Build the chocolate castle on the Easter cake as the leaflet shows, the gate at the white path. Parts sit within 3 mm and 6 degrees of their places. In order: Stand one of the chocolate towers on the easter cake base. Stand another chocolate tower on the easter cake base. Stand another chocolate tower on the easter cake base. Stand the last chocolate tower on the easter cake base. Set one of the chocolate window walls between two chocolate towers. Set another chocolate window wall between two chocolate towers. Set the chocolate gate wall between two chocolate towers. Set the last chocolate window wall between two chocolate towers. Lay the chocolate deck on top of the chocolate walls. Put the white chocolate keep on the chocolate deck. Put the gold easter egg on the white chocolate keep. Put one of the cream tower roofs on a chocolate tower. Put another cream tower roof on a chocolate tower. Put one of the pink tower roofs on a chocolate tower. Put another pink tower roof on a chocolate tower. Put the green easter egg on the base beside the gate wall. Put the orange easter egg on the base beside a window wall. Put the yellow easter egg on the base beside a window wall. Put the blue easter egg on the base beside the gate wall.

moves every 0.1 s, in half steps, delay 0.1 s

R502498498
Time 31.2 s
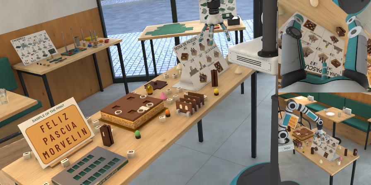C523 R596625702500600500410500456158t500410647i585472647m553573647r447573647l415472647e632500629

R502494500t500504500i496501500m498497500r502497500l504501500
R502486500t500507500i493502500m496494500r504494500l507502500
R504476504t500510500i491503500m494492500r506492500l509503500
R503468508500498500500t500510500i490503500m494492500r506492500l510503500
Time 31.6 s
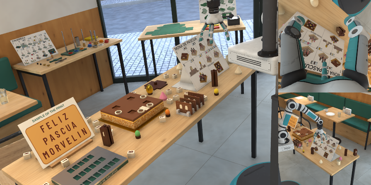C523 R596622702500600500410500456149t500417647i578474647m549567647r451567647l422474647e633500628

R502462518500496500500t500509500i490503500m494492500r506492500l510503500
R501458528500496500500t500506500i490504500m494491500r506491500l510504500
R501458536500494500500t500505500i490504500m494491500r506491500l510504500
R500464538500494500500t500505500i490504500m494491500r506491500l510504500
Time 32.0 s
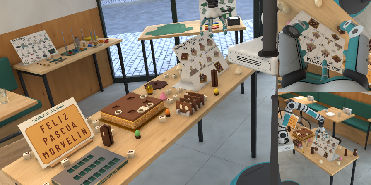C523 R596614708500600500412500453126t500427647i566479647m541556647r459556647l434479647e633500628

R501470536500496502500t500507500i490503500m493491500r507491500l510503500
R501478532t500507500i489503500m493491500r507491500l511503500
R502486524500498500500t500508500i489503500m493491500r507491500l511503500
R502498516t500508500i489503500m493491500r507491500l511503500
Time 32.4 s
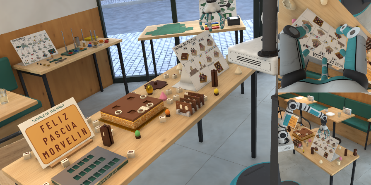C523 R595609715500600500413500451103t500435647i554482647m533546647r467546647l446482647e632501632

R503502508t500509500i489504500m493491500r507491500l511504500
Rt500509500i489504500m493491500r507491500l511504500
Rt500509500i489504500m493491500r507491500l511504500
Rt500510500i495502500m497495500r503495500l505502500
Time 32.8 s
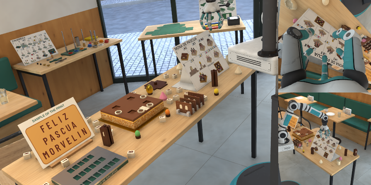C523 R596610716500600500413500451078t500446647i541487647m526536647r474536647l459487647e632502633

Rt500510500i496501500m497496500r503496500l504501500
Rt500511500
Rt500504499i492502498m496494498r504494498l508502498
R504496498t500512496i482506493m489485493r511485493l518506493
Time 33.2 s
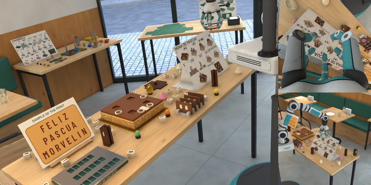C523 R596610716500600500413500451063t500458647i537488647m522531647r478531647l463488647e632502633

Rt500503500i501500500m501500500r499500500l499500500
Ri505498502l495498502
Rm506508503r494508503
hold
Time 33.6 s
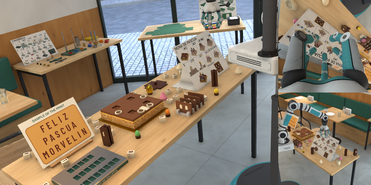C523 R596609716500600500413500451059t500461647i535488647m522530646r478530646l465488647e632502632

Ri502500500l498500500
B506499500
B515498500
B524498500
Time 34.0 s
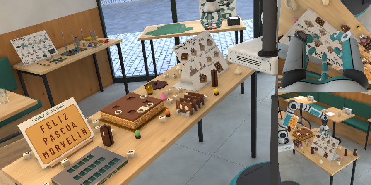C523 R595609718500600500413500451061t500461647i537488647m523531646r477531646l463488647e631502635

B532497500
B539496499
B544495499
B547495500
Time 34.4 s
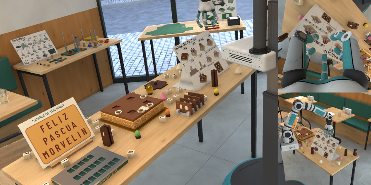C523 R589609734500600500413500451062t500461647i537488647m523531646r477531646l463488647e626502651

B548495500
B547495499
B544495499
B539496500
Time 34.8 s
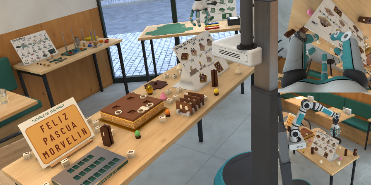C523 R582610754500600500413500451062t500461647i537488647m523531646r477531646l463488647e619502670

B533496500
B525497500
B516498500
hold
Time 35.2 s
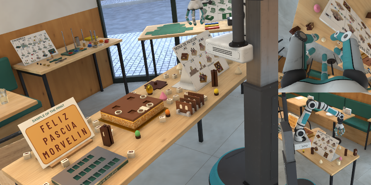C523 R579610765500600499413500451062t500461647i537488647m523531646r477531646l463488647e615502680

hold
hold
hold
hold
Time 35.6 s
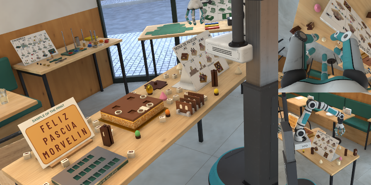C523 R579609764500600500413500451062t500461647i537488647m523531646r477531646l463488647e615502681

hold
hold
hold
hold
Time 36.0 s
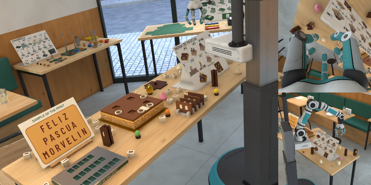C523 R579609765500600500413500451062t500461647i537488647m523531646r477531646l463488647e615502681

hold
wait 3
R501500510
R502504526
R502522544
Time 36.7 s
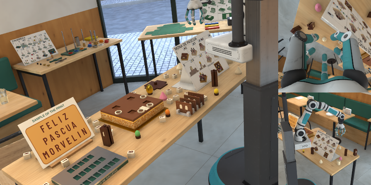C523 R579610768500600500413500451062t500461647i537488647m523531646r477531646l463488647e614503683

R501540558
R499554572
R498560580
R500564584
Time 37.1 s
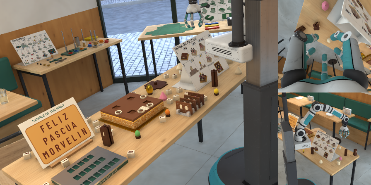C523 R578621783500600499413500451062t500461647i537488647m523531646r477531646l463488647e610513698

R500566584
R500566584
R498564584
R498566582
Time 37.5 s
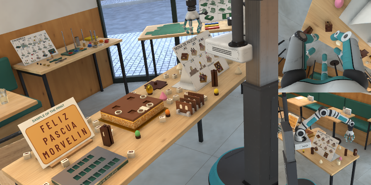C523 R578636802500600499413499451062t500461647i537488647m523531646r477531646l463488647e607530715

R498568582
R499568578
R500568568
R501560550
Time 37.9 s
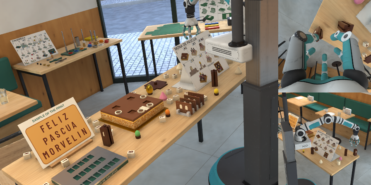C523 R577651819500600499413499451062t500461647i537488647m523531646r477531646l463488647e605554728

R501548532
R501532514
R500518504
R500506500
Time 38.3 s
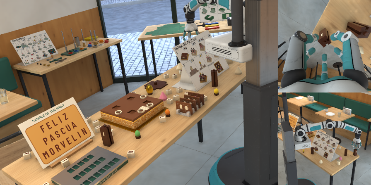C523 R577659824500600499413500451062t500461647i537488647m523531646r477531646l463488647e605565731

hold
hold
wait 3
R502506496t500504500i497501500m498498500r502498500l503501500
R502516496t500506500i495501500m497496500r503496500l505501500
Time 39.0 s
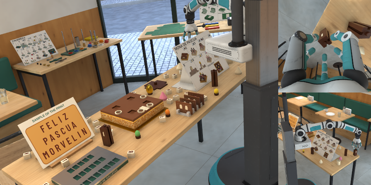C523 R577660824500600500413500451061t500461647i537488647m523531646r477531646l463488647e605566731

R502526496500502500500t500506500
R500528496t500506500i495501500m497496500r503496500l505501500
R500526496t500506500i495502500m497496500r503496500l505502500
R502520498t500506500i495502500m497496500r503496500l505502500
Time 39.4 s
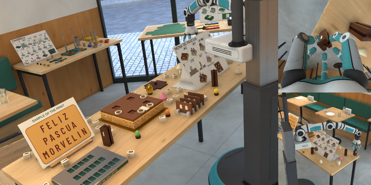C523 R577666823500600500412500452049t500469647i532489647m520527646r480527646l468489647e604569731

R502512498t500506500i495502500m497496500r503496500l505502500
R502506498t500506500i495502500m497496500r503496500l505502500
Rt500506500i495502500m497496500r501498500l505502500
Rt500500499i495502500m501500500r499500500l505502500
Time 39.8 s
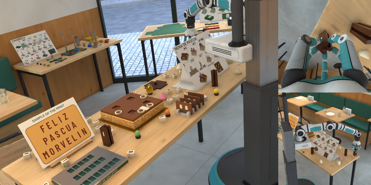C523 R577669823500600500412500452039t500475647i526492647m517524647r483524647l474492647e604571731

Ri499500500l505501500
Rt500506498i495501498m497495498r503495498l504501498
Rt500513495i487504493m491487494r509488494l512503494
Rt500518492i479506488m486481489r513481489l519506488
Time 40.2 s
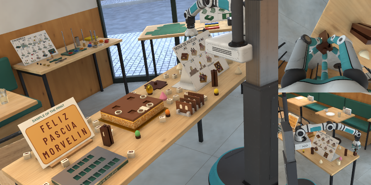C523 R577669823500600500412500452039t500475647i525492647m516523647r483524647l476493647e604571731

Rt500519490i477507487m486480487r514480488l522507487
Rm487480488r512481489l521506488
Rt500518491i478506488
Rm489480489
hold
R500498496
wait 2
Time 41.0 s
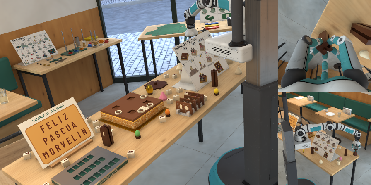C523 R577669823500600500412500452035t500477647i524493646m514522646r485522646l477493646e604571731

hold
R498482496
R495466489
R483456470502502500500
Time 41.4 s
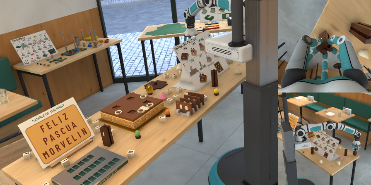C523 R576666822500600500412500452035t500477647i524493646m514522646r485522646l477493646e604567731

R469454449m490480489r510481489l521505488
R452454431500504500500
R443462420498506500500
R440468414498510500500
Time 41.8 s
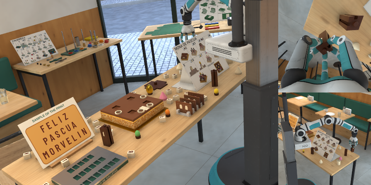C523 R566657809500600500411500454035t500476647i524493646m515522646r485522646l477493646e600549723

R442470414500512500500
R442472414500514500500
R442474414498516500500
R442474414498518500500
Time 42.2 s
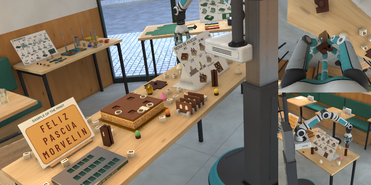C523 R553652790501600500407501464035t500476647i524493646m515522646r485522646l477493646e594535713

R442472416500520502500
R442472414500520502500
R442474414498520500500
R444476414498520500500i478505488m491479489r509480489l521505488
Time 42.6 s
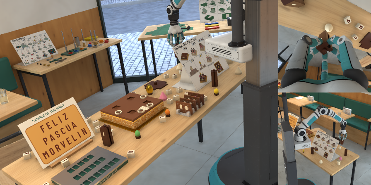C523 R539646772500600500402500479035t500476647i524493646m515522646r485522646l477493646e589526703

R446476415498520500500
R448476413498520502500
R448478411500520502500
R450482409500518500500
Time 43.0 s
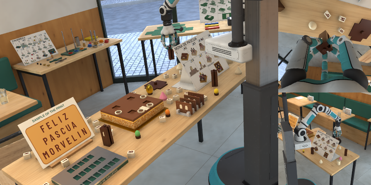C523 R527642753500600500400500494035t500476647i524493646m515522646r485522646l477493646e585520692

R451484407498518500500
R455484407498520500500
R457484407500520502500
R459488404500520502500
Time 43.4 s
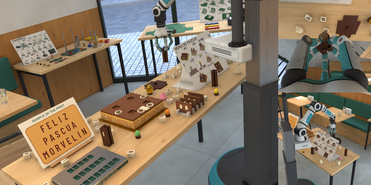C523 R516639732500600500400500509035t500476647i524493646m515522646r485522646l477493646e582516683

R459488402498520500500
R461492402498520500500
R465494402498518500500
R467494400500518502500i477505488m492480490r509481490l522505488
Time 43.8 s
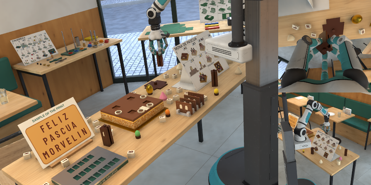C523 R506638711501600500403501524035t500476647i524493646m515522646r485522646l477493646e579514673

R469496399500520502500
R471498399498520500500
R471498399498520500500
R473502399500520502500
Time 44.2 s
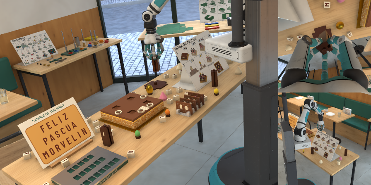C523 R499638689500600500408500539035t500476647i524492646m515521646r485522646l478493646e576513664

R476504397500520502500
R478504395498520500500
R480504396498518500500
R480504398498518500500
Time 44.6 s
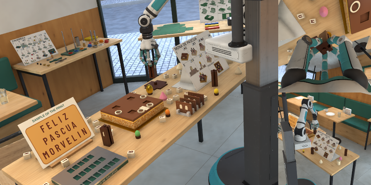C523 R493640666500600500415500552035t500476647i524492646m515521646r485522646l478493646e573514655

R480504398498518502500r508481491
R478506395500516502500
R478506395500514500500
R478508395498512500500
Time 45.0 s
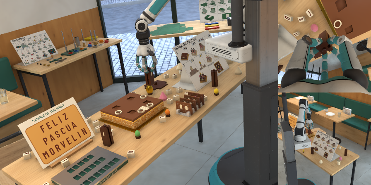C523 R488641643500600500422500562035t500476647i524492646m515521646r485522646l478493646e569517645

R478508397498510502500
R481516406
R486522418500504500500
R491526443
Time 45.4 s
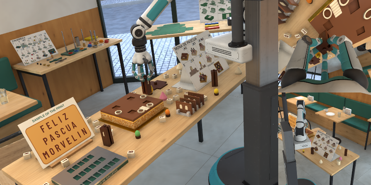C523 R483645623500600500425500567035t500476647i524492646m515521646r485522646l478493646e565523636

R495524469
R497518488
R500510498
hold
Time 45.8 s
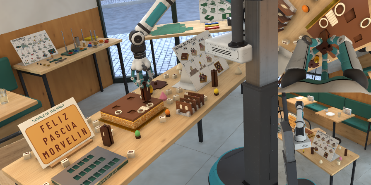C523 R481650618500600500426500567035t500476647i524492646m515521646r485522646l478493646e562526634

Ri476505487m493480490r507481490l522504487
hold
R502498500
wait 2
R504498502
hold
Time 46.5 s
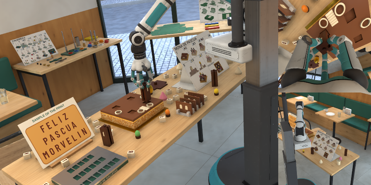C523 R481650618500600500426500567035t500476647i524492646m515521646r485521646l478492646e562526634

hold
hold
R502500500t500519490r506482491
R500504502498498500500
R500506502
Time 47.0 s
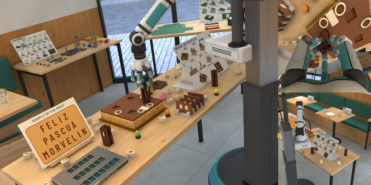C523 R482651618500600499425501566035t500476647i524492646m515521646r485521646l478492646e562526634

R500508502498498500500
R500508500498498500500
R502506500
R502506500
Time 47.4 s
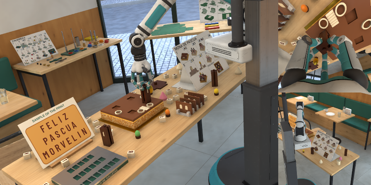C523 R481653619501600498424502565035t500476647i524492646m515521646r485521646l478492646e561528635

R504508500
R504508500
R506508503
R504506502i476506486m494480491
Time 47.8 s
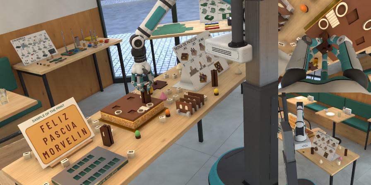C523 R481655619500600498424502565035t500476647i524492646m515521646r485521646l478492646e560529634

Ri477505487
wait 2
Rt500510495i488503494m497490496r503491496l512502494
R504500502t500501500i499500500m499500500r500500501l501500500
Rt500499500i501500500m500501500r500501500l499500500
Rm501500500r499500500
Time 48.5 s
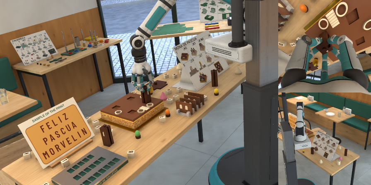C523 R481655619500600498424502565038t500474648i526492647m515523647r485523647l476492647e560529635

Rt500500499m501500499r499500499l500500499
R504500500t500500499i500500499m501500500r499501500l499500500
Rt500496500i504498500m504504500r496504500l495498500
Rt500490499i509497500m507507500r493508500l491497500
Rt500487499i513495500m509510500r492510500l489497500
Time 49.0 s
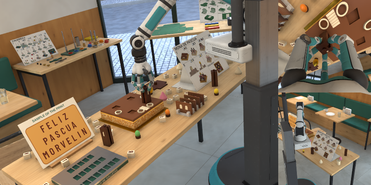C523 R482655619501600498424502565047t500469647i529491647m519526646r481526646l472490646e560529634

Rt500491499i509497500m505507500r494507500
R502492502t500496500i504499500m502503500r498503500
R502478504m499500500l497499500
R505464513r501499500
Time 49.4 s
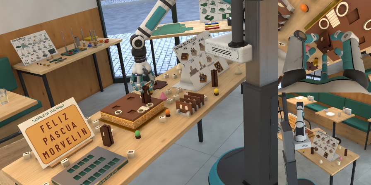C523 R481654619500600498424502565064t500460646i538488646m524532646r476533646l464488646e561528635

R511454527
R516450546500498500500
R520450564
R527456581500496498500
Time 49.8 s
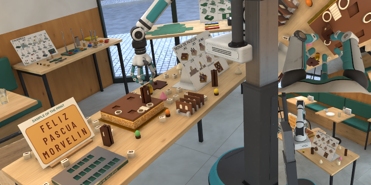C523 R484644628500600498424502565062t500460646i537488646m523532646r477532646l463488646e567520640

R530460591500494498500
R531466597500494500500
R533470600502492500500
R533472602502490500500
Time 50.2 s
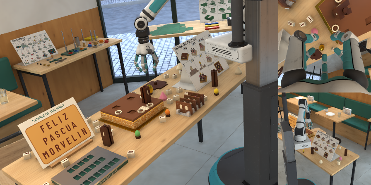C523 R491636649500600498420502561062t500460646i537488646m523532646r477532646l463488646e574513649

R533476602502490500500
R533478602500490500500
R533478600500488500500
R537480600502488500500
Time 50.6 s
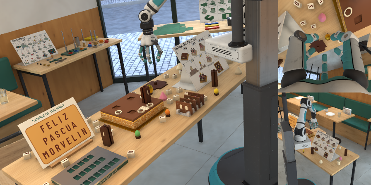C523 R498631672500600497416502554062t500460646i537488646m523532646r477532646l463488646e580510657

R539480600502490500500
R541484598502490498500
R543486598502490500500
R547488597502490500500
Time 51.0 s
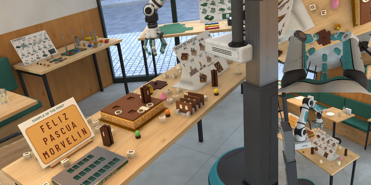C523 R506628694500600498412501547062t500460646i537488646m523532646r477532646l463488646e585508664

R549488595502488500500
R551492595502488500500
R555494594502490500500
R558496592502490500500
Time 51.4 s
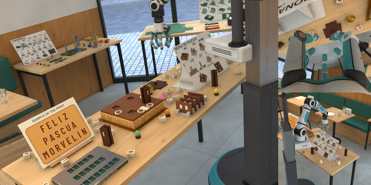C523 R517627715500600498408501539062t500460646i537488646m523532646r477532646l463488646e590507671

R560498590502488500500
R562500590502488500500
R564504588502490498500
R566506585502490498500
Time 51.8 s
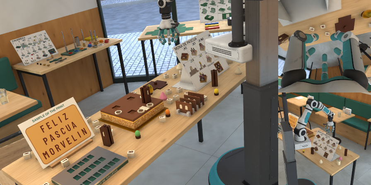C523 R531627735500600499405500531062t500460646i537488646m523532646r477532646l463488646e594508679

R569508583500490500500
R571510581500490500500
R573512579502488500500
R573514579502488500500
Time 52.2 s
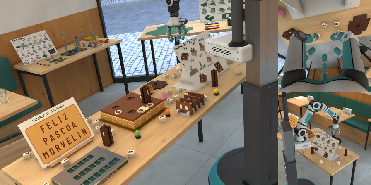C523 R546630753500600499403500523062t500460646i537488646m523532646r477532646l463488646e598510687

R573518577502490500500
R573522577502490500500
R573524575502490500500
R571528573502492500500
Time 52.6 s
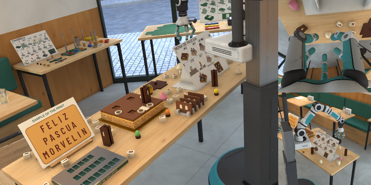C523 R561635770500600499401500515062t500460646i537488646m523532646r477532646l463488646e602514697

R568534569502492498500
R560538562502494498500
R551542553502496500500
R544546544
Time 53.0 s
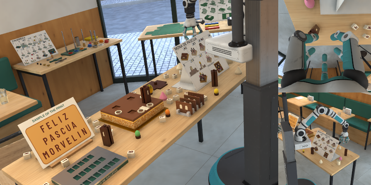C523 R574644784500600499400500510062t500460646i537488646m523532646r477532646l463488646e606522707

R535548535502498500500
R528550527
R519550516500498500500
R511544509
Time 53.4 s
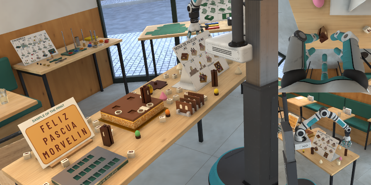C523 R580655791500600499400500508062t500460646i537488646m523532646r477532646l463488646e607529714

R504530502
R502514498
R502504498
R502500498
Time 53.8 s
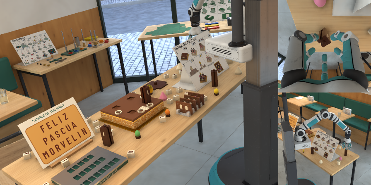C523 R581659791500600500400500508062t500460646i537488646m523532646r477532646l463488646e606532716

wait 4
R500498498
hold
hold
R502506498t500501500i499500500
R504516498t500504500i496501500m498497500r502497500l504501500
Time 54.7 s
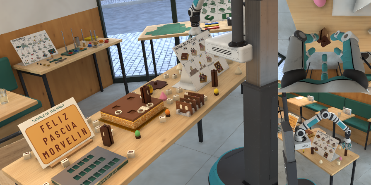C523 R581660791500600500400500508062t500460646i537488646m523532646r477532646l463488646e606532716

R504526498t500505500
R502530500t500505500i496501500m498497500r502497500l504501500
R502526500t500505500i496501500m498497500r502497500l504501500
R502522498t500505500i496501500m498497500r502497500l504501500
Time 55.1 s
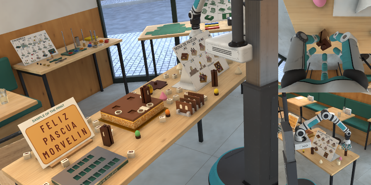C523 R581666791500600500400500508054t500466646i533489646m521529646r479529646l466489646e606536719

R502514498t500505500i496501500m498497500r502497500l504501500
R502508498t500505500i496502500m498497500r502497500l504502500
Rt500505500i496502500m498497500r502497500l504502500
Rt500505500i496502500m498497500r502497500l504502500
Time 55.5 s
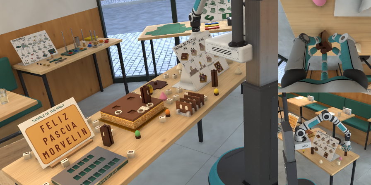C523 R581669791500600500400500508045t500472646i529491646m518525646r481526646l471490646e605537719

Rt500505500i495501500m498497500r502497500l504501500
Rt500502500i495501500m498497500r502497500l504501500
Rt500499500i495501500m501500500r500501500l504501500
Rt500501500i499500500m500499500r500499500l501500500
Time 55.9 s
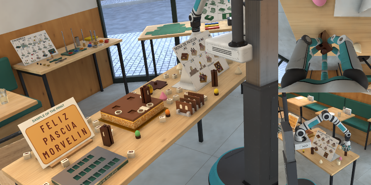C523 R581669791500600500400500508040t500474647i524492647m517524647r483524647l475492647e605537719

Rt500508497i492503496m495493497r505493497l508503497
Rt500514493i484505491m489485492r510485492l516505491
R500496498t500518491i478507487m486481488r514481488l522507487
R498482498r512482489l521506488
R495466493t500516492m489482489r511483490
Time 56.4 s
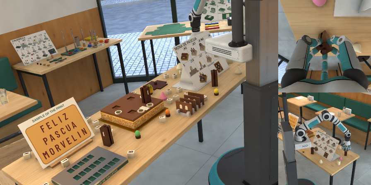C523 R581668791500600500400500508034t500477646i523493646m514522645r486522645l477493646e605536719

R481454484
R462448472m490482490r510483491
R440452458500498500500
R421462446500496500500
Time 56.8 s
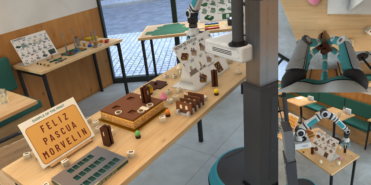C523 R572658785500600500400500508034t500477646i523493646m514522645r486522645l477493646e602529713

R408472437500492500500
R400478432500490500500
R398484430500488500500
R396488430500486500500i479505488m491482490r509483490l520505489
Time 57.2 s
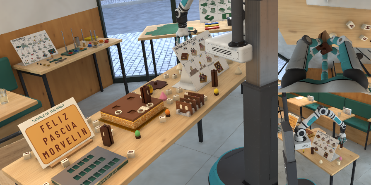C523 R550653771500600501400500501034t500477646i523493646m514522645r486522645l477493646e593526704

R396490430498484502500
R396490430498484502500
R398492430500484502500
R398492428500484500500
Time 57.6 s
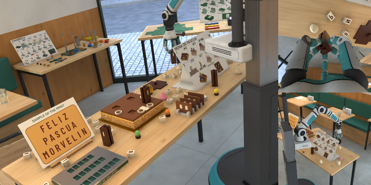C523 R527652756500600500401500489034t500477646i523493646m514521645r486521645l477493646e582526697

R402490428500484500500m492482490r508483491l520505489
R404490427500482502500
R409492421498482502500
R413492417498484502500
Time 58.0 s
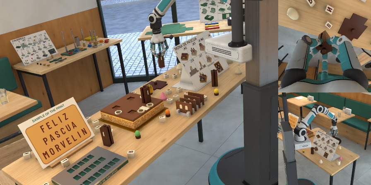C523 R505651740501600500403501476034t500477646i523493646m515521645r486521645l477493646e572530690

R420490416500484502500
R428490413500484502500
R434492407500486500500
R437490404500486500500m493481490r507483491l520504489
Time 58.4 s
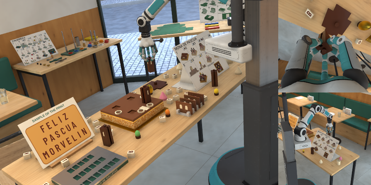C523 R488649721501600500406501465034t500477646i523493646m515521645r486521645l477493646e565532681

R443490400500484502500
R453492399498484502500
R460492396498484500500
R462490390500484500500
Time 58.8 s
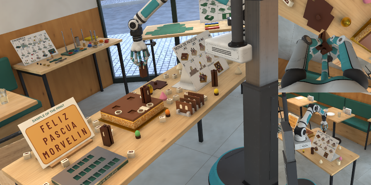C523 R476648699501600500411501454034t500477646i523493646m515521645r485521645l477492646e559533671

R467490382500484502500
R473490377498484502500
R480490376498484500500
R486492376500484500500
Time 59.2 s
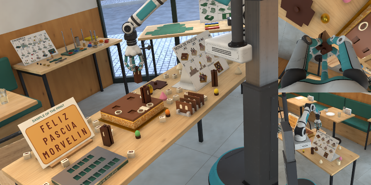C523 R469647672501600500418500443034t500477646i523493646m515521645r485521645l477492646e557533659

R490492376500484502500t500517491m494482491r506483492
R490490374498482502500
R490490372498482500500
R492492373500484500500
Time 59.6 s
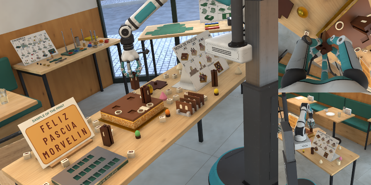C523 R466645645500600500426500433034t500477646i523493646m515521645r485521645l477492646e556533646

R492492375500486500500
R490490374498488500500
R490492374498490500500
R492496377500492502500
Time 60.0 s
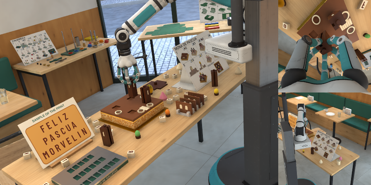C523 R463644617501600500432500426034t500477646i523493646m515521645r485521645l477492646e554538634

R494504391
R495510409498498500500
R496518437498498500500
R497522464
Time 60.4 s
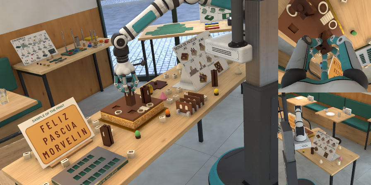C523 R461647597501600500434500424034t500477646i523493646m515521645r485521645l477492646e552546624

R501518486
R502510496
Ri478505488m495481492r505483492l521505489
R502498502
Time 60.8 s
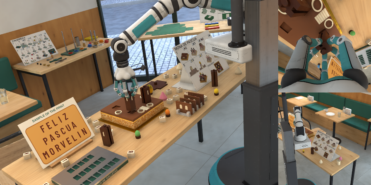C523 R461650594500600500435500424034t500477646i523492646m515521646r485521645l477492646e551548623

hold
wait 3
R504498502
hold
hold
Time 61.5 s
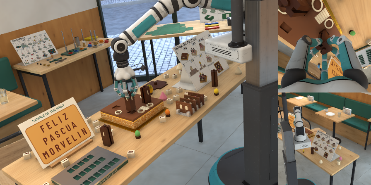C523 R461650595500600500435500424034t500477646i523492646m515521646r485521645l477492646e551548623

hold
R502498502
R502502502
R504504502
R504504500500500498500
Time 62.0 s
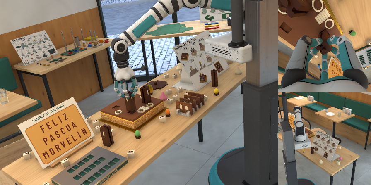C523 R461651595500600500435500424034t500477646i523492646m515521646r485521645l477492646e551548623

R502504500
R502504500
R504504502i477506487m496481491r504484493l521504488
R504506502
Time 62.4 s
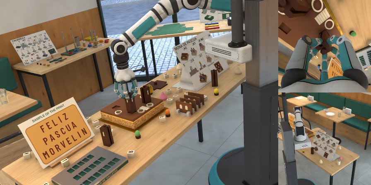C523 R461653595501600500435501424034t500477646i523492646m515521646r485521645l477492646e551549623

R502508500
R502508498
R502508498
R504506500
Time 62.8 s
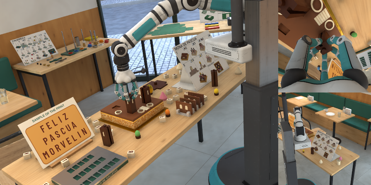C523 R461655595501600500435501424034t500476646i523492646m515521646r485521645l477492646e550551623

R504504500
hold
R502500500
hold
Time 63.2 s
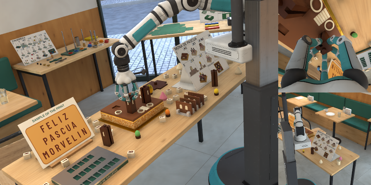C523 R461656595501600500435501424034t500477646i523492646m515521646r485521645l477492646e550551623

hold
Rt500509496i488503494m497491496r502492497l511502495
R502498500t500501500i499500500m500499500r500499500l501500500
Rt500499500i501500500m501500500r500501500l499500500
Rm501500500r499501500
Rt500500499i500500499m501500499l500500499
Rt500500499i500500499m501501500r499501500l500500499
Rt500495500i504499500m504504500r497504500l496499500
Rt500489499i509497500m507508500r494508500l490497500
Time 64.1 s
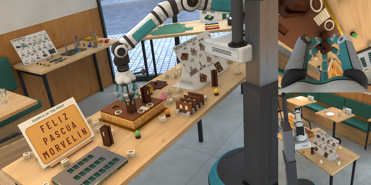C523 R461656595501600500435501424040t500473646i526491646m517523646r483524646l474491646e550551623

Rt500485499i512496500m508510500r492510500l487496500
Rt500491500m505507501r494507501l491497501
R504492502m502503501r497503501
R502478504t500501501i502500501r500500501
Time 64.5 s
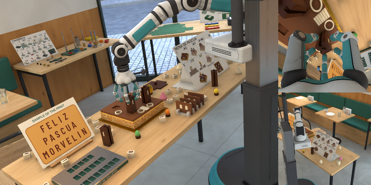C523 R461655595501600500435501424064t500460646i537488646m524532647r476532646l463488646e550551623

R499460512500498500500
R495446532500494500500
R491440553500492502500m499500500
R486442567500490502500
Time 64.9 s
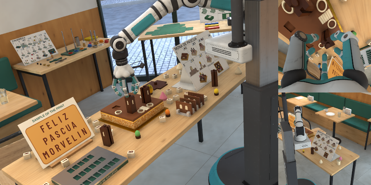C523 R460645601501600500437500422062t500461647i537488647m523532647r477532647l462488647e552545626

R486456567500490502500
R489478551500494500500
R495492534
R498500516
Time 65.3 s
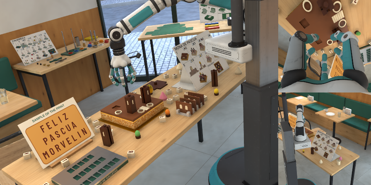C523 R457639612500600499441500419062t500461647i537488647m523532647r477532647l462488647e552543632

hold
hold
hold
hold
B497503500
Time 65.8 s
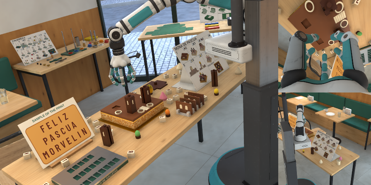C523 R457639613500600500441500419062t500461647i537488647m523532647r477532647l462488647e552543632

B492506500
B487510500
B483514500
B479518500
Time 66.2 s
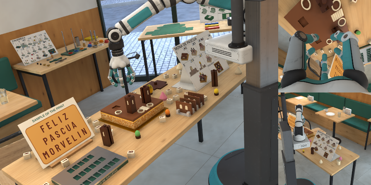C523 R455639607500600500441500419062t500461647i537488647m523532647r477532647l462488647e550543625

B475521500
B472523500
B469526500
B467528500
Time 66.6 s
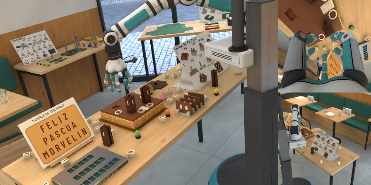C523 R451639591500600500441500419062t500461647i537488647m523532647r477532647l462488647e546543610

B465529501
B463530501
B462531500
B462531500
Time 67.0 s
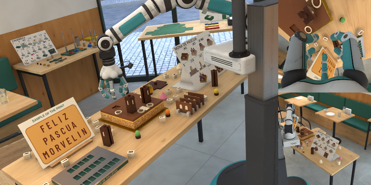C523 R446639571500600500441500419062t500461647i537488647m523532647r477532647l462488647e541543590

B463531500
B464530500
B465529500
B468527500
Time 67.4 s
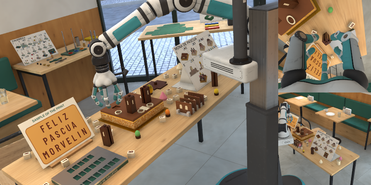C523 R442639551500600500441500419062t500461647i537488647m523532647r477532647l462488647e537543570

B471524500
B474521501
B477518500
B481515500
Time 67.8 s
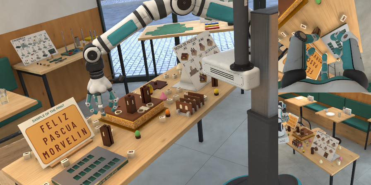C523 R438639536500600500441500419062t500461647i537488647m523532647r477532647l462488647e533543555

B486512500
B491508500
B495504500
hold
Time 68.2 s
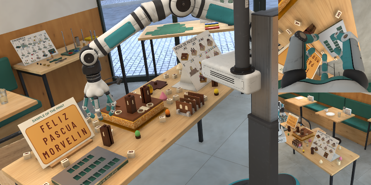C523 R437639530500600500441500419062t500461647i537488647m523532647r477532647l462488647e532543549

hold
hold
hold
hold
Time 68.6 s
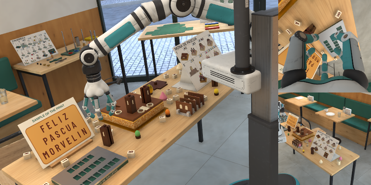C523 R437639530500600500441500419062t500461647i537488647m523532647r477532647l462488647e532543549

hold
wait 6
R501500512
R498504526
R492520541
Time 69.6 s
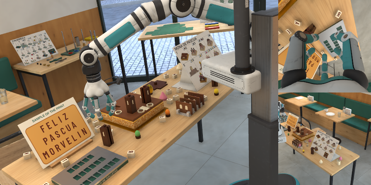C523 R437640532500600500441500419062t500461647i537488647m523532647r477532647l462488647e531543551

R487536555500498500500
R486552563
R488562563500498500500
R492560545
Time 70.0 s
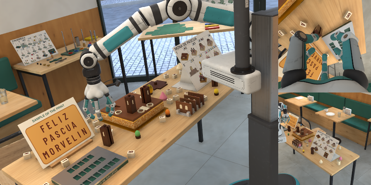C523 R433649544501600500442500418062t500461647i537488647m523532647r477532647l462488647e527550556

R496548526502498502500
R501532510
R502516502
R502506500
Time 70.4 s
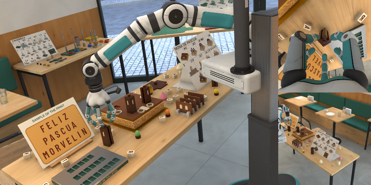C523 R432659549500600500443500418062t500461647i537488647m523532647r477532647l462488647e526555557

hold
hold
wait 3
R504496498
hold
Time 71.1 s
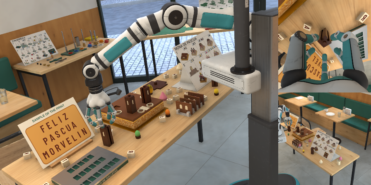C523 R432660549500600500443500418062t500461647i537488647m523532647r477532647l462488647e526555557

hold
hold
R504512498t500504500i496501500m498497500r502497500l503501500
R504528498t500505500i494502500m497495500r503495500l505502500
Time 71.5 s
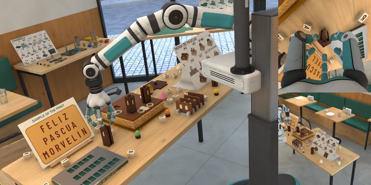C523 R432660549500600500443500418061t500462647i537488647m523531647r477531647l463488647e525556557

R502536498t500505500r503495500
R502534500t500505500i494502500m497495500r504495500l505502500
R504526500t500505500i494502500m497496500r504496500l505502500
R504514500t500505500i494502500m497496500r504496500l505502500
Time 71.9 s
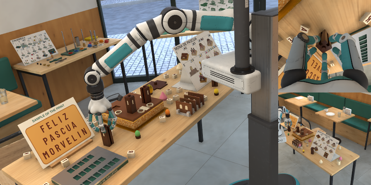C523 R432668549500600500443500418047t500469647i530491647m519526647r481525647l469490647e524560557

Rt500505500i494502500m497496500r503495500l505502500
Rt500505500i494502500m497495500r503495500l505501500
Rt500505500i494502500m497495500r503495500l505501500
Rt500501500i494502500m498498500r501499500l505501500
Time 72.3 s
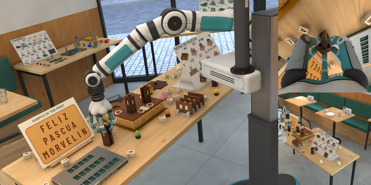C523 R432669549500600500443500418038t500474647i524493648m516522647r484522648l474492647e524561557

Rt500504498i495501497m497496497r504495497l504501498
Rt500510495i487504493m492489493r509488493l512504494
Rt500516492i479506488m487482489r513481488l520507489
Rt500517491i477507486m487480488r514480487l522507487
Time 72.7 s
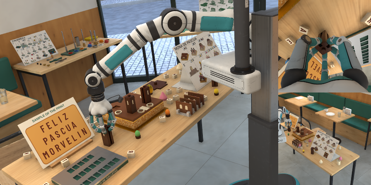C523 R432669549500600500443500418033t500475646i522493647m514521646r486520646l476492646e524561557

Rr512481488l521507488
Rm490482490
R502494500t500516492r511482489
R502482500i477505487m491482490
R504468504
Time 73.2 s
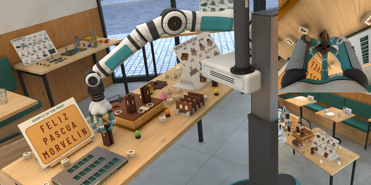C523 R432669549500600500443500418032t500475646i522494646m513520646r487519646l476492646e524560557

R505456515
R505448529
R508448547500502500500i479502489r509482490
R510454563
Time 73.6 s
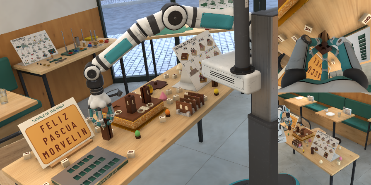C523 R433659553500600500443500418031t500475646i521496646m514519646r488519646l477492646e526553560

R511458579500504500500i478501489
R512462589500504498500l520508489
R513470598500504498500i478500489r508481490
R511474599500504500500
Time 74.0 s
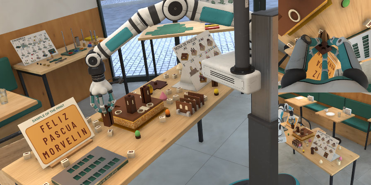C523 R435651571501600500441500419031t500475646i521496646m514519646r488519646l477492646e529547569

R513478600502504500500
R513478600502504500500i478499488m491483490
R513480600500504500500
R513486598500504500500
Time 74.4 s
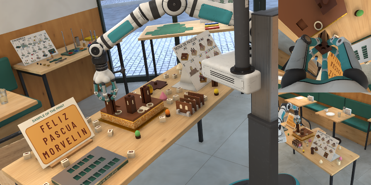C523 R437647594501600500438500421031t500474646i521495646m514519646r487519646l476492646e530545580

R512494586
R510502569
R508512547502502500500
R506518525t500518491i477498488m492484491r507482490l521509488
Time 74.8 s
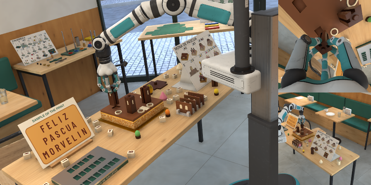C523 R439647611501600500437500422031t500474647i521495646m514518646r487518646l476492646e531548587

R503514508
R502506502
hold
hold
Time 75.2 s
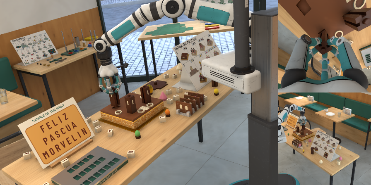C523 R439650614501600500437501423031t500474647i521495646m514518646r487518646l477492646e530550587

hold
R504498498
R502502500i477497488m492485492r506482491
R502504500500502498500
R502504500502504498500
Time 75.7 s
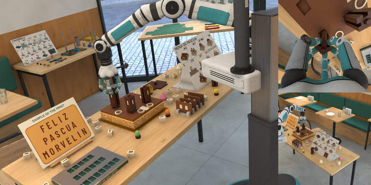C523 R439651614502600500436501423031t500474647i521495646m514518646r487518646l477492646e530551588

R500504502502504500500
R502502502i476496488r505482491l521510488
R502504500500502500500
R502506498
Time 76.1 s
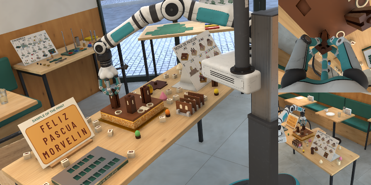C523 R438653614502600501434502424031t500474647i521495646m514518646r487518646l476492646e529553588

R502508498
R502506500
R502506500
R502506498i476496487m493486492l522510487
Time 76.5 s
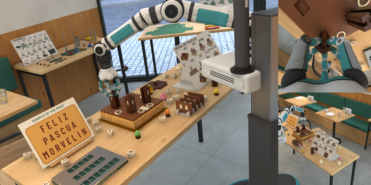C523 R438655614502600501434502425031t500474647i521494646m514518646r487518646l476492646e529554588

R502504498
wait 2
Rt500510496i488500495m496493497r503491496l511505494
R502498500t500499500i499500500m500499500r500499500l501500500
Ri501500500m500501500r499500500l499500500
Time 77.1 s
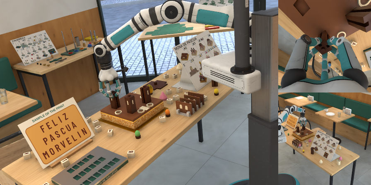C523 R438656614502600501434502425032t500474647i521495646m514519646r487519646l476492646e528555588

Rr499500500
Rt500500499i500499499m500500499r499500499l500500499
Ri500499499m501500499r499501499l499500499
Rt500496500i504497500m504504500r496504500l496499500
Rt500491500i511494500m506509500r492509500l491498500
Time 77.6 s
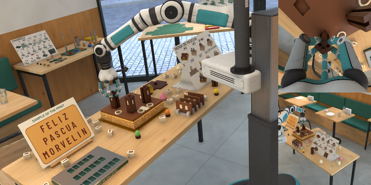C523 R438656614502600501434502425038t500471647i524494646m516521646r486521646l474491646e528555588

Rt500487500i516492500m508511501r491511501l489497501
Rt500492500m505508501
R504490498t500497499i506498500
R504476498t500501500
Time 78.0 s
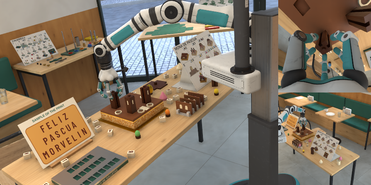C523 R438655614502600501434502425062t500460647i538487646m523531647r477531647l464488647e529555588

R508462501i499501500
R518452504
R529450509
R541452516500498500500
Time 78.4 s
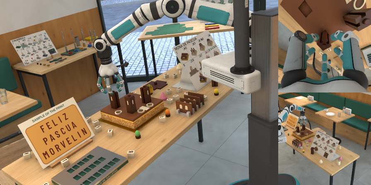C523 R441646615502600501434502425062t500461647i538488646m523531647r477532647l463488647e532546588

R552460521500496500500
R564468526500496500500
R574476529500494498500
R583482532500492498500
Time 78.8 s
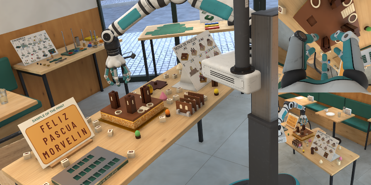C523 R454640621502600501437502422062t500461647i538488646m523531647r477532647l463488647e540533589

R589488535498490500500
R597494539498488500500
R601498542500488500500
R601502540500488500500
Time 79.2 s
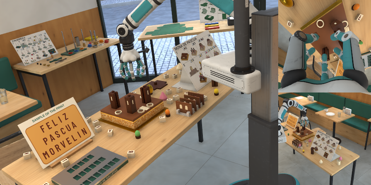C523 R474639629501600501444501417062t500461647i538488646m523531647r477532647l463488647e552521592

R601506540500488498500
R601508540500488498500
R601510542500488500500
R601510542500488500500
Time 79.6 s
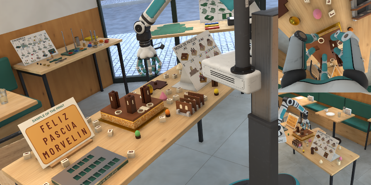C523 R496641638501600500452501412062t500461647i538488646m523531647r477532647l463488647e562514595

R601510540500488500500
R599510539500488500500
R599510539500488498500
R601510540500488498500
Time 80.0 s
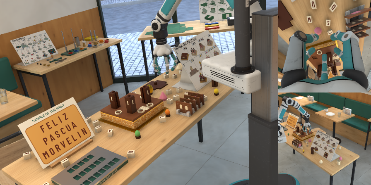C523 R518644647501600500460500408062t500461647i538488646m523531647r477532647l463488647e572510599

R601510542500488500500
R601512540500488500500
R601510540502488500500
R601510540502488500500
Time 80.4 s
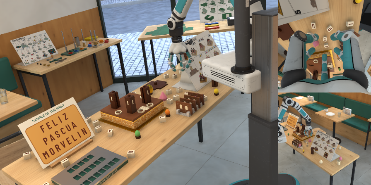C523 R539646656500600500469500405062t500461647i538488646m523531647r477532647l463488647e581507602

R601510540500488500500
R599512541500488498500
R599512541500490498500
R601512540500490500500
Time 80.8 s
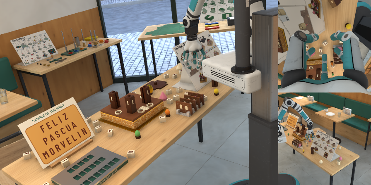C523 R561649665500600500478500403062t500461647i538488646m523531647r477532647l463488647e589507607

R599514539500492500500
R595520537500494498500
R581526534
R560530524502498500500
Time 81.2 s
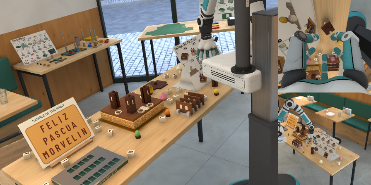C523 R581654673500600499482499402062t500461647i538488646m523531647r477532647l463488647e597510614

R537528514
R518522506
R506514501
hold
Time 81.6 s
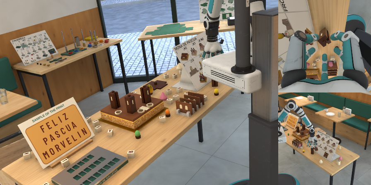C523 R586659675500600500483500401062t500461647i538488646m523531647r477532647l463488647e598513619

hold
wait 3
R500500498
hold
hold
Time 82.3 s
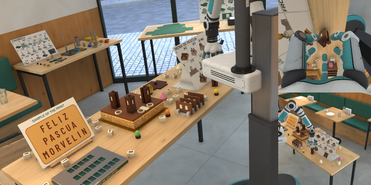C523 R586659675500600500483500402062t500461647i538488646m523531647r477532647l463488647e598513619

hold
R500506500t500503500i498500501m498498500r502497500l503501500
R500516500t500505500i496501501m497496500r503496500l505502500
R502526498500498500500t500505500i496501500m497496500r503496500
R502532498t500505500i495502500m497496500r503496500l505502500
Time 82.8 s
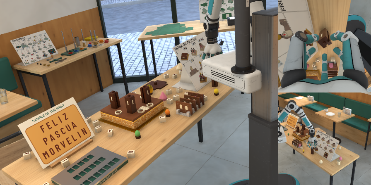C523 R585662675500600500483500401055t500464647i535488647m521529647r479529647l466489647e598515621

R502528500t500505500i494502500m497496500r503496500l505502500
R502522498t500505500m497496500r503496500l505502500
R502514498t500505500i495502500m497496500r503496500l505502500
R502508498t500505500i494502500m497496500r503496500l505502500
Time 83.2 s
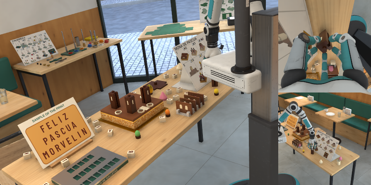C523 R586668675500600500484500401044t500470647i530490647m518524647r482525647l471491647e597518624

Rt500505500i494502500m497495500r503495500l505501500
Rt500501500i494502500m500499500r502498500l505501500
Ri494502500r500500499l503501500
Rt500505498i495502497m496494497r504494497l505502497
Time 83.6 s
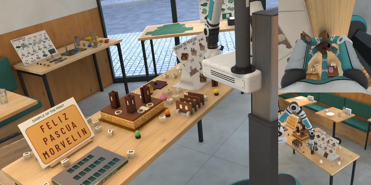C523 R586669675500600500484500401040t500473647i524492648m516523647r484523647l475492648e597518625

Rt500511495i487504493m490487493r509487493l513504493
Rt500517492i479506488m486480488r514480489l521506488
Rt500517491i478507487m486480487r514480487l523507487
Rm488481488r512481489
R500496498r511482489
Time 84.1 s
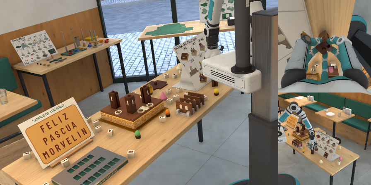C523 R586669675500600500484500401033t500475646i523493646m513520646r487520646l477493646e597518625

R498484498t500517492
R495468493r510481489
R478456482
R459450470500502500500
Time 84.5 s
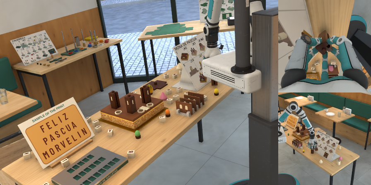C523 R584665674500600500483500401033t500475646i523493646m513520646r486520646l477493646e596515620

R442448456500506500500i479506488m490481489l522506488
R431450447500508500500
R423456443500510500500
R423460443500512500500
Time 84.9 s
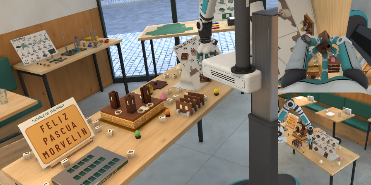C523 R571654665500600500479500402033t500475646i523493646m513520646r486520646l477493646e591507608

R423462443498512500500
R423462443498512502500i478505488m490480489r509481490
R421464446500514502500
R419466448500514500500
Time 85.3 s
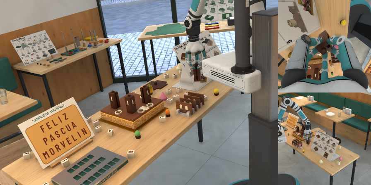C523 R553646652501600500470501405033t500474646i523493646m513520646r486520646l477493646e587503598

R414470452500514500500
R412474457500514502500
R409478461498514502500
R409480467498514502500m491481489r508481489
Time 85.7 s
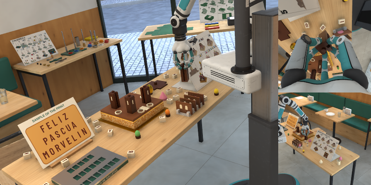C523 R533640643501600501460501409033t500474647i523492646m513520646r486520646l477492646e581503592

R408486473500512502500
R408490477500512502500
R405494483500514502500
R403498489500514502500
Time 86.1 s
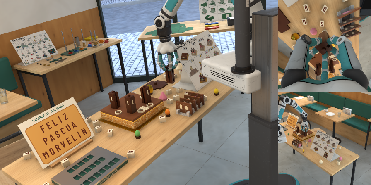C523 R512638637501600501451501413033t500474647i523492646m514520646r486520646l477492646e571507592

R400504493500514500500m492480489r507481490l523506487
R400506497500514500500
R400508501500512502500
R399510503500512502500
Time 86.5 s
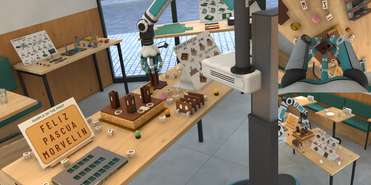C523 R489639636502600500442501419033t500474647i523492646m514520646r486520646l477492646e558517595

R401514503500512502500
R403516501502510502500
R414520500502506502500
R430526501
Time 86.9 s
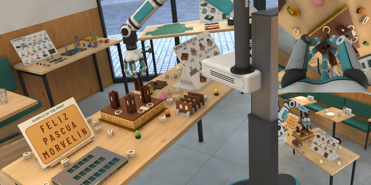C523 R467643637502600501435502424033t500474647i523492646m514520646r486520646l477492646e545531597

R454528502t500518491i478505487m493481490r506481490
R478524500
R494514499500502502500
R500506500
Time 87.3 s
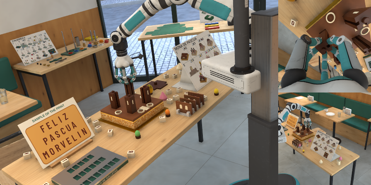C523 R458649637502600501435501424033t500474647i523492646m514520646r486520646l477492646e539539598

hold
hold
R504498498
hold
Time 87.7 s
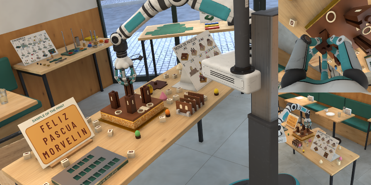C523 R458650637501600500434501425033t500474647i523492646m514520646r486520646l477492646e539540598

Rm494481490r505481491
R502500498
R502506498502500500500
R502508498
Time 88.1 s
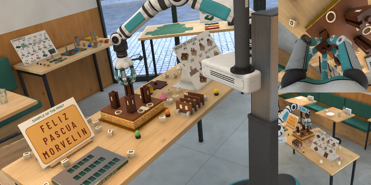C523 R458651637501600501434501425033t500474647i523492646m514519646r486520646l477492646e539540598

R502506498502500500500
R502506498
R504506498
R504506498
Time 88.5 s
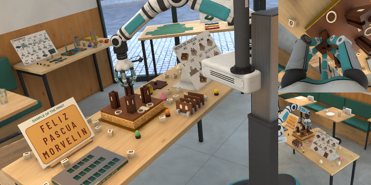C523 R458653637501600502434502425033t500474647i523492646m514519646r486520646l477492646e538541598

R504506500
R502508502
R502506500
R502502500t500519490i477505487m495481491r504481491l524507486
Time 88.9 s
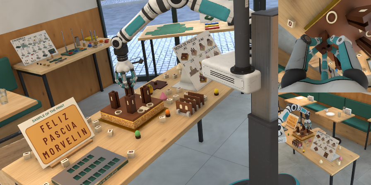C523 R458656637501600502434502425033t500474647i523492646m514519646r486520646l477492646e538542598

hold
hold
R502502500t500516492i484503493m495484492r504485493l518505491
Rt500507498i494499498m500491498r499491498l506501498
Rt500483506i523491507m514513506r486513506l472490507
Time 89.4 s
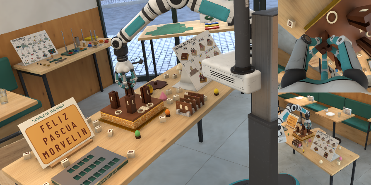C523 R458655637501600502434502425034t500474647i523492647m514520646r485520646l476492647e538543599

Rt500455505i570477497m529537506r471537506l438480500
Rt500443499i578476489m535550500r466549500l419475485
Rt500458496i567480476r475540496l436480478
Rt500476494i531491482m514523494r486523494
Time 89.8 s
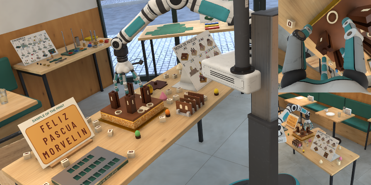C523 R458656638501600502434502425140t500420650i596468642m546562651r454562651l403468641e538543599

Rt500490497i516495488m507510496r493511496l486495490
Ri507498494l493498494
Rt500498499
R504496498t500504500m500500499r500499500l498500498
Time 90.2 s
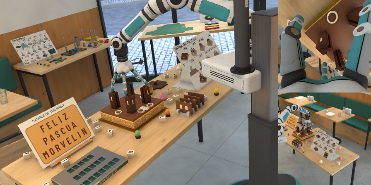C523 R458656637501600502434502425158t500411647i611464630m552572647r447573647l388463630e538543599

R504490498t500510500m497496500r503496500
R504482496t500512500m495493500r505493500
R511476493t500510500m494492500r506492500
R519472490t500507500m494492500r506492500
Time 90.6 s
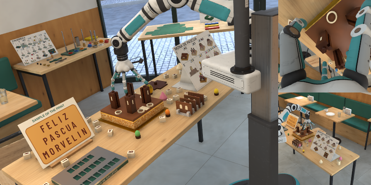C523 R459653637501600502434502425143t500423647i610464632m548565647r452566647l387464629e539540598

R530470485t500505500m494492500r506492500
R540470480t500504500m494491500r506492500
R549472474t500504500m493491500r506492500
R555476471t500506500m493491500r506492500
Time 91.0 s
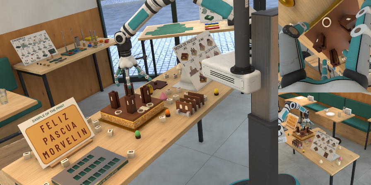C523 R466647633501600502434502425123t500429647i610464632m540555647r459556647l387464629e545530595

R559478469t500507500m493491500r506492500
R561480468t500507500m493491500r506492500
R561484468t500507500m493491500r506491500
R561488468t500507500m493490500r507491500
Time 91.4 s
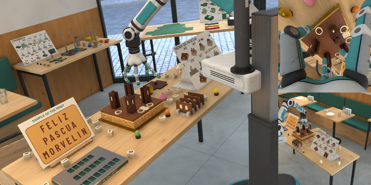C523 R479644626501600502434502425101t500437647i610464632m532545647r466546647l387464629e553519591

R561492468498500500500t500508500m493490500r507491500
R563494468t500508500m493490500r507491500
R563498468t500509500m493490500r507490500
R561502468t500510500m493490500r507490500
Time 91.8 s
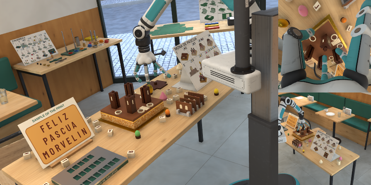C523 R492643619500600501434501425076t500447647i610464632m524533647r474536647l387464629e561512587

R561506468t500511500m493490500r507490500
R561510468498498500500t500511499m493490499r507490499
R561514470t500511499m493490499r507490499
R561518470t500511500m497495500r507490500
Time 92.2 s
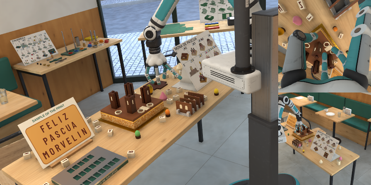C523 R505645612500600501435501424048t500461646i610464632m516522647r482524647l387464629e567507584

R559522469t500511500m497496500r503496500
R557524469t500511500m497496500r503496500
R555526471t500511500r503497500
R553530473t500501499m498498499r502497499
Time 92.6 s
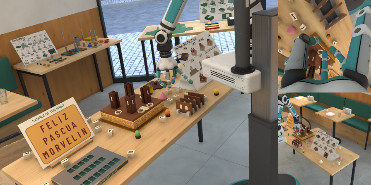C523 R517651605500600501435501424030t500474647i610464632m512517647r487518647l387464629e570505582

R548534476t500506497i501500499m495494497r505492497l503501503
R544536480t500502500i503499497m499500500r501499499l500499500
R536538483m501501501l500499500
R527538487t500501501l499500499
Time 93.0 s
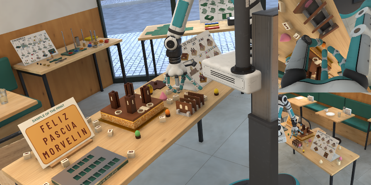C523 R526659601501600500435501424023t500478646i609464632m510515646r489515646l387463629e569506582

R519536490t500501499i503499497m500499499r501499499
R513534493t500507496i500500499m496494496r504494497l503501503
R506526497500498502500t500500501i503499497m501500500r499501500l499500500
R504518498t500503499i502499498m498498499r501499499l501500501
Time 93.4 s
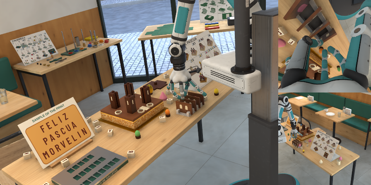C523 R528667599500600500435500424017t500482644i608465633m509513644r491513644l388464630e563509584

R504512498t500506498i501500499m497496498r503496498l503501503
R502506500t500511494i497501503m494492495r505492495l506502505
Rt500507496i494502504m496494497r504494497l508502506
Rt500493504i504499497m505506504r496506504l496499496
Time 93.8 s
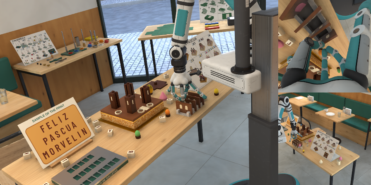C523 R529669599500600500436500424004t500490640i605466636m507508642r493508642l394466635e562511585

Ri506498494m505509505
Ri508497493
R502502498t500498502m500501502r499501502
R504514498t500504500m498497500r502496500
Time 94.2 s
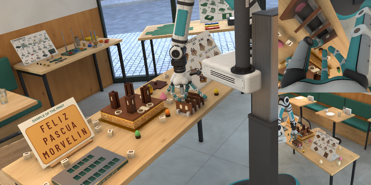C523 R529669599500600500435500424022t500480646i610464632m511516647r489516647l388464629e561511585

R504526500500502500500t500505500m497496500r503496500
R502526500t500505500i502500498m497495499r504495499
R502518500t500504500m497496500r503496500
R502508498t500504500m497496500r503496500
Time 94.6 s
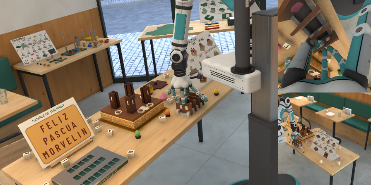C523 R529674599500600500435500424011t500486646i611464631m508511647r492511647l387464629e557514587

Rt500505500m497496500r503496500
R502498500t500505500m497496499r504495499
Rt500501500m498498500r502498499
Rt500505496i501499498m496495496r504495496l502500502
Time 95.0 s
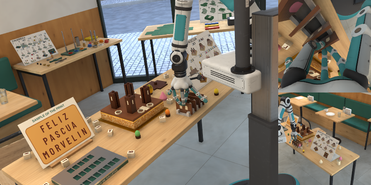C523 R529675599500600500435500424006t500489648i610464632m507509648r493509648l387464629e557515587

Rt500510493i498500501m493492493r507491493l505501504
Rt500513491i496501504m492490492r508490492l506502505
Ri495502504l506502505
Ri496502503l506502505
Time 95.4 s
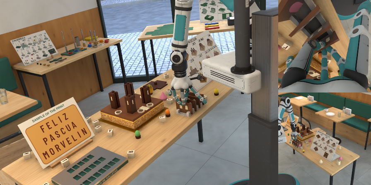C523 R529675599500600500435500424004t500490646i605466636m506508646r494508647l393465634e557515587

Rt500512493i496502503l506502505
R502494498i494502504l506502504
R502482498i494502504l506502504
R502466500l506502504
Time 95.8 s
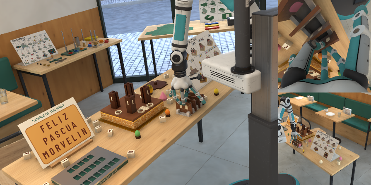C523 R529673599500600500435500424004t500490646i599468641m506508646r494508647l400467639e558514587

R498446502500502500500i496501502l507502504
R489432505500506500500l507502504
R473426510500516500500i497501501
R458428514498526500500i496501502l505502502
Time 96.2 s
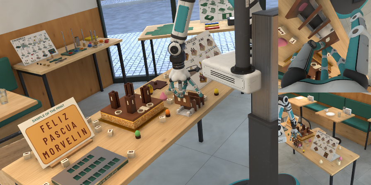C523 R525660600500600500430500428004t500490646i594469643m506508646r494508647l407470643e568506582

R452438516498530500500
R454448516500534500500i496501502l503501501
R454456516500536500500
R452460516500536500500
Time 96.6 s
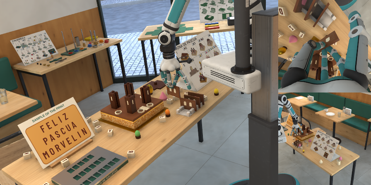C523 R515648604500600500415500448004t500490646i590471645m506508646r494508647l411471645e572504581

R450462515500536500500
R450464517500536500500
R450464517500534500500
R448466517500534500500
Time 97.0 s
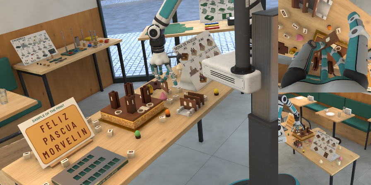C523 R503640608500600500404500473004t500490646i590471645m506508646r494508647l411471645e570505581

R448470519500536500500
R446472519500536502500
R446472519500536502500
R444474519502536500500
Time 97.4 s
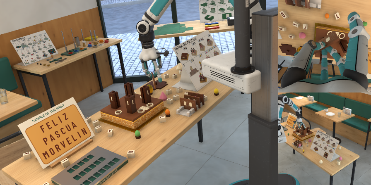C523 R491634612500600500400500500004t500490646i590471645m506508646r494508647l411471645e565508583

R444478519502534500500
R442480519500534502500
R442484519500536502500
R444486519500536500500
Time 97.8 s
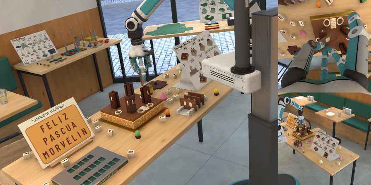C523 R478630616500600500404500527004t500490646i590471645m506508646r494508647l411471645e558513585

R442490519500534500500m493491494r508491493
R440492520500534502500
R438496522502536502500
R434498522502534502500
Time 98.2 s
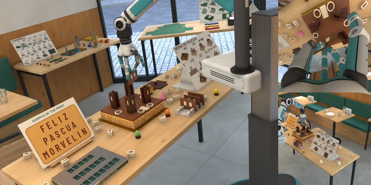C523 R464629621500600500415500552004t500490646i590471645m506508647r494508647l411471645e550521588

R430506521500528502500
R434512522500520502500
R452520518500512500500
R473522510
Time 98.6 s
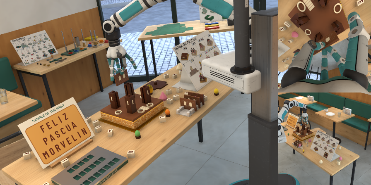C523 R450632626501600500424501565004t500490646i590471645m506508647r494508647l411471645e540535592

R492516503
R500508500
R504502498502500502500
hold
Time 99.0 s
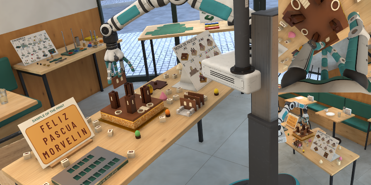C523 R448635627500600500424500565004t500490646i590471645m506508647r494508647l411471645e538537592

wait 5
R504496498
hold
hold
hold
R504500498
R504502498500502500500
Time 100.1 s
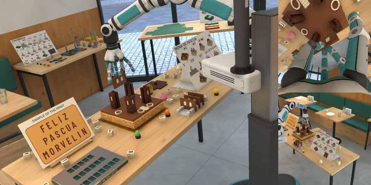C523 R448635627500600501424500565004t500490646i590471645m506508647r494508647l411471645e538537592

R504504498500502502500
R504504498502502502500
R504504500502502502500
R504504498
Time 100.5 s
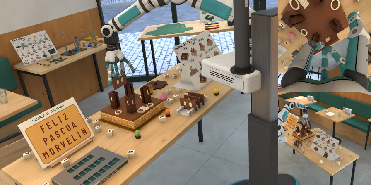C523 R449636627499600501425499566004t500490646i590471645m506508647r494508647l411471645e539537592

R504506498
R502506498
R502506498
R504504500
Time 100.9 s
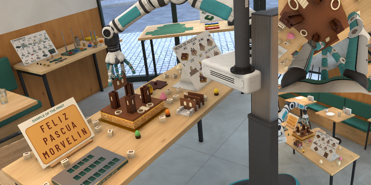C523 R449638626499600501426498567004t500490646i590471645m506508647r494508647l411471645e538537592

R504504500t500513492m494492494
R504506498
R502506498
R502506498
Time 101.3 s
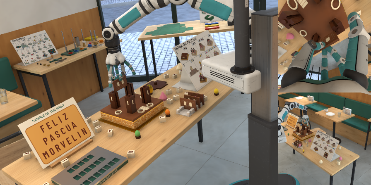C523 R449640627499600501426498567004t500490646i590471645m507508647r494508647l411471645e538538592

R504504498
hold
hold
R502508500
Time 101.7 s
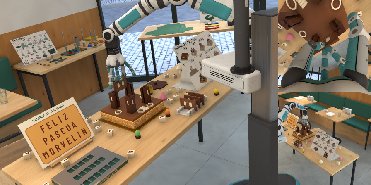C523 R449641626499600501426498567004t500490646i590471645m507508647r494508647l411471645e538538592

R502524500
R502536498
R504542498
R504546498
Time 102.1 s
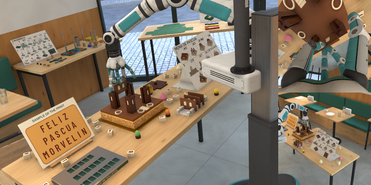C523 R449648626499600501426498567004t500490646i590471645m507508647r494508647l411471645e536542593

R504546500
R504542498
R502536498
R502526498
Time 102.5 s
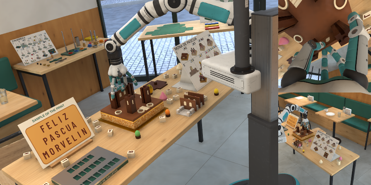C523 R449658627499600501426499567004t500490646i590471645m507508647r494508647l411471645e534547594

R502514498
R504506498
hold
hold
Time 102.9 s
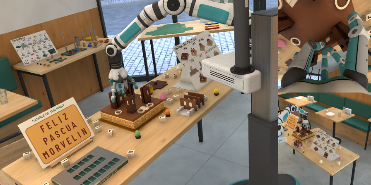C523 R449661626499600501425498567004t500490646i590470645m507508647r494508647l411471645e533548594

R504498500t500506496m497496497r504495496
R504496500t500499500m500499500r500499500
Rm500501500r499500500
Rr500501500
Rt500500499m500501499r500501499
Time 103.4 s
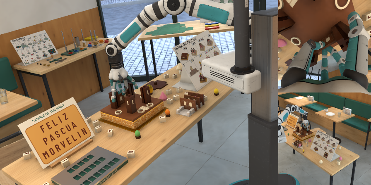C523 R449661627499600501425498567008t500488646i590470645m508509647r493510647l411471645e533548594

R502496498t500499499i502500499m501501499r499501499l498500499
Rt500495500i503499498m503504500r497504500l497499499
Rt500491501i511497494m504506500r495506500l487496493
Rt500493501i516495490l484495491
Ri516495490l485495490
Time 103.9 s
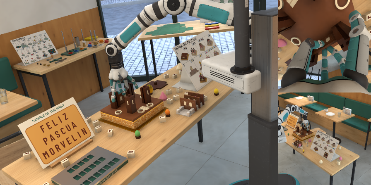C523 R449661626499600501425498567018t500482646i596469642m510513646r490513647l404469641e533548594

Ri512496491l489496491
Ri507498494l493497494
Ri504499496l495498495
Rl497499497
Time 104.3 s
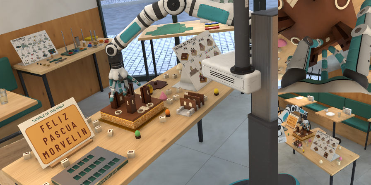C523 R449661626499600501426498567024t500480646i610464632m512516647r488516647l389464631e533548594

R502488498i503499497l499500499
R504474498l496499496
R512460497500498502500l496499496
R527450494500492500500i504499496
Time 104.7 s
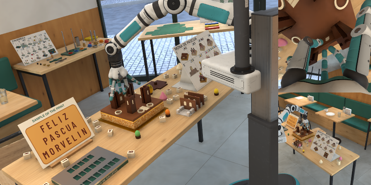C523 R449657626499600501425498567024t500480646i610464632m512516647r488516647l390464631e535544593

R541448490500486500500i503499497
R555456487500478500500l498499498
R564466486500472498500
R564476486500468498500
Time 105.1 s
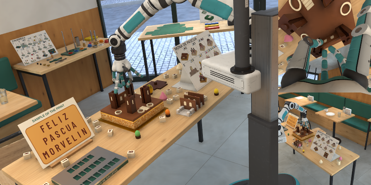C523 R458648624498600501417498556024t500480646i611464631m512516647r488516647l390464632e543531591

R562482486500466498500l497499497
R562486486500466498500
R564490486500466498500
R564494486500466498500
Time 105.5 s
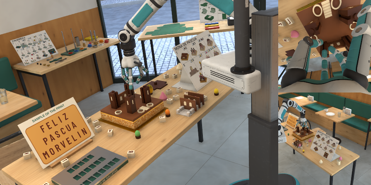C523 R472644621499600501406498533024t500480646i611464631m512516647r488516647l389464631e551521589

R564496486500466500500
R564498486500466500500
R564502486500464498500
R564504486500464498500
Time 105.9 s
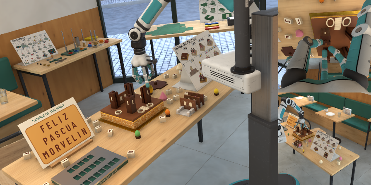C523 R485644618498600501400498507024t500480646i611464631m512516647r488516647l389464631e558514587

R562508486500466498500
R562510486500466498500
R562512486500466498500
R561514488498466500500
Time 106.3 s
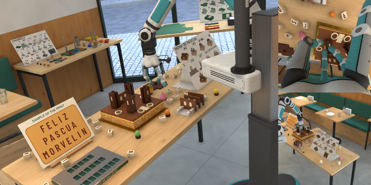C523 R498647615499600501402499480024t500480646i611464631m512516647r488516647l389464631e564509586

R561516488498466500500
R560518486500466500500
R558520485500466498500
R559524488500466498500
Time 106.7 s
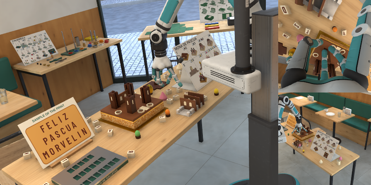C523 R511651612499600500410499455024t500480646i611464631m512516647r488516647l389464631e568507585

R559526488500466500500
R560526486500466500500
R562532486500468500500
R566540486500472500500
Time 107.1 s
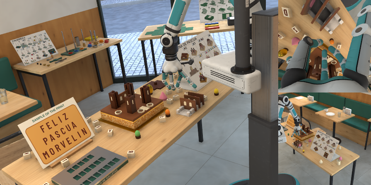C523 R523657609500600500425500434024t500480646i611464631m512516647r488516647l389464631e569506586

R559542488500478500500
R545542490500486500500
R529534493
R514522497
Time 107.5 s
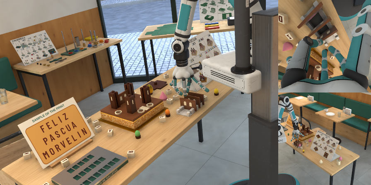C523 R534667607500600500435500424024t500480646i611464631m512516647r488516647l389464631e566509589

R506512499
hold
hold
hold
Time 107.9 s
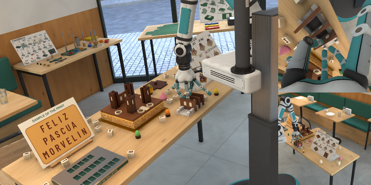C523 R535669607500600500435500424024t500480646i611464631m512516647r488516647l389464631e565510590

R502514500t500503500i501499498m498497500r503497500
R502528498t500505500m497496500r503496500
R504526498m497496500r503496500
R502516500t500505500m496496500r503495500
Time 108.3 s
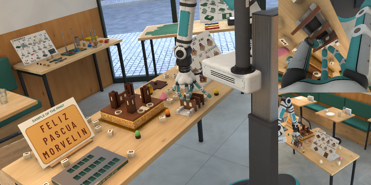C523 R535674606500600500435500424016t500484646i609464633m510513647r491513647l389464631e561513592

R502508500t500505500m497496500r503495500
Rt500505500i504499496m497495500r504495500
Rt500505500m497495499r504495499
Rt500501500m496495500r503496500
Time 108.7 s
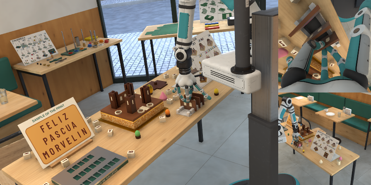C523 R535675606500600500435500424007t500488647i608464633m507509648r493509648l389464631e560514593

Rt500503498m497497498r503497498l498500498
Rt500508495i502500498m495494495r506493495l500501500
Rt500513492i499501501m492491492r508490492l503501503
Rt500514492i496502503m492490492r509490492l506502505
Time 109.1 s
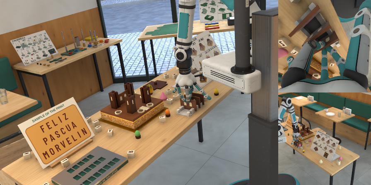C523 R535675606500600500435500424004t500489647i607465634m506508647r494507648l392465633e560514593

Ri495501504r509490492l506502505
Ri496501503l506502504
Rl505501503
Ri499501501l504501503
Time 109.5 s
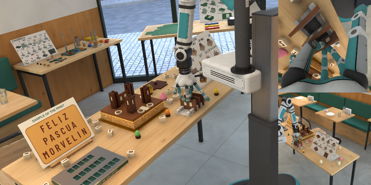C523 R535675606500600500435500424004t500490646i601467639m506507647r494507647l399467639e560514593

Rl506502504
R502500500
Ri499500501l502501501
Rl501500500
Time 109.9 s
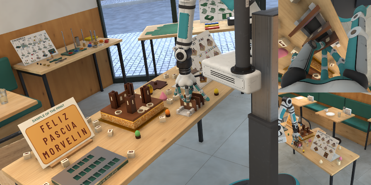C523 R535675607500600500435500424004t500490646i600468640m506507647r494507647l404469642e560514593

Rl501500501
Rl503501502
R504490500
R504476500t500513492m492491493r508490492l498500499
R500460500l498499499
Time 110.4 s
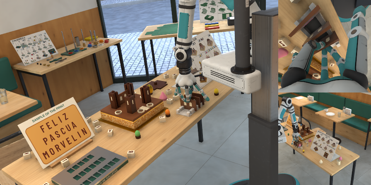C523 R535674607500600500435500424004t500489646i600468640m506507647r494507647l406470644e562513592

R494448501
R484442504500500498500l497499498
R469440509
R450440515
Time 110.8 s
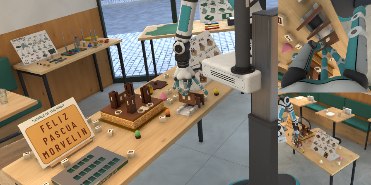C523 R533662608500600500435500424004t500490646i600468640m506508647r494507647l403468642e570506587

R434440522
R421444525
R415446526
R413450526
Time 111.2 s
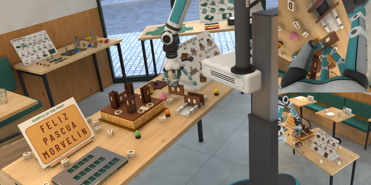C523 R517650612501600500435500424004t500490646i600468640m506508647r494507647l401468641e570506585

R411454528500502502500
R411456528
R411456528
R411458528
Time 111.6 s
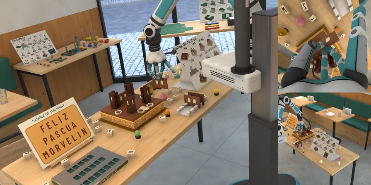C523 R497640619500600500434500424004t500490646i600468640m506508647r494507647l401468641e564509587

R409460528
R413466526
R423478525498500502500
R442492519
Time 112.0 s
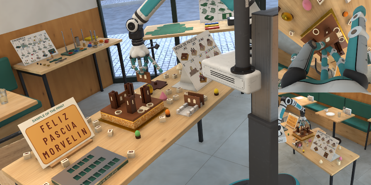C523 R477633625501600499434500424004t500490646i600468640m506508647r494507647l401468641e555517590

R465506511
R484512504
R496510502
R502506500
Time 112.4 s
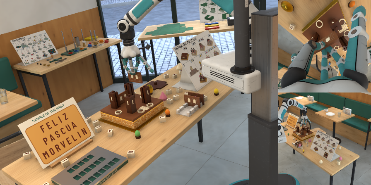C523 R470634627500600499434499424004t500490646i600468640m506508647r494507647l401468641e551522592

hold
R504498498
hold
hold
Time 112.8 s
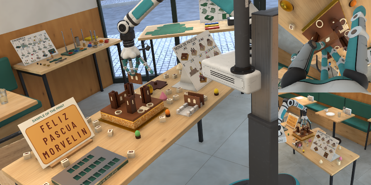C523 R470635627500600499434499424004t500490646i600468640m506508647r494507647l401468641e551522592

R502500498
R504502498
R504504498
R504504500502500502500
R504506500
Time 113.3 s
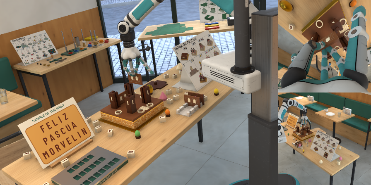C523 R470636627500600499434499424004t500490646i600468640m506508647r494507647l401468641e551522592

R504504498
R502506498
R502506498
R502506498
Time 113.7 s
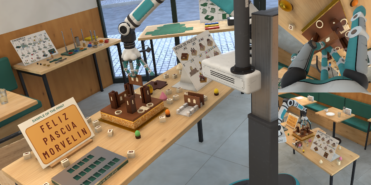C523 R470638627499600499434499424004t500490646i600468640m506508647r494507647l401468641e550522592

R502504498
R504504500
R504506500
R504506500
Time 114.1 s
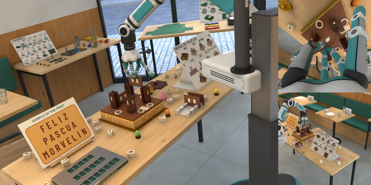C523 R470640627499600499434499424004t500490646i600468640m506508647r494507647l401468641e550523592

R502506498
R502504498t500514491m491491493r508490493
hold
hold
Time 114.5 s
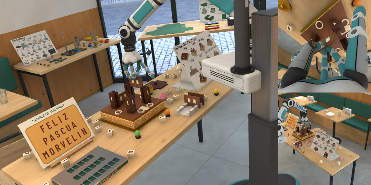C523 R470641627499600499434499424004t500490646i600468640m506508647r494508647l401468641e549524592

hold
R504510498
R504524498
R502536500
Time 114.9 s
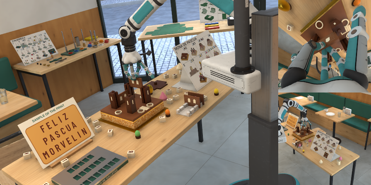C523 R470643627499600499434499424004t500490646i600468640m506508647r494508647l401468641e548525593

R502542500
R504546498
R504546498
R502542498
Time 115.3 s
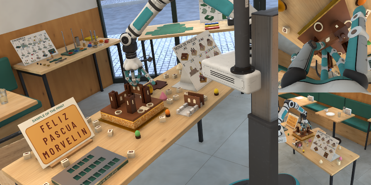C523 R470653627499600499434499424004t500490646i600468640m506508647r494508647l401468641e545530594

R502536500
R502526500
R502514500
R504504498
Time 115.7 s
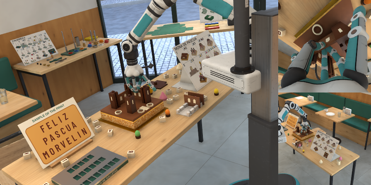C523 R470661628499600499434499424004t500490646i600468640m506508647r494508647l401468641e542533595

hold
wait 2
Rt500507496m496495496r504495496
R504498498t500499500m500499500r500499500
Rm500501500r500501500
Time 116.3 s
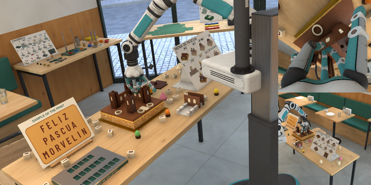C523 R470661627499600499434499424005t500489646i600468640m506508647r493508648l401468641e543533595

R502498498m500501500r500501500
Rt500500499m500501499r500501499
Rt500499499m501501499r499501499
Rt500495500i501500499m503504500r497503500
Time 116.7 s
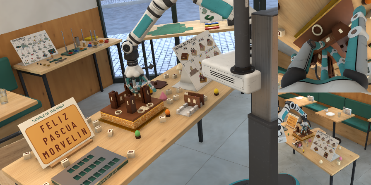C523 R470661627499600499434499425008t500488646i600468640m507510647r492510647l401468640e543533595

Rt500490500i507498495m505506500r495507500l492497494
Rt500492501i510497492m504506500r496506500
Rt500496501l488496490
R504490500l492498493
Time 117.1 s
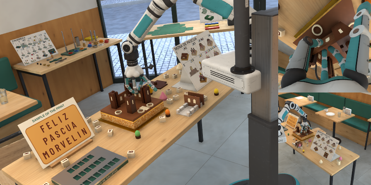C523 R470661627499600499434499424024t500479647i607465635m511515647r488515647l394465635e543533595

R504478500t500501500i506498494l494498494
R506460499
R510442499i507498494
R520432498i506498494
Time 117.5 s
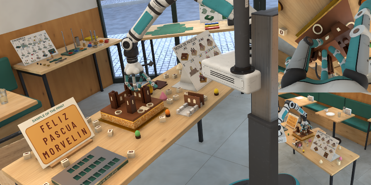C523 R471653627499600500434499424024t500480647i609465633m512516647r488516647l388463630e546528594

R534432497i504499496r500500499
R549438497i503499497l499500500
R563452496i502499498
R575466495
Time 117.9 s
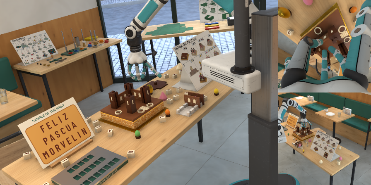C523 R481641627499600500434499424024t500480647i610464632m512516647r488516646l387463629e556517591

R585480496i503499497
R593494493
R601506493500498498500i503499497
R605514492
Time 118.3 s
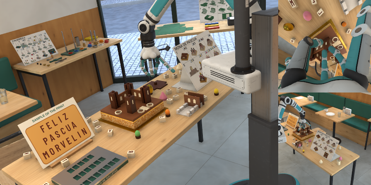C523 R500639625499600500435499424024t500480647i611464631m512516647r488516646l387463629e567508589

R605524492
R601532493
R599540493
R597546493500500498500
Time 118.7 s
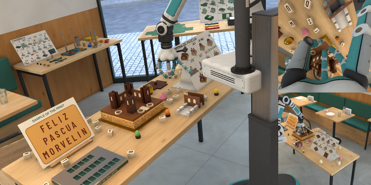C523 R522646624499600499435499424024t500480647i611464631m512516647r488516646l387463629e576504588

R593552493
R589556494
R583558494
R569556494
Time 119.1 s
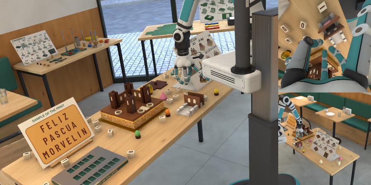C523 R541659622499600499435499424024t500480647i611464631m512516647r488516646l387463629e577505593

R549550495
R530540497
R514526499
R506514501
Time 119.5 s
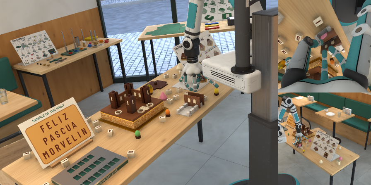C523 R548668622500600499435499424024t500480647i611464631m512516647r488516646l387463629e573509599

R504506498
hold
hold
hold
R502514500t500503500i502499498m498497500r502499500
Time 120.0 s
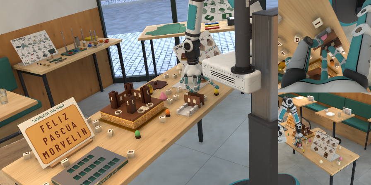C523 R549669622500600500435500424024t500480647i611464631m512516647r488516646l387463629e573510600

R500528500t500505500m497496500r503497500
R500526500t500505500m497495500
R502516500t500505500m496495500r503496500
R504508498t500505500m496495500r503496500
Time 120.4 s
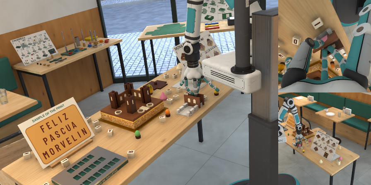C523 R548674622500600500435500424016t500485647i613463629m509513647r490514646l387463629e569514603

Rt500505500m496495499r503496500
Rt500505500m496495499r503496500
Rt500501500m498497500r503496500
Rm499499499r504495499
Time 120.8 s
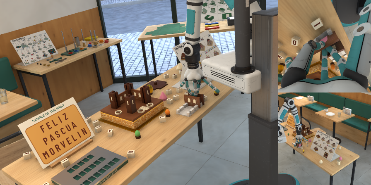C523 R548675622500600500435500424007t500489648i613463629m507509648r493510647l387463629e569514603

Rr504495500
Rt500508496i499501501m495494496r503496496l501500501
Rt500513494i496501504m492490494r506493494l504501504
Rt500516491i493502506m490488492r508490491l506502505
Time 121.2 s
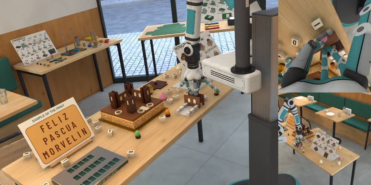C523 R548675622500600500435500424005t500489647i612464630m507508647r494508648l387463629e569514603

Ri492502507l507502506
R502496500m491488491l506502505
R502482500i494502505l506502505
R502466498i495502504l506502505
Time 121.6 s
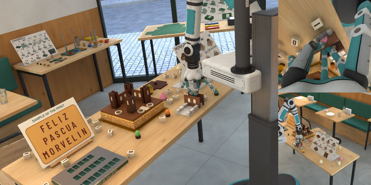C523 R548674622500600500435500424004t500490647i604466637m506508648r494508647l395466636e570513603

R500448498500498500500l506502504
R494438497500494500500l503501502
R484436497500488500500
R474440494500482500500
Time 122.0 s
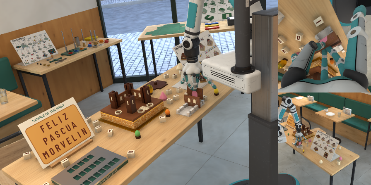C523 R547663622500600500438500422004t500490647i600467640m506508647r494508647l403468642e577505594

R465446491500474500500
R461452490500466500500
R457460490500464500500
R455464490500464500500
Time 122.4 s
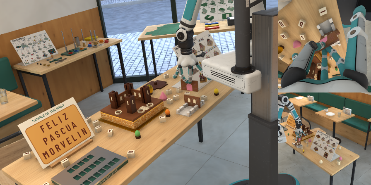C523 R539652620500600500456500410004t500490647i600467640m506508647r494508647l403468642e580502587

R451468489500464500500
R451472489500464500500
R449476489500464500500
R447478489500464500500
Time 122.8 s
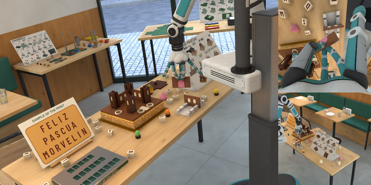C523 R528645618501600501482501402004t500490647i600467640m506508647r494508647l403468642e579501584

R447480487498464500500
R447480487498464502500t499513492m490487491r508491493
R447482487500466502500
R447484487500466500500
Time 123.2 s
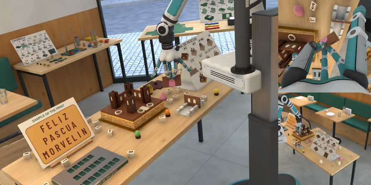C523 R515641615501600500509500400004t500490647i600467640m506508648r493508647l403468642e575503583

R447484489500464500500
R447486489500464502500
R445486487500464502500
R445486487500464500500
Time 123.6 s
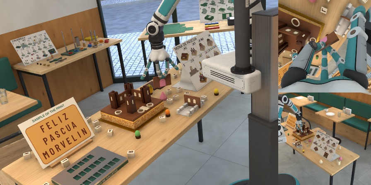C523 R503639613501600501536500407004t500490647i600467640m506508648r493508647l403468642e569505582

R447484487500464500500
R445484487500464502500
R443484487500466502500
R441486486500466500500t499513492m490487489r508492493
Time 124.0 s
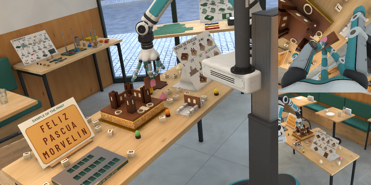C523 R490636610500600501560500420004t500490647i600467640m506508648r493508647l403468642e563509582

R435484486500470500500
R433486484500478500500
R447494487500488502500
R465504491500494502500
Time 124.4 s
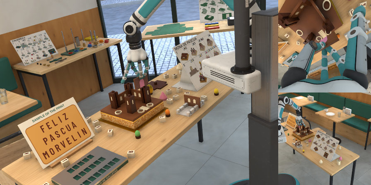C523 R475633607501600501575500433004t500490647i600467640m505508647r493508647l403468642e556514581

R482506494
R496506498t499513492r508492494
Rt499513492
Rt499513492m489487490
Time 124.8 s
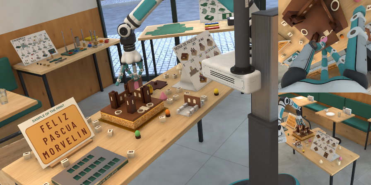C523 R472635606501600501576500435004t500491647i600467640m505508647r493508647l403468642e553516581

Rt499513492
Rt499513493
Rt498513493
R502500500t498513492m489486489
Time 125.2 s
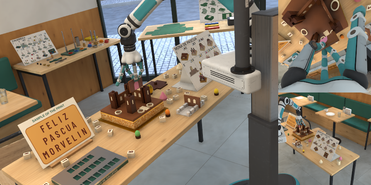C523 R472635606500600501576500435004t500491647i600467640m505508647r493509647l403468642e554516581

R502504500t498513492
R502506500t498513492
R502504500t498513492
R504504500t498513492
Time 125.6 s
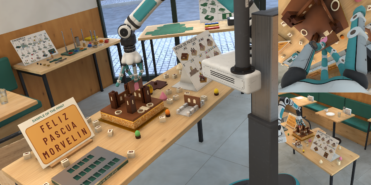C523 R472636606500600501576500435004t500491647i600467640m505508647r493509647l403468642e553516582

R504504500502502500500t498513492r508492494
R502506498t498513492
R502506498500500500500t498513492
R502506498t498513492
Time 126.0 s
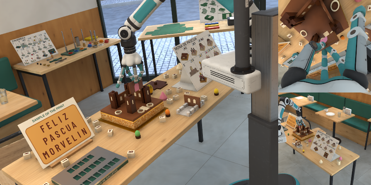C523 R472638606501600502575501434004t500491647i600467640m505508647r493509647l403468642e552517582

R504506500t498512492
R504506500t498512492
R504506498t498513492
R502506498t498513493r508493494
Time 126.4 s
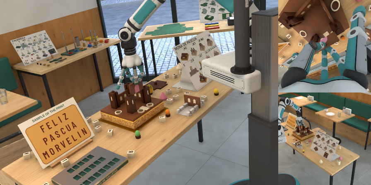C523 R472640607501600501575500434004t500491647i600467640m505508647r493509647l403468642e551518582

R502506498t498513493
Rt498513493
Rt498513492
Rt498513492
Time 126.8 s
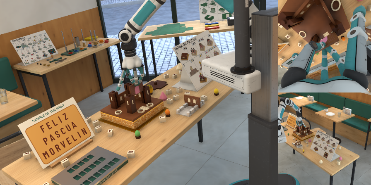C523 R472641606501600501575500434004t500491647i600467640m505508647r493509647l403468642e551518582

Rt498513492
R502500500t498512492
R502514500t498512492
R504532500t497512492
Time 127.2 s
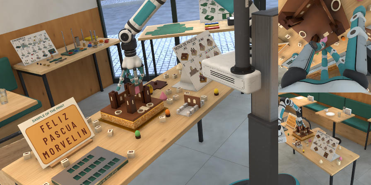C523 R471642606500600501575500434004t500491647i600467640m505508647r493509647l403468642e550519582

R504548498t497513492
R502556498t497513493
R502556498t497513493
R502552498t497513492m488485488
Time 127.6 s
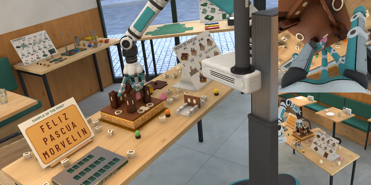C523 R472653606501600501575500434004t500491647i600467640m505508647r493509647l403468642e545525584

R504538500t497513492
R504522500t497513492
R502508498t497512492r509493494
R502502498t497512492
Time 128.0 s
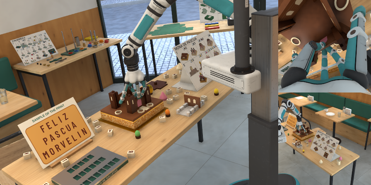C523 R472661607501600501575500434004t500491647i600467640m505508647r493509647l403468642e543528585

Rt497512492
Rt498512493m491486490r508490492
Rt498509496m493489493r506492495l498500499
Rt500503499m497496498r502497499l499500500
R504496498t500500499m500501500r500501500
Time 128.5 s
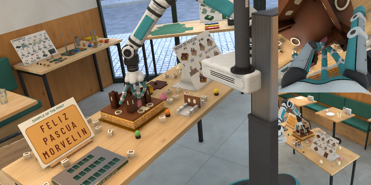C523 R472661606501600501575500434005t500490647i600467640m506508647r493508647l402468641e543528585

Rt500500499r500501500
R502498500t500500499m500501499r500501499
Rt500500499m500501499r500501499l501500501
Rt500497499i501500499m502502499r499502499l500500501
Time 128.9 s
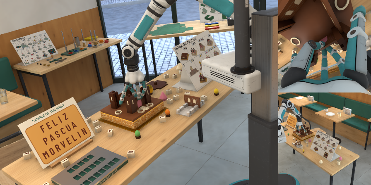C523 R472661607501600501575500434008t500488647i600467640m507510647r492510647l402468641e543528585

Rt500493500i505498496m504505500r497505500l495498496
Rt500491500i509497493m505506500r496506500l492498494
Rt500494500i511497491l485496488
Rt500498500i506498495l488497490
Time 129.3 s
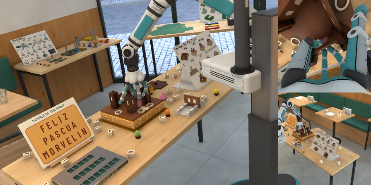C523 R472661607501600501575500434022t500480646i605466636m511515647r489515647l397467638e543528585

R504488498i504499497l493498494
R504474498i504499496l496498496
R512458499500506500500l497499497
R524446500500512500500
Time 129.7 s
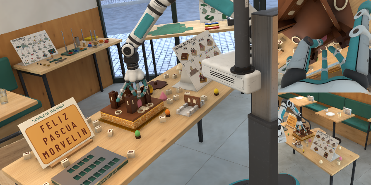C523 R472656606501600501574500433024t500480646i606466635m512516647r488516647l389464631e545525584

R536446503500518500500i503499497
R548456505500526500500
R554468505500532500500
R556476505500534500500
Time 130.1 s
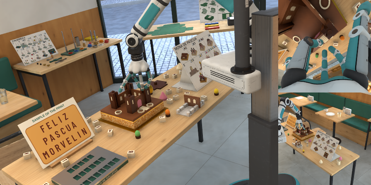C523 R482647607500600501560501420024t500480646i605466636m512516647r488516647l388464629e554516583

R556484505500534500500i505498496
R556488505500536500500
R556492505500536500500
R556496507500536500500i504499497
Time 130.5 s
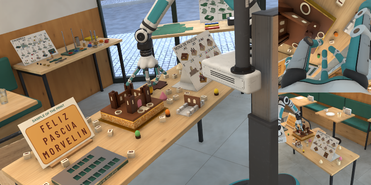C523 R493644609500600501537501407024t500480646i608465633m512516647r488516647l388464629e562510583

R558500505500534500500i504499496
R558502505500534500500
R556504505500536500500
R556508505500536500500
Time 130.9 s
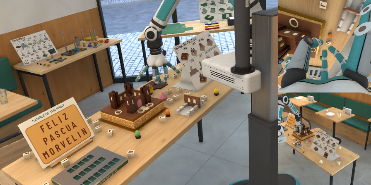C523 R505645610500600501510501401024t500480646i612464630m512516647r488516647l388464629e568506583

R556512505500534500500
R556514505500534500500
R554516505500536500500
R554520505500536500500
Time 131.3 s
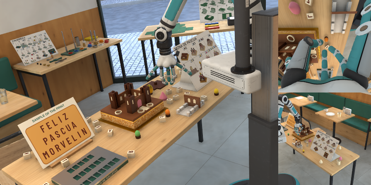C523 R517648611500600501483501401024t500480646i612464629m512516647r488516647l388464629e572504584

R552522505500534500500
R550524507500534500500
R550526505500536500500
R550528505500536500500
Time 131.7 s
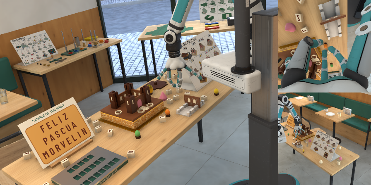C523 R528654613500600500457500410024t500480646i612464629m512516647r488516647l388464629e574504586

R552532505500534500500
R556540505500530500500
R552544505500524500500
R540542504500516500500
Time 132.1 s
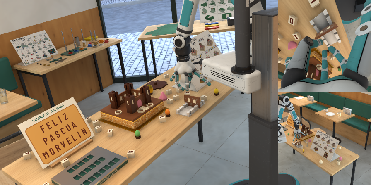C523 R539663614500600500438500422024t500480646i612464629m512516647r488516647l388464629e572506591

R526536502
R512524501
R504512500500500500500
hold
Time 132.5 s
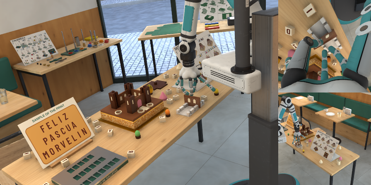C523 R542669614500600500436500424024t500480646i612464629m512516647r488516647l388464629e569510595

hold
hold
R502514500t500503500m497497500r503497500
R502528500500502500500t500505500m497495500r503496500
R504528500m497495500r503495500
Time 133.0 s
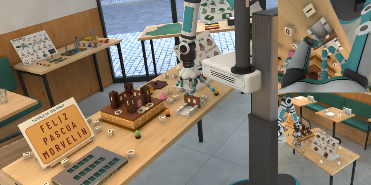C523 R542671614500600500435500424021t500482647i612464629m511515647r489515647l388464629e566512597

R504518500t500505500m496495499r503495499
Rt500505500m496495499r504495499
R502500498t500505500m496495500r504496500
Rt500505500m497496500r503496500
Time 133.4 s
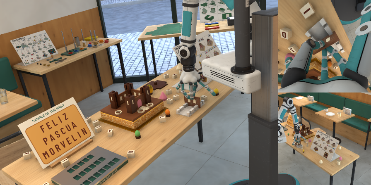C523 R542675614500600500435500424008t500488647i612464629m507510647r492510647l388464629e564514598

Rt500500499m499499500r504495500
Rt500505497i499500501m497496496r503496497l501500501
Rt500510494i495501504m494492494r506493494l504501504
Rt500514492i494502505m492490492r507491492l506502505
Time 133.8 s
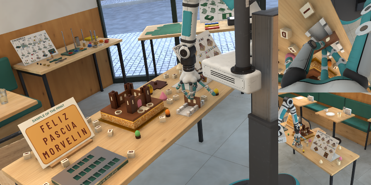C523 R542675614500600500435500424006t500488647i612464630m507508647r494508648l388464630e564514598

Ri494502505r507491492l506502505
Ri494502505m492489493l506502505
Ri494502505r507491493l506502505
R502496500i494502504l506502504
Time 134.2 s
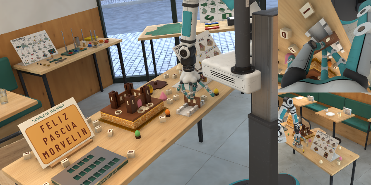C523 R542675614500600500435500424004t500490646i605466636m506508647r494508646l395466636e564514598

R502482500i494502504l506502504
R502466498i494502504m492490492l506502504
R500450498500504500500i493502504l507502504
R494440497500508500500i493502504l507502504
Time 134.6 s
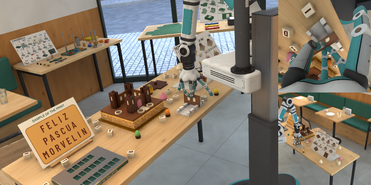C523 R542670614500600500434500424004t500490646i598468641m506508647r494508646l402468641e569509595

R482438498500518500500i494502503r507492494
R472442497500528500500i495502503l504501502
R462446494500542500500
R454450494500554500500
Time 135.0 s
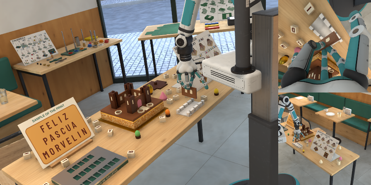C523 R537657614500600500423500437004t500490646i591471644m506508647r494508646l408470644e576503587

R450456493500562500500m492489492l502501501
R446462495500568502500
R444466495500570502500
R442470493500570500500
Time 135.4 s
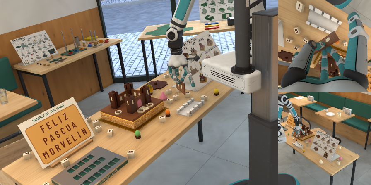C523 R525648613500600500402500480004t500490646i589471645m506508647r494508646l410471645e576502583

R442472493500570500500
R440474492500570502500
R440476494500570502500
R440478492500570502500
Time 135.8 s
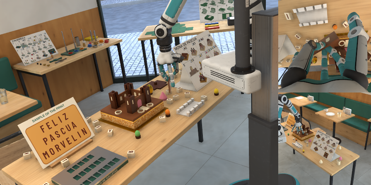C523 R511642611500600501405500533004t500490646i589471645m506508647r494508646l410471645e572504582

R438480492500570502500t500513492r507493495
R438482492500572502500
R438484492500572502500
R438482492500570502500
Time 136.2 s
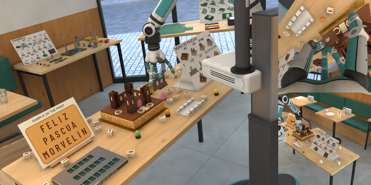C523 R497639610500600501436499577004t500490646i589471645m506508647r494508647l410471645e566507582

R438482492500570502500
R438484492500570502500
R438484492500570502500
R438482492500570502500
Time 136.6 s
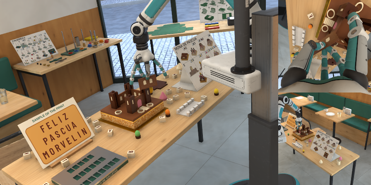C523 R483635608500600501484499599004t500490646i589471645m506508647r494508647l410471645e559511582

R438482492500570502500m491488491
R438484492500570502500
R432486492500568502500
R429486491500564502500
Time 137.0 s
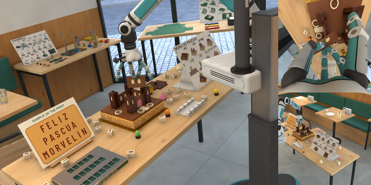C523 R469632607500600501536499593004t500490646i589471645m506508647r494508647l410471645e552517582

R429492491500550502500
R432500492500534502500
R452510493500518502500
R474516496500508502500
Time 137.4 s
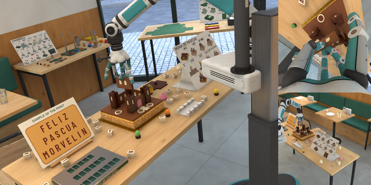C523 R453632605500600501565500576004t500490646i589471645m506508647r494508647l410471645e543527582

R490514497t499513492r506494495
R498508498
hold
hold
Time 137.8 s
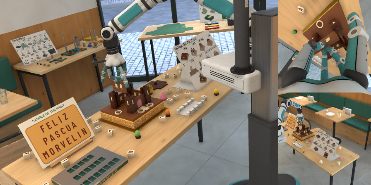C523 R450635605499600501567500575004t500490646i589471645m506508647r493508647l410471645e541529582

hold
R504500500
R504502500
R504504498
R502504498502502500500
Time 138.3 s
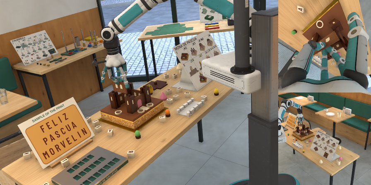C523 R450636605499600501566500575004t500490646i589471645m506508647r493508647l410471645e541529582

R502506498
R502506498t499513492m490488490r506494496
R504506498
R504504498
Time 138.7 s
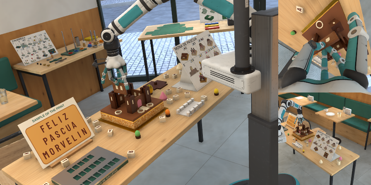C523 R450638605499600502567499574004t500490646i589471645m506508647r493508647l410471645e540530582

R504504500
R502506500
R502506498t499513493m490487490
R502506498t499513493
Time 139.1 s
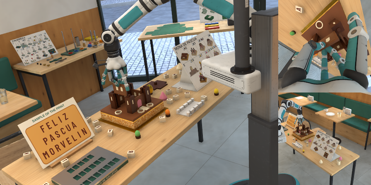C523 R450639605499600502567499574004t500490646i589471645m505508647r493508647l410471645e540531582

R504506498t499512493
R504506500t499512492
Rt499512492
R502500498t499512492
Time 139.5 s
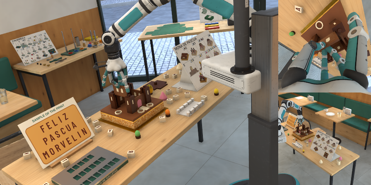C523 R450641605499600502567499574004t500490646i589471645m505508647r493509647l410471645e539531582

R502498498t499512493
Rt499512493r506494496
Rt498512493
R502506500t498513492
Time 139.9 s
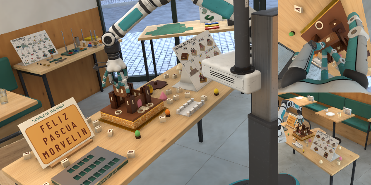C523 R450641605499600502567499574004t500490646i589471645m505508647r493509647l410471645e539531582

R502522498t498513492
R504540498t498513492
R504552498t498512492m490487489
R504556500t498512492
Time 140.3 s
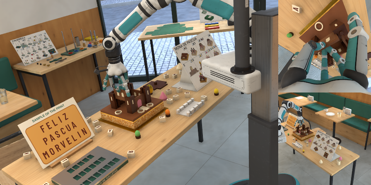C523 R450650605499600502567499574004t500490646i589471645m505508647r493509647l410471645e537535583

R504556500t498512492r506495496
R502546498t498512493
R502530498t498512493
R504514498t498512493
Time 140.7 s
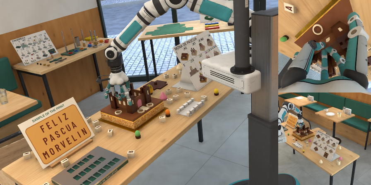C523 R450660605499600502567499574004t500490646i589471645m505508646r493509647l410471645e534541584

R504504498500500502500t498512493
Rt498512493
Rt498512492
Rt498512492
Rt499506496m495493495r503497498
R502496500t500500501m500499500r500499500
Rt500499500m500501500r500501500
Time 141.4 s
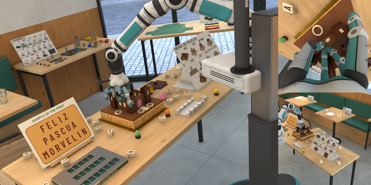C523 R450661605499600501567500574005t500490646i589471645m506509647r493509647l410471645e534541584

Rm500501500r500501500
Rt500499499m500501499r499501499
Rm501500499
Rt500495500i502500499m503503500r497504500l498500499
Rt500492500i510497494m505506500r496506500l488496493
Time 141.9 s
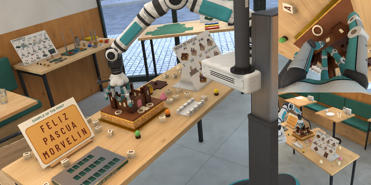C523 R450661605499600501567500574009t500488646i589471645m507510646r492511647l410471645e534541584

Rt500489501i512496493m507509500r494509500l487496492
Rt500491501i519494487m506508500l487496492
R504496498l488496491
R506484501i511497491l490497492
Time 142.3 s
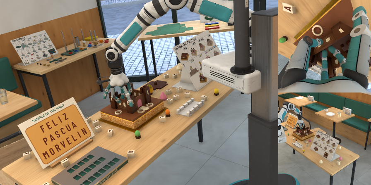C523 R450661605499600501567500574030t500476647i605466636m513518646r486518647l397467637e534541584

R511470507l492497494
R526462523i503499497
R542460542l498499498
R559464560
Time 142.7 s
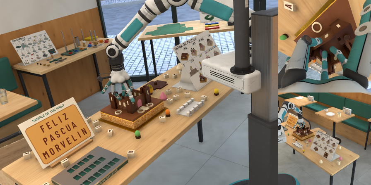C523 R454655609498600502567500574033t500475647i612464630m515520647r485520647l388463630e538534586

R570470571l499500499
R575476575500498498500l497499497
R577482578
R577492580
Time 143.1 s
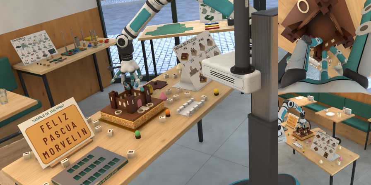C523 R469649624499600501566500575033t500475647i613464629m515520647r485520647l389464631e547526592

R577498580
R577506578498500498500
R575514577
R573522577500498500500
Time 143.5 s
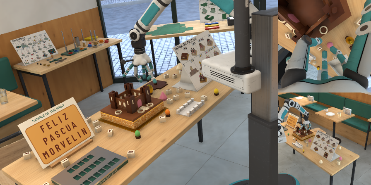C523 R485650642499600500566500575033t500475647i613464629m515520647r485520647l388464630e554523601

R573528575
R573534573
R571540573500500498500
R566544567
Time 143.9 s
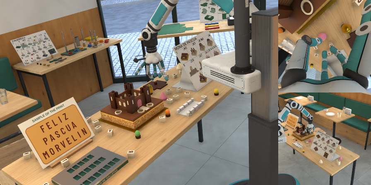C523 R501657658499600500566501575033t500475647i613464629m515520647r485520647l388464630e559526611

R557546558
R540544540
R524538522
R511522509
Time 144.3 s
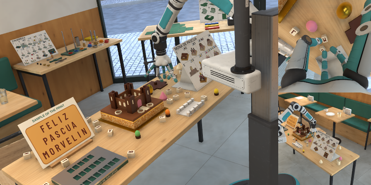C523 R512667669500600500566500576033t500475647i613464629m515520647r485520647l388464630e560532618

hold
hold
hold
hold
B505500500
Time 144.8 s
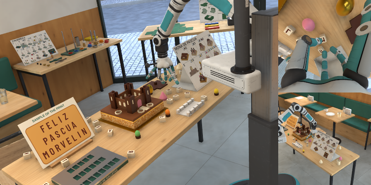C523 R512669670500600500566500575033t500475647i613464629m515520647r485520647l388464630e560532619

B513499500
B523498500
B531498500
R502500502 B538498500
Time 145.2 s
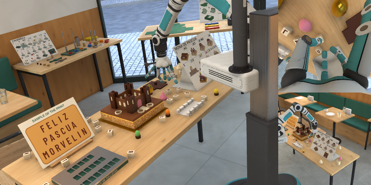C523 R510669676500600500566500575033t500475647i613464629m515520647r485520647l388464630e557532627

B543498500
B545497500
B545497500
B542498500
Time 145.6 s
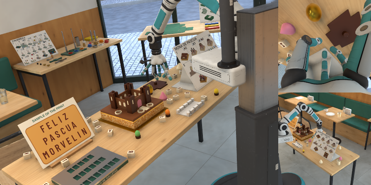C523 R502669694500600500566500575033t500475647i613464629m515520647r485520647l388464630e549532645

B537498500
B530498500
B522499500
B513499500
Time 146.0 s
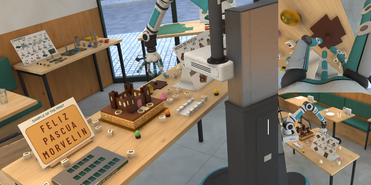C523 R496669708500600500566500575033t500475647i613464629m515520647r485520647l388464630e544532657

hold
hold
hold
hold
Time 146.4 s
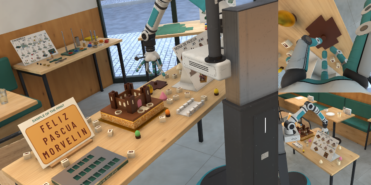C523 R496669709500600500566500575033t500475647i613464629m515520647r485520647l388464630e544532658

hold
R502498500
hold
hold
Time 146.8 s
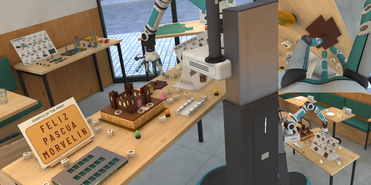C523 R496669710500600500566500575033t500475647i613464629m515520647r485520647l388464630e544532658

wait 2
R502496498
R504498496
R505514494
R505532494
R502540496
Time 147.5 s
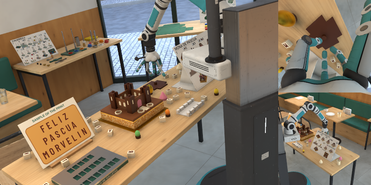C523 R496671709500600500566500575033t500475647i613463629m515520647r485520647l388464630e543534659

R502538498
R504526498
R504512498
R502504498
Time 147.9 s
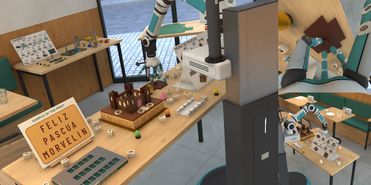C523 R496679709500600500566500575033t500475647i613464629m515520647r485520647l388464630e541538661

hold
R502498500
hold
Rt500503500m499499500r502498500l499500499
R502508498t500506500m497496500r504495500
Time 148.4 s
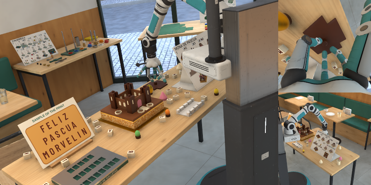C523 R496679709500600500566500575033t500475647i613463629m515520647r485520647l388464630e541538661

R502518500
R502524500t500506500m497496500r504495500
R502522500t500506500m497496500r504495500l498499498
R502516498t500506500m497496500r504495500
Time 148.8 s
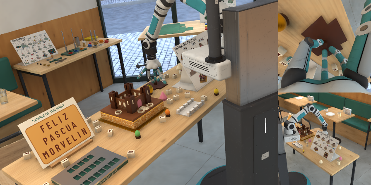C523 R496684709500600500566500575021t500482647i613463629m512516647r490515647l389464631e540542662

R502508500t500501499m497496500r502496499
R502504500m497495500r501499499
Rt500506497i500500501m498497498r504495497
Rt500512495i496501504m496495496r507492495l502501501
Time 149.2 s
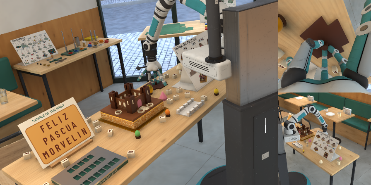C523 R496685709500600500566500575017t500483647i613463629m510513648r490513648l388464630e539543663

Rt500516492i494502505m494492493r509488492l505502504
Ri492502507m493491493l507502506
Ri493502506l506502505
Rt500512494i495502504m494492495r508489494l504501503
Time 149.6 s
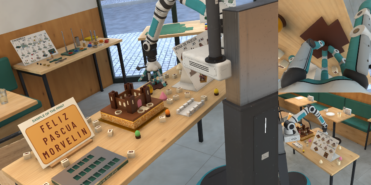C523 R496685709500600500566500575015t500486647i605466636m510513646r491513647l396466637e539543663

Rt500513493m493491494r508488493
R502498498t500514492i497501502
R502486498r509488492l501500501
R502468496t500512494m494492495r508489494
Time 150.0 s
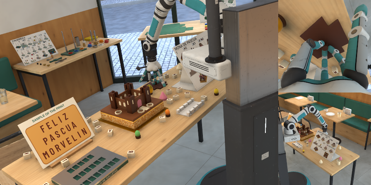C523 R496685709500600500566500575015t500486647i600467640m510513646r491513648l399467639e539542662

R501446494t500511494i498501501m494493495r507490494
R497428488t500510495i497501502m494494496
R492418473t500512494i496501502m494493495
R488416461t500513493i496501502m493492494r508488492
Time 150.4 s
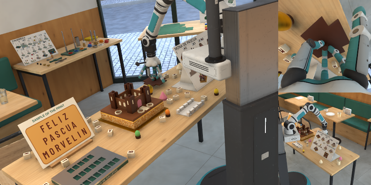C523 R495673707500600500566500575015t500485647i598468641m510513647r491513648l401468641e542532657

R485424450t500514492m492491493
R481434446i497501502
R478442436i496501502m492491494
R475446427
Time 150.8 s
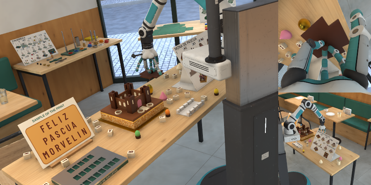C523 R491658696500600501566500575015t500486647i594469643m510513646r491513648l401468641e545521646

R471450419
R470452415
R470458411i499501500
R468464409
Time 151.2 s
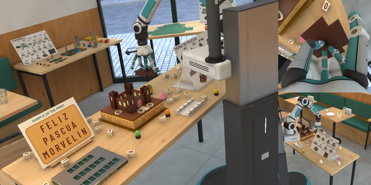C523 R484647678500600501566500575015t500486647i591470645m510513647r491513648l401468641e546514635

R467468406
R467472406
R467480406500500500500
R467484404
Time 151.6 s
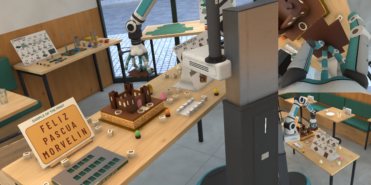C523 R476641657500600501566499575015t500486647i590471645m510513647r491513648l401468641e545511625

R467490404
R467494404
R467498404i499500500r509487491
R467500404
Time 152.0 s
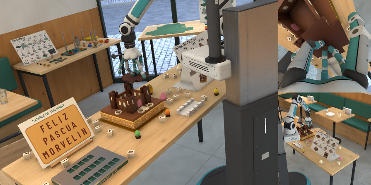C523 R468640637500600501566499575015t500486647i590471645m510513647r491513648l401468641e542511616

R472502415498502500500
R477504427
R483508450500500500500
R491512469
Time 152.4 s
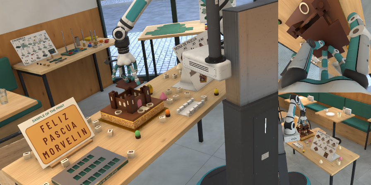C523 R461642619501600501566499575014t500486647i589471645m510513647r491513648l401468641e538513610

R497510486
R502506496
R502502500
hold
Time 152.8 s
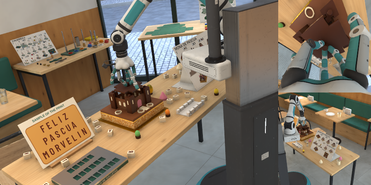C523 R460644616501600501566499575014t500486647i589471645m510513647r491513648l401468641e537514609

hold
hold
R504500500498500500500
R504504500496500500500
R502506500496500500500
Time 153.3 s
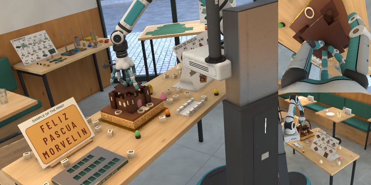C523 R460645617501600500566499575014t500486647i589471645m510513647r491513648l401468641e536515610

R500508500496500498500
R502508500496500498500
R502508500
R502506498
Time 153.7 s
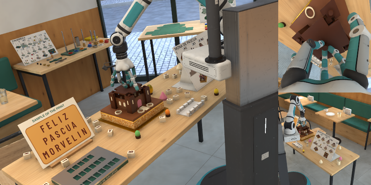C523 R460647616503600497566500575014t500486647i589471645m510513647r491513648l401468641e534516611

R504508498
R504508500
R502508500
R502508500
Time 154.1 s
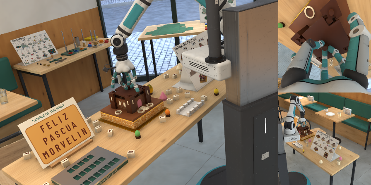C523 R460649616503600497566500575014t500485647i589471645m509512646r491512648l401468641e533517611

R502508500
R502510500
R502510500m493493495
R502496500
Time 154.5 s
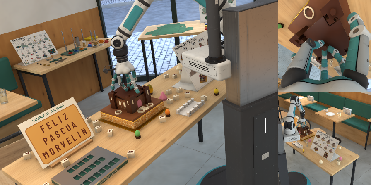C523 R460651616502600497566500575014t500485647i589471645m509512645r491511647l401468641e532518611

Rm493494496r509490493
hold
hold
R504498500
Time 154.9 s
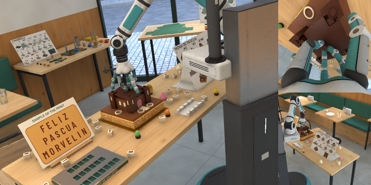C523 R460651616503600497566500575014t500485647i589471645m509512646r490512647l401468641e533518611

hold
R504496500
R504484498
R502472498
R502470500
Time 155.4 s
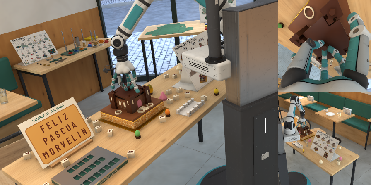C523 R460649616503600497566500575014t500485647i589471645m509513646r491512647l401468641e534516611

R502478500m493492494r509488492
R502488500
hold
hold
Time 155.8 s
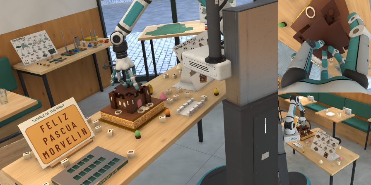C523 R460645616502600497566501575014t500485647i589471645m509513646r491512648l401468641e535515611

hold
R504498500498500500500
R502498500494500499500
R502500500490500501500
R502500500490500501500
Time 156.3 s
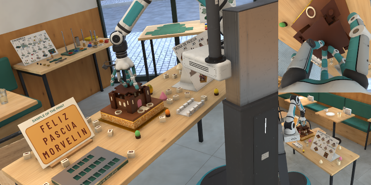C523 R460645616503600494566503575014t500485647i589471645m509513646r491512648l401468641e535516612

R504500502490500499500
R502500502490500499500
R502500502490500501500
R502500502490500501500
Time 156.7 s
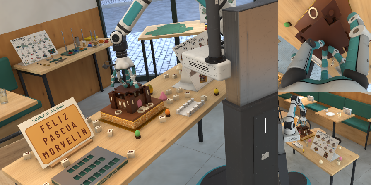C523 R460646617503599486566508574014t500485647i589471645m509513646r491512648l401468641e534517614

R504502500492500499500
R504504500
R502506500
R502508498
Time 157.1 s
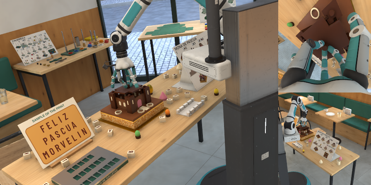C523 R460647617503598482566512574014t500485647i589471645m509513646r491512648l401468641e533518615

R502510498
R504508498
R504508500
R504508500
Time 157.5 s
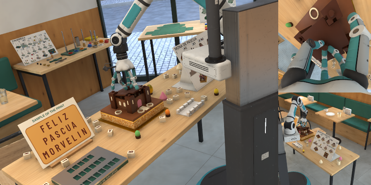C523 R460650617503598482566511574014t500485647i589471645m510512646r491512647l401468641e532519615

R502510498
R502496498
Rt499516491m493494495r509491493
hold
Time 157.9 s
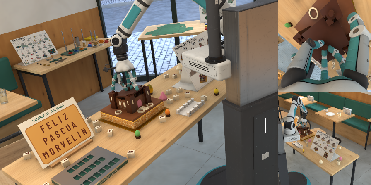C523 R460650617503598482566511574014t500484648i589471645m510512646r491511647l401468641e532519615

hold
hold
hold
R504484498
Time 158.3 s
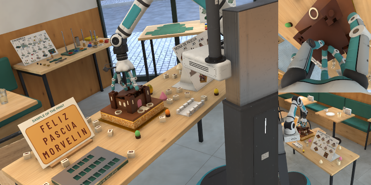C523 R460650617503598482566511574014t500485647i589471645m510513646r491512647l401468641e532519615

R504472498
R502472500
R502480500
hold
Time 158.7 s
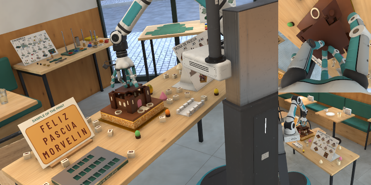C523 R460646617503598482566512574015t500486647i589471645m510513646r491513647l401468641e534517615

Rt499514492m492491495r509488493
hold
hold
hold
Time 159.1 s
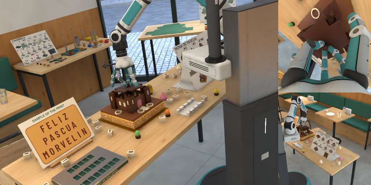C523 R460645617503598482566512574015t500486647i589471645m510513647r491513648l401468641e534517615

R502498498504500502500
R502498496508498505500
R505498494510498505500
R504498496508500505500
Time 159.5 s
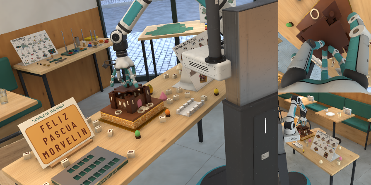C523 R460646616501599487565510575015t500486647i589471645m510513647r491513648l401468641e535516613

R502500498508500505500
R502500498508500505500
R504500496508498505500
R504500496508498503500
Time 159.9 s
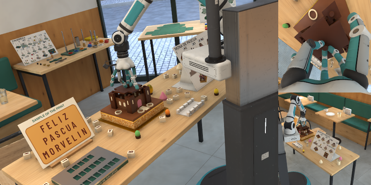C523 R460646616498600492565508576015t500486647i589471645m509513647r491513648l401468641e536515612

R502504498
R502508500
R502508500
R502508500t499514492m492491493
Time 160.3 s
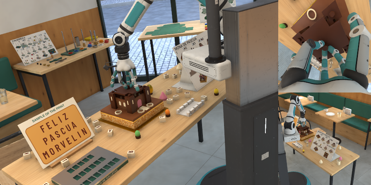C523 R460648616498600494564506576015t500486647i589471645m510514647r491513648l401468641e535515611

R504508498
R504508498t499513493m492490492r510487491
R502510498t499512494m491489492
R502496500
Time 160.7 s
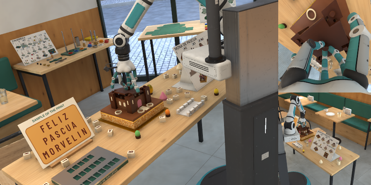C523 R460650616497600494564507576015t500488646i589471645m510515647r491514648l401468641e534516612

Rt499510494m491487491
hold
hold
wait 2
R504488498
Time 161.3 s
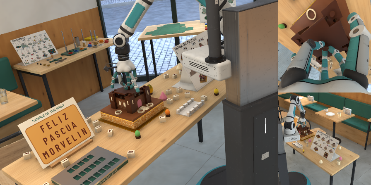C523 R460649616497600494564506576015t500487646i589471645m510514647r491514648l401468641e535516612

R504478498t499511494m490489492r511486490
R502476500
R502482500
R502490500t499512494m491490493r511488491
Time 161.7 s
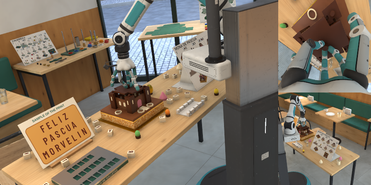C523 R460646616497600494564506576015t500486647i589471645m509514646r491513648l401468641e537514611

hold
hold
hold
hold
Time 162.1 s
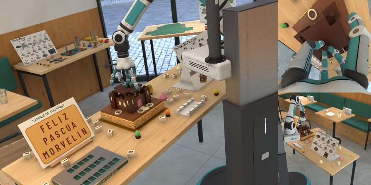C523 R460645616497600494564506576015t500486647i589471645m509514646r491513648l401468641e537514611

R502500498502500496500
R502502498503500494500
R500502498503498494500
R500502498502498496500
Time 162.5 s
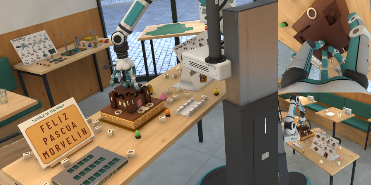C523 R460646616501600495564503577015t500486647i589471645m509514646r491513648l401468641e535515611

R502506498
R504508500
R504508500
R502508500
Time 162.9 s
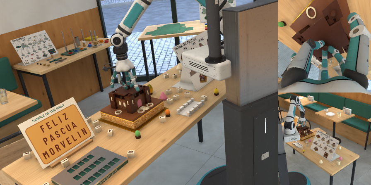C523 R460648616502600496564502577015t500486647i589471645m509514646r491513648l401468641e534517611

R502508500
R502506500
R502506498
R502508498
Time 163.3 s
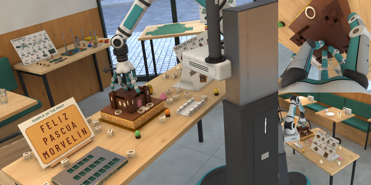C523 R460651616502600496564502577015t500486647i589471645m510513646r491513648l401468641e533518611

R502508500
R502508500
R502508500
R504508498t499513493
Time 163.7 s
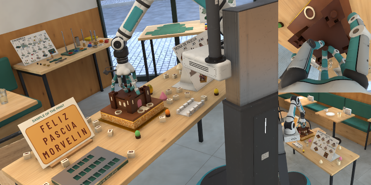C523 R460653616502600496564502577015t500486647i589471645m510513646r491513648l401468641e531519611

R504506498
R502504500
R502502500
hold
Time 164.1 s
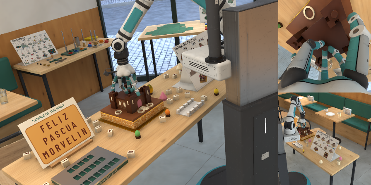C523 R460654616502600496564502577014t500486647i589471645m510513646r491513648l401468641e531520611

R502496500
hold
hold
R504498498
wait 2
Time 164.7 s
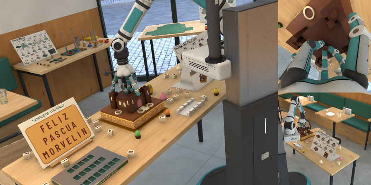C523 R460654616502600496564502577014t500486647i589471645m510513646r491513648l401468641e531519611

hold
Rt499509495m494493495r508492494l499500500
R502496500t500503499m498498499r502498499
Rt500499500m500501500r500501500
hold
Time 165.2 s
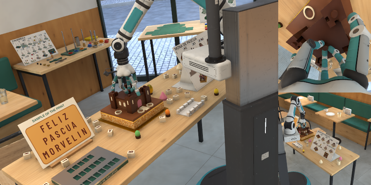C523 R460654616502600496564502577018t500484648i589471645m511515647r490514648l401468640e531519611

Rt500499499m500501499r500500499l501500501
Rm500501499r500501499l500500501
Rt500496499i503499499m502503499r498503499l499499499
Rt500492499i510497495m504506500r495506499l494498496
Rt500490500i516495491m506508501r494507500l495498496
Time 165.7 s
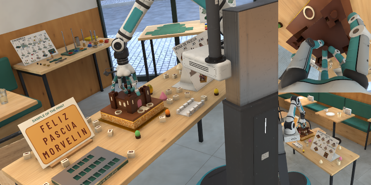C523 R460654616502600496564502577022t500482647i590471644m511516646r489515647l402468641e531519611

Rt500490500i515495490m507509501r494508500l489497491
R502490500t500490500i514495490m507509500r494508500l492498493
R504476500t500490500i509497493m507509500r494509500l492498494
R507460507t500489500i506498495m507510500r493509500l495498496
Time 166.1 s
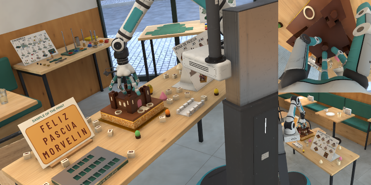C523 R460653616502600496564502577046t500469646i609465633m519526646r482524647l396466637e532518611

R513446515t500489500m507509500r493509500l495498496
R521438528i503499497l496499497
R532436541m502502500l496499496
R543438556t500499500l496499496
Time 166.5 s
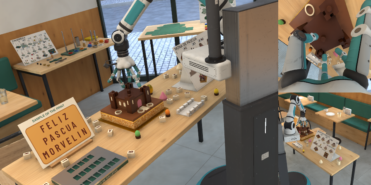C523 R463641621501600496564502577070t500457646i610464631m526536646r475534647l391465633e541511613

R554444569m499499500
R565448582
R572452591
R575458596
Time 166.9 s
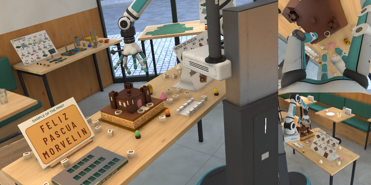C523 R475629637501600496564503577070t500457647i612464630m526535646r475534647l388464630e554504617

R577464598
R577468600
R579472600502502498500
R581476600
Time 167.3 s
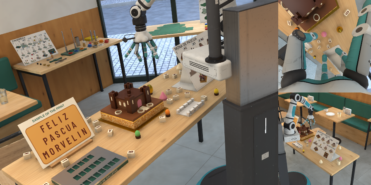C523 R492622658501600495564503577070t500457647i612464630m525535646r475534647l388464629e565500621

R583478600502504498500
R585478600502506498500
R587480599502506498500
R589484595502506500500
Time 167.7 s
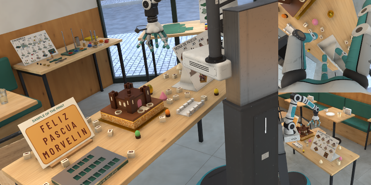C523 R510617680501600496567502575070t500457647i612464630m525535646r475534647l388464629e572499625

R592486593502508500500
R594488591502508498500
R596490589502508498500
R598494588504508498500
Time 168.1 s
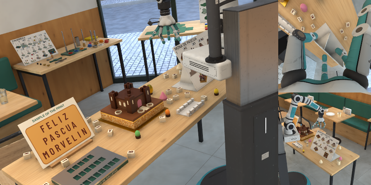C523 R530615700501600496571502571070t500457647i612464630m525535646r475534647l388464629e577499630

R603498584504508498500
R605500580502506500500
R607502578502506500500
R607504576502508498500
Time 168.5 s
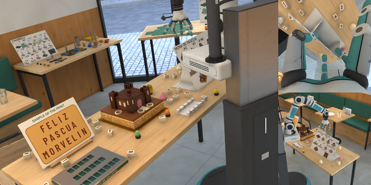C523 R552614718500600497574502567070t500457647i612464630m525535646r475534647l388464629e582501638

R609506575502508498500
R610510571504508500500
R612512567504508500500
R612514565502508498500
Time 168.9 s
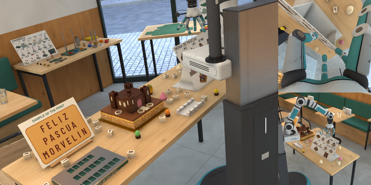C523 R576616734499600499578501562070t500457647i612464630m525535646r475534647l388464629e589505648

R609518562502506498500
R603522558502506500500
R595526553
R588532548502502498500
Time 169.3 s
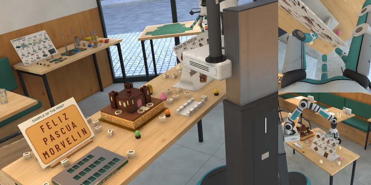C523 R599620748499600499581501558070t500457647i612464630m525535646r475534647l388464629e597512659

R578538546502502498500
R572544541
R567552538
R561558534
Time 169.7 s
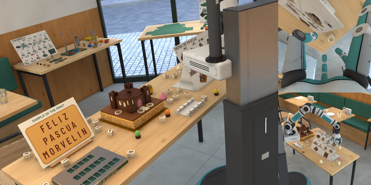C523 R616630758499600499582501558070t500457647i612464630m525535646r475534647l388464629e604523669

R553566529
R546572524
R538576520
R531582517
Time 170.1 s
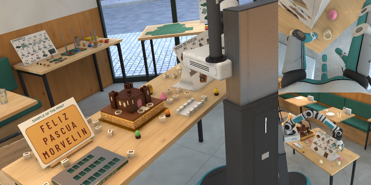C523 R628645764499600499582501558070t500457647i612464630m525535646r475534647l388464629e609535678

R523592512
R517592508
R510576503
R504556500
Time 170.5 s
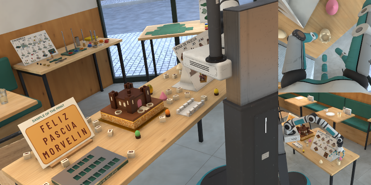C523 R633665767499600499582501558070t500457647i612464630m525535646r475534647l388464629e613548684

R500534498
R498518498
R498504498
hold
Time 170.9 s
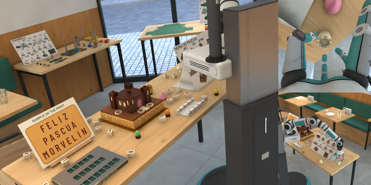C523 R633672767500600500582500558070t500457647i612464630m525535646r475534647l388464629e613552685

hold
hold
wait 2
R496498496
hold
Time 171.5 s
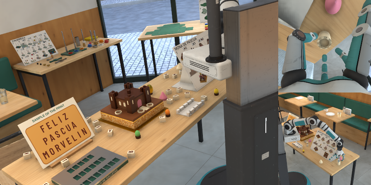C523 R633672767500600500582500558070t500457647i612464630m525535646r475534647l388464629e613552685

hold
hold
R498500498500508500500
R498504498500518500500
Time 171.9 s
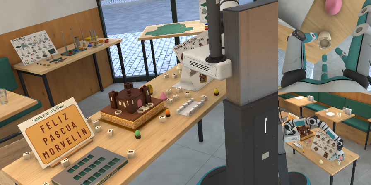C523 R632672767500600500583500556070t500457647i612464630m525535646r475534647l388464629e613552685

R498506496500524500500
R498506496500524500500
R498510498500518500500
R498516498502512500500
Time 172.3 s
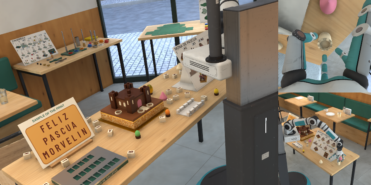C523 R632674767500600500591501541070t500457647i612464630m525535646r475534647l388464629e613553686

R500524498
R500528498
R500524498
R498514498
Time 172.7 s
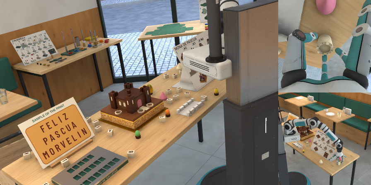C523 R632681767499600500592500539070t500457647i612464630m525535646r475534647l388464629e613557687

R500504498
hold
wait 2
Rt500503500i501500499m498497500r503497500
Rt500505500m497496500r503496500
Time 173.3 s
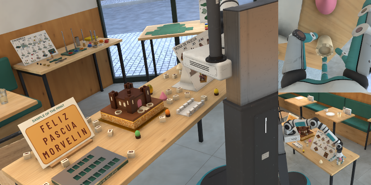C523 R632681767500600500592500539069t500457646i612464630m525535646r475534647l388464629e613557687

R498498496r503496500
Rt500505500m497496500r503496500
Rt500505500m497496500r503496500
Rt500505500m497496500r503496500
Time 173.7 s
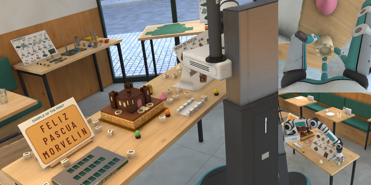C523 R632681767500600500592500539057t500464646i611464631m522530646r479529647l388464629e613557687

Rt500505500m497496500r503496500
Rt500505500m497496500r503496500
Rt500505500m497496500r503495500
Rt500505500m499500500r500500499
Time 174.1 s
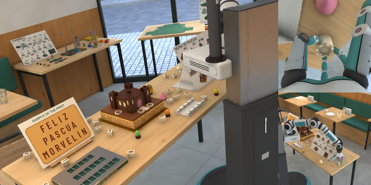C523 R632681767500600500592500539047t500470647i611464631m519526647r481525647l388464629e613557687

Rt500502499m498498499r503497499
Rt500507496i499500500m495494497r506494496l504501504
Rt500511494i496501503m493490495r509489495l506502505
Rt500512495i494502505m493490495l506502505
Ri495502504l506502505
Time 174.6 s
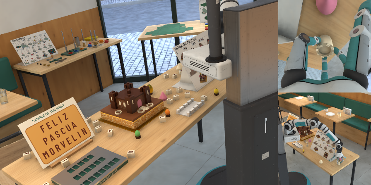C523 R632682767500600500592500539044t500471646i604466637m519525646r482525646l393465634e613557687

Ri497501502m492491496l506502505
Rt500512495i498500501l506502504
Rl506502504
Ri502499499l506502504
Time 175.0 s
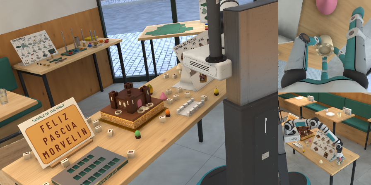C523 R632682767500600500592500539044t500471646i597468642m519525646r482525646l400467639e613557687

Rl507502504
hold
Rl505502503
Rl505502502
hold
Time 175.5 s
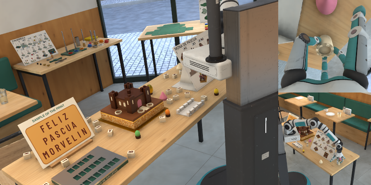C523 R632681767500600500592500539044t500471646i600467640m519525646r482525646l409471644e613557687

hold
hold
R498482498
R498468498
R494456495500502502500
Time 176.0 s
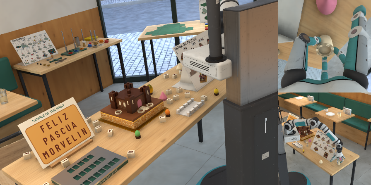C523 R632678767500600500592500539044t500471646i600467640m519525646r482525646l410471644e613555687

R493452493
R491446491500502504500
R487438491
R483422486502502504500
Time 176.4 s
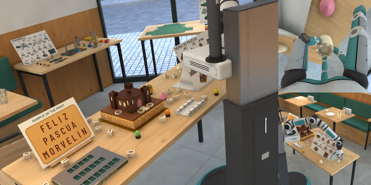C523 R630667766497600500593502538044t500471646i600467640m519525646r482525646l410471644e612546683

R476408482501502506500
R468400477501502506500
R462400474501502506500
R459404470
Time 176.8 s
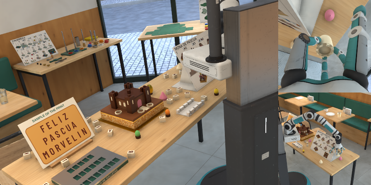C523 R623647761493600502593506536044t500471646i600467640m519525646r482525646l410471644e609531675

R453408467500500504500
R449414465500498502500
R449420461500496502500
R448426457500496502500
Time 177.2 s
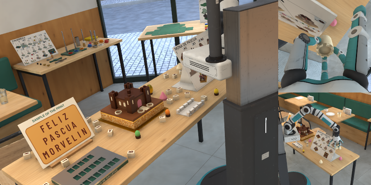C523 R612628754492600503592507538044t500471646i600467640m519525646r482525646l410471644e603517664

R444430455500496500500
R440432450500494498500
R437434446500492498500
R433440441498492500500
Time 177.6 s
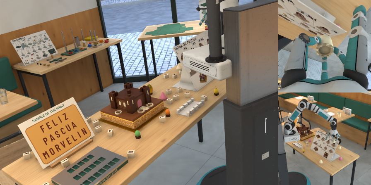C523 R599614744493600503591505542044t500471646i600467640m519525646r482525646l410471644e597506650

R432444437498492498500
R430448435498492498500
R428452431498490498500i499501500m491492496l501500501
R428458429498490498500
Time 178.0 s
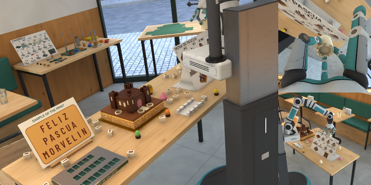C523 R584603730494600502588504548044t500471646i599467640m518525646r482525646l410471645e592499635

R428462429498490498500i498501501
R428466429498488498500i495502503m492491495
R429468427498488498500i494502504
R429472425498488498500
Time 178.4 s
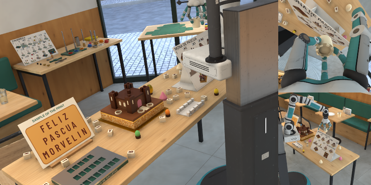C523 R567595714497600502584502555044t500471646i595469643m518525646r481524647l411471645e590495621

R427476425498488498500
R427480425498488500500
R427484425498488500500i501500499
R425488427498490500500
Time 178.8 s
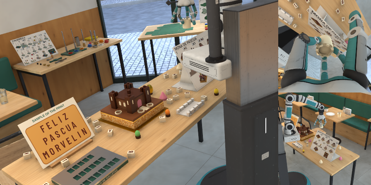C523 R551591698499600501578500562044t500471646i592470644m518525646r481524647l411471645e591494610

R425492427498490500500
R425496425498488500500i498500501r509492496
R425500425498488500500
R425506427498488500500
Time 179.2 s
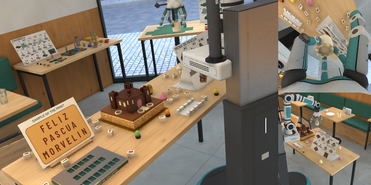C523 R534591682500600501573500569044t500471646i592470644m518525646r482525647l411471645e592494606

R425510427498490502500
R425514427498490502500
R424518429500490502500
R424524429500490502500
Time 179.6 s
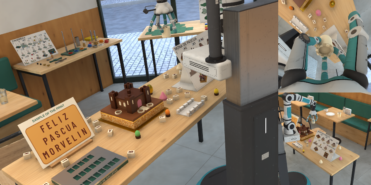C523 R516594666500600501567499574044t500471646i591470645m518525646r482525647l411471645e591494607

R426528429498490502500
R426532433498492502500
R426536435498492502500
R428542435498492502500
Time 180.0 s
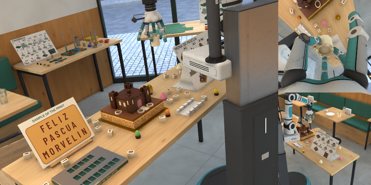C523 R500601651501600500562499579044t500471646i591470645m518525646r482525647l411471645e582495610

R430546435500494502500
R430550435500494502500
R430552437498494502500
R433556441498494502500
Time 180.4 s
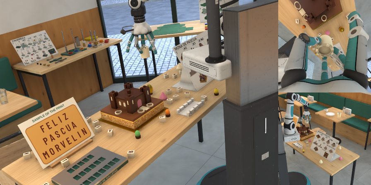C523 R484612637501600500558499582044t500471646i591470645m518525646r482525647l411471645e568498612

R439556446500494504500
R463534466
R489510489
hold
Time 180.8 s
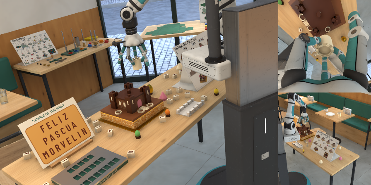C523 R475620629500600500555500583044t500471646i591470645m518525646r482525647l411471645e559501612

hold
hold
R500500500
R487516487
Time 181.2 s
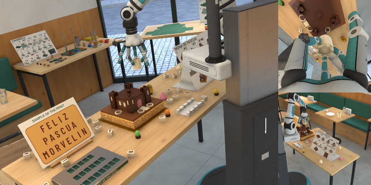C523 R475620629499600500556500583044t500471646i591470645m518525646r482525647l411471645e559501612

R461542466500498500500
R446562453500496500500
R444566451500496500500
R458556460
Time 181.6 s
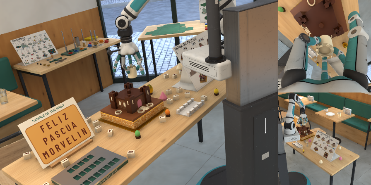C523 R465632620500600500554500584044t500471646i591470645m518525646r482525647l411471645e546508610

R471544471
R486530483
R495518491
R500506498500498502500
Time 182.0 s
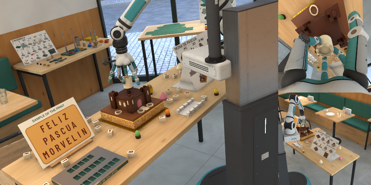C523 R460640616500600500554500584044t500471646i591470645m518525646r482525647l411471645e539512609

hold
R502498500
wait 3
Rt500511495r509491495
R506498501
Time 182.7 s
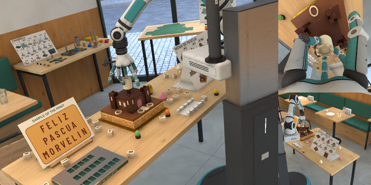C523 R460640616499600500553500585044t500471646i591470645m518525646r482525647l411471645e539512609

hold
hold
R504498500
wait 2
R502500500
R502504500
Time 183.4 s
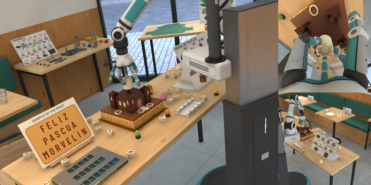C523 R460641616499600500553500585044t500471646i591470645m518525646r482525647l411471645e539512609

R500506500500500498500
R500506498
R502506498
R504506500
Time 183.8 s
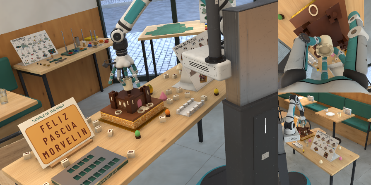C523 R460642616501600500553500585044t500471646i591470645m518525646r482525647l411471645e537514610

R502508500
R502508500
R502508498
R504506500
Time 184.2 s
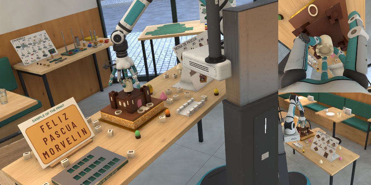C523 R460645616500600500553500585044t500471646i591470645m518525646r482525647l411471645e536515610

R504506500
R504506500
R502508498
R502506498
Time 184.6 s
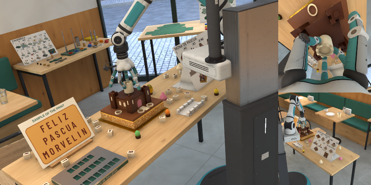C523 R460647616500600500553500585044t500471646i591470645m518525646r482525647l411471645e535515610

R502506500
R502506500
R502504500
hold
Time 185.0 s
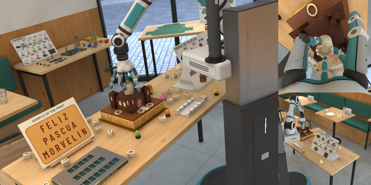C523 R460649616500600500553500585044t500471646i591470645m518525646r482525647l411471645e534516610

hold
Rt500506498m496495498r505495498
R502496498t500501500m500499500r501499500
Rt500499500m500501500r500501500
Rm500501500r500501500
Rt500499499r499501499
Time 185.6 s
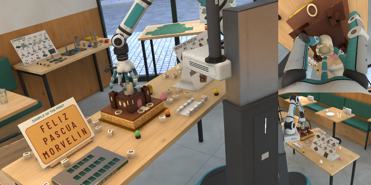C523 R460648616500600500553500585048t500469646i591470645m520527647r481526647l411471645e534516610

R504498500m500501500
Rt500496500m502504500r497503500
Rt500492500i511497494m505507499r496506500l488496494
Rt500493501i513496492m504505500l485495491
Ri512496492l483494489
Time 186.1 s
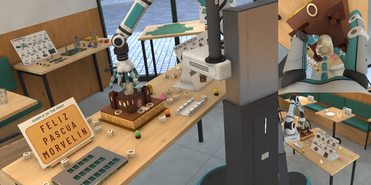C523 R460648616500600500553500585061t500462646i600468640m523532646r477531647l402468641e535516610

R502496500t500498500i511496491l488496491
R502484500t500499500i511497491l491497492
R502470502i509497492l494498495
R505458509500502500500i504499496
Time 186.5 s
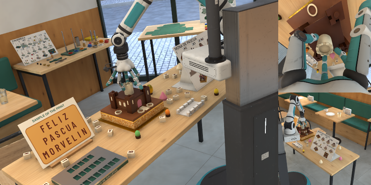C523 R460645617500600500553500585064t500460646i610464632m524533647r476532647l391464633e536515610

R511450515i502499498
R515456528500504500500l496499496
R520468542500506500500l497499497
R523486554500506500500
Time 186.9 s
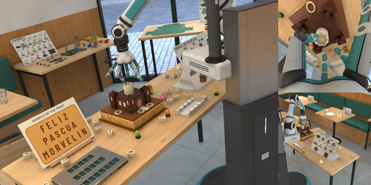C523 R463637623500600500555500583064t500460647i613463629m524533647r476532647l389464631e542510612

R528500563500508500500
R529514571500510500500
R533524575500510500500
R537536580500510500500
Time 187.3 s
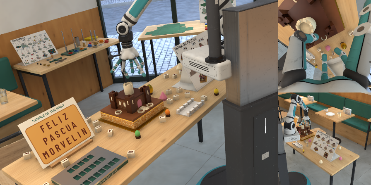C523 R469640638500600499561500579064t500460647i613463629m524533647r476532647l389464631e544510618

R536542582502512500500
R538546584502512500500
R536548584502512500500
R536550582502512500500
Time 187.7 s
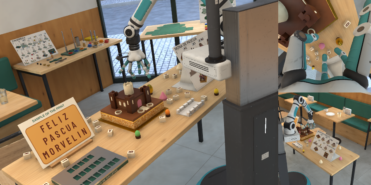C523 R477650656500600500568500573064t500460647i613463629m524533647r476532647l389464631e542514628

R537550580502512500500
R535552576500512500500
R532554569500508500500
R523550550502504500500
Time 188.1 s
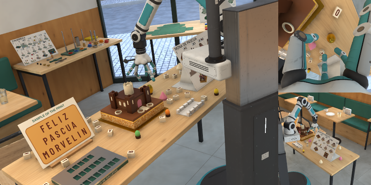C523 R484662673501600499574500568064t500460647i613463629m524533647r476532647l389464631e539521639

R515542532502502502500
R509528515
R506516505
R504506500502500500500
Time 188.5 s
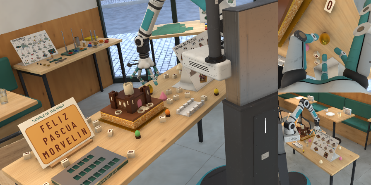C523 R485669678500600499574500567064t500460647i613463629m524533647r476532647l389464631e537525643

hold
hold
R502516498t500501500m499499500r501499500
R502534498t500505500m497496500r503496500
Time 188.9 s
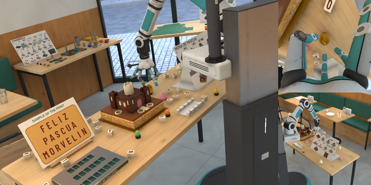C523 R486671678500600500574500567064t500460646i613463629m524532647r476532647l389464631e536526643

R502546500
R502546500t500505500m497496500r503496500
R502534500t500505500m497496500r503496500
R504518498t500505500m497496500r503496500
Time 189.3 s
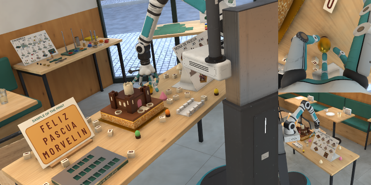C523 R486681678500600500574500567052t500467646i612463629m520528647r480528647l389464631e532533646

R502506498t500505500m497496500r503496500
Rt500505500m497496500r503496500
R502498500t500505500m497496500r503496500
Rt500505500m497496500r503496500
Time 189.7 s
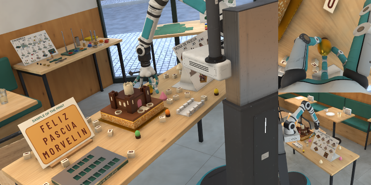C523 R486682678500600500574500567041t500473647i612463629m517523647r483523647l389464631e532534646

Rt500499500m497495500r500499500
Rt500503499m498498499r502497499l499500499
Rt500508496i498501502m496495497r505494497l501500501
Rt500511495i494502505m496494496r506493496l505502504
Ri493502506l507502506
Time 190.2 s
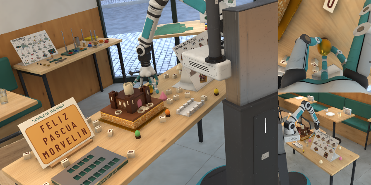C523 R486682678500600500574500567038t500473647i612464630m516522647r484522647l390464632e532534646

Rt500510496i494502505m495493496r505493496l507502505
R502494498i494502505l506502505
R502482498i494502505m495494497l506502504
R500466498i494502504l506502504
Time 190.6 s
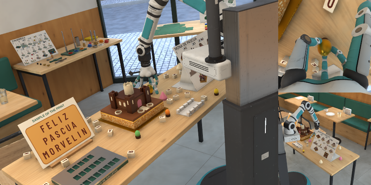C523 R486681678500600500574500567036t500474646i604466637m515521646r484522646l397466638e533532646

R499446492
R498430482l504502503
R493424471i496502503l504502502
R487426463t500511495i494502503m495492496r506492496l503501502
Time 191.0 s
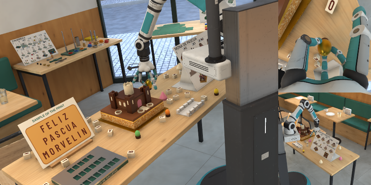C523 R485669675500600500574500567036t500474646i599468640m515521646r484522646l403469642e537523640

R480428452t500512495i495502503m494491496r507491496
R477430442t500513494i498500501m494490495r507490495l502500501
R474432431i497501501l501500500
R471434423i498501501
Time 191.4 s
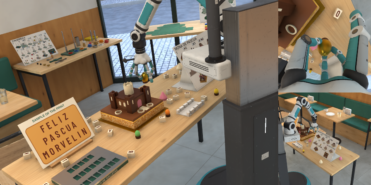C523 R480654664500600501574500567036t500475646i594469643m515521646r484522647l406469644e542515630

R470438419498500498500l501500500
R468442415i497501501m493491495l503501501
R466446412
R466448410l503501501
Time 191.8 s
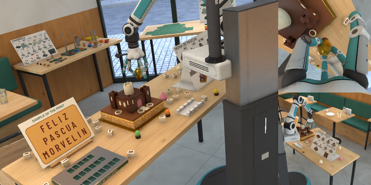C523 R472641646501600500574499567036t500475646i590471645m515521646r484522647l409470644e545510620

R464450410
R466452410
R470462419
R473474429
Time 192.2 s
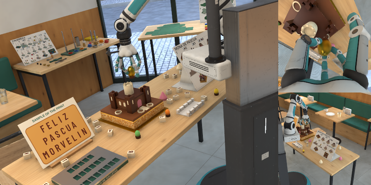C523 R464631626501600500574499567036t500475646i589471645m515521646r484522647l411471645e545508612

R483494450
R491510471
R497512488
R500508498
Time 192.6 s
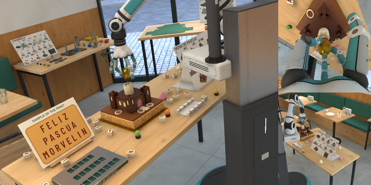C523 R460630617501600500574499567036t500475646i589471645m515521646r484522647l411471645e543509609

R502504500
hold
hold
hold
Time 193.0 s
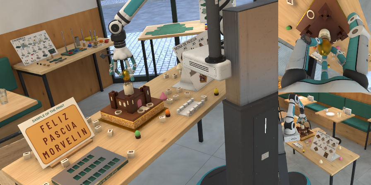C523 R460631617501600500574500567036t500475646i589471645m515521646r484522647l411471645e543510609

hold
R502504498
R502508498498500500500
R502508498
R502506500
R502508500
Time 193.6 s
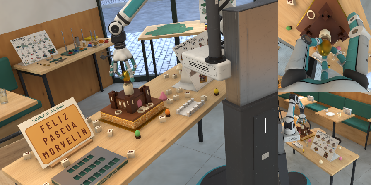C523 R460633616501600499574500567036t500475646i589471645m515521646r484522647l411471645e541510609

R502508500
R504508500
R504508500
R502508500
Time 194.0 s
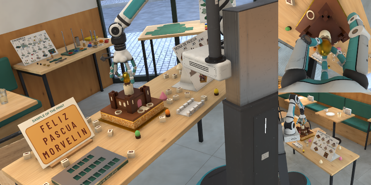C523 R460636617501600499574500567036t500475646i589471645m515521646r484522647l411471645e540511610

R502506498
R502506498
R504506500
R504502500
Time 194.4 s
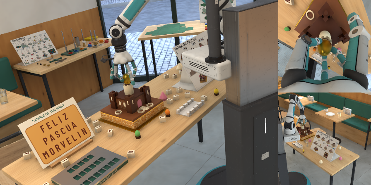C523 R460638616501600499574500567036t500475646i589471645m515521646r484522647l411471645e539512610

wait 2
Rt500509496m497493497r505492496
Rt500490505m507507504r495506504l501501501
Rt500469507i498500501m522530506r484523506l502501501
Rt500447503i497501501m531543503r472539503l503501501
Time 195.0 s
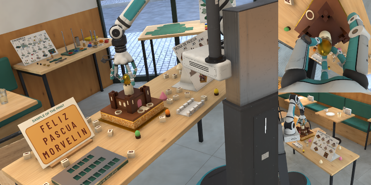C523 R460638617501600499574500567055t500464651i588471645m522529650r480528650l412471645e539512610

Rt500453498r474537500l503501501
Rt500467495m520528494r477532495
Rt500482495r486519495
Rt500491497
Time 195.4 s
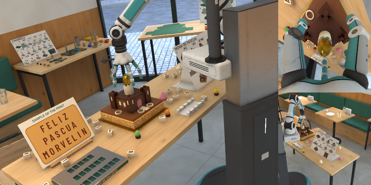C523 R460638617501600499574500567155t500414648i586472646m550569648r450569649l414472646e539512610

Rt500495498r497504498
Rt500498499
R502490500t500508499i496501500m498498499r502498499l504501500
R504476504t500512500i493502500m496495499r504495499l507502500
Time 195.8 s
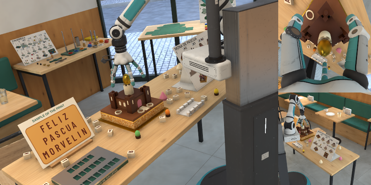C523 R460637617501600499574500567158t500411647i585473646m552572647r448572647l415473646e540512610

R507468513t500512500i490503500m495493500r506492500l510503500
R512466525t500509500i490503500m494492500r506492500l510503500
R516474542t500507500i490503500m494492500r506491500l510503500
R521482558i490503500m493491500r506491500l510503500
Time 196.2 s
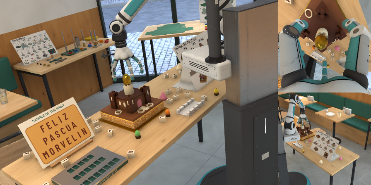C523 R462631622501600499574500567136t500426647i572476647m545562647r455562647l428476647e544509611

R527492575t500504500i489504500m494491500r506491500l511504500
R532500589t500505500i489504500m493491500r507491500l511504500
R533508598t500506500i489504500m493490500r507491500l511504500
R535516600t500507500i489504500m493490500r507491500l511504500
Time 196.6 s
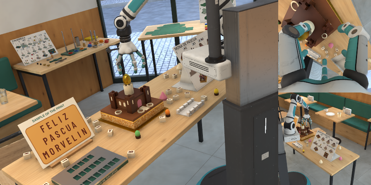C523 R468631641501600498574500567114t500432647i559481647m537551647r463551647l440481647e547508618

R535520600t500508500i489504500m493490500r506491500l511504500
R537522598t500508500i488504500m493491500r507491500l511504500
R537522596502498500500t500509500i489503500m493491500r507490500l511503500
R537522596502494500500t500508500i495501500m497496500r503496500l505501500
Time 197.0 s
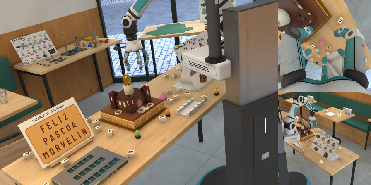C523 R475636663501600498574500567089t500442647i546485647m529540647r471541647l453485647e547510628

R539522596502492500500t500509500i496501500m497496500r503496500l505501500
R541524596502492500500t500510500m498497500r502497500l503501500
R545524595502492500500t500501499i497501499m498497499r502497499
R545524595502490502500t500505499i490503498m494491498r507491498l510503498
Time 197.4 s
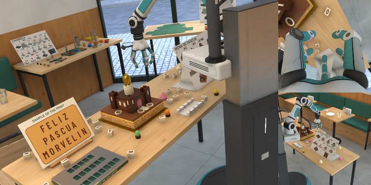C523 R484642684501600499570500572076t500452647i543486646m526536647r474537647l458486647e547514638

R547522593502490502500t500502500i499500500m500499500r501499500l501500500
R550522591502490500500t500504500l499500500
R552524589502490500500t500501500i501500500m501501500r499501500l499500500
R554524589500492500500t500502500i502500500m501502500r498502500l498499500
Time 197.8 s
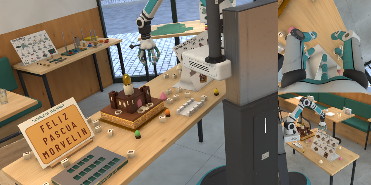C523 R494648704500600499564501577071t500454646i540487646m525534646r475535647l460487646e549519649

R556522588500492500500r499501500
R558524586502490500500
R560524586502490500500
R562522584502490500500
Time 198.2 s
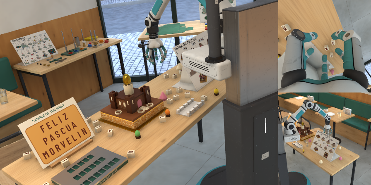C523 R507653724500600499558501581071t500456646i541487646m525535646r474535646l459486646e553526660

R565522582502492500500
R565524582502494500500
R567524583502496500500
R567524581502498500500
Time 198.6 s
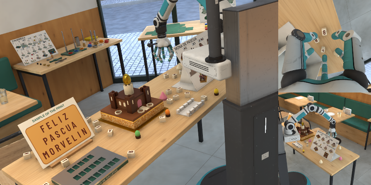C523 R521659742500600499554501584071t500456646i541487646m526535646r474535646l459486646e559534671

R567524581502498500500
R565524580
R563528578
R561532574
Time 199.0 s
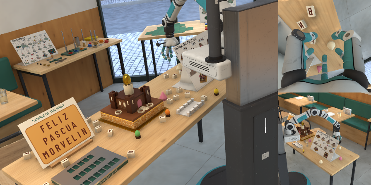C523 R535665760500600499553501585071t500456646i541487646m526535646r474535646l459486646e565546680

R550536561
R536536542
R520530522
R509520509
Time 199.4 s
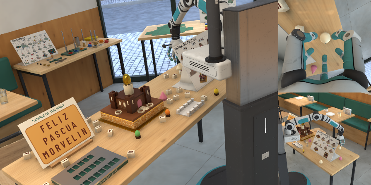C523 R543673770500600499553501585071t500456646i541487646m526535646r474535646l459486646e569558686

R502512502
hold
hold
hold
hold
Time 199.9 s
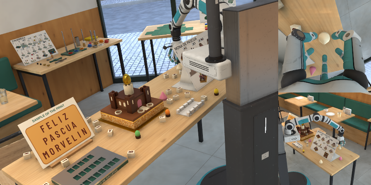C523 R543675771500600500553500585071t500456646i541487646m526535646r474535646l459486646e569559687

hold
hold
R500498496
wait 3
R500510498t500503500i498500500m499498500r502497500l502501500
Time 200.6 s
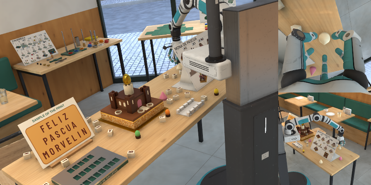C523 R543675770500600500553500585071t500456646i541487646m526535646r474535646l459486646e568559686

R500524496t500504500i496501500m498497500r503496500l504502500
R500538496t500504500
R502542498t500504500i496501500m498497500r503496500l504501500
R502540498t500504500i497501500m498497500r503496500l504501500
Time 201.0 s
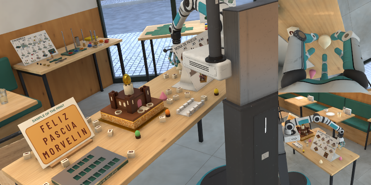C523 R543682770500600500553500585063t500460646i538488646m524533646r477531646l463488646e568564688

R502536498t500504500i497501500m498497500r503496500
R500524498t500504500i497501500m498497500r503496500l504501500
R500512498t500504500i497501500m498497500r503496500l504501500
R502504498t500504500i497501500m498497500r503496500
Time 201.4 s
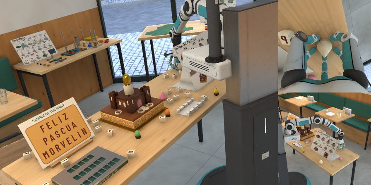C523 R543688770500600500553500585053t500465646i534489646m521529646r481527646l467489646e568569688

R502502498t500504500i497501500m498497500r503496500l504502500
Rt500504500i497501500m498497500r503496500
Rt500504500i497501500m498497500r503496500l504501500
Rt500504500i497501500m498497500r503496500l504501500
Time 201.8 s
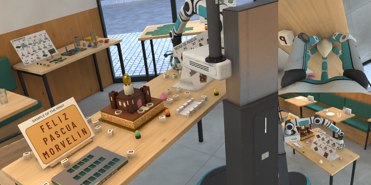C523 R543688770500600500553500585045t500470646i531490646m519526646r483523647l471491646e568569688

Rt500499501i497501501m498497501r499500500
Rt500498500i497501501m498497501l504501501
Ri496501500m497496500r500500499l499500500
Rt500502499i499500499m499499499r501498499l501501499
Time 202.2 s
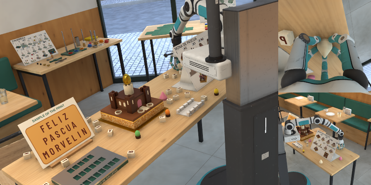C523 R543688770500600500553500585044t500469647i529491647m517524647r482524647l472491647e568569688

Rt500508497i492503496m495493496r506492496l508503496
Rt500512495i486505493m491488493r510487493l515505493
R502496496t500514494i482506491m489484491r512484491l519506491
R500484496t500513495i483506492
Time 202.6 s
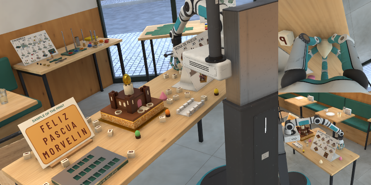C523 R543688770500600500553500585039t500472646i527491645m516522646r484522646l474491646e568569688

R497468492m490486492
R485458472i484506493
R472456453
R460458434
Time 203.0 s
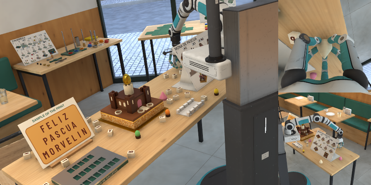C523 R539681764500600500553500585039t500472646i526491645m516522646r484522646l474492646e566558685

R453460421
R448466415
R446470411
R446472411
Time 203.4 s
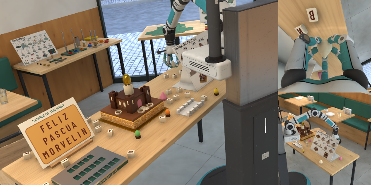C523 R528674746500600501553499585039t500472646i526491646m516522646r484522646l474492646e560543677

R448472411
R448472411r510484492
R448472413
R448472413
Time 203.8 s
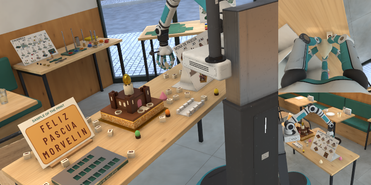C523 R516668727500600501553499585038t500472646i526491646m516522646r484522646l474492646e554532666

R446472413
R446472411
R448472411
R448472413
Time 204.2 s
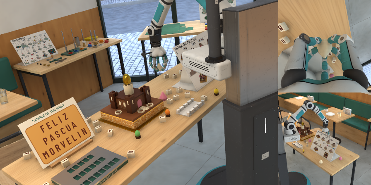C523 R503662708500600501553499585038t500472646i526491646m516522646r484522646l474492646e549525655

R448472413
R448472411
R448472411
R448472413
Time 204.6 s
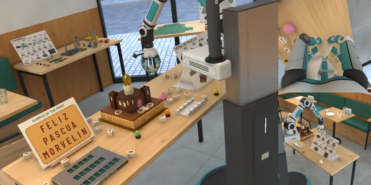C523 R491657688500600501553499585038t500472646i526491646m516522646r484522646l474492646e545519644

R448472413i485507493r509483491
R448472411
R448472411
R448470413
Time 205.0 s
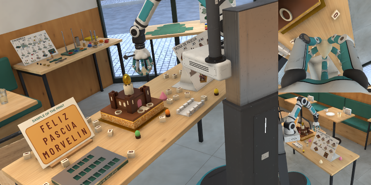C523 R479651669500600501553499585039t500472646i526492645m515522646r484522646l474491646e542516633

R448470413
R448472413
R448474413
R451476419
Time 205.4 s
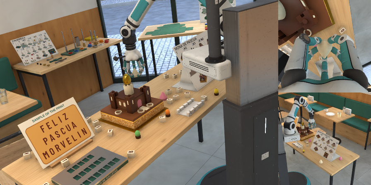C523 R466645650500600501553499585039t500472646i526492645m515522646r484522646l474491646e539515624

R460482430
R471492449
R483502466
R492506483i485506493r510484491l517507491
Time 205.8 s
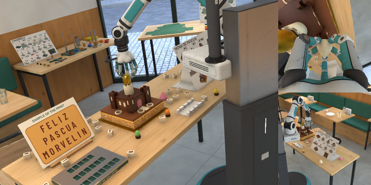C523 R459644638500600500553499585039t500472646i526492645m515522646r484522646l474491646e536516619

R499506494
hold
hold
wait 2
R504498500
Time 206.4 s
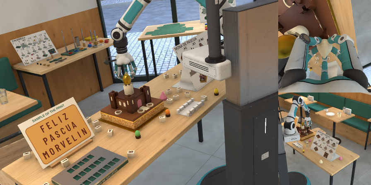C523 R458645638500600500553500585039t500472646i526492645m515522646r484522646l474492646e535517619

hold
R504498500
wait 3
R504500498
R504506498500500498500
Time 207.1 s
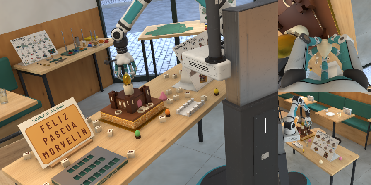C523 R459645638500600500553500585039t500472646i526492645m515522646r484522646l474492646e535517619

R502508500
R500508500
R502508498498500500500
R504508498
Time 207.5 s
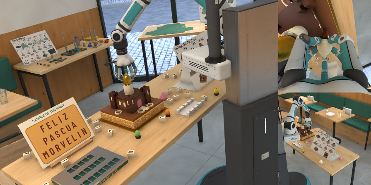C523 R459648638501600499553500585039t500472646i526492645m515522646r484522646l474492646e533518620

R502508500500500500500
R502508500
R502508498
R504508498
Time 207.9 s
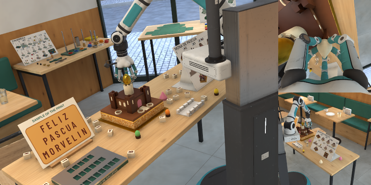C523 R459650638502600499553500585039t500472646i526492645m515522646r484522646l474492646e532520620

hold
R502500500
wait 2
R502496498t500510496i489504495m493490495r508487493l513505494
R502494498t500503499i496501499m498496499r503496499l505502499
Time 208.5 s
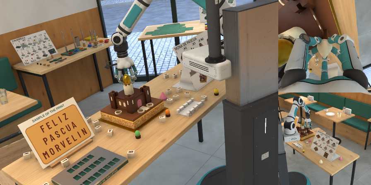C523 R459651638502600499553500585039t500472646i526492645m515522646r484522646l474492646e532520620

Rt500499500i501500500m500501500r499500500l499500500
hold
Rm500500499r500500499
Rt500499499i501500499m500500499r500500499l500500499
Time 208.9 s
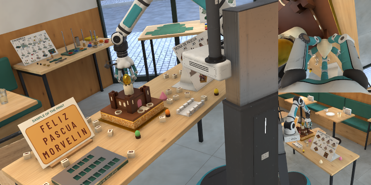C523 R459650638502600499553500585043t500470646i528491646m516524646r483524647l472491646e532520620

Rt500497500i503499500m502502500r499502500l498499500
Rt500492500i507498500m505506500r495507500l493498500
Rt500489500i510497501m507509500r493510500l489496500
Rt500489500i511496500m508510500r493510500l489496500
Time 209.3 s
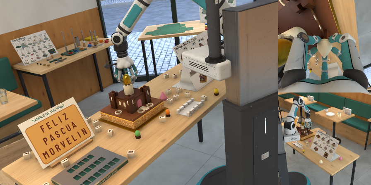C523 R459650638502600499553500585052t500465646i532490646m519527646r480527646l468490646e532520620

R504494500i508497500
R504480500i504498500
R508462501
R516446505l499500500
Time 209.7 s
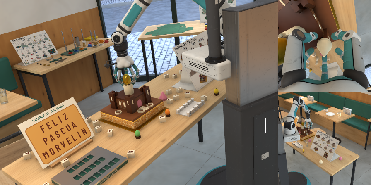C523 R459648638501600499553500585071t500456646i541486646m526535646r475535646l459486646e534518619

R527438511
R539440516
R550444519
R562448524500498500500
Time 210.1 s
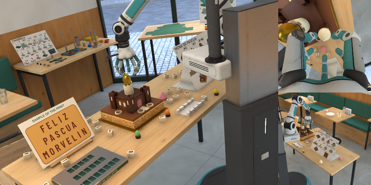C523 R465635641501600499553500585072t500456646i541486646m526536646r474535646l458487646e545510619

R575452531
R585458536500496498500
R589464537500496498500
R593468539500496500500
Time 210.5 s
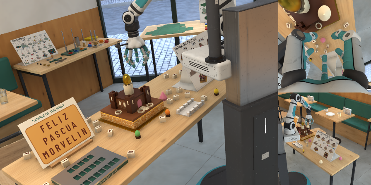C523 R482626648501600499551500586072t500456646i541486646m526536646r474535646l458487646e560501618

R599472539500496500500
R601476540500494498500
R601482542502494498500
R601486542502496498500
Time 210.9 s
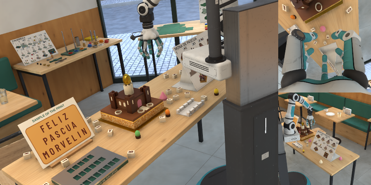C523 R503620656501600499548500588072t500456646i541486646m526536646r474535646l458487646e575496616

R601488542500496498500
R601492542500494498500
R600496544500494500500
R602500544500496500500
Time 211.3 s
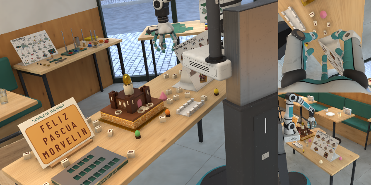C523 R524618666500600499544500590072t500456646i541486646m526536646r474535646l458487646e586494611

R602504544500496498500
R601510542502494498500
R600514544
R600516544500496498500
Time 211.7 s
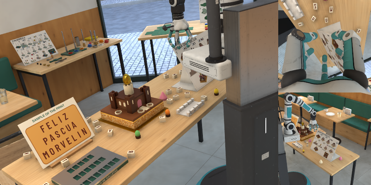C523 R546620675500600500541501591072t500456646i541486646m526536646r474535646l458487646e591494608

R600520544500494498500
R598524543502494498500
R599528541502496498500
R599532541502496498500
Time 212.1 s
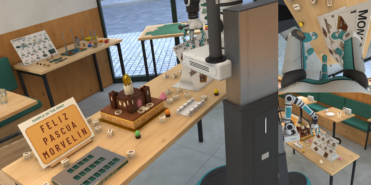C523 R568625684500600499538501593072t500456646i541486646m526536646r474535646l458487646e591494613

R596534543500494498500
R594538543500494498500
R594540543502496498500
R593544539502496498500
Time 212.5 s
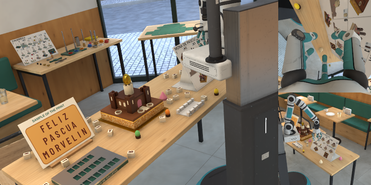C523 R588632692499600499534501594072t500456646i541486646m526536646r474535646l458487646e593496625

R593546539502494498500
R591550539500494498500
R589554541500496498500
R585560538502496498500
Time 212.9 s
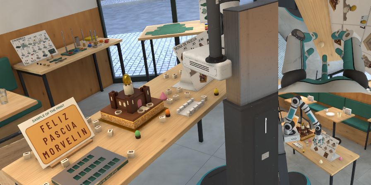C523 R608643700499600499531501595072t500456646i541486646m526536646r474535646l458487646e600502640

R581562536
R571564531500498498500
R560566526500498498500
R548568521
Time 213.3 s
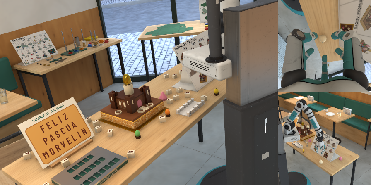C523 R624657708500600499529501596072t500456646i541486646m526536646r474535646l458487646e609511655

R537566516502498500500
R523562508
R512550503
R506532501
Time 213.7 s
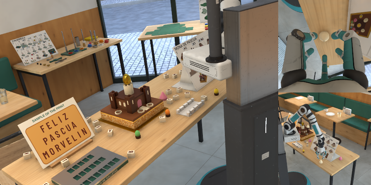C523 R631671711499600500528501596072t500456646i541486646m526536646r474535646l458487646e615520664

R502518498
hold
hold
hold
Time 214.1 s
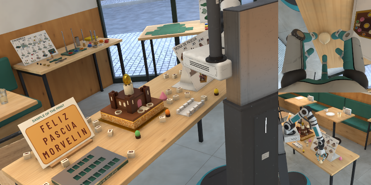C523 R632674711499600500528500596072t500456646i541486646m526536646r474535646l458487646e616522665

hold
hold
hold
R496500498
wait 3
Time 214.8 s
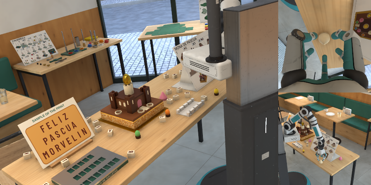C523 R631675711500600500528500596072t500456646i541486646m526536646r474535646l458487646e615522666

R500510496t500501500i499501500m499499500r501498500l502501500
R498524496t500504500i496502500m498497500r503496500l504501500
R498536498l504501500
R500542498t500504500m498497500r503496500l504501500
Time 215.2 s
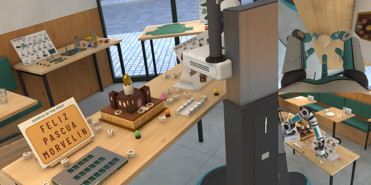C523 R631680711499600500528500596066t500459646i539488646m524534646r476533646l461487646e616525668

R500542498t500504500i496501500m498497500r502496500l504501500
R500536496t500504500m498497500r502496500l504501500
R500524498t500504500i496501500m498497500r503497500l504501500
R500514498t500504500i496501500m498497500r503497500l504501500
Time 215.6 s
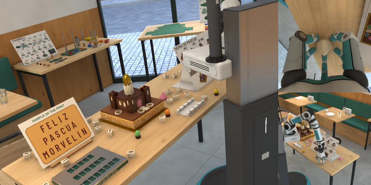C523 R631688711499600500528500596057t500464646i535489646m522531646r479528646l466489646e618531673

Rt500504500m498497500r503497500l504502500
Rt500504500i496501500m498497500r502496500l504502500
Rt500504500m498497500r502496500l504502500
Rt500504500i496501500m498497500r502496500l504501500
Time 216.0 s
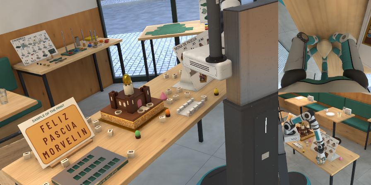C523 R631688710500600500528500596048t500469646i531490646m520527646r482525646l470490646e618532673

Rt500504500i496501500m498497500r503497500l504501500
Rt500504500m498497500r503496500l504501500
Rt500499500i496501500m498497500r500501500l500500501
Rt500498500i501500500m498497500l499500500
Rt500503499i497501499m499498499r503496498l504501498
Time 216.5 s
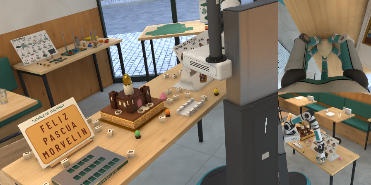C523 R631688710500600500528500596044t500470647i528491647m518524646r483524647l472491647e618532673

Rt500509497i491503496m495493496r507490495l511503495
R498498498t500513495i484506493m491487493r511484492l518505492
R498484498t500513494i482506491m489486492r511484491l518506491
R496468496l517506492
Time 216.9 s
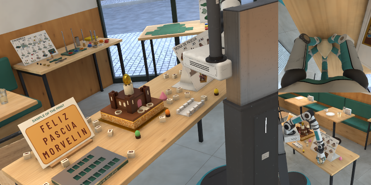C523 R631688710500600500528500596039t500472646i527491646m517523645r484522646l474492646e618531672

R485452491t500512495r510485492
R467442483m491486493
R448436473
R433436464
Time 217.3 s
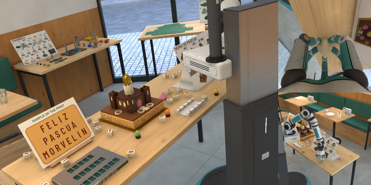C523 R626677708500600500528500596039t500473646i527491646m517523645r484522646l474492646e612521665

R418436456
R406438451
R400444448
R401448446
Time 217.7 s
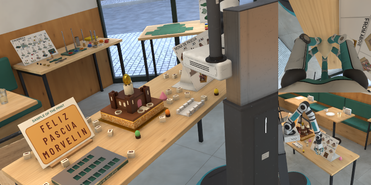C523 R607664699500600500528500596039t500473646i527491646m517523645r485522646l474492646e599508653

R399450446
R398450448
R398452448
R397454446
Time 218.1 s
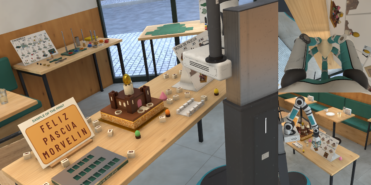C523 R585653688501600500528499596039t500473646i527491646m517523645r485522646l475492646e589500637

R397454446
R396454448
R396456448
R397458446
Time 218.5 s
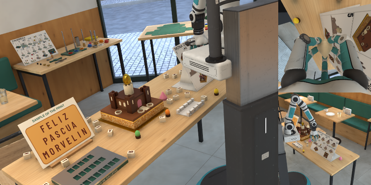C523 R562643676501600501528499596039t500473646i527491646m517523645r485522646l475492646e584496622

R397460446
R394460448
R394462448
R392464448
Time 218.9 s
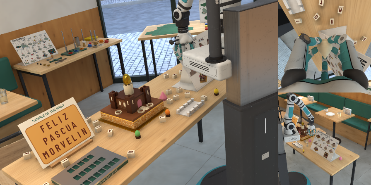C523 R539635665501600501528499596039t500473646i527491646m517523645r485522646l475492646e583495615

R392466448i483507492r511486492l516506493
R392466448
R392468448
R391470445
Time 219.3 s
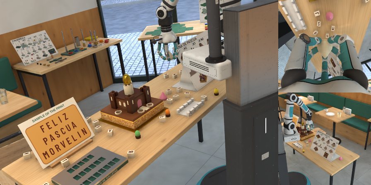C523 R515628653500600501528499596039t500473646i527491646m517523645r485522646l475492646e578496613

R391472445
R391474445
R391476445
R391478445
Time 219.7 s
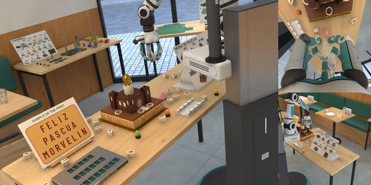C523 R492622641500600501528499596039t500473646i527491646m517523645r485522646l475492646e567498613

R394482448
R400488450
R406496453
R414502456
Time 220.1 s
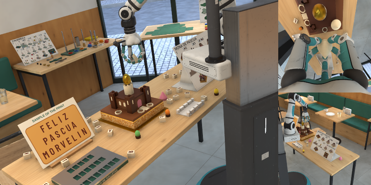C523 R468619630500600500528499596039t500473646i527491646m517523645r485522646l475492646e552504612

R424510459
R431516463r509485492l515506493
R439524468
R447530471
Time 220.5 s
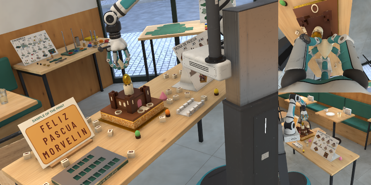C523 R451622621500600500528500596039t500473646i527491646m517523645r485522646l475492646e539512611

R454540474
R460552478
R471562483
R481564488
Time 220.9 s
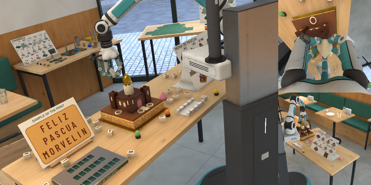C523 R441633616500600500528500596039t500473646i527491646m517523645r485522646l475492646e529521609

R490552495
R498540498
R502524498
R504510498
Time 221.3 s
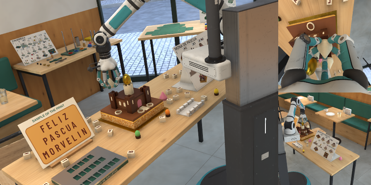C523 R438644615500600500528500596039t500473646i527491646m517523645r485522646l475492646e525526609

R504502500
hold
R502498500
hold
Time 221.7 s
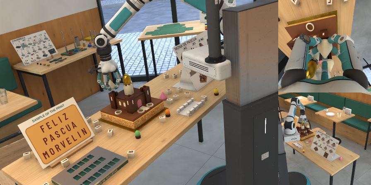C523 R439645615500600500528500596039t500473646i527491646m517523645r485522646l475492646e525526609

hold
hold
R504496498t501512495i483508491m491486493
R506496501
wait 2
R502498498
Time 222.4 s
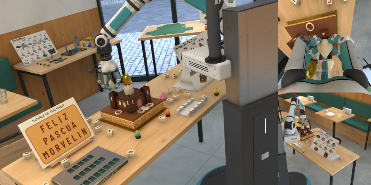C523 R439645615500600500528500596039t500473646i527492646m517523645r485522646l475492646e525526609

hold
R502500498
R504504498502500500500
R504508498
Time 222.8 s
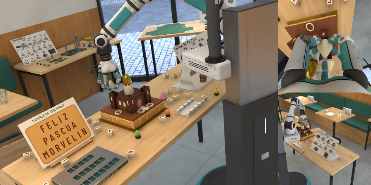C523 R439646615500600501528500596039t500473646i527492646m517523646r485522646l475492646e525526609

R504508498
R502508498
R502508498
R504508500
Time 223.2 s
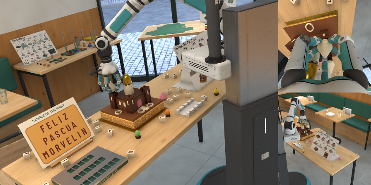C523 R439648615500600501528499596039t500473646i527492646m517523646r485522646l475492646e524527609

R504508500
R502508500
R502508498
R502506498
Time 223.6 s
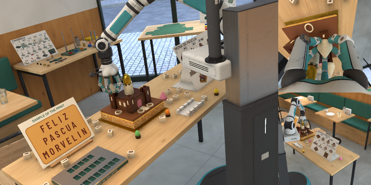C523 R439650615500600501528499596039t500473646i527492646m517523646r485522646l475492646e523529609

hold
R504498500
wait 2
R502496500t501506497i491504496m495493497r505492496l507503497
Rt500501500i499500500m500499500r500499500l501500500
Rt500499500i501500500m501500500r500501500l499500500
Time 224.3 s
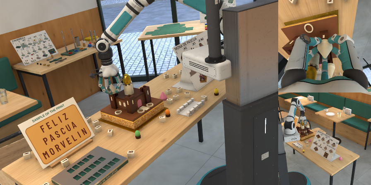C523 R439651615500600501528499596040t500473646i527492646m517523646r484523646l474492646e523529609

R502496498m501500500
Rt500499499i500500499m500500499r500500499l500500499
Ri501500499m500501499l499500499
Rt500495500i504499500m502504500r497503500l495498500
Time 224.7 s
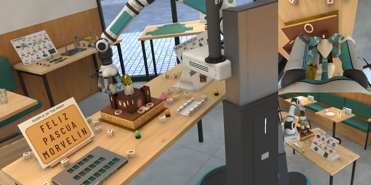C523 R439650615500600501528499596043t500471646i529491646m518525646r484524646l473492646e523529609

Rt500490500i509497500m506508500r493508500l490496500
Rt500488501i511496501m507510501r491510501l488496501
Rt500490501i510497501m506508501r493509501l490496501
R504492500r496505500
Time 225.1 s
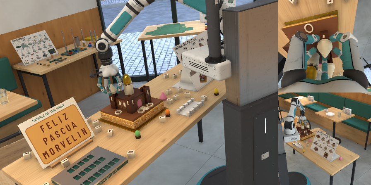C523 R439650615500600501528499596064t500460646i537488646m524533646r477532647l463488646e523529609

R504478500t500497500i503499500
R504460500
R506438501
R510422501500502498500l499500500
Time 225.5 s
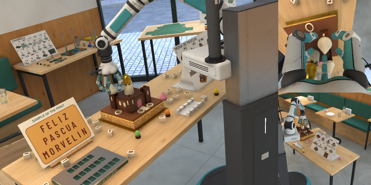C523 R439644615500600501528499596072t500456647i542487647m526536647r474535646l459487647e526525609

R516418505
R521422510500502500500
R529430515500502500500
R537442518500502500500
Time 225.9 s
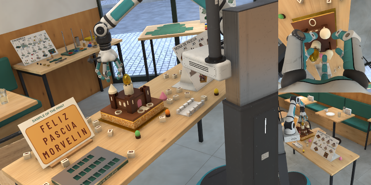C523 R442627617500600501529499596072t500456647i542487647m526536647r474535646l458487647e534516609

R540458520500502500500
R546474524500504498500
R555488531
R565498536500502500500
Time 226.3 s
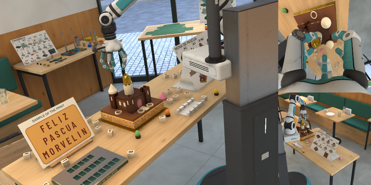C523 R452620622500600501531499595072t500456647i542487647m526536647r474535646l458487647e543509611

R576510543500504500500
R586524548500504500500
R586534550500504500500
R584540548500504500500
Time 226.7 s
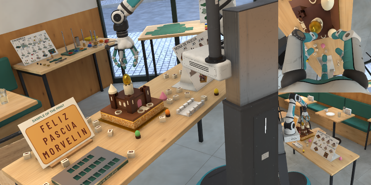C523 R468624632500600501533500594072t500456647i542487647m526536647r474535646l458487647e553504614

R582548546500504498500
R578554544500504498500
R574558543500504500500
R570562541500504500500
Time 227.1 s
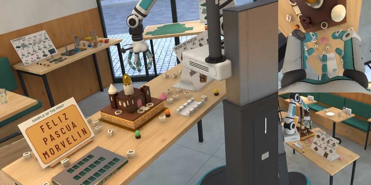C523 R485635642500600500536500593072t500456647i542487647m526536647r474535646l458487647e556503618

R567570536500504500500
R559574532502504500500
R550576527502504500500
R540578522500504500500
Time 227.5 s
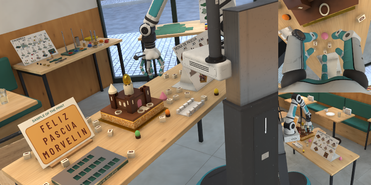C523 R499651649500600500539500592072t500456647i542487647m526536647r474535646l458487647e552506625

R531582517
R521578510
R512564505
R508546501
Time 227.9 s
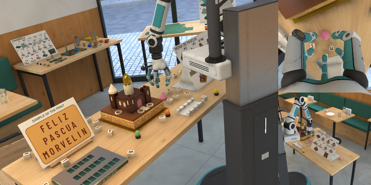C523 R504669653500600499541500591072t500456647i542487647m526536647r474535646l458487647e542515632

R506528501
R504514500
hold
hold
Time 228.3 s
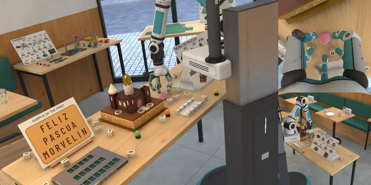C523 R505674653500600500540500591072t500456647i542487647m526536647r474535646l458487647e540518634

hold
R502512498t500503500i497501500m498497500r501498500l503501500
R500526498t500505500i495501500m497496500r503496500l505502500
R500536500m497496500l505502500
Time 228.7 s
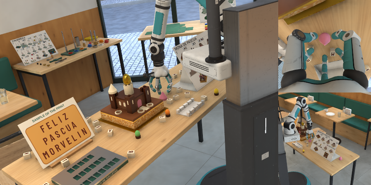C523 R505677653500600500540500591067t500458646i540487647m524534647r475534646l460487647e538520635

R502540500t500505500i495501500m497496500r503496500l505502500
R504540498t500505500i495502500m497496500r503496500l505501500
R502536498t500505500m497496500l505501500
R502524500t500505500i496502500m497496500r503496500l505501500
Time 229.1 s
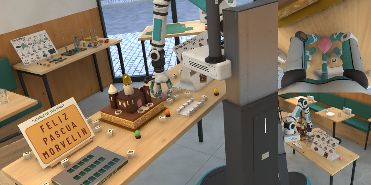C523 R504686653500600500540500591056t500465646i534489647m521529647r479529646l466489647e533527638

R502514500t500505500i495501500m497496500r503496500l505502500
Rt500505500i495501500m497496500l505502500
R502500498t500505500i495501500m497496500r503496500l505502500
Rt500505500i495502500m497496500r503496500l505502500
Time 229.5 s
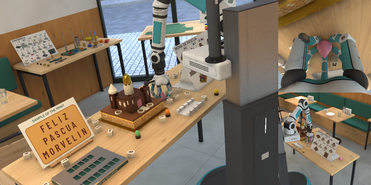C523 R504688653500600500540500591045t500471647i529490647m518525647r481525646l471491647e531528638

Rt500505500i495502500m497496500l506502500
Rt500501499i499501499m499498499r501499499l502500499
Rt500505497i493502496m495492496r505493496l509502496
Rt500510495i486504493m491487492r509488493l515505492
Rt500513494i482506492m488484491r511485492l519506491
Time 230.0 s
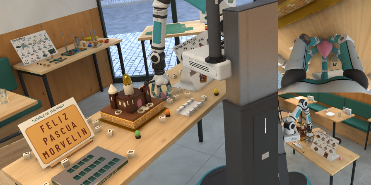C523 R504688653500600500540500591040t500473646i527491646m517523646r483523646l473491646e531528638

hold
Rm489486492
R502496500
R502484498
R503468494
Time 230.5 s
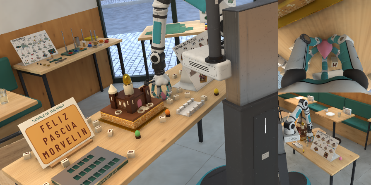C523 R504688653500600500540500591039t500473646i526491646m517522646r484523646l474491646e532527638

R502450480
R501438464500498500500
R499428450500494500500
R498424438500490500500
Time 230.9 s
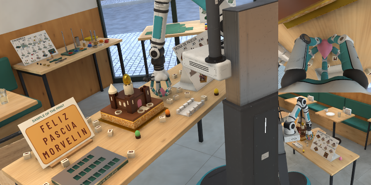C523 R504677647500600500539500592039t500473646i526491646m517522646r484523646l474491646e539517630

R496424431500488500500
R497426429500486498500
R495426429498486498500
R491428429498486500500
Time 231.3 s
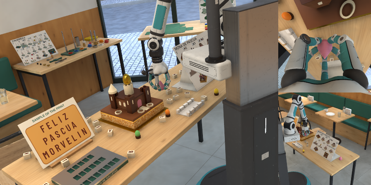C523 R503660632500600501530499595039t500473646i526491646m517522646r484523646l474491646e550506617

R486434430498486500500
R480438434498488500500i483504492r509486493
R472444439500488500500
R465450444500488498500
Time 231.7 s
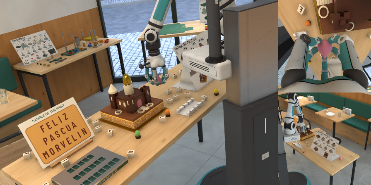C523 R499646618500600501521499598039t500473646i526491646m517522646r484523646l474491646e559501609

R457456448498488498500
R448460451498488500500
R442470458498490500500
R437478464498490500500
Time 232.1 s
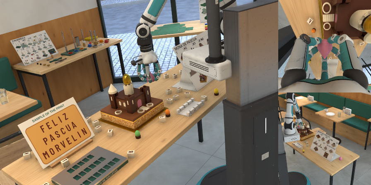C523 R488637606501600501512499599039t500473646i526491646m517522646r484523646l474491646e558501605

R429484467500488500500
R423490469500488500500
R428500471498490500500m489487493l517507492
R440512474498494502500
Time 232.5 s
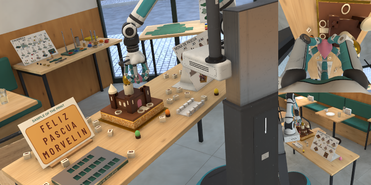C523 R472635599502600501503499600039t500473646i526491646m517522646r484523646l474491646e547507602

R454524482500496502500
R465534487
R481534492
R494530495
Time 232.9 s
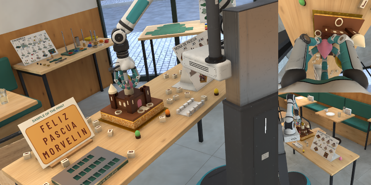C523 R462641595502600501501499600039t500473646i526491646m517522646r483523646l474492646e538513601

R500518498
R502508500
hold
hold
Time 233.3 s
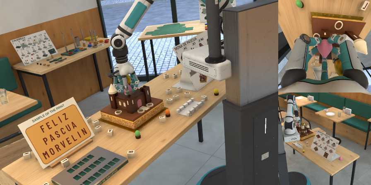C523 R461645595501600500501500600039t500473646i526491646m517522646r483523646l474492646e537514600

hold
R502502500
R502506500
R502508500
R502508498
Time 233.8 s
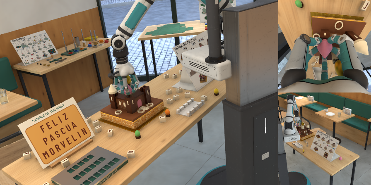C523 R461646595501600500501500600039t500473646i526491646m517522646r483523646l474492646e536515600

R502508498500498500500
R502508500
R502508500500500500500
R502508500
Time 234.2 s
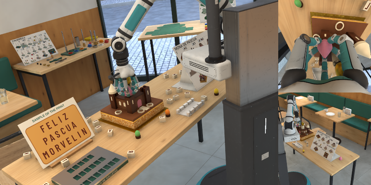C523 R461648595502600500500500600039t500473646i526491646m517522646r483523646l474492646e535516600

R502508500
R504508500
R504506500
Rm488488493r509485493
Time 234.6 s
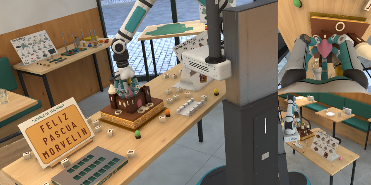C523 R462651595502600500500500600039t500473646i526491646m517522646r483523646l474492646e534517600

hold
hold
R502498500t500506498i491502497m494493497r505492497l509503497
R502496500t500499500i500500501m500499500r501500500l501500500
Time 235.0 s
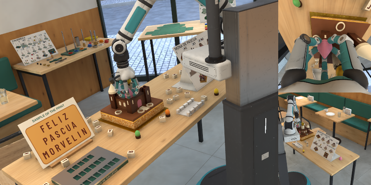C523 R462651595502600500500500600039t500473646i526491646m516523646r483523646l473492646e534517600

Ri501500500m501500500r500501500l499500500
Rm501500499
Rt500500499i500500499m500500499r500500499l500500499
Rt500499499i501500499m500501499r499500499l499500499
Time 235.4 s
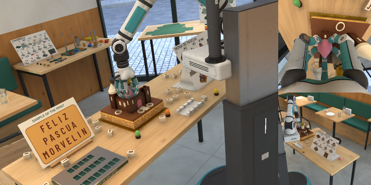C523 R462650595502600500500500600043t500471646i528491646m518524646r482524647l472491647e534516600

Rt500495500i504498500m502504500r497504500l495499500
Rt500490500i510497500m506508500r494508500l490497500
Rt500488500i512496500m507509500r493510500l489496500
Rt500490500i510497500m506508500r494508500l490496500
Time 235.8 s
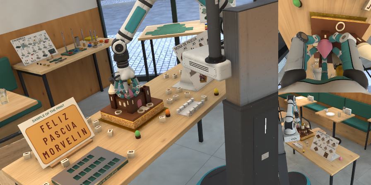C523 R462650595502600500500500600060t500462646i535488646m522531646r477531646l464489646e534516600

R502494500r497505500l494498500
R502482502t500497501i503499501
R502468504
R499460508502498500500
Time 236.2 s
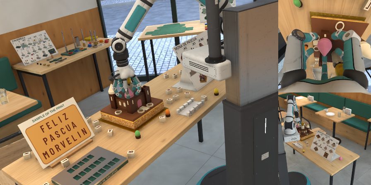C523 R461647595502600500500500600071t500456647i542486647m526535646r474535646l458487646e536515601

R499456512502498502500
R501452514502498502500
R500450520502496502500
R501446528
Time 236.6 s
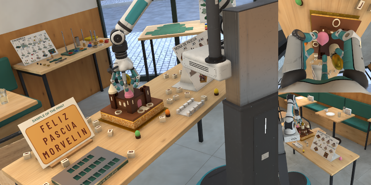C523 R461637599500600502498498600072t500456647i542486647m526535646r474536646l458487646e541511602

R503442536502498500500
R504442545502498502500
R505448553
R510454559502500500500
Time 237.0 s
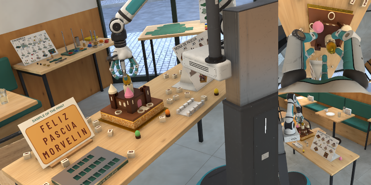C523 R461625608499600503497497600072t500456647i542486647m526535646r474536646l458487646e548506605

R514458570
R516460582
R519462592500502500500
R523466599
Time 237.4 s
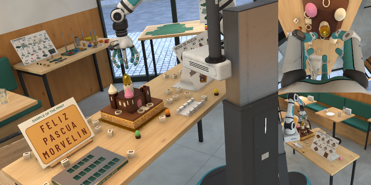C523 R464616626499600503497497600072t500456647i542486647m526535646r474536646l458487646e553503611

R527472601500502500500
R528476603500502500500
R528480603500502500500
R531484601498504498500
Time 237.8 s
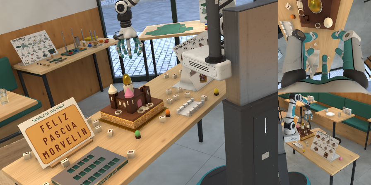C523 R470611648498600502499498600072t500456647i542486647m526535646r474536646l458487646e557502617

R535488602
R537492602500504500500
R539492600500504500500
R541494598
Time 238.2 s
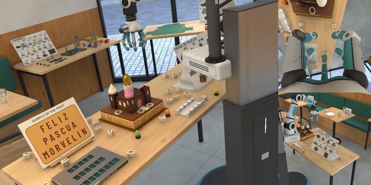C523 R478610671499600500502500600072t500456647i542486647m526535646r474536646l458487646e558503625

R543498598500504500500
R545502599
R547502599500504500500
R549504595
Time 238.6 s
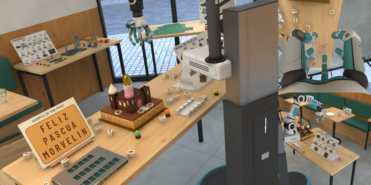C523 R487610693499600499504501600072t500456647i542486647m526535646r474536646l458487646e559506633

R551506593500502498500
R554508591498504498500
R556510592498504500500
R560514590
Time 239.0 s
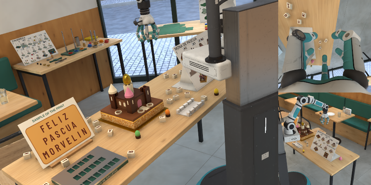C523 R498612713500600497506503600072t500456647i542486647m526535646r474536646l458487646e560510643

R562516586500502500500
R564518584498502500500
R567520583498502500500
R569524581498504500500
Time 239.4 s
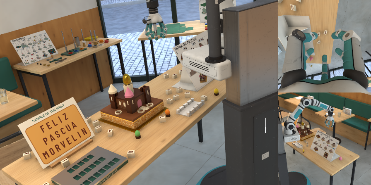C523 R512617732500600495508505600072t500456647i542486647m526535646r474536646l458487646e562516654

R571526577
R573528573498502500500
R576528569498502500500
R580532568498502500500
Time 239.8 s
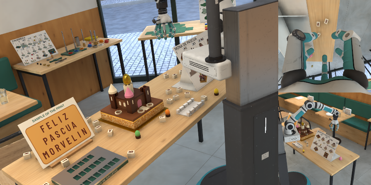C523 R528623749500600493510507599072t500456647i542486647m526535646r474536646l458487646e566524666

R580536564498502500500
R581538560498502500500
R583540556496502500500
R585542552
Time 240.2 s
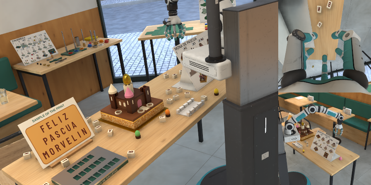C523 R545632762499600490511510599072t500456647i542486647m526535646r474536646l458487646e573534676

R586546548498502502500
R584548542498502502500
R587550538498502500500
R587552534498502500500
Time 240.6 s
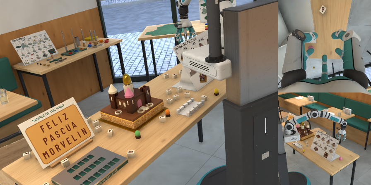C523 R564642772498599488512513598072t500456647i542486647m526535646r474536646l458487646e580546685

R580548528
R547528514500500500500
R514506503
hold
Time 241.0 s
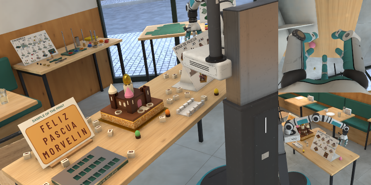C523 R575649776498599486513514598072t500456647i542486647m526535646r474536646l458487646e585554688

hold
hold
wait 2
R498498496
hold
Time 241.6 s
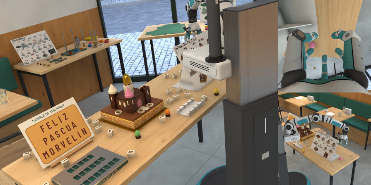C523 R575649776498599487513513598072t500456647i542486647m526535646r474536646l458487646e585554688

hold
R506502501
R537524508
R573546513
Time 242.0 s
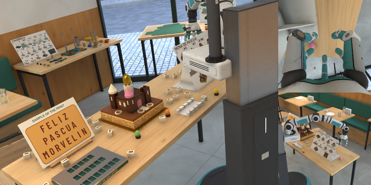C523 R576650776498599487513513598072t500456647i542486647m526535646r474536646l458487646e586556689

R589560510500502500500
R588560502504502500500
R581556492508502501500
R574548485510500501500
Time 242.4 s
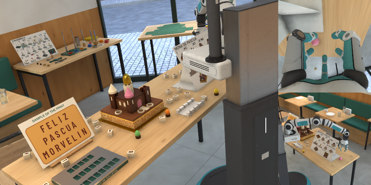C523 R594663778498599488514512598072t500456647i542486647m526535646r474536646l458487646e596562691

R560540480510500499500
R544534480508500499500
R526524484506500501500
R513516491
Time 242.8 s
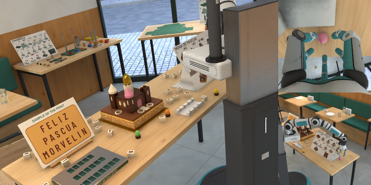C523 R606672775498600494514506599072t500456647i542486647m526535646r474536646l458487646e601559690

hold
R500502498
hold
hold
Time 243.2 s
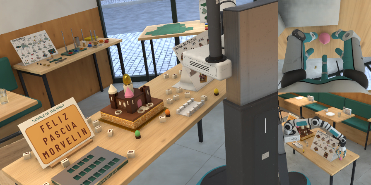C523 R607674774497600495514505599072t500456647i542486647m526535646r474536646l458487646e601559690

R500510498t500502500i498501500m500499500r501499500l501500500
R500524498t500505500i495502500m498497500r502496500l505501500
R500536498t500505500i495502500
R498540498t500505500i495502500m498497500r502496500
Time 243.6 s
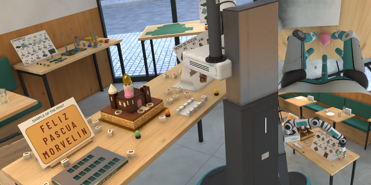C523 R607678774497600495514505599067t500459647i539487647m525534646r475534646l460487646e601563691

R498542496t500505500i495502500m498497500r503497500l504502500
R498536496t500505500i495502500m498497500r503497500l504502500
R500524496t500505500i495502500m498497500r503497500l504502500
R500512496t500505500i495501500m498497501r502497500l504501500
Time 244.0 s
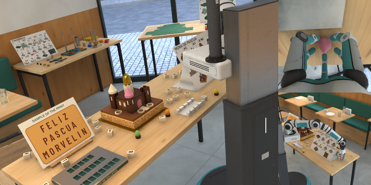C523 R607687774497600495514506599057t500465647i533489647m522531646r478530646l465489646e601569692

R500504498t500505500i495501500m498497501r502497500l504501500
Rt500505500i495501500m497497500r502497500l504501500
Rt500505500i495502500m497496500r502497500l504501500
Rt500505500i495502500m497496500r502497500l504501500
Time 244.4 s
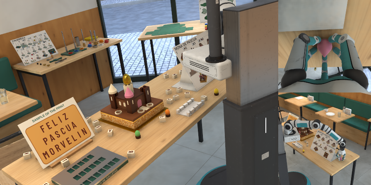C523 R607688774497600495514505599048t500471647i528491647m520527647r481527646l469490646e601569692

Rt500503500i494502500m497496500r502497500l504501500
Rt500500499i499500499m497496500r500501500l505501500
Rt500504499i495501498m498497499r502497499l503501499
Rt500509496i488503494m494491495r506491496l510503495
Rt500514494i481506491m490486492r511485493l516505492
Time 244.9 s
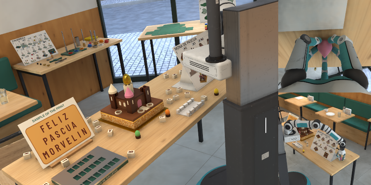C523 R607688774497600495514505599043t500473647i526492647m518524647r481526647l472491647e601569692

Rt500514493i480506490m489485491r512484491l518506491
R498496498r511485492
R496482500t500513494
R494464503
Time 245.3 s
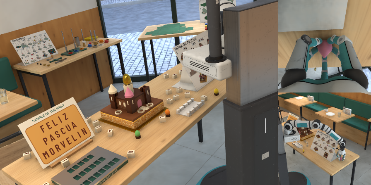C523 R607688774497600495514505599040t500475646i524492647m517523646r482524646l473491646e601568692

R485444513
R474428524
R463412533500498500500
R459406534500496500500
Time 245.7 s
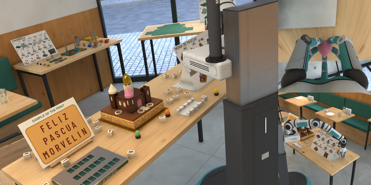C523 R603675778497600495514505599040t500475646i524492647m517523646r482524646l473491646e598564691

R459414526500496500500
R459426512500496500500
R452432497500496500500
R443434485500496500500
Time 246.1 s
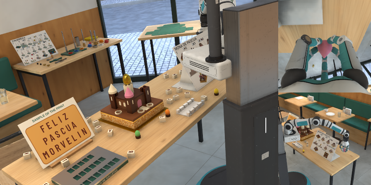C523 R593657783498600495511505599040t500475646i524492647m517523646r482524646l473491646e593558690

R437440470500494500500
R430446457500492500500
R425450445500492500500
R420452434500492500500m491486492
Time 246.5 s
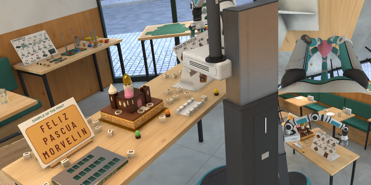C523 R579645776498600495506505600040t500475646i524492647m517523646r482524646l473491646e586542683

R415456426500490500500
R413462419500490500500
R412466413498490502500
R414470410498490502500
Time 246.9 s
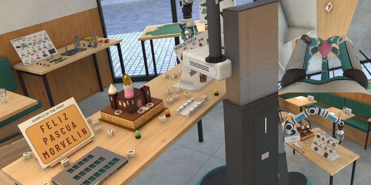C523 R560636760499600496499504600040t500475646i524492647m517523646r482524646l473491646e578526672

R416472408500490500500
R417476404500488500500
R419478402498488502500
R423482400498490502500
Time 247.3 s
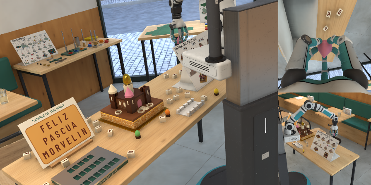C523 R541631740499600496490504599040t500475646i524492647m517523646r482524646l473491646e572515658

R427484399498490500500
R430488395498490500500
R434490391498490502500
R436494390500490502500
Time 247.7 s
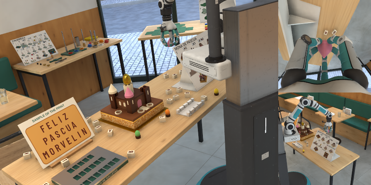C523 R524628717500600495483504598040t500475646i524492647m517523646r482524646l473491646e567508646

R440496390500490502500
R444500388498490502500
R447502384498490500500i482507490m492486493l518506491
R449506385498490500500
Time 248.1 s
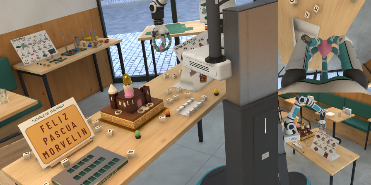C523 R510628693500600496475504597040t500475646i524492647m517523646r482524646l473491646e565504634

R453508383498490502500
R457510381498490502500
R459512382500490502500
R459514382500490502500
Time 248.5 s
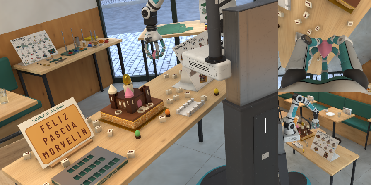C523 R499631667500600495468504595040t500475646i524492646m517523646r482524646l473491646e563502625

R459514380498490502500
R459514380498492500500
R461516382498494500500
R463518386498496502500
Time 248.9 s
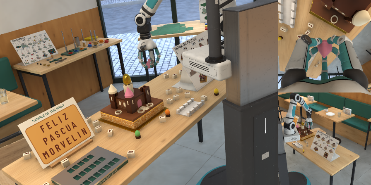C523 R489634641501600496462504592040t500475646i524492646m517523646r482524646l473491646e558502617

R465524398498496502500
R472528415
R479530442
R489528469
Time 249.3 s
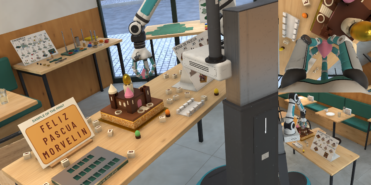C523 R482640620501600496459504591040t500475646i524492646m517523646r482524646l473491646e551505611

R497520488
R500512496
hold
R502500500
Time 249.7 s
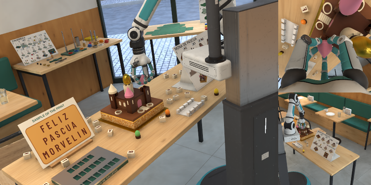C523 R481645617500600495460505591040t500475646i524492646m517523646r482524646l473491646e549506611

hold
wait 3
R504498502
hold
R504498500
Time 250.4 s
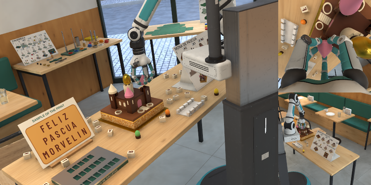C523 R481645618500600495460505591040t500475646i524492646m517523646r482524646l473491646e549506611

hold
hold
hold
R502502498
R502506498498500498500
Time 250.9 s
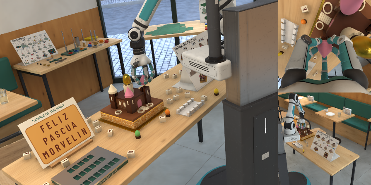C523 R481645618500600495460505591040t500475646i524492646m517523646r482524646l473491646e549506611

R502508498
R502508498498500498500
R502508498
R502508500
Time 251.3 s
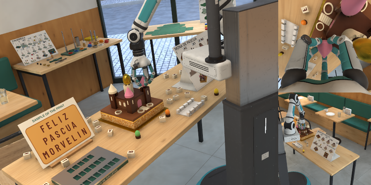C523 R481647617502600493460507591040t500475646i524492646m517523646r482524646l473491646e546507612

R504508500
R504508500i483507491m492487494r510485492l519505490
R502508500
R502508500
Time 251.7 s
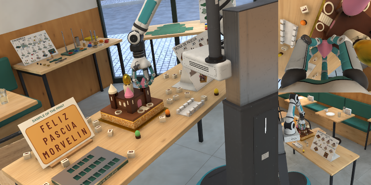C523 R481649617502600493460507591040t500475646i525492646m517523646r482524646l473491646e545508612

hold
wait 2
Rt500506497i491504496m496493497r505492496l509503496
R502496500t500499500i499500500m500499500r500499500l501500500
Ri501500500m500501500r500501500l499500500
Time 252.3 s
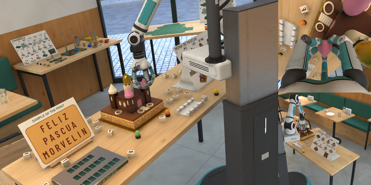C523 R481650617502600493460507591040t500475646i525492647m517524646r482524646l473491646e544509612

hold
Rt500500499m500501500r500501500
Rt500499500i501500500m501500500l499500500
Rt500495500i505499500m503503500r497503500l496498500
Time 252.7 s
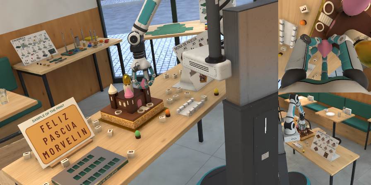C523 R481650617502600493460507591044t500473646i527492647m518525647r481526646l471490646e545509612

Rt500490500i510497499m506507500r494507500l491497500
Ri508497499m504506500r495507500l493498500
Ri505498500m502503500r498504500l496499500
R502492500r500501500l500501500
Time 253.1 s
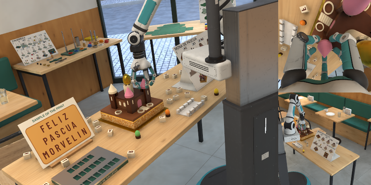C523 R481650617502600493460507591060t500464646i535489646m523531647r476532646l464488646e545509612

R502478500m499499500r501498500
R502458498502498500500r502498500
R501438492504492500500r502498500
R498432482506486501500
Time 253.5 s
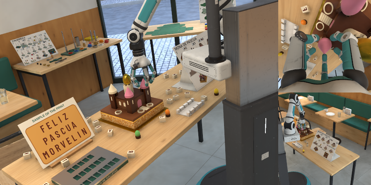C523 R481644617502600494458506591059t500463646i536489647m522530647r477531646l465489646e550505610

R495440471508482501500
R492456459510480501500
R491474449510476501500
R492488441512472499500
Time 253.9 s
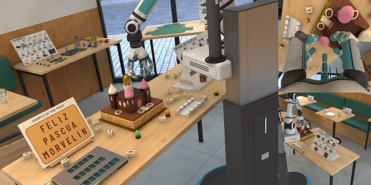C523 R479632610501600501446500584058t500463646i536489647m522530647r478530646l465489646e555502605

R492500435514470499500
R492510433514468499500
R490518435512468497500
R490522437512468497500
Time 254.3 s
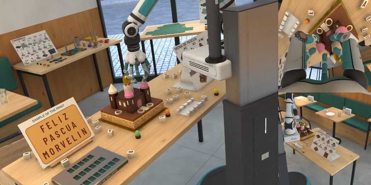C523 R477633596501599512428492568058t500463646i536489647m522530647r478530646l465489646e552504598

R492524437514470497500
R492528439514470497500
R494532441515470495500
R494534441513470493500
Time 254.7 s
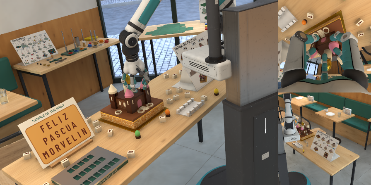C523 R474639583500597523413488549058t500463646i536489647m522530647r478530646l465489646e545509589

R491536443513468493500
R493538445515468491500
R493540447515470491500
R493542449513472491500
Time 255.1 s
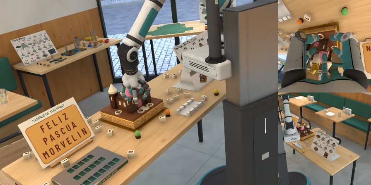C523 R472648570499594534404490525058t500463646i536489647m522530647r478530646l465489646e538518578

R493542449513472491500
R495544449515470489500
R493548451515470489500
R493554451513474489500
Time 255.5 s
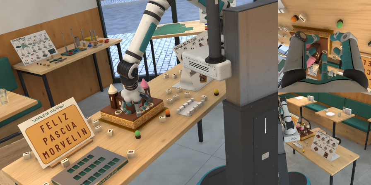C523 R470657559498590544400497503058t500463646i536489647m522530647r478530646l465489646e532530567

R493560451511478489500
R492562457509482491500
R492556473507488495500
R497542490
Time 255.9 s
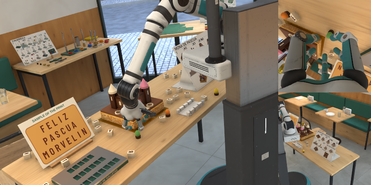C523 R468671549498586551401505488058t500463646i536489647m522530647r478530646l465489646e528545558

R500526502
R499512506
hold
hold
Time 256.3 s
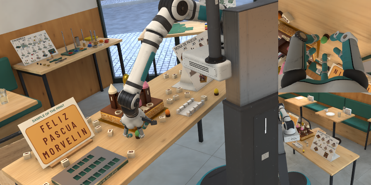C523 R467676549498586552401505487058t500463646i536489647m522530647r478530646l465489646e526548557

R502498502
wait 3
R502498504
hold
hold
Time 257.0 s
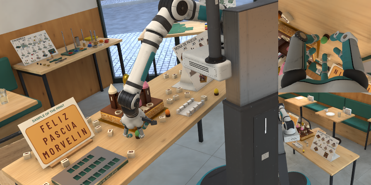C523 R467676549498586552401505487058t500463646i536489647m522530647r478530646l465489646e526548558

R500498502
hold
R502500502i498500500m499499500
R501512508t500504500i495501500m497496500r502497500l504501500
R502524516t500508500r504494500
R502532522t500504500i495502500m497496500r502497500l504501500
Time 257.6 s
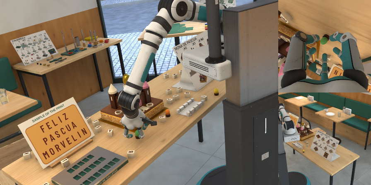C523 R467679551498586552401505487052t500466646i532489647m520527647r480528646l467490646e525549558

R500534524t500504500i495502500m497496500r502496500l504501500
R500526520t500503500m497496500r502496500l504501500
R501514512i497501500l504501500
R501506506t500502499i495501498m498496498r502497499l503501499
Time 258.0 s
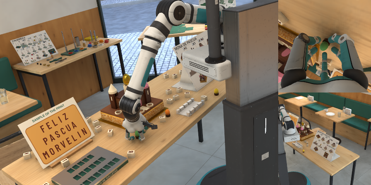C523 R467685554498586552401505487042t500471646i528491647m517523647r482524646l471491646e524552558

Rt500500501i499500500m500499500r500500501l500500501
Rt500501500i498501499m499498499r501499499l502501499
Rt500505498i493503497m495494497r505494497l508503497
Rt500502500i500500501m499500500r501498500l502501500
Rt500503500i498501501m499498501r501498501l502501501
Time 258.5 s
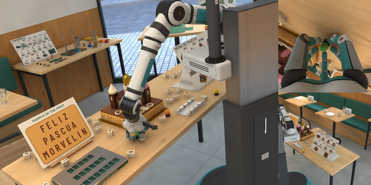C523 R467685555498586552401505487033t500474645i523493645m514519645r485520645l476492645e523552559

Rt500502501i499500502m500500502r500499502l501500502
Rt500503501i496501501m499498502r502498501l503501501
Rt500504500i495501500m498497500r503497500l504501500
Rt500504500i495502500m497496500r503496500l505501500
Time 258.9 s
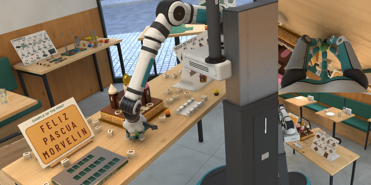C523 R467685555498586552401505487031t500477647i521493647m514519647r486519647l477493647e523552559

Rt500505500i494502500m496495500r503496500l505501500
Rt500504501i499501500m497496500r503496500l501500500
Rt500504500i500500499m497496500r503496500
Rt500501500r500500499
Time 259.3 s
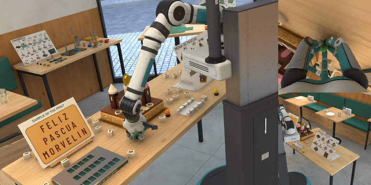C523 R467685555498586552401505487022t500481647i518494648m511515647r488516647l479493648e523552559

Rt500504498i492503497m496495497r504495497l508503497
Rt500507496i487504495m494492494r507491494l513504494
Ri489504495m494492494
Ri491503496l511504495
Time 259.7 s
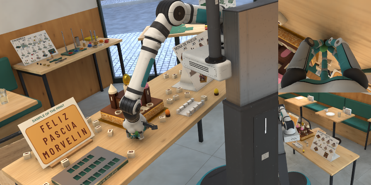C523 R467685555498586551401505487019t500482647i516495646m510513647r489515647l481493647e523552559

Rr506492495l510504495
hold
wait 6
R502488504500498500500
R503472508
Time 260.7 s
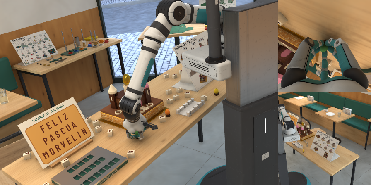C523 R467684555498586552401506486019t500482647i516495647m510513647r489515646l481494647e524552559

R506458519498492500500
R511454531496484500500i490502495m493493495r505492496
R512456541496478498500
R514462545496474498500
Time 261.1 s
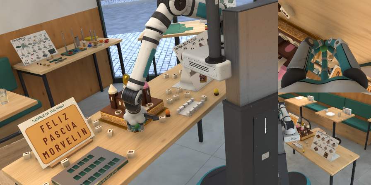C523 R469675560493587549403506475019t500482647i516495647m510513647r489515647l481494647e527540563

R514466547496472498500
R514468547496470498500
R515468550498470500500
R515470550498472500500
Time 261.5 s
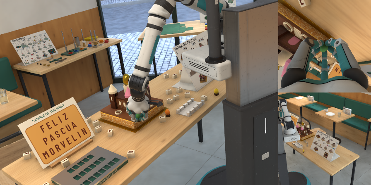C523 R472668571483588544411506454019t500482647i515495647m510513647r489515647l481494647e532528571

R515472550498472500500
R515474552500470500500r505492496l509505496
R513478551500472500500
R511482551500474502500
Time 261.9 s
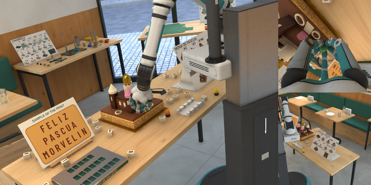C523 R474663581474589538424505436019t500482647i515495647m510513647r489515647l481494647e537519579

R509492551502480502500
R506502545502486500500
R499510532
R496516522500498500500
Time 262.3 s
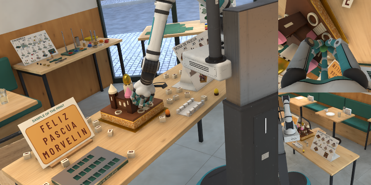C523 R475663591470588536431505428019t500482647i515495647m510513647r489515647l481494647e537517584

R495516510
R498508504
R502502502
hold
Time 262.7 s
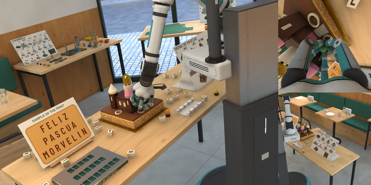C523 R474666592469588535431505427019t500482647i515495647m510513647r489515647l481494647e535518584

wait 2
R502500502
R502502502
R502504500
R504504500
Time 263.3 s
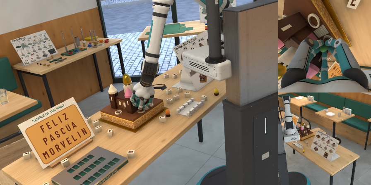C523 R474666592469588535431505427019t500482647i515495647m510513647r489515647l481494647e535519584

R504504500m493494495r504491495l509504495
R502506502
R502508502
R502508500
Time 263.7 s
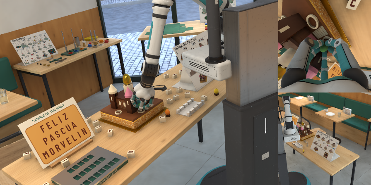C523 R474668592469588535431505427019t500482647i515495647m509514647r489515647l481494647e534520584

R502506500
R502506502
R500506502
hold
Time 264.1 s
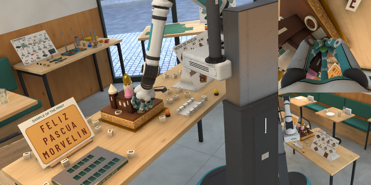C523 R474669592469588535431505427019t500483647i515495646m509514647r488515647l481494647e533521584

hold
Rt499505497i493501496m496495497r504494497l507504497
R500498502t500502499i497500499m499498499r501498499l502501499
Rt500499500i501500500m500501500r500501500l499500500
Rm500501500
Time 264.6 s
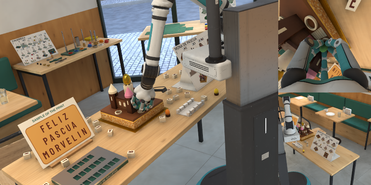C523 R474669592470588535431506427020t500482647i515495646m510514647r488515647l480493647e533521584

Rt500499500i501500500r499500500l499500500
Rt500499500i501499500m500501500r499500500
Rt500497500i503499500m502503500r498502500l497499500
Rt500494500i509497500m505506499r496505499l494498499
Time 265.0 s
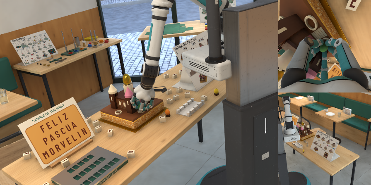C523 R474669592469588535431505427023t500480647i516495646m510515647r487516647l478493647e533521584

Rt500492500i512496500m506508500r495507500l493498500
Ri509497500m505506500r497505500
Rt500496500l497499500
Rr499502500
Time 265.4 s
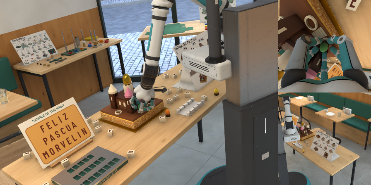C523 R474669592469588535431505427039t500472647i527491646m516522647r483522647l473491647e533521584

R502494500
R504482496l497500500
R507464491498500502500r500501500
R511446487494500501500
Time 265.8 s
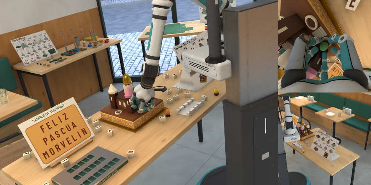C523 R474667591469588535431505427041t500471647i528491646m517523647r483523647l472491646e536518584

R519434490488500499500l501500500
R530438501480502498500
R539452512472504499500
R546468524468504499500
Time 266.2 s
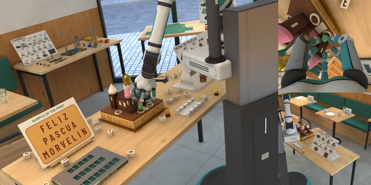C523 R479654590469592525431497428041t500471647i528491646m517523647r483524647l472491646e549507591

R549482531468504499500
R540494526474504500500
R530500519480502498500
R525502514484502497500
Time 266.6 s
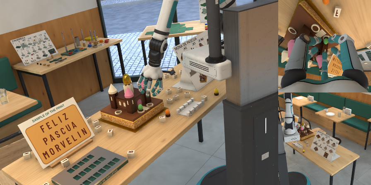C523 R489651594470595506429482432041t500471647i528491646m517523647r483524647l472491646e557502599

R519502512488502499500
R515504509492500499500
R511502509494500499500
R511502507494500499500
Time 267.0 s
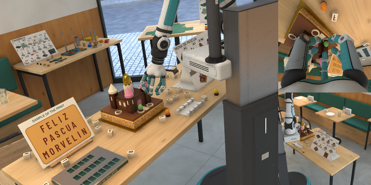C523 R492652596471596498428477435041t500471647i528491646m517523647r483524647l472491646e558501602

R511502507494500499500
R511504507492500499500
R511504507492502499500
R513506509492502499500
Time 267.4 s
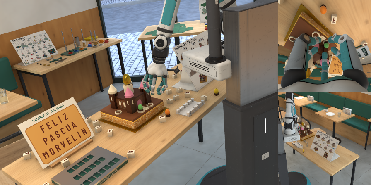C523 R494652598471596494427474436041t500471647i528491646m517523647r483524647l472491646e558501603

R517508510490500499500
R519510512488500499500
R523516516482502500500
R528524521478502500500
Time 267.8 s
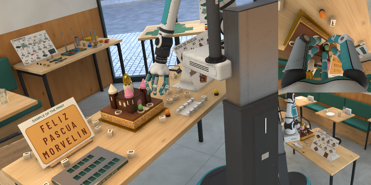C523 R497654600472595487426470439041t500471647i528491646m517523647r483524647l472491646e556502607

R532530523474502498500
R536538525468504497500
R538546526466504497500
R536554523468504495500
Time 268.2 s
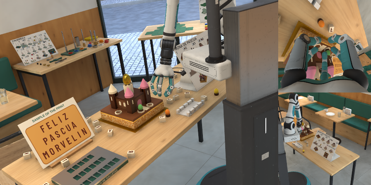C523 R504662604473590467424459449041t500471647i528491646m517523647r483524647l472491646e546509620

R533554515472502495500
R522552504482502496500
R512542497492502499500
R505526492498500500500
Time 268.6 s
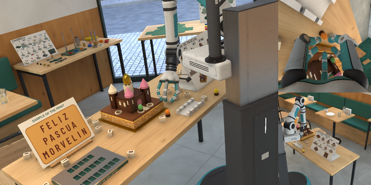C523 R510674606475584452422453459041t500471647i528491646m517523647r483524647l472491646e536521632

R503512494
R500504496500500500500
hold
R502498500
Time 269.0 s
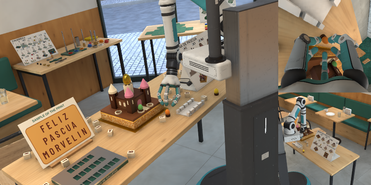C523 R510676605475584452422453459041t500471647i528491646m517523647r483524647l472491646e534522632

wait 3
R502498498
R502498496
hold
hold
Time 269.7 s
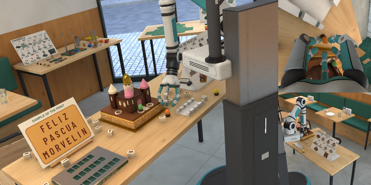C523 R510676605475584452422453459041t500471647i528491646m517523647r483524647l472491646e534522632

hold
R501510492
R496524484
R492532479
R492534481
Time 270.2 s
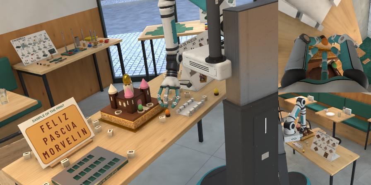C523 R509680603475584452422453459041t500471647i528491646m517523647r483524647l472491646e529527631

R495526485
R497514492
R498504496l499501501
hold
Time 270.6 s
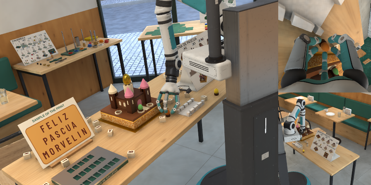C523 R507685600475584452422453459041t500471647i528491646m517523647r483524647l473491646e526531630

hold
Rt500502500i499500500m499498500r501499500l502501500
Rt500505500i496501500m497495500r503496500l505502500
Rt500505500l506502500
Rt500505500i496501500m497495500r503496500l506502500
Rt500505500i496502500m496495500r503496500l506502500
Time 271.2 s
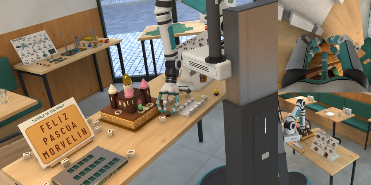C523 R507685600475584452422453459033t500476647i525492646m514519647r485521647l477493647e526531630

Rt500505500i496502501r503496500l506502500
Rt500505500i496502501m496495500r503496500l506502500
Rt500500499i495501500m499499499r503495500l502501499
R502500498i494502500r503495500l501500499
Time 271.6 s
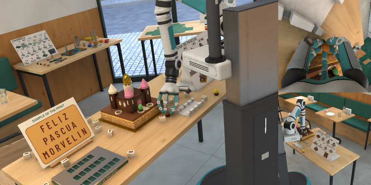C523 R507685600475584452422453459024t500480647i521494647m512517648r489516647l482494648e526530630

Rt500499499i494502499r500499499
Rt500502500i498501499m497497499r501498499l503501499
Rt500505498i494502496m494492496r504494496l508502496
Rt500507497i490503494m492489494r507491495l511503495
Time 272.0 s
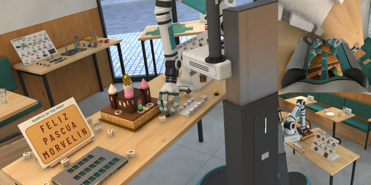C523 R507685600475584452422453459024t500480647i518494647m512517648r489515647l482495647e526531629

hold
Rl510503495
hold
Rm493492495
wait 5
R504486500
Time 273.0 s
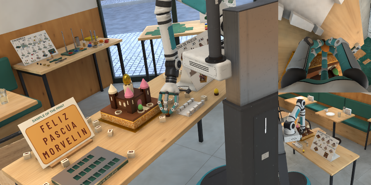C523 R507685600475584452422453459020t500482645i517494647m511515647r490514647l483495647e526530629

R504470500
R502448504
R501432508
R500428518
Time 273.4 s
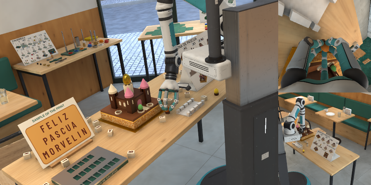C523 R507677601475584452422453459020t500482646i517494647m511515647r489513647l483495647e534521628

R499436528502500498500
R498450540
R495462548
R492478562500502500500
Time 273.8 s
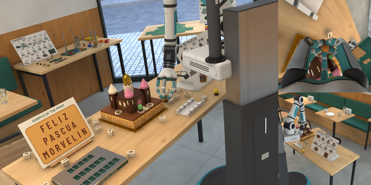C523 R507664608475585453422454458020t500482646i517494647m511515647r489513646l483495647e545512628

R489490571
R481494575
R469496571502500498500
R456498562
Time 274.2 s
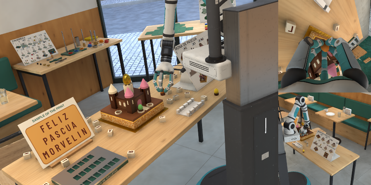C523 R503662623475585453421454459020t500482646i517494647m511515647r489513646l483495647e547513635

R443496553502502500500
R430496544502502500500
R422498535502502500500
R427502525
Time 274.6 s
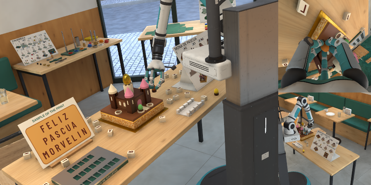C523 R489662635475585454420455459020t500482646i517494647m511515647r489513646l483495647e542518638

R442506517
R463512505
R484516495
R495512491i491504495m494493495l511504494
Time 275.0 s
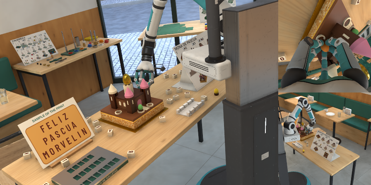C523 R478664638475586455420455459020t500482646i517494647m511515647r489513646l483495647e537523639

R499506494
hold
hold
hold
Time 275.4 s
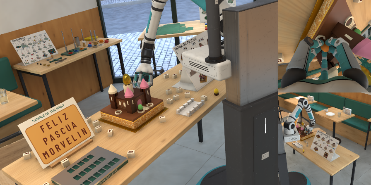C523 R477666637475586455420455459020t500482646i517494647m511515647r489513646l483495647e536523639

hold
R504502500
R504504500
R504504500
R502504498
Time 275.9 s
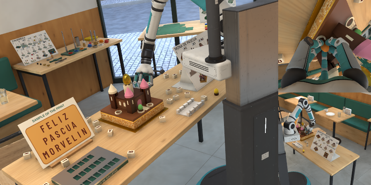C523 R477667637475586455420455459020t500482646i517494647m511515647r489513646l483495647e536524639

R502506498
R502506500
R502506500
R502506500
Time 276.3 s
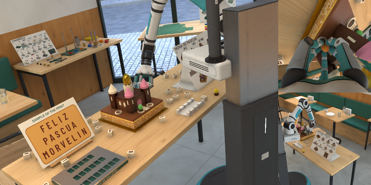C523 R477668637475586455420455459020t500482646i517494647m511515647r489513646l483495647e535525640

R502506498
R504504498
hold
hold
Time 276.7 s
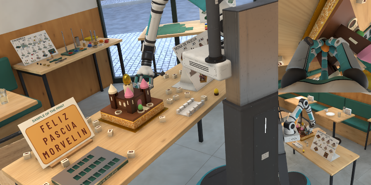C523 R477669637475586455420455459020t500482645i517494647m512515647r490514647l484495646e535526640

R502500500t500503498i493503496m496494497r505494496l508502495
R502498500t500501500i498501499m498498499r502498499l503501499
Rt500499500i501500500m500501500r500501500l499500500
Rr499501500
Rt500499500m500501500l499500500
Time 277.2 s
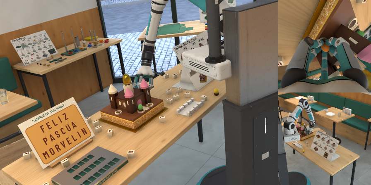C523 R477669637475586455420455459022t500481646i519494647m513516647r489515647l483495647e535526640

Rt500498500i501500500r499501500l499500500
Rt500497500i503499500m502502499r498502500l497499500
Rt500493501i508497500m504506499r495507500l492497500
Rt500492501m505507500r495507500l491497500
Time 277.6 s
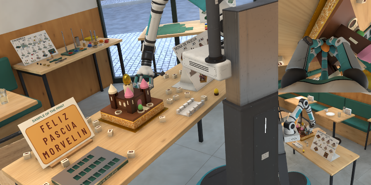C523 R477669637475586455420455459026t500479646i520494647m513518647r488516647l481494647e535526640

Rm503505500l493497500
Rm501502500
hold
R502492500
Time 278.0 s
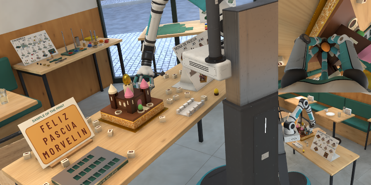C523 R477669637475586455420455459040t500472647i527491647m517522646r483523647l473491647e535526640

R504480504
R509468509m501502501
R519462512m500501501
R535464511
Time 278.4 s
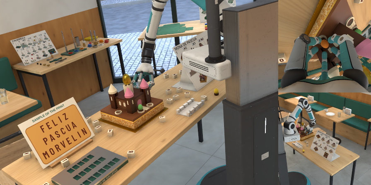C523 R479664639475586455420455459041t500472647i527491647m517524647r483523647l473491647e538522640

R559472512500498498500
R582482508500496498500
R598490503500494498500
R608496500498494496500
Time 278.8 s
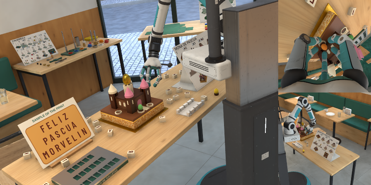C523 R495660641477586454421456457041t500472647i527491647m517524647r483523647l473491647e547515640

R610500500499492494500
R610502500499490494500
R610504504499490494500
R610504508499490494500
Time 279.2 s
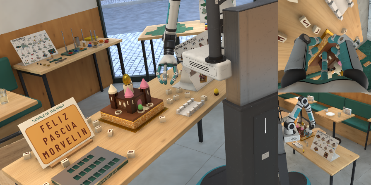C523 R519660641483586452422458453041t500472647i527491647m517524647r483523647l473491647e556512644

R609504512499490494500
R609504518499490494500
R608504524499490494500
R606504528499490494500
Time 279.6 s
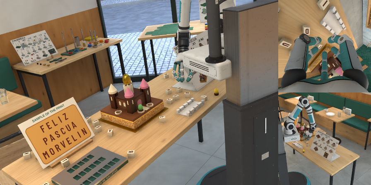C523 R543661645489586450424460449041t500472647i527491647m517524647r483523647l473491647e566511649

R605504534499490494500
R603504540499490494500
R600504544499488494500
R600506548499488494500
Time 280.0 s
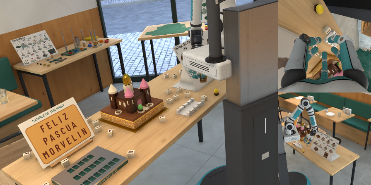C523 R565662653495585448427461444041t500472647i527491647m517524647r483523647l473491647e577512656

R600510550499490494500
R596514551499492494500
R588520546499492494500
R576528541499492494500
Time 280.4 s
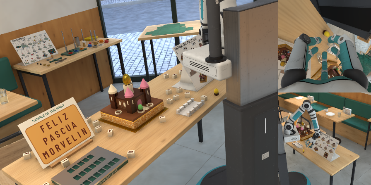C523 R586665663501584446429462441041t500472647i527491647m517524647r483523647l473491647e588516663

R561536532
R546540524
R529542515500498498500
R515536507
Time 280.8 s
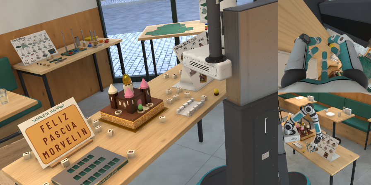C523 R596673668503584445430463439041t500472647i527491647m517524647r483523647l473491647e594524671

R506520503
hold
R500498498
hold
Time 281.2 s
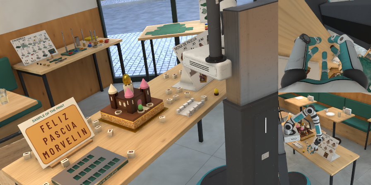C523 R597676669504584445430463439041t500472647i527491647m517524647r483523647l473491647e594526673

B499502500
B496510500
B491522500
B486533500
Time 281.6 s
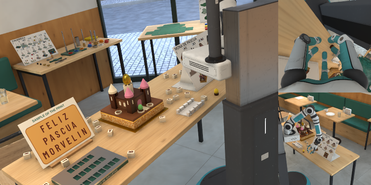C523 R594676666503584445430463439041t500472647i527491647m517524647r483523647l473491647e591526669

B483540500
B483539500
B487532499
B492521499
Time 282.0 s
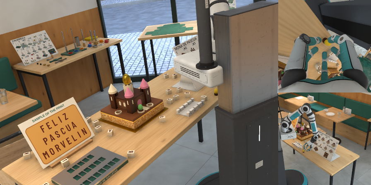C523 R581676651504584446430464439041t500472647i527491647m517524647r483523647l473491647e579526656

hold
hold
hold
hold
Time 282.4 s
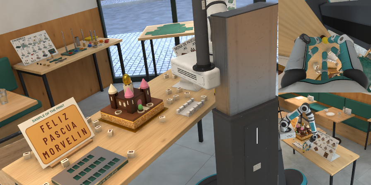C523 R581676651503584445430463439041t500472647i527491647m517524647r483523647l473491647e578526655

hold
hold
hold
hold
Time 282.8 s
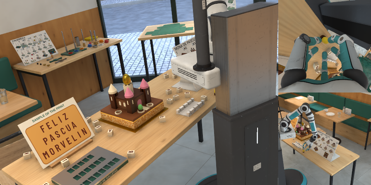C523 R581676650504584446430463439041t500472647i527491647m517524647r483523647l473491647e578526655

hold
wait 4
R499510488
R498524478
R501532472
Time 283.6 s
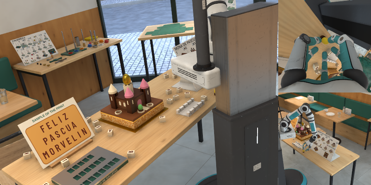C523 R580679648504584445430463439041t500472647i527491647m517524647r483523647l473491647e578528656

R502534474
R502526480
R501516488
R501506494
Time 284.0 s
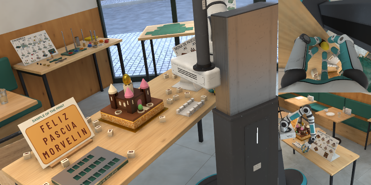C523 R580685644504584445430463439041t500472647i527491647m517524647r483523647l473491647e578532659

hold
hold
R502500498t500502500i498501500m498497500r502498500l502501500
Rt500505500i494502500m497494500r503495500l505502500
Rm496494499r503495500
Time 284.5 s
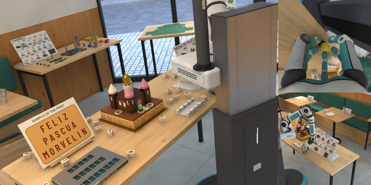C523 R581685644504584445430463439037t500474647i525492647m515522647r484521647l474492647e578532659

Rt500505500i494502500m496494499r504495500l505501500
Rt500505500i494502500m496495500r504495500l505501500
Rt500505500i494502500m497496500r504495500l505501500
Rt500505500i494502500m497495500r504495500l505502500
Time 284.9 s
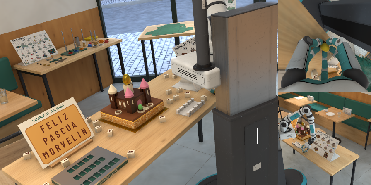C523 R581685644504584446430463439024t500480647i519494647m512516648r489516647l479493647e578532659

Rt500501500i498501499m500500499r504495499l500500499
Rt500502498i495502497m496495497r503496497l505502497
Rt500505496i490503494m493491494r505492494l509503495
Rt500507496i489504494m493490494r506492494l510503495
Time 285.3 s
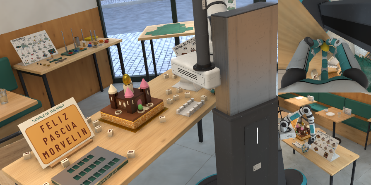C523 R580685644504584446430463439021t500481646i517494647m511515647r490514647l481494646e578532659

Rl509503496
Rt500506498m494492496
hold
R500498498
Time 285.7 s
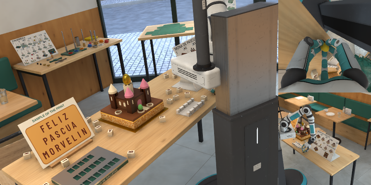C523 R580685644504584446430463439020t500482646i517494647m510515647r490514647l481494646e578532659

R500484498
R500466498
R496444496502498500500m496492496r507493495l507502497
R491426493502494502500
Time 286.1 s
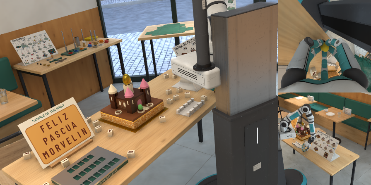C523 R580678644504584446430464438019t500481647i517494647m510514647r489513647l482494646e578526655

R481418490504492504500
R473416487504490504500
R465420483506484505500
R460428480505482507500
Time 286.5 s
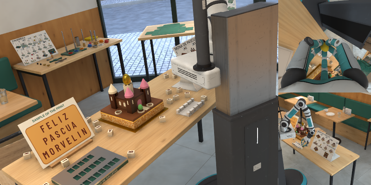C523 R574660642506586450437465431019t500481647i517494647m510514647r489513647l482494646e573510638

R452432477507478509500
R446434477509474511500
R437436470509468511500t500507496i490503495m497491495
R429438467509464511500
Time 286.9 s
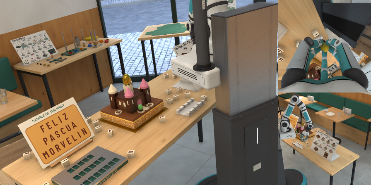C523 R562646637510590458455466417019t500481647i517494647m510514647r489513647l482494646e569500617

R423442465511462511500
R417446464511460511500
R409450461511458509500
R403452459509456507500
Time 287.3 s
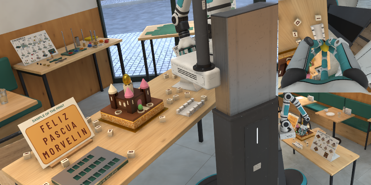C523 R543634629515594471484473405019t500481646i517494647m510514646r490513647l482494646e570495596

R399456458509454507500m497492496l506501497
R395462458509454507500
R396468456508454503500
R396474456508456501500
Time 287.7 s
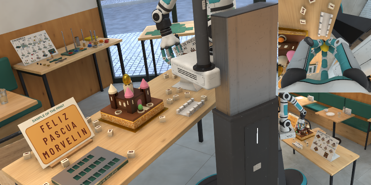C523 R521626620521597485520481404019t500481646i517494647m510514646r490513647l482494646e570494591

R392480456508454501500
R392484456506454499500
R392492456506454497500
R392498456507454495500
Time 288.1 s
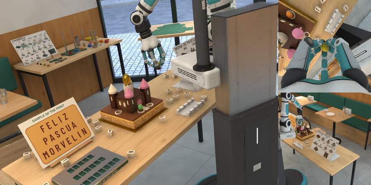C523 R497622611526597499551486415019t500481646i517494647m510514646r490513647l482494646e557496591

R392506456505454492500
R392512456505454492500
R394516456505454490500
R398520456503456488500
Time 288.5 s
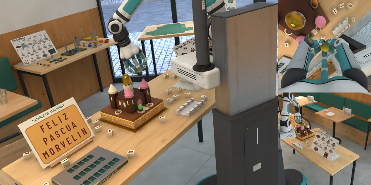C523 R473624601531594513576484438019t500481646i517494647m510514646r490513647l482494646e536504588

R405526459503460488500
R413530464503462488500t500508496r507494495l506500498
R422534471503466488500
R430538475501470490500
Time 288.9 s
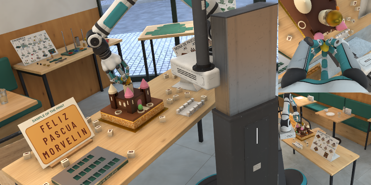C523 R453631594535590525589476461019t500481646i517494647m510514646r490513646l482494646e516518583

R440544480501474490500
R447550483501478492500
R459556490501482492500
R470560499501486494500
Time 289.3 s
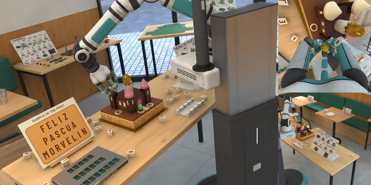C523 R441642590537587532592469477019t500481646i517494647m510514646r490513646l482494646e504533579

R485564507500488496500
R497564512500490498500
R509564515500494498500
R514562517500496498500
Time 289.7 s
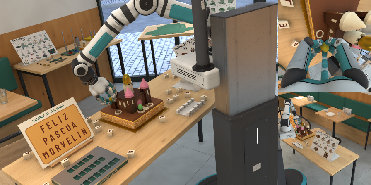C523 R439656593538586535592466483019t500481646i517494647m510514646r490513646l482494646e498542579

R518550518
R517534516
R511520509i491503496m498492497
R508510505
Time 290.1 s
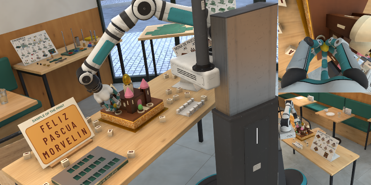C523 R442665596538585535592465484019t500481646i517494647m510514646r490513646l482494646e496546580

hold
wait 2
R502500500
R502504502
R502506502
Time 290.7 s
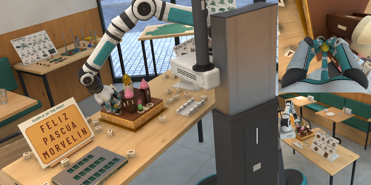C523 R442666596538586535592465484019t500481646i517494647m511514647r490514646l483494646e496546580

R502506500
R502506500
R502506500
R504506500i490504495m497491496r505494496l505499498
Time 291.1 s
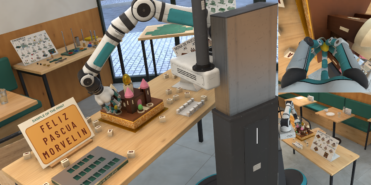C523 R442668596538586535592465484019t500481646i517494647m511514647r491514646l483494646e496547580

R504510498
R504512500
R502498500
Rm495490494r504492496
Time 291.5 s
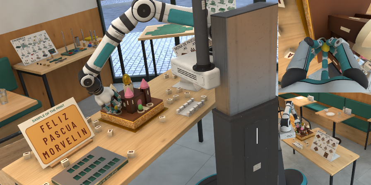C523 R442668596538586535593465484020t500483646i518495647m512515648r491515646l483494646e496548580

hold
hold
hold
hold
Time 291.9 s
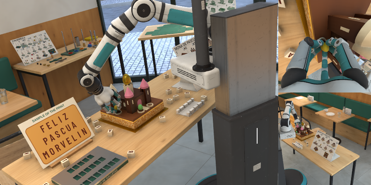C523 R442668596538586535592465484019t500482646i517495647m511514647r490514646l483493646e496547580

R506492501
R506486501
R504488500i490503495l504501498
hold
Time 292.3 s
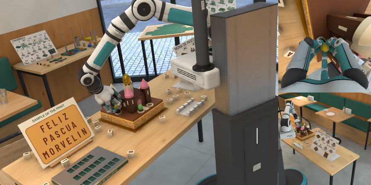C523 R442666596538586535592465484019t500482646i517495647m511514647r490514646l483493646e496546580

hold
hold
R502498498498498502500
R500498498496498504500
R502498500495500506500
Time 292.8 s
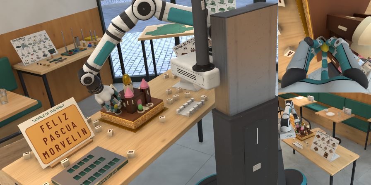C523 R442666596537587534593466486019t500482646i517495647m511514647r490514646l483493646e497545580

R502500500496500504500
R502504498496500502500i490502495l503502499
R502506498
R502506500
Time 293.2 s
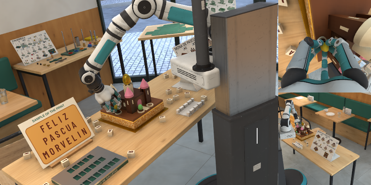C523 R442667596535588532594467486019t500482646i517494647m511514647r490514647l483493646e497545581

R502506500
R502508500
R504510500
R502498500
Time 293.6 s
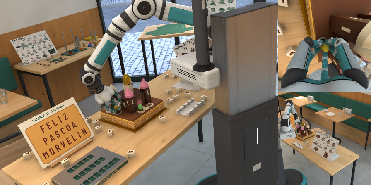C523 R442668596535588532594468486019t500482646i517494647m512514647r491514646l483494646e496545581

hold
R504498500
hold
hold
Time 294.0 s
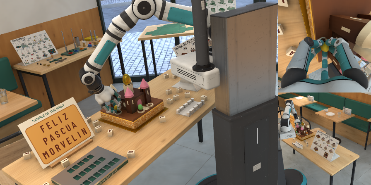C523 R442668596535588532594467486019t500482646i517494647m511514647r490514646l483494646e497545581

hold
R504492500
R504486500
R502488500
hold
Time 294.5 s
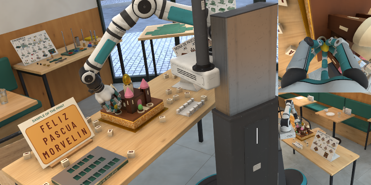C523 R442666596535588532594467486019t500482646i517494647m511514647r490514646l483494646e497544581

hold
hold
R504500500500500502500
R504502500498500502500
R504504500
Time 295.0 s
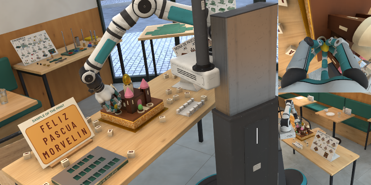C523 R442667596535589531594468487019t500482646i517494647m511514647r490514646l483494646e497543581

R502506500
R502506500i490504495
R502506500
R504508500
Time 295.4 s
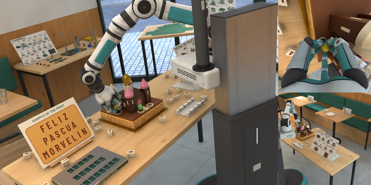C523 R442668596535589531594468487019t500482646i517494647m511514647r491514646l483494646e497544581

R504510498
R502498500
hold
hold
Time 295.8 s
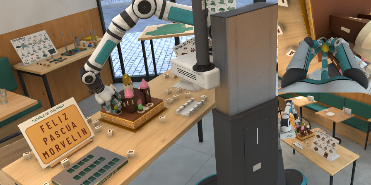C523 R442668596535589531594468487019t500482646i517495647m511514647r490514647l483494646e497545581

hold
Rt501507496m495491495r504492495
hold
R504496500
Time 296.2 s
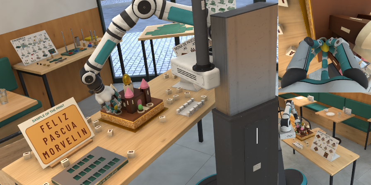C523 R442668596535589531594468487019t500482646i517495647m511514647r490514646l483494646e497544581

R504490498
R504486498
hold
hold
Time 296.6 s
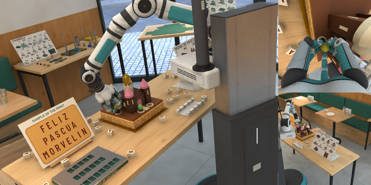C523 R442666596535589531594468487019t500482646i517495647m511514647r490514646l483494646e498543581

R502498500
hold
R502498500498500502500
R502502500498500504500
R502504502498500504500
R502506500
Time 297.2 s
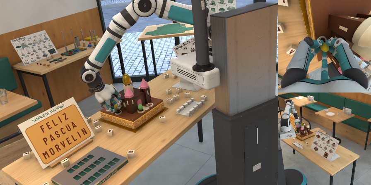C523 R442667596533589530594469487019t500482646i517495647m511514646r490514646l483494646e498543582

R502506500
R504506500i490502495l503503498
R504506500
R504510500
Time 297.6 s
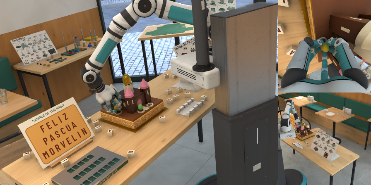C523 R442668596533590529594470487019t500482646i517495647m511514647r490514646l483494646e497543582

R502498500
hold
hold
hold
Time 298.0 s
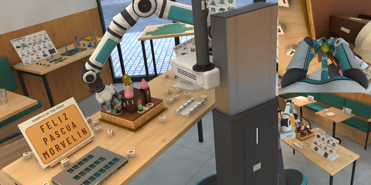C523 R442668596533590529594470487019t500482646i517494647m511514646r490514646l482494646e498543582

hold
hold
R504496500
R506494501
R506492501i490503495r505493496l504501498
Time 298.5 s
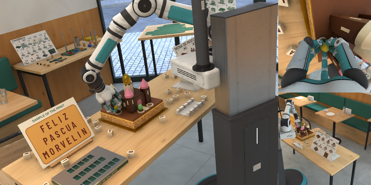C523 R442667596533590529594470487019t500482646i517494647m511514646r490514646l482494646e498543582

R506494501
hold
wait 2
R504498498
R504500498
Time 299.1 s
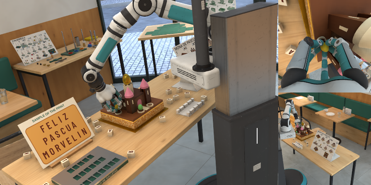C523 R443667596533590529594470487019t500482646i517494647m511514646r490514646l482494646e498542582

R504502500
R504506500
R504506500
R502506500
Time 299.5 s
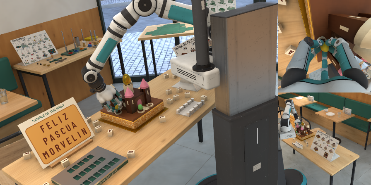C523 R443668596533590529594469487019t500482646i517494647m511514646r490514646l482494646e498543582

R502506498
R502504498
R502502498
hold
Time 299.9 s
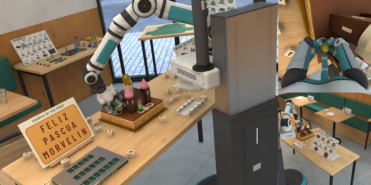C523 R443669596533590529594469487019t500482646i517494647m511514646r490514646l483494646e497543582

hold
R502500500t500504499i495502498m497496498r503496499l502501500
R502498500t500499500i499500500m499500500r500499500l501500500
Ri501500500m500501500r500501500l499500500
Rm501500499r499501499
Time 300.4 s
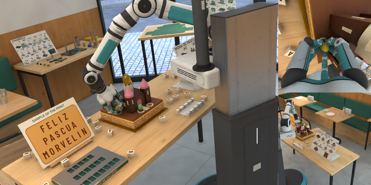C523 R443669596533590529594469487021t500481646i518494647m511515647r490515647l482494646e497543582

Rt500499499i501500499m501500499l498499499
Rt500499500m501501500r499501500l498499500
R502498498t500495500i505498500m503504500r497504500l495498500
Rt500495501i507497500m503505500r496505501l495499501
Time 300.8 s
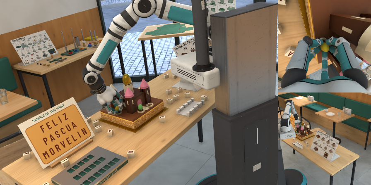C523 R443669596533590529594470487024t500479646i519494647m513516647r489516646l481493645e497543582

Ri506498500r496505500l496499501
Ri503499500m502504500
Rt500499500m502504500
Rl499500500
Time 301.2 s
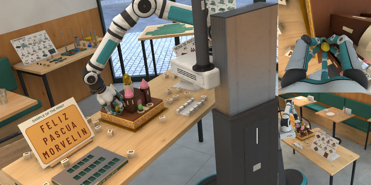C523 R443669596533590529594470487034t500475647i525492647m514520646r485521646l476492646e497543582

R500494500
R494484497m502503501
R484474495
R470466495m501501501
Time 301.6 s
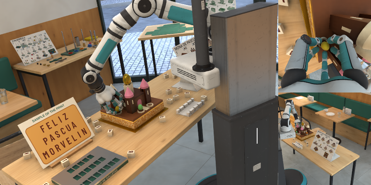C523 R441667596533590529594470487037t500474646i525492647m516523646r485521646l476492646e498543582

R456468502m500499500
R438480518
R429494531498504504500m499498500
R432502538495514514500
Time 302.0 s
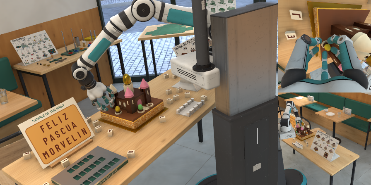C523 R428662599533590528594470486037t500474646i525492647m516522646r485521646l476492646e494551584

R440504537490526525500
R447506529483538535500
R452504522476546540500
R454504516472550540500
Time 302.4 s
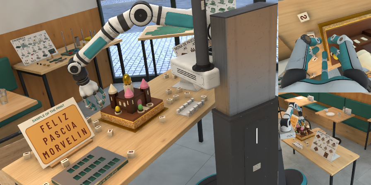C523 R415664605516598510592489463036t500474646i525492647m515521647r485521646l476492646e494552592

R453506512471550535500
R451508505467552533500
R450506499463552531500
R453506492459550526500
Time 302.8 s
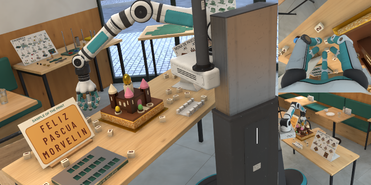C523 R403666606491598485573496432036t500474646i525492647m515521647r485521646l476492646e495552601

R453508486458548522500
R454510482460544518500
R450512475464536515500
R443518466477522510500
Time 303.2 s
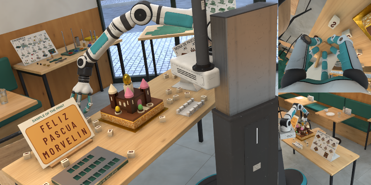C523 R391668602470588464550482415036t500474646i525492647m515521647r485521646l476492646e494558605

R439524462489510505500
R451528465
R468526473
R486518483
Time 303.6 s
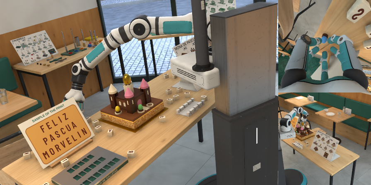C523 R379674595467586461546479414036t500474646i525492647m515521647r485521646l476492646e490574603

R497508492
R500502496
hold
hold
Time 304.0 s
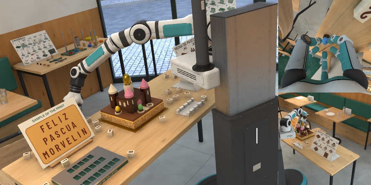C523 R378676594467586461547479414036t500474646i525492647m515521647r485521646l476492646e490577602

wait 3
R504496498
R506496499
hold
hold
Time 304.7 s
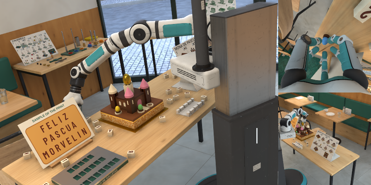C523 R379676594467586461546479414036t500474646i525492647m515521647r485521646l476492646e490576602

R501508492t500499500m501501500l499499500
R498522484t500498500i501500500m501502500r499501500l498499500
R494534479
R492532483
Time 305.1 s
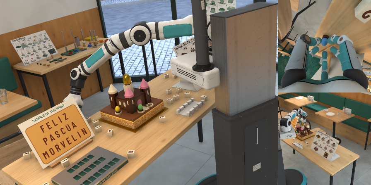C523 R378680592467586461547479414038t500473646i525492647m516522647r484522646l475492646e489582601

R495524487i501500500
R497512492
hold
hold
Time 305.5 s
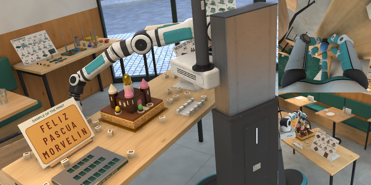C523 R376685590467586461547479414039t500472646i526492647m516523647r484522646l474491646e490590600

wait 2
Rt500501500i498500500m499498500r500499500l501500500
Rt500505500i495501500m497496500r502497500l504501500
R504498498m497496500
Rt500505500i495502500m497496500r503497500l504502500
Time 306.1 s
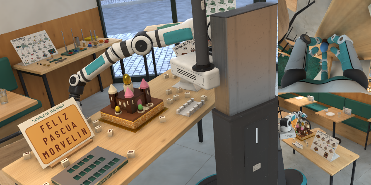C523 R376685590467586461547479414035t500475647i524492647m515521647r485521646l475492646e490590600

Rt500505500i495502500m497496500r503497500l504502500
Rt500505500i495502500m497496500r503497500l504502500
Rt500505500i495502500m497495500r502496500l504501500
Rt500505500i495502500m497495500r502496500l505501500
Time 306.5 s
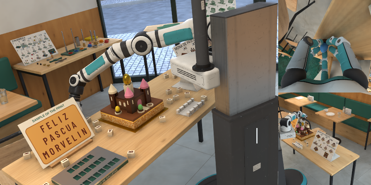C523 R376685590467586461547479414024t500481647i519494647m512516647r488518647l479494647e490590600

Rt500500499i499500500m497495500r499500500l500499500
Rt500503498i495501497m497496497r503496497l504501497
Rt500506496i491503494m495493494r506492495l509503495
Rt500508497i490503495m495493494r507492495l510504495
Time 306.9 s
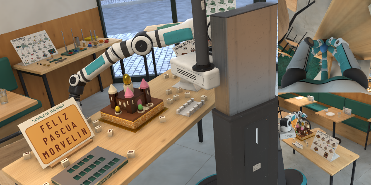C523 R376685590467586461547479414021t500482647i517495647m510514647r488517646l480493646e490590600

Rt500507497i493502497r505493496
hold
hold
hold
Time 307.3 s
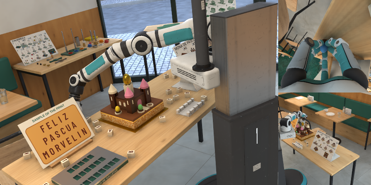C523 R376685590467586461547479414020t500483647i515495646m510514646r489516646l481494646e490590600

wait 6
R506484503t500507496i494501497m494494496r503492496
R509466507498502500500
R515444515500506498500
R524432526503512494500
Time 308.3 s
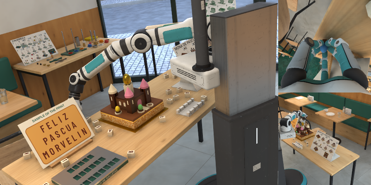C523 R377681591466586461545479413020t500483646i515495646m510514646r489516646l481494646e489580601

R527428531503520492500
R527432529503526490500
R528440523503530488500
R531448517503532488500
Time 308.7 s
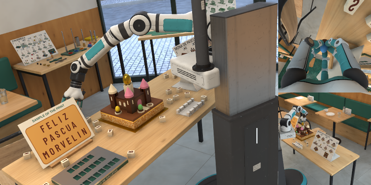C523 R382666598466589469529478407020t500483646i515495646m510514646r489516646l481494646e493560601

R535454513503532488500
R539456510505532490500
R541458508505532492500
R546460504505532492500
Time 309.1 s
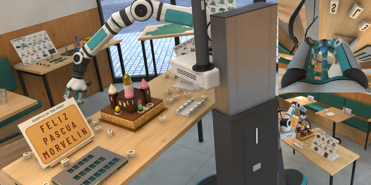C523 R389657601466592479504479402020t500483646i515495646m510514646r489516646l481494646e498544599

R548464503505532492500
R550468501503532492500
R551472497503532494500i495500498r503491496
R553474495504532496500
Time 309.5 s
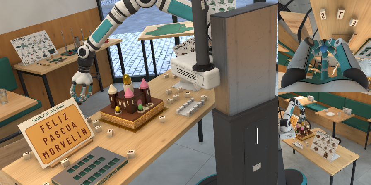C523 R399650602467594490478482404020t500483646i515495646m510514646r489516646l481494646e505532596

R553476489504532496500
R554480485504534496500
R550486477504534498500
R547492468504534500500
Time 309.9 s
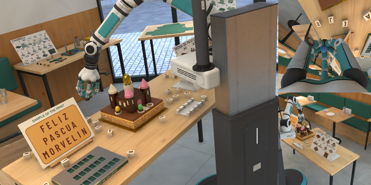C523 R410646599468595501455485412020t500482646i515495646m510514646r489516646l481494646e512522591

R544498462504534500500
R540504458504534500500
R534510455504534502500
R531512453504534502500
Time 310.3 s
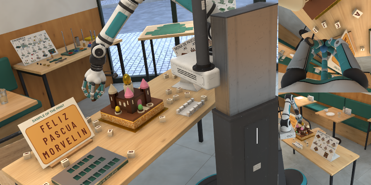C523 R419646591468594512434487426020t500482646i515495646m510514646r489516646l481494646e515519584

R525516450504534504500
R521518450506534505500
R519520450505534507500
R517522449505532509500
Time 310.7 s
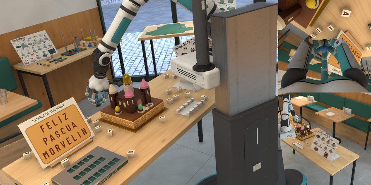C523 R424650581470592523418487444020t500482646i515495646m510514646r489516646l481494646e514520576

R519526448503532508500i495499498m494495496l508504496
R519530444503532508500
R522538440503528508500
R520544442503520508500
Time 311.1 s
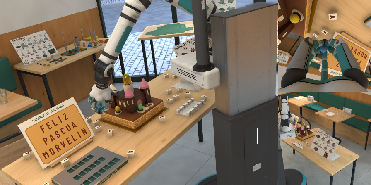C523 R427657569471590533408484464020t500482646i515495646m510514646r488516646l481494646e512526566

R514542457501512506500i497499499m495496497l507504497
R510536475500506502500t500506497r503493497l506503497
R505520490i498499499m496497498r502493497
Rl507504497
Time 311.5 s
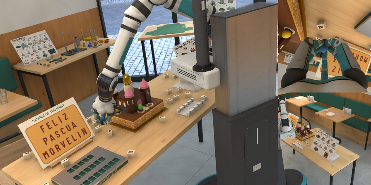C523 R430665561471588537406481471020t500482646i515495646m509514646r488516646l481494646e509531561

hold
hold
hold
hold
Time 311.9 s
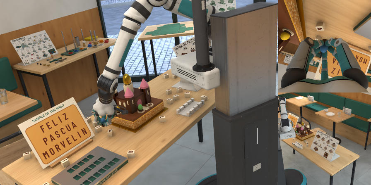C523 R430666560471588537406481471020t500482646i516495646m510514646r488516646l481494646e509531561

R500500504
hold
hold
hold
B502496500
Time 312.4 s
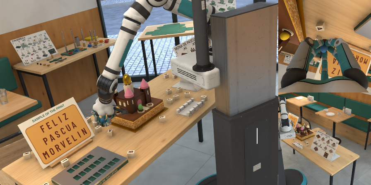C523 R429666561471588537406481471020t500482646i516495646m510514646r488516646l481494646e509531561

B507485500
B513471500
B516462500
B516463500
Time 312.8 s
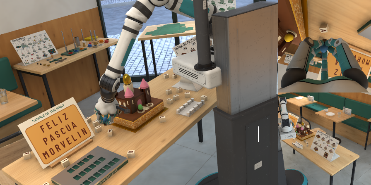C523 R435666568471588537406481471020t500482646i516495646m510514646r488516646l481494646e517531570

B512474500
hold
hold
hold
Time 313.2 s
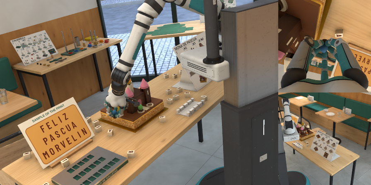C523 R442666576471588536406481471020t500482646i515495646m510514646r488516646l481494646e521532575

Rt500505497i498500499l507503496
hold
hold
hold
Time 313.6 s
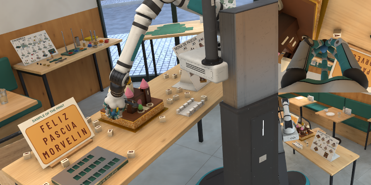C523 R442666575471588537406481471020t500482646i516495646m510514646r488516646l481494646e521531575

hold
hold
hold
hold
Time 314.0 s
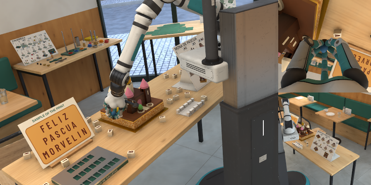C523 R442666575471588537406481471020t500482646i516495646m510514646r488516646l481494646e521531575

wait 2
R506484501
R514470499
R534456497
R553450497
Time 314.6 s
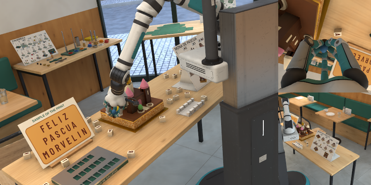C523 R444662575471588537406481471020t500482646i516495646m510514646r488516646l481494646e525526576

R571446495
R583448494i498501499m495495496r503492496l508504496
R583456496t499506497m494494496r503491496
R576468503t499507497i496501499r504490495l509504496
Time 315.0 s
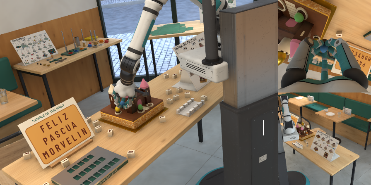C523 R459650574470588537406480471020t500482646i516495646m510514646r488516646l481494646e538514577

R569480515m494494496
R562488524t499507497
R553498533t499506497i498500499m495495497r503492496l507504497
R546506543t499505497i499500499m496496497r502493497l505503497
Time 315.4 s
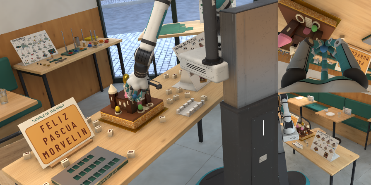C523 R474647577470588537406481471020t500482646i515495647m509514646r489516646l481494646e546508580

R539518556l506504497
R532528567l507504496
R527538577
R527546581
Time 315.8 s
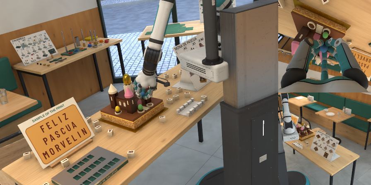C523 R481652589471588537406481471020t500482646i516495646m510514646r488516646l481494646e545507585

R523552573
R519550558t499506497i497500499m495495496r503492496l508504496
R513542537t499507497m494494496r504491496l509505496
R508530519i496501498r504490495l509505495
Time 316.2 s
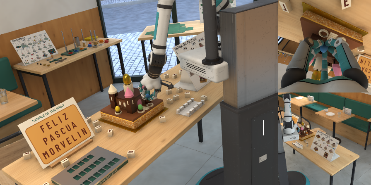C523 R485663604471589536406481471020t500482646i516495646m510514646r488516646l481494646e537512589

R503518506t499506497i498500499m495495497r503492496l507504496
R502510502m496496497r502493496l505503497
hold
Rt500505498l507504497
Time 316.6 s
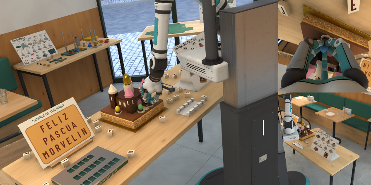C523 R486667605471588537406481471020t500482646i516495646m510514646r488516646l481494646e534514589

hold
hold
hold
R502500500
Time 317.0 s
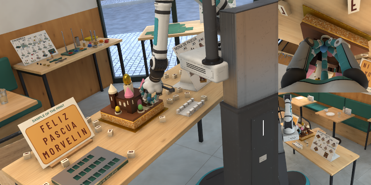C523 R486667605471588537406481471020t500482647i516495646m510514646r488516646l481494646e534514589

R502502500
R502506500
R502506502
R502506502
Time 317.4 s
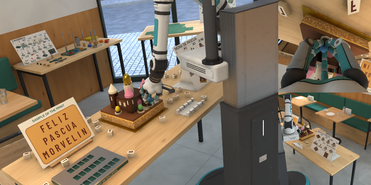C523 R486668605471588537406481471020t500482647i516495646m510514646r488516646l481494646e533515588

R502506500
R502506500
R502506502t500506497l508504496
Rm496497498r502493497l507504496
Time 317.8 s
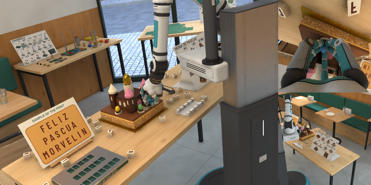C523 R486669605471588537406481471020t500482647i515495646m509514646r488516646l481494646e532516588

Rm496496498
Rt499506497m496495497r503492497l508504496
Rt499507496i497500499m495494496r504491496l509505495
Rt500504498i498500499m497497498r502495498l505502498
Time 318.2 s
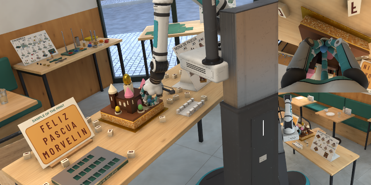C523 R486669605471588537406481471020t500483646i515495646m509514646r488516646l481494646e532516588

R502498500t500499500i500500501m500501500r500500499l500500501
Ri501500500r500501500l499500500
Rt500499500m501501500r499501500
Rt500499500i502499500m501501500l499500499
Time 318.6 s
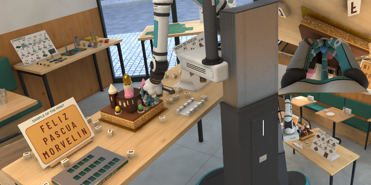C523 R486669605471588537406481471023t500481647i516495646m510515646r487518646l480494647e532516588

Ri502499500m501501500r499501500
Rt500495500i505498500m503504500r497503500l495498500
Rt500492500i509497500m505507500r495506500l492497500
Rm505506500l493498500
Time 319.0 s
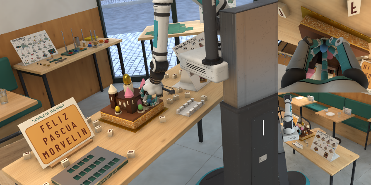C523 R486669605471588537406481471031t500477647i521493646m513519646r485520646l476492646e532516588

Rr498503500l497499500
Rt500498500
Rl501500500
R502496500
R504484498r500501501
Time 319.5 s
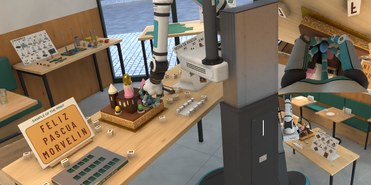C523 R486669605471588537406481471040t500472647i526492646m516522646r483523646l473491646e532516588

R507468495
R509446491
R511430485r500499500
R516414481
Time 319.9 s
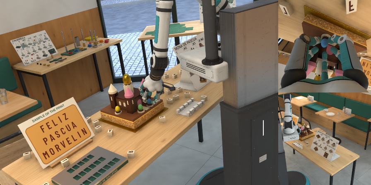C523 R487660603471588537406481471040t500472647i526492646m516523646r483524647l473491646e542508589

R518408482
R518412482
R518426482
R515448485
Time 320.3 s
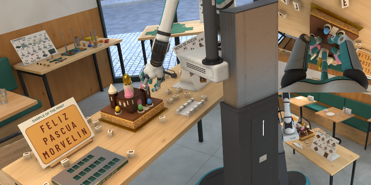C523 R491641599470588537406481471040t500472647i526492646m516523646r483523647l473491646e562498592

R513470489
R507492495
R502506500
hold
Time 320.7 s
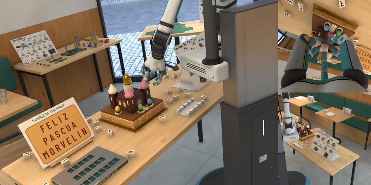C523 R493637597471588537406481471040t500472647i526492646m516523646r483523647l473491646e565497593

hold
hold
R504486500t500498500i503499500m502502500r499502499l498499500
R502470500t500494500i506498500m504505500r497505499l495498500
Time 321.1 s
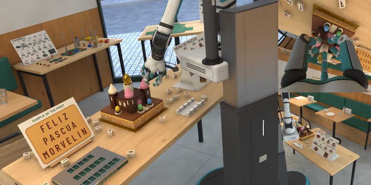C523 R493637597471588537406481471040t500472647i526492646m516523646r483523647l473491646e566497593

R502456500t500491500i509497500m506507500r495507500l491497500
R502448502t500489500i510496500m507509500r494509500l489497500
R502454502t500489500i511496500m507510500r493509500l489496500
R500466502t500489500i511496500m507510500r493510500l489496500
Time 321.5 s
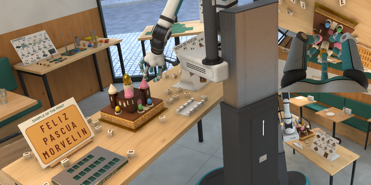C523 R493627597471588537406481471060t500461647i535488646m522530646r478530646l464488646e576495596

R500478500i509497500
R502488500
hold
R502498502i501500500
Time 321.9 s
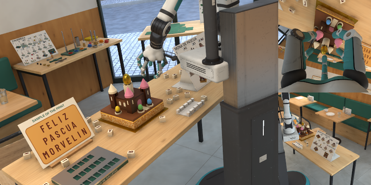C523 R493623597471588537406481471079t500452647i545485646m528538646r472538646l455485646e578495597

hold
hold
hold
hold
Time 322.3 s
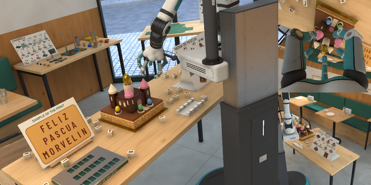C523 R493623597471588537406481471079t500452647i546485646m528539646r472538646l455485646e578495597

hold
hold
hold
hold
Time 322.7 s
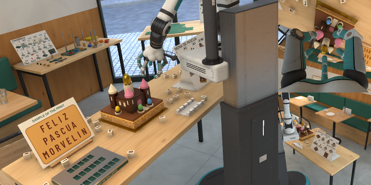C523 R493623597471588537406481471079t500452647i546485646m528539646r472538646l455485646e578495597

done
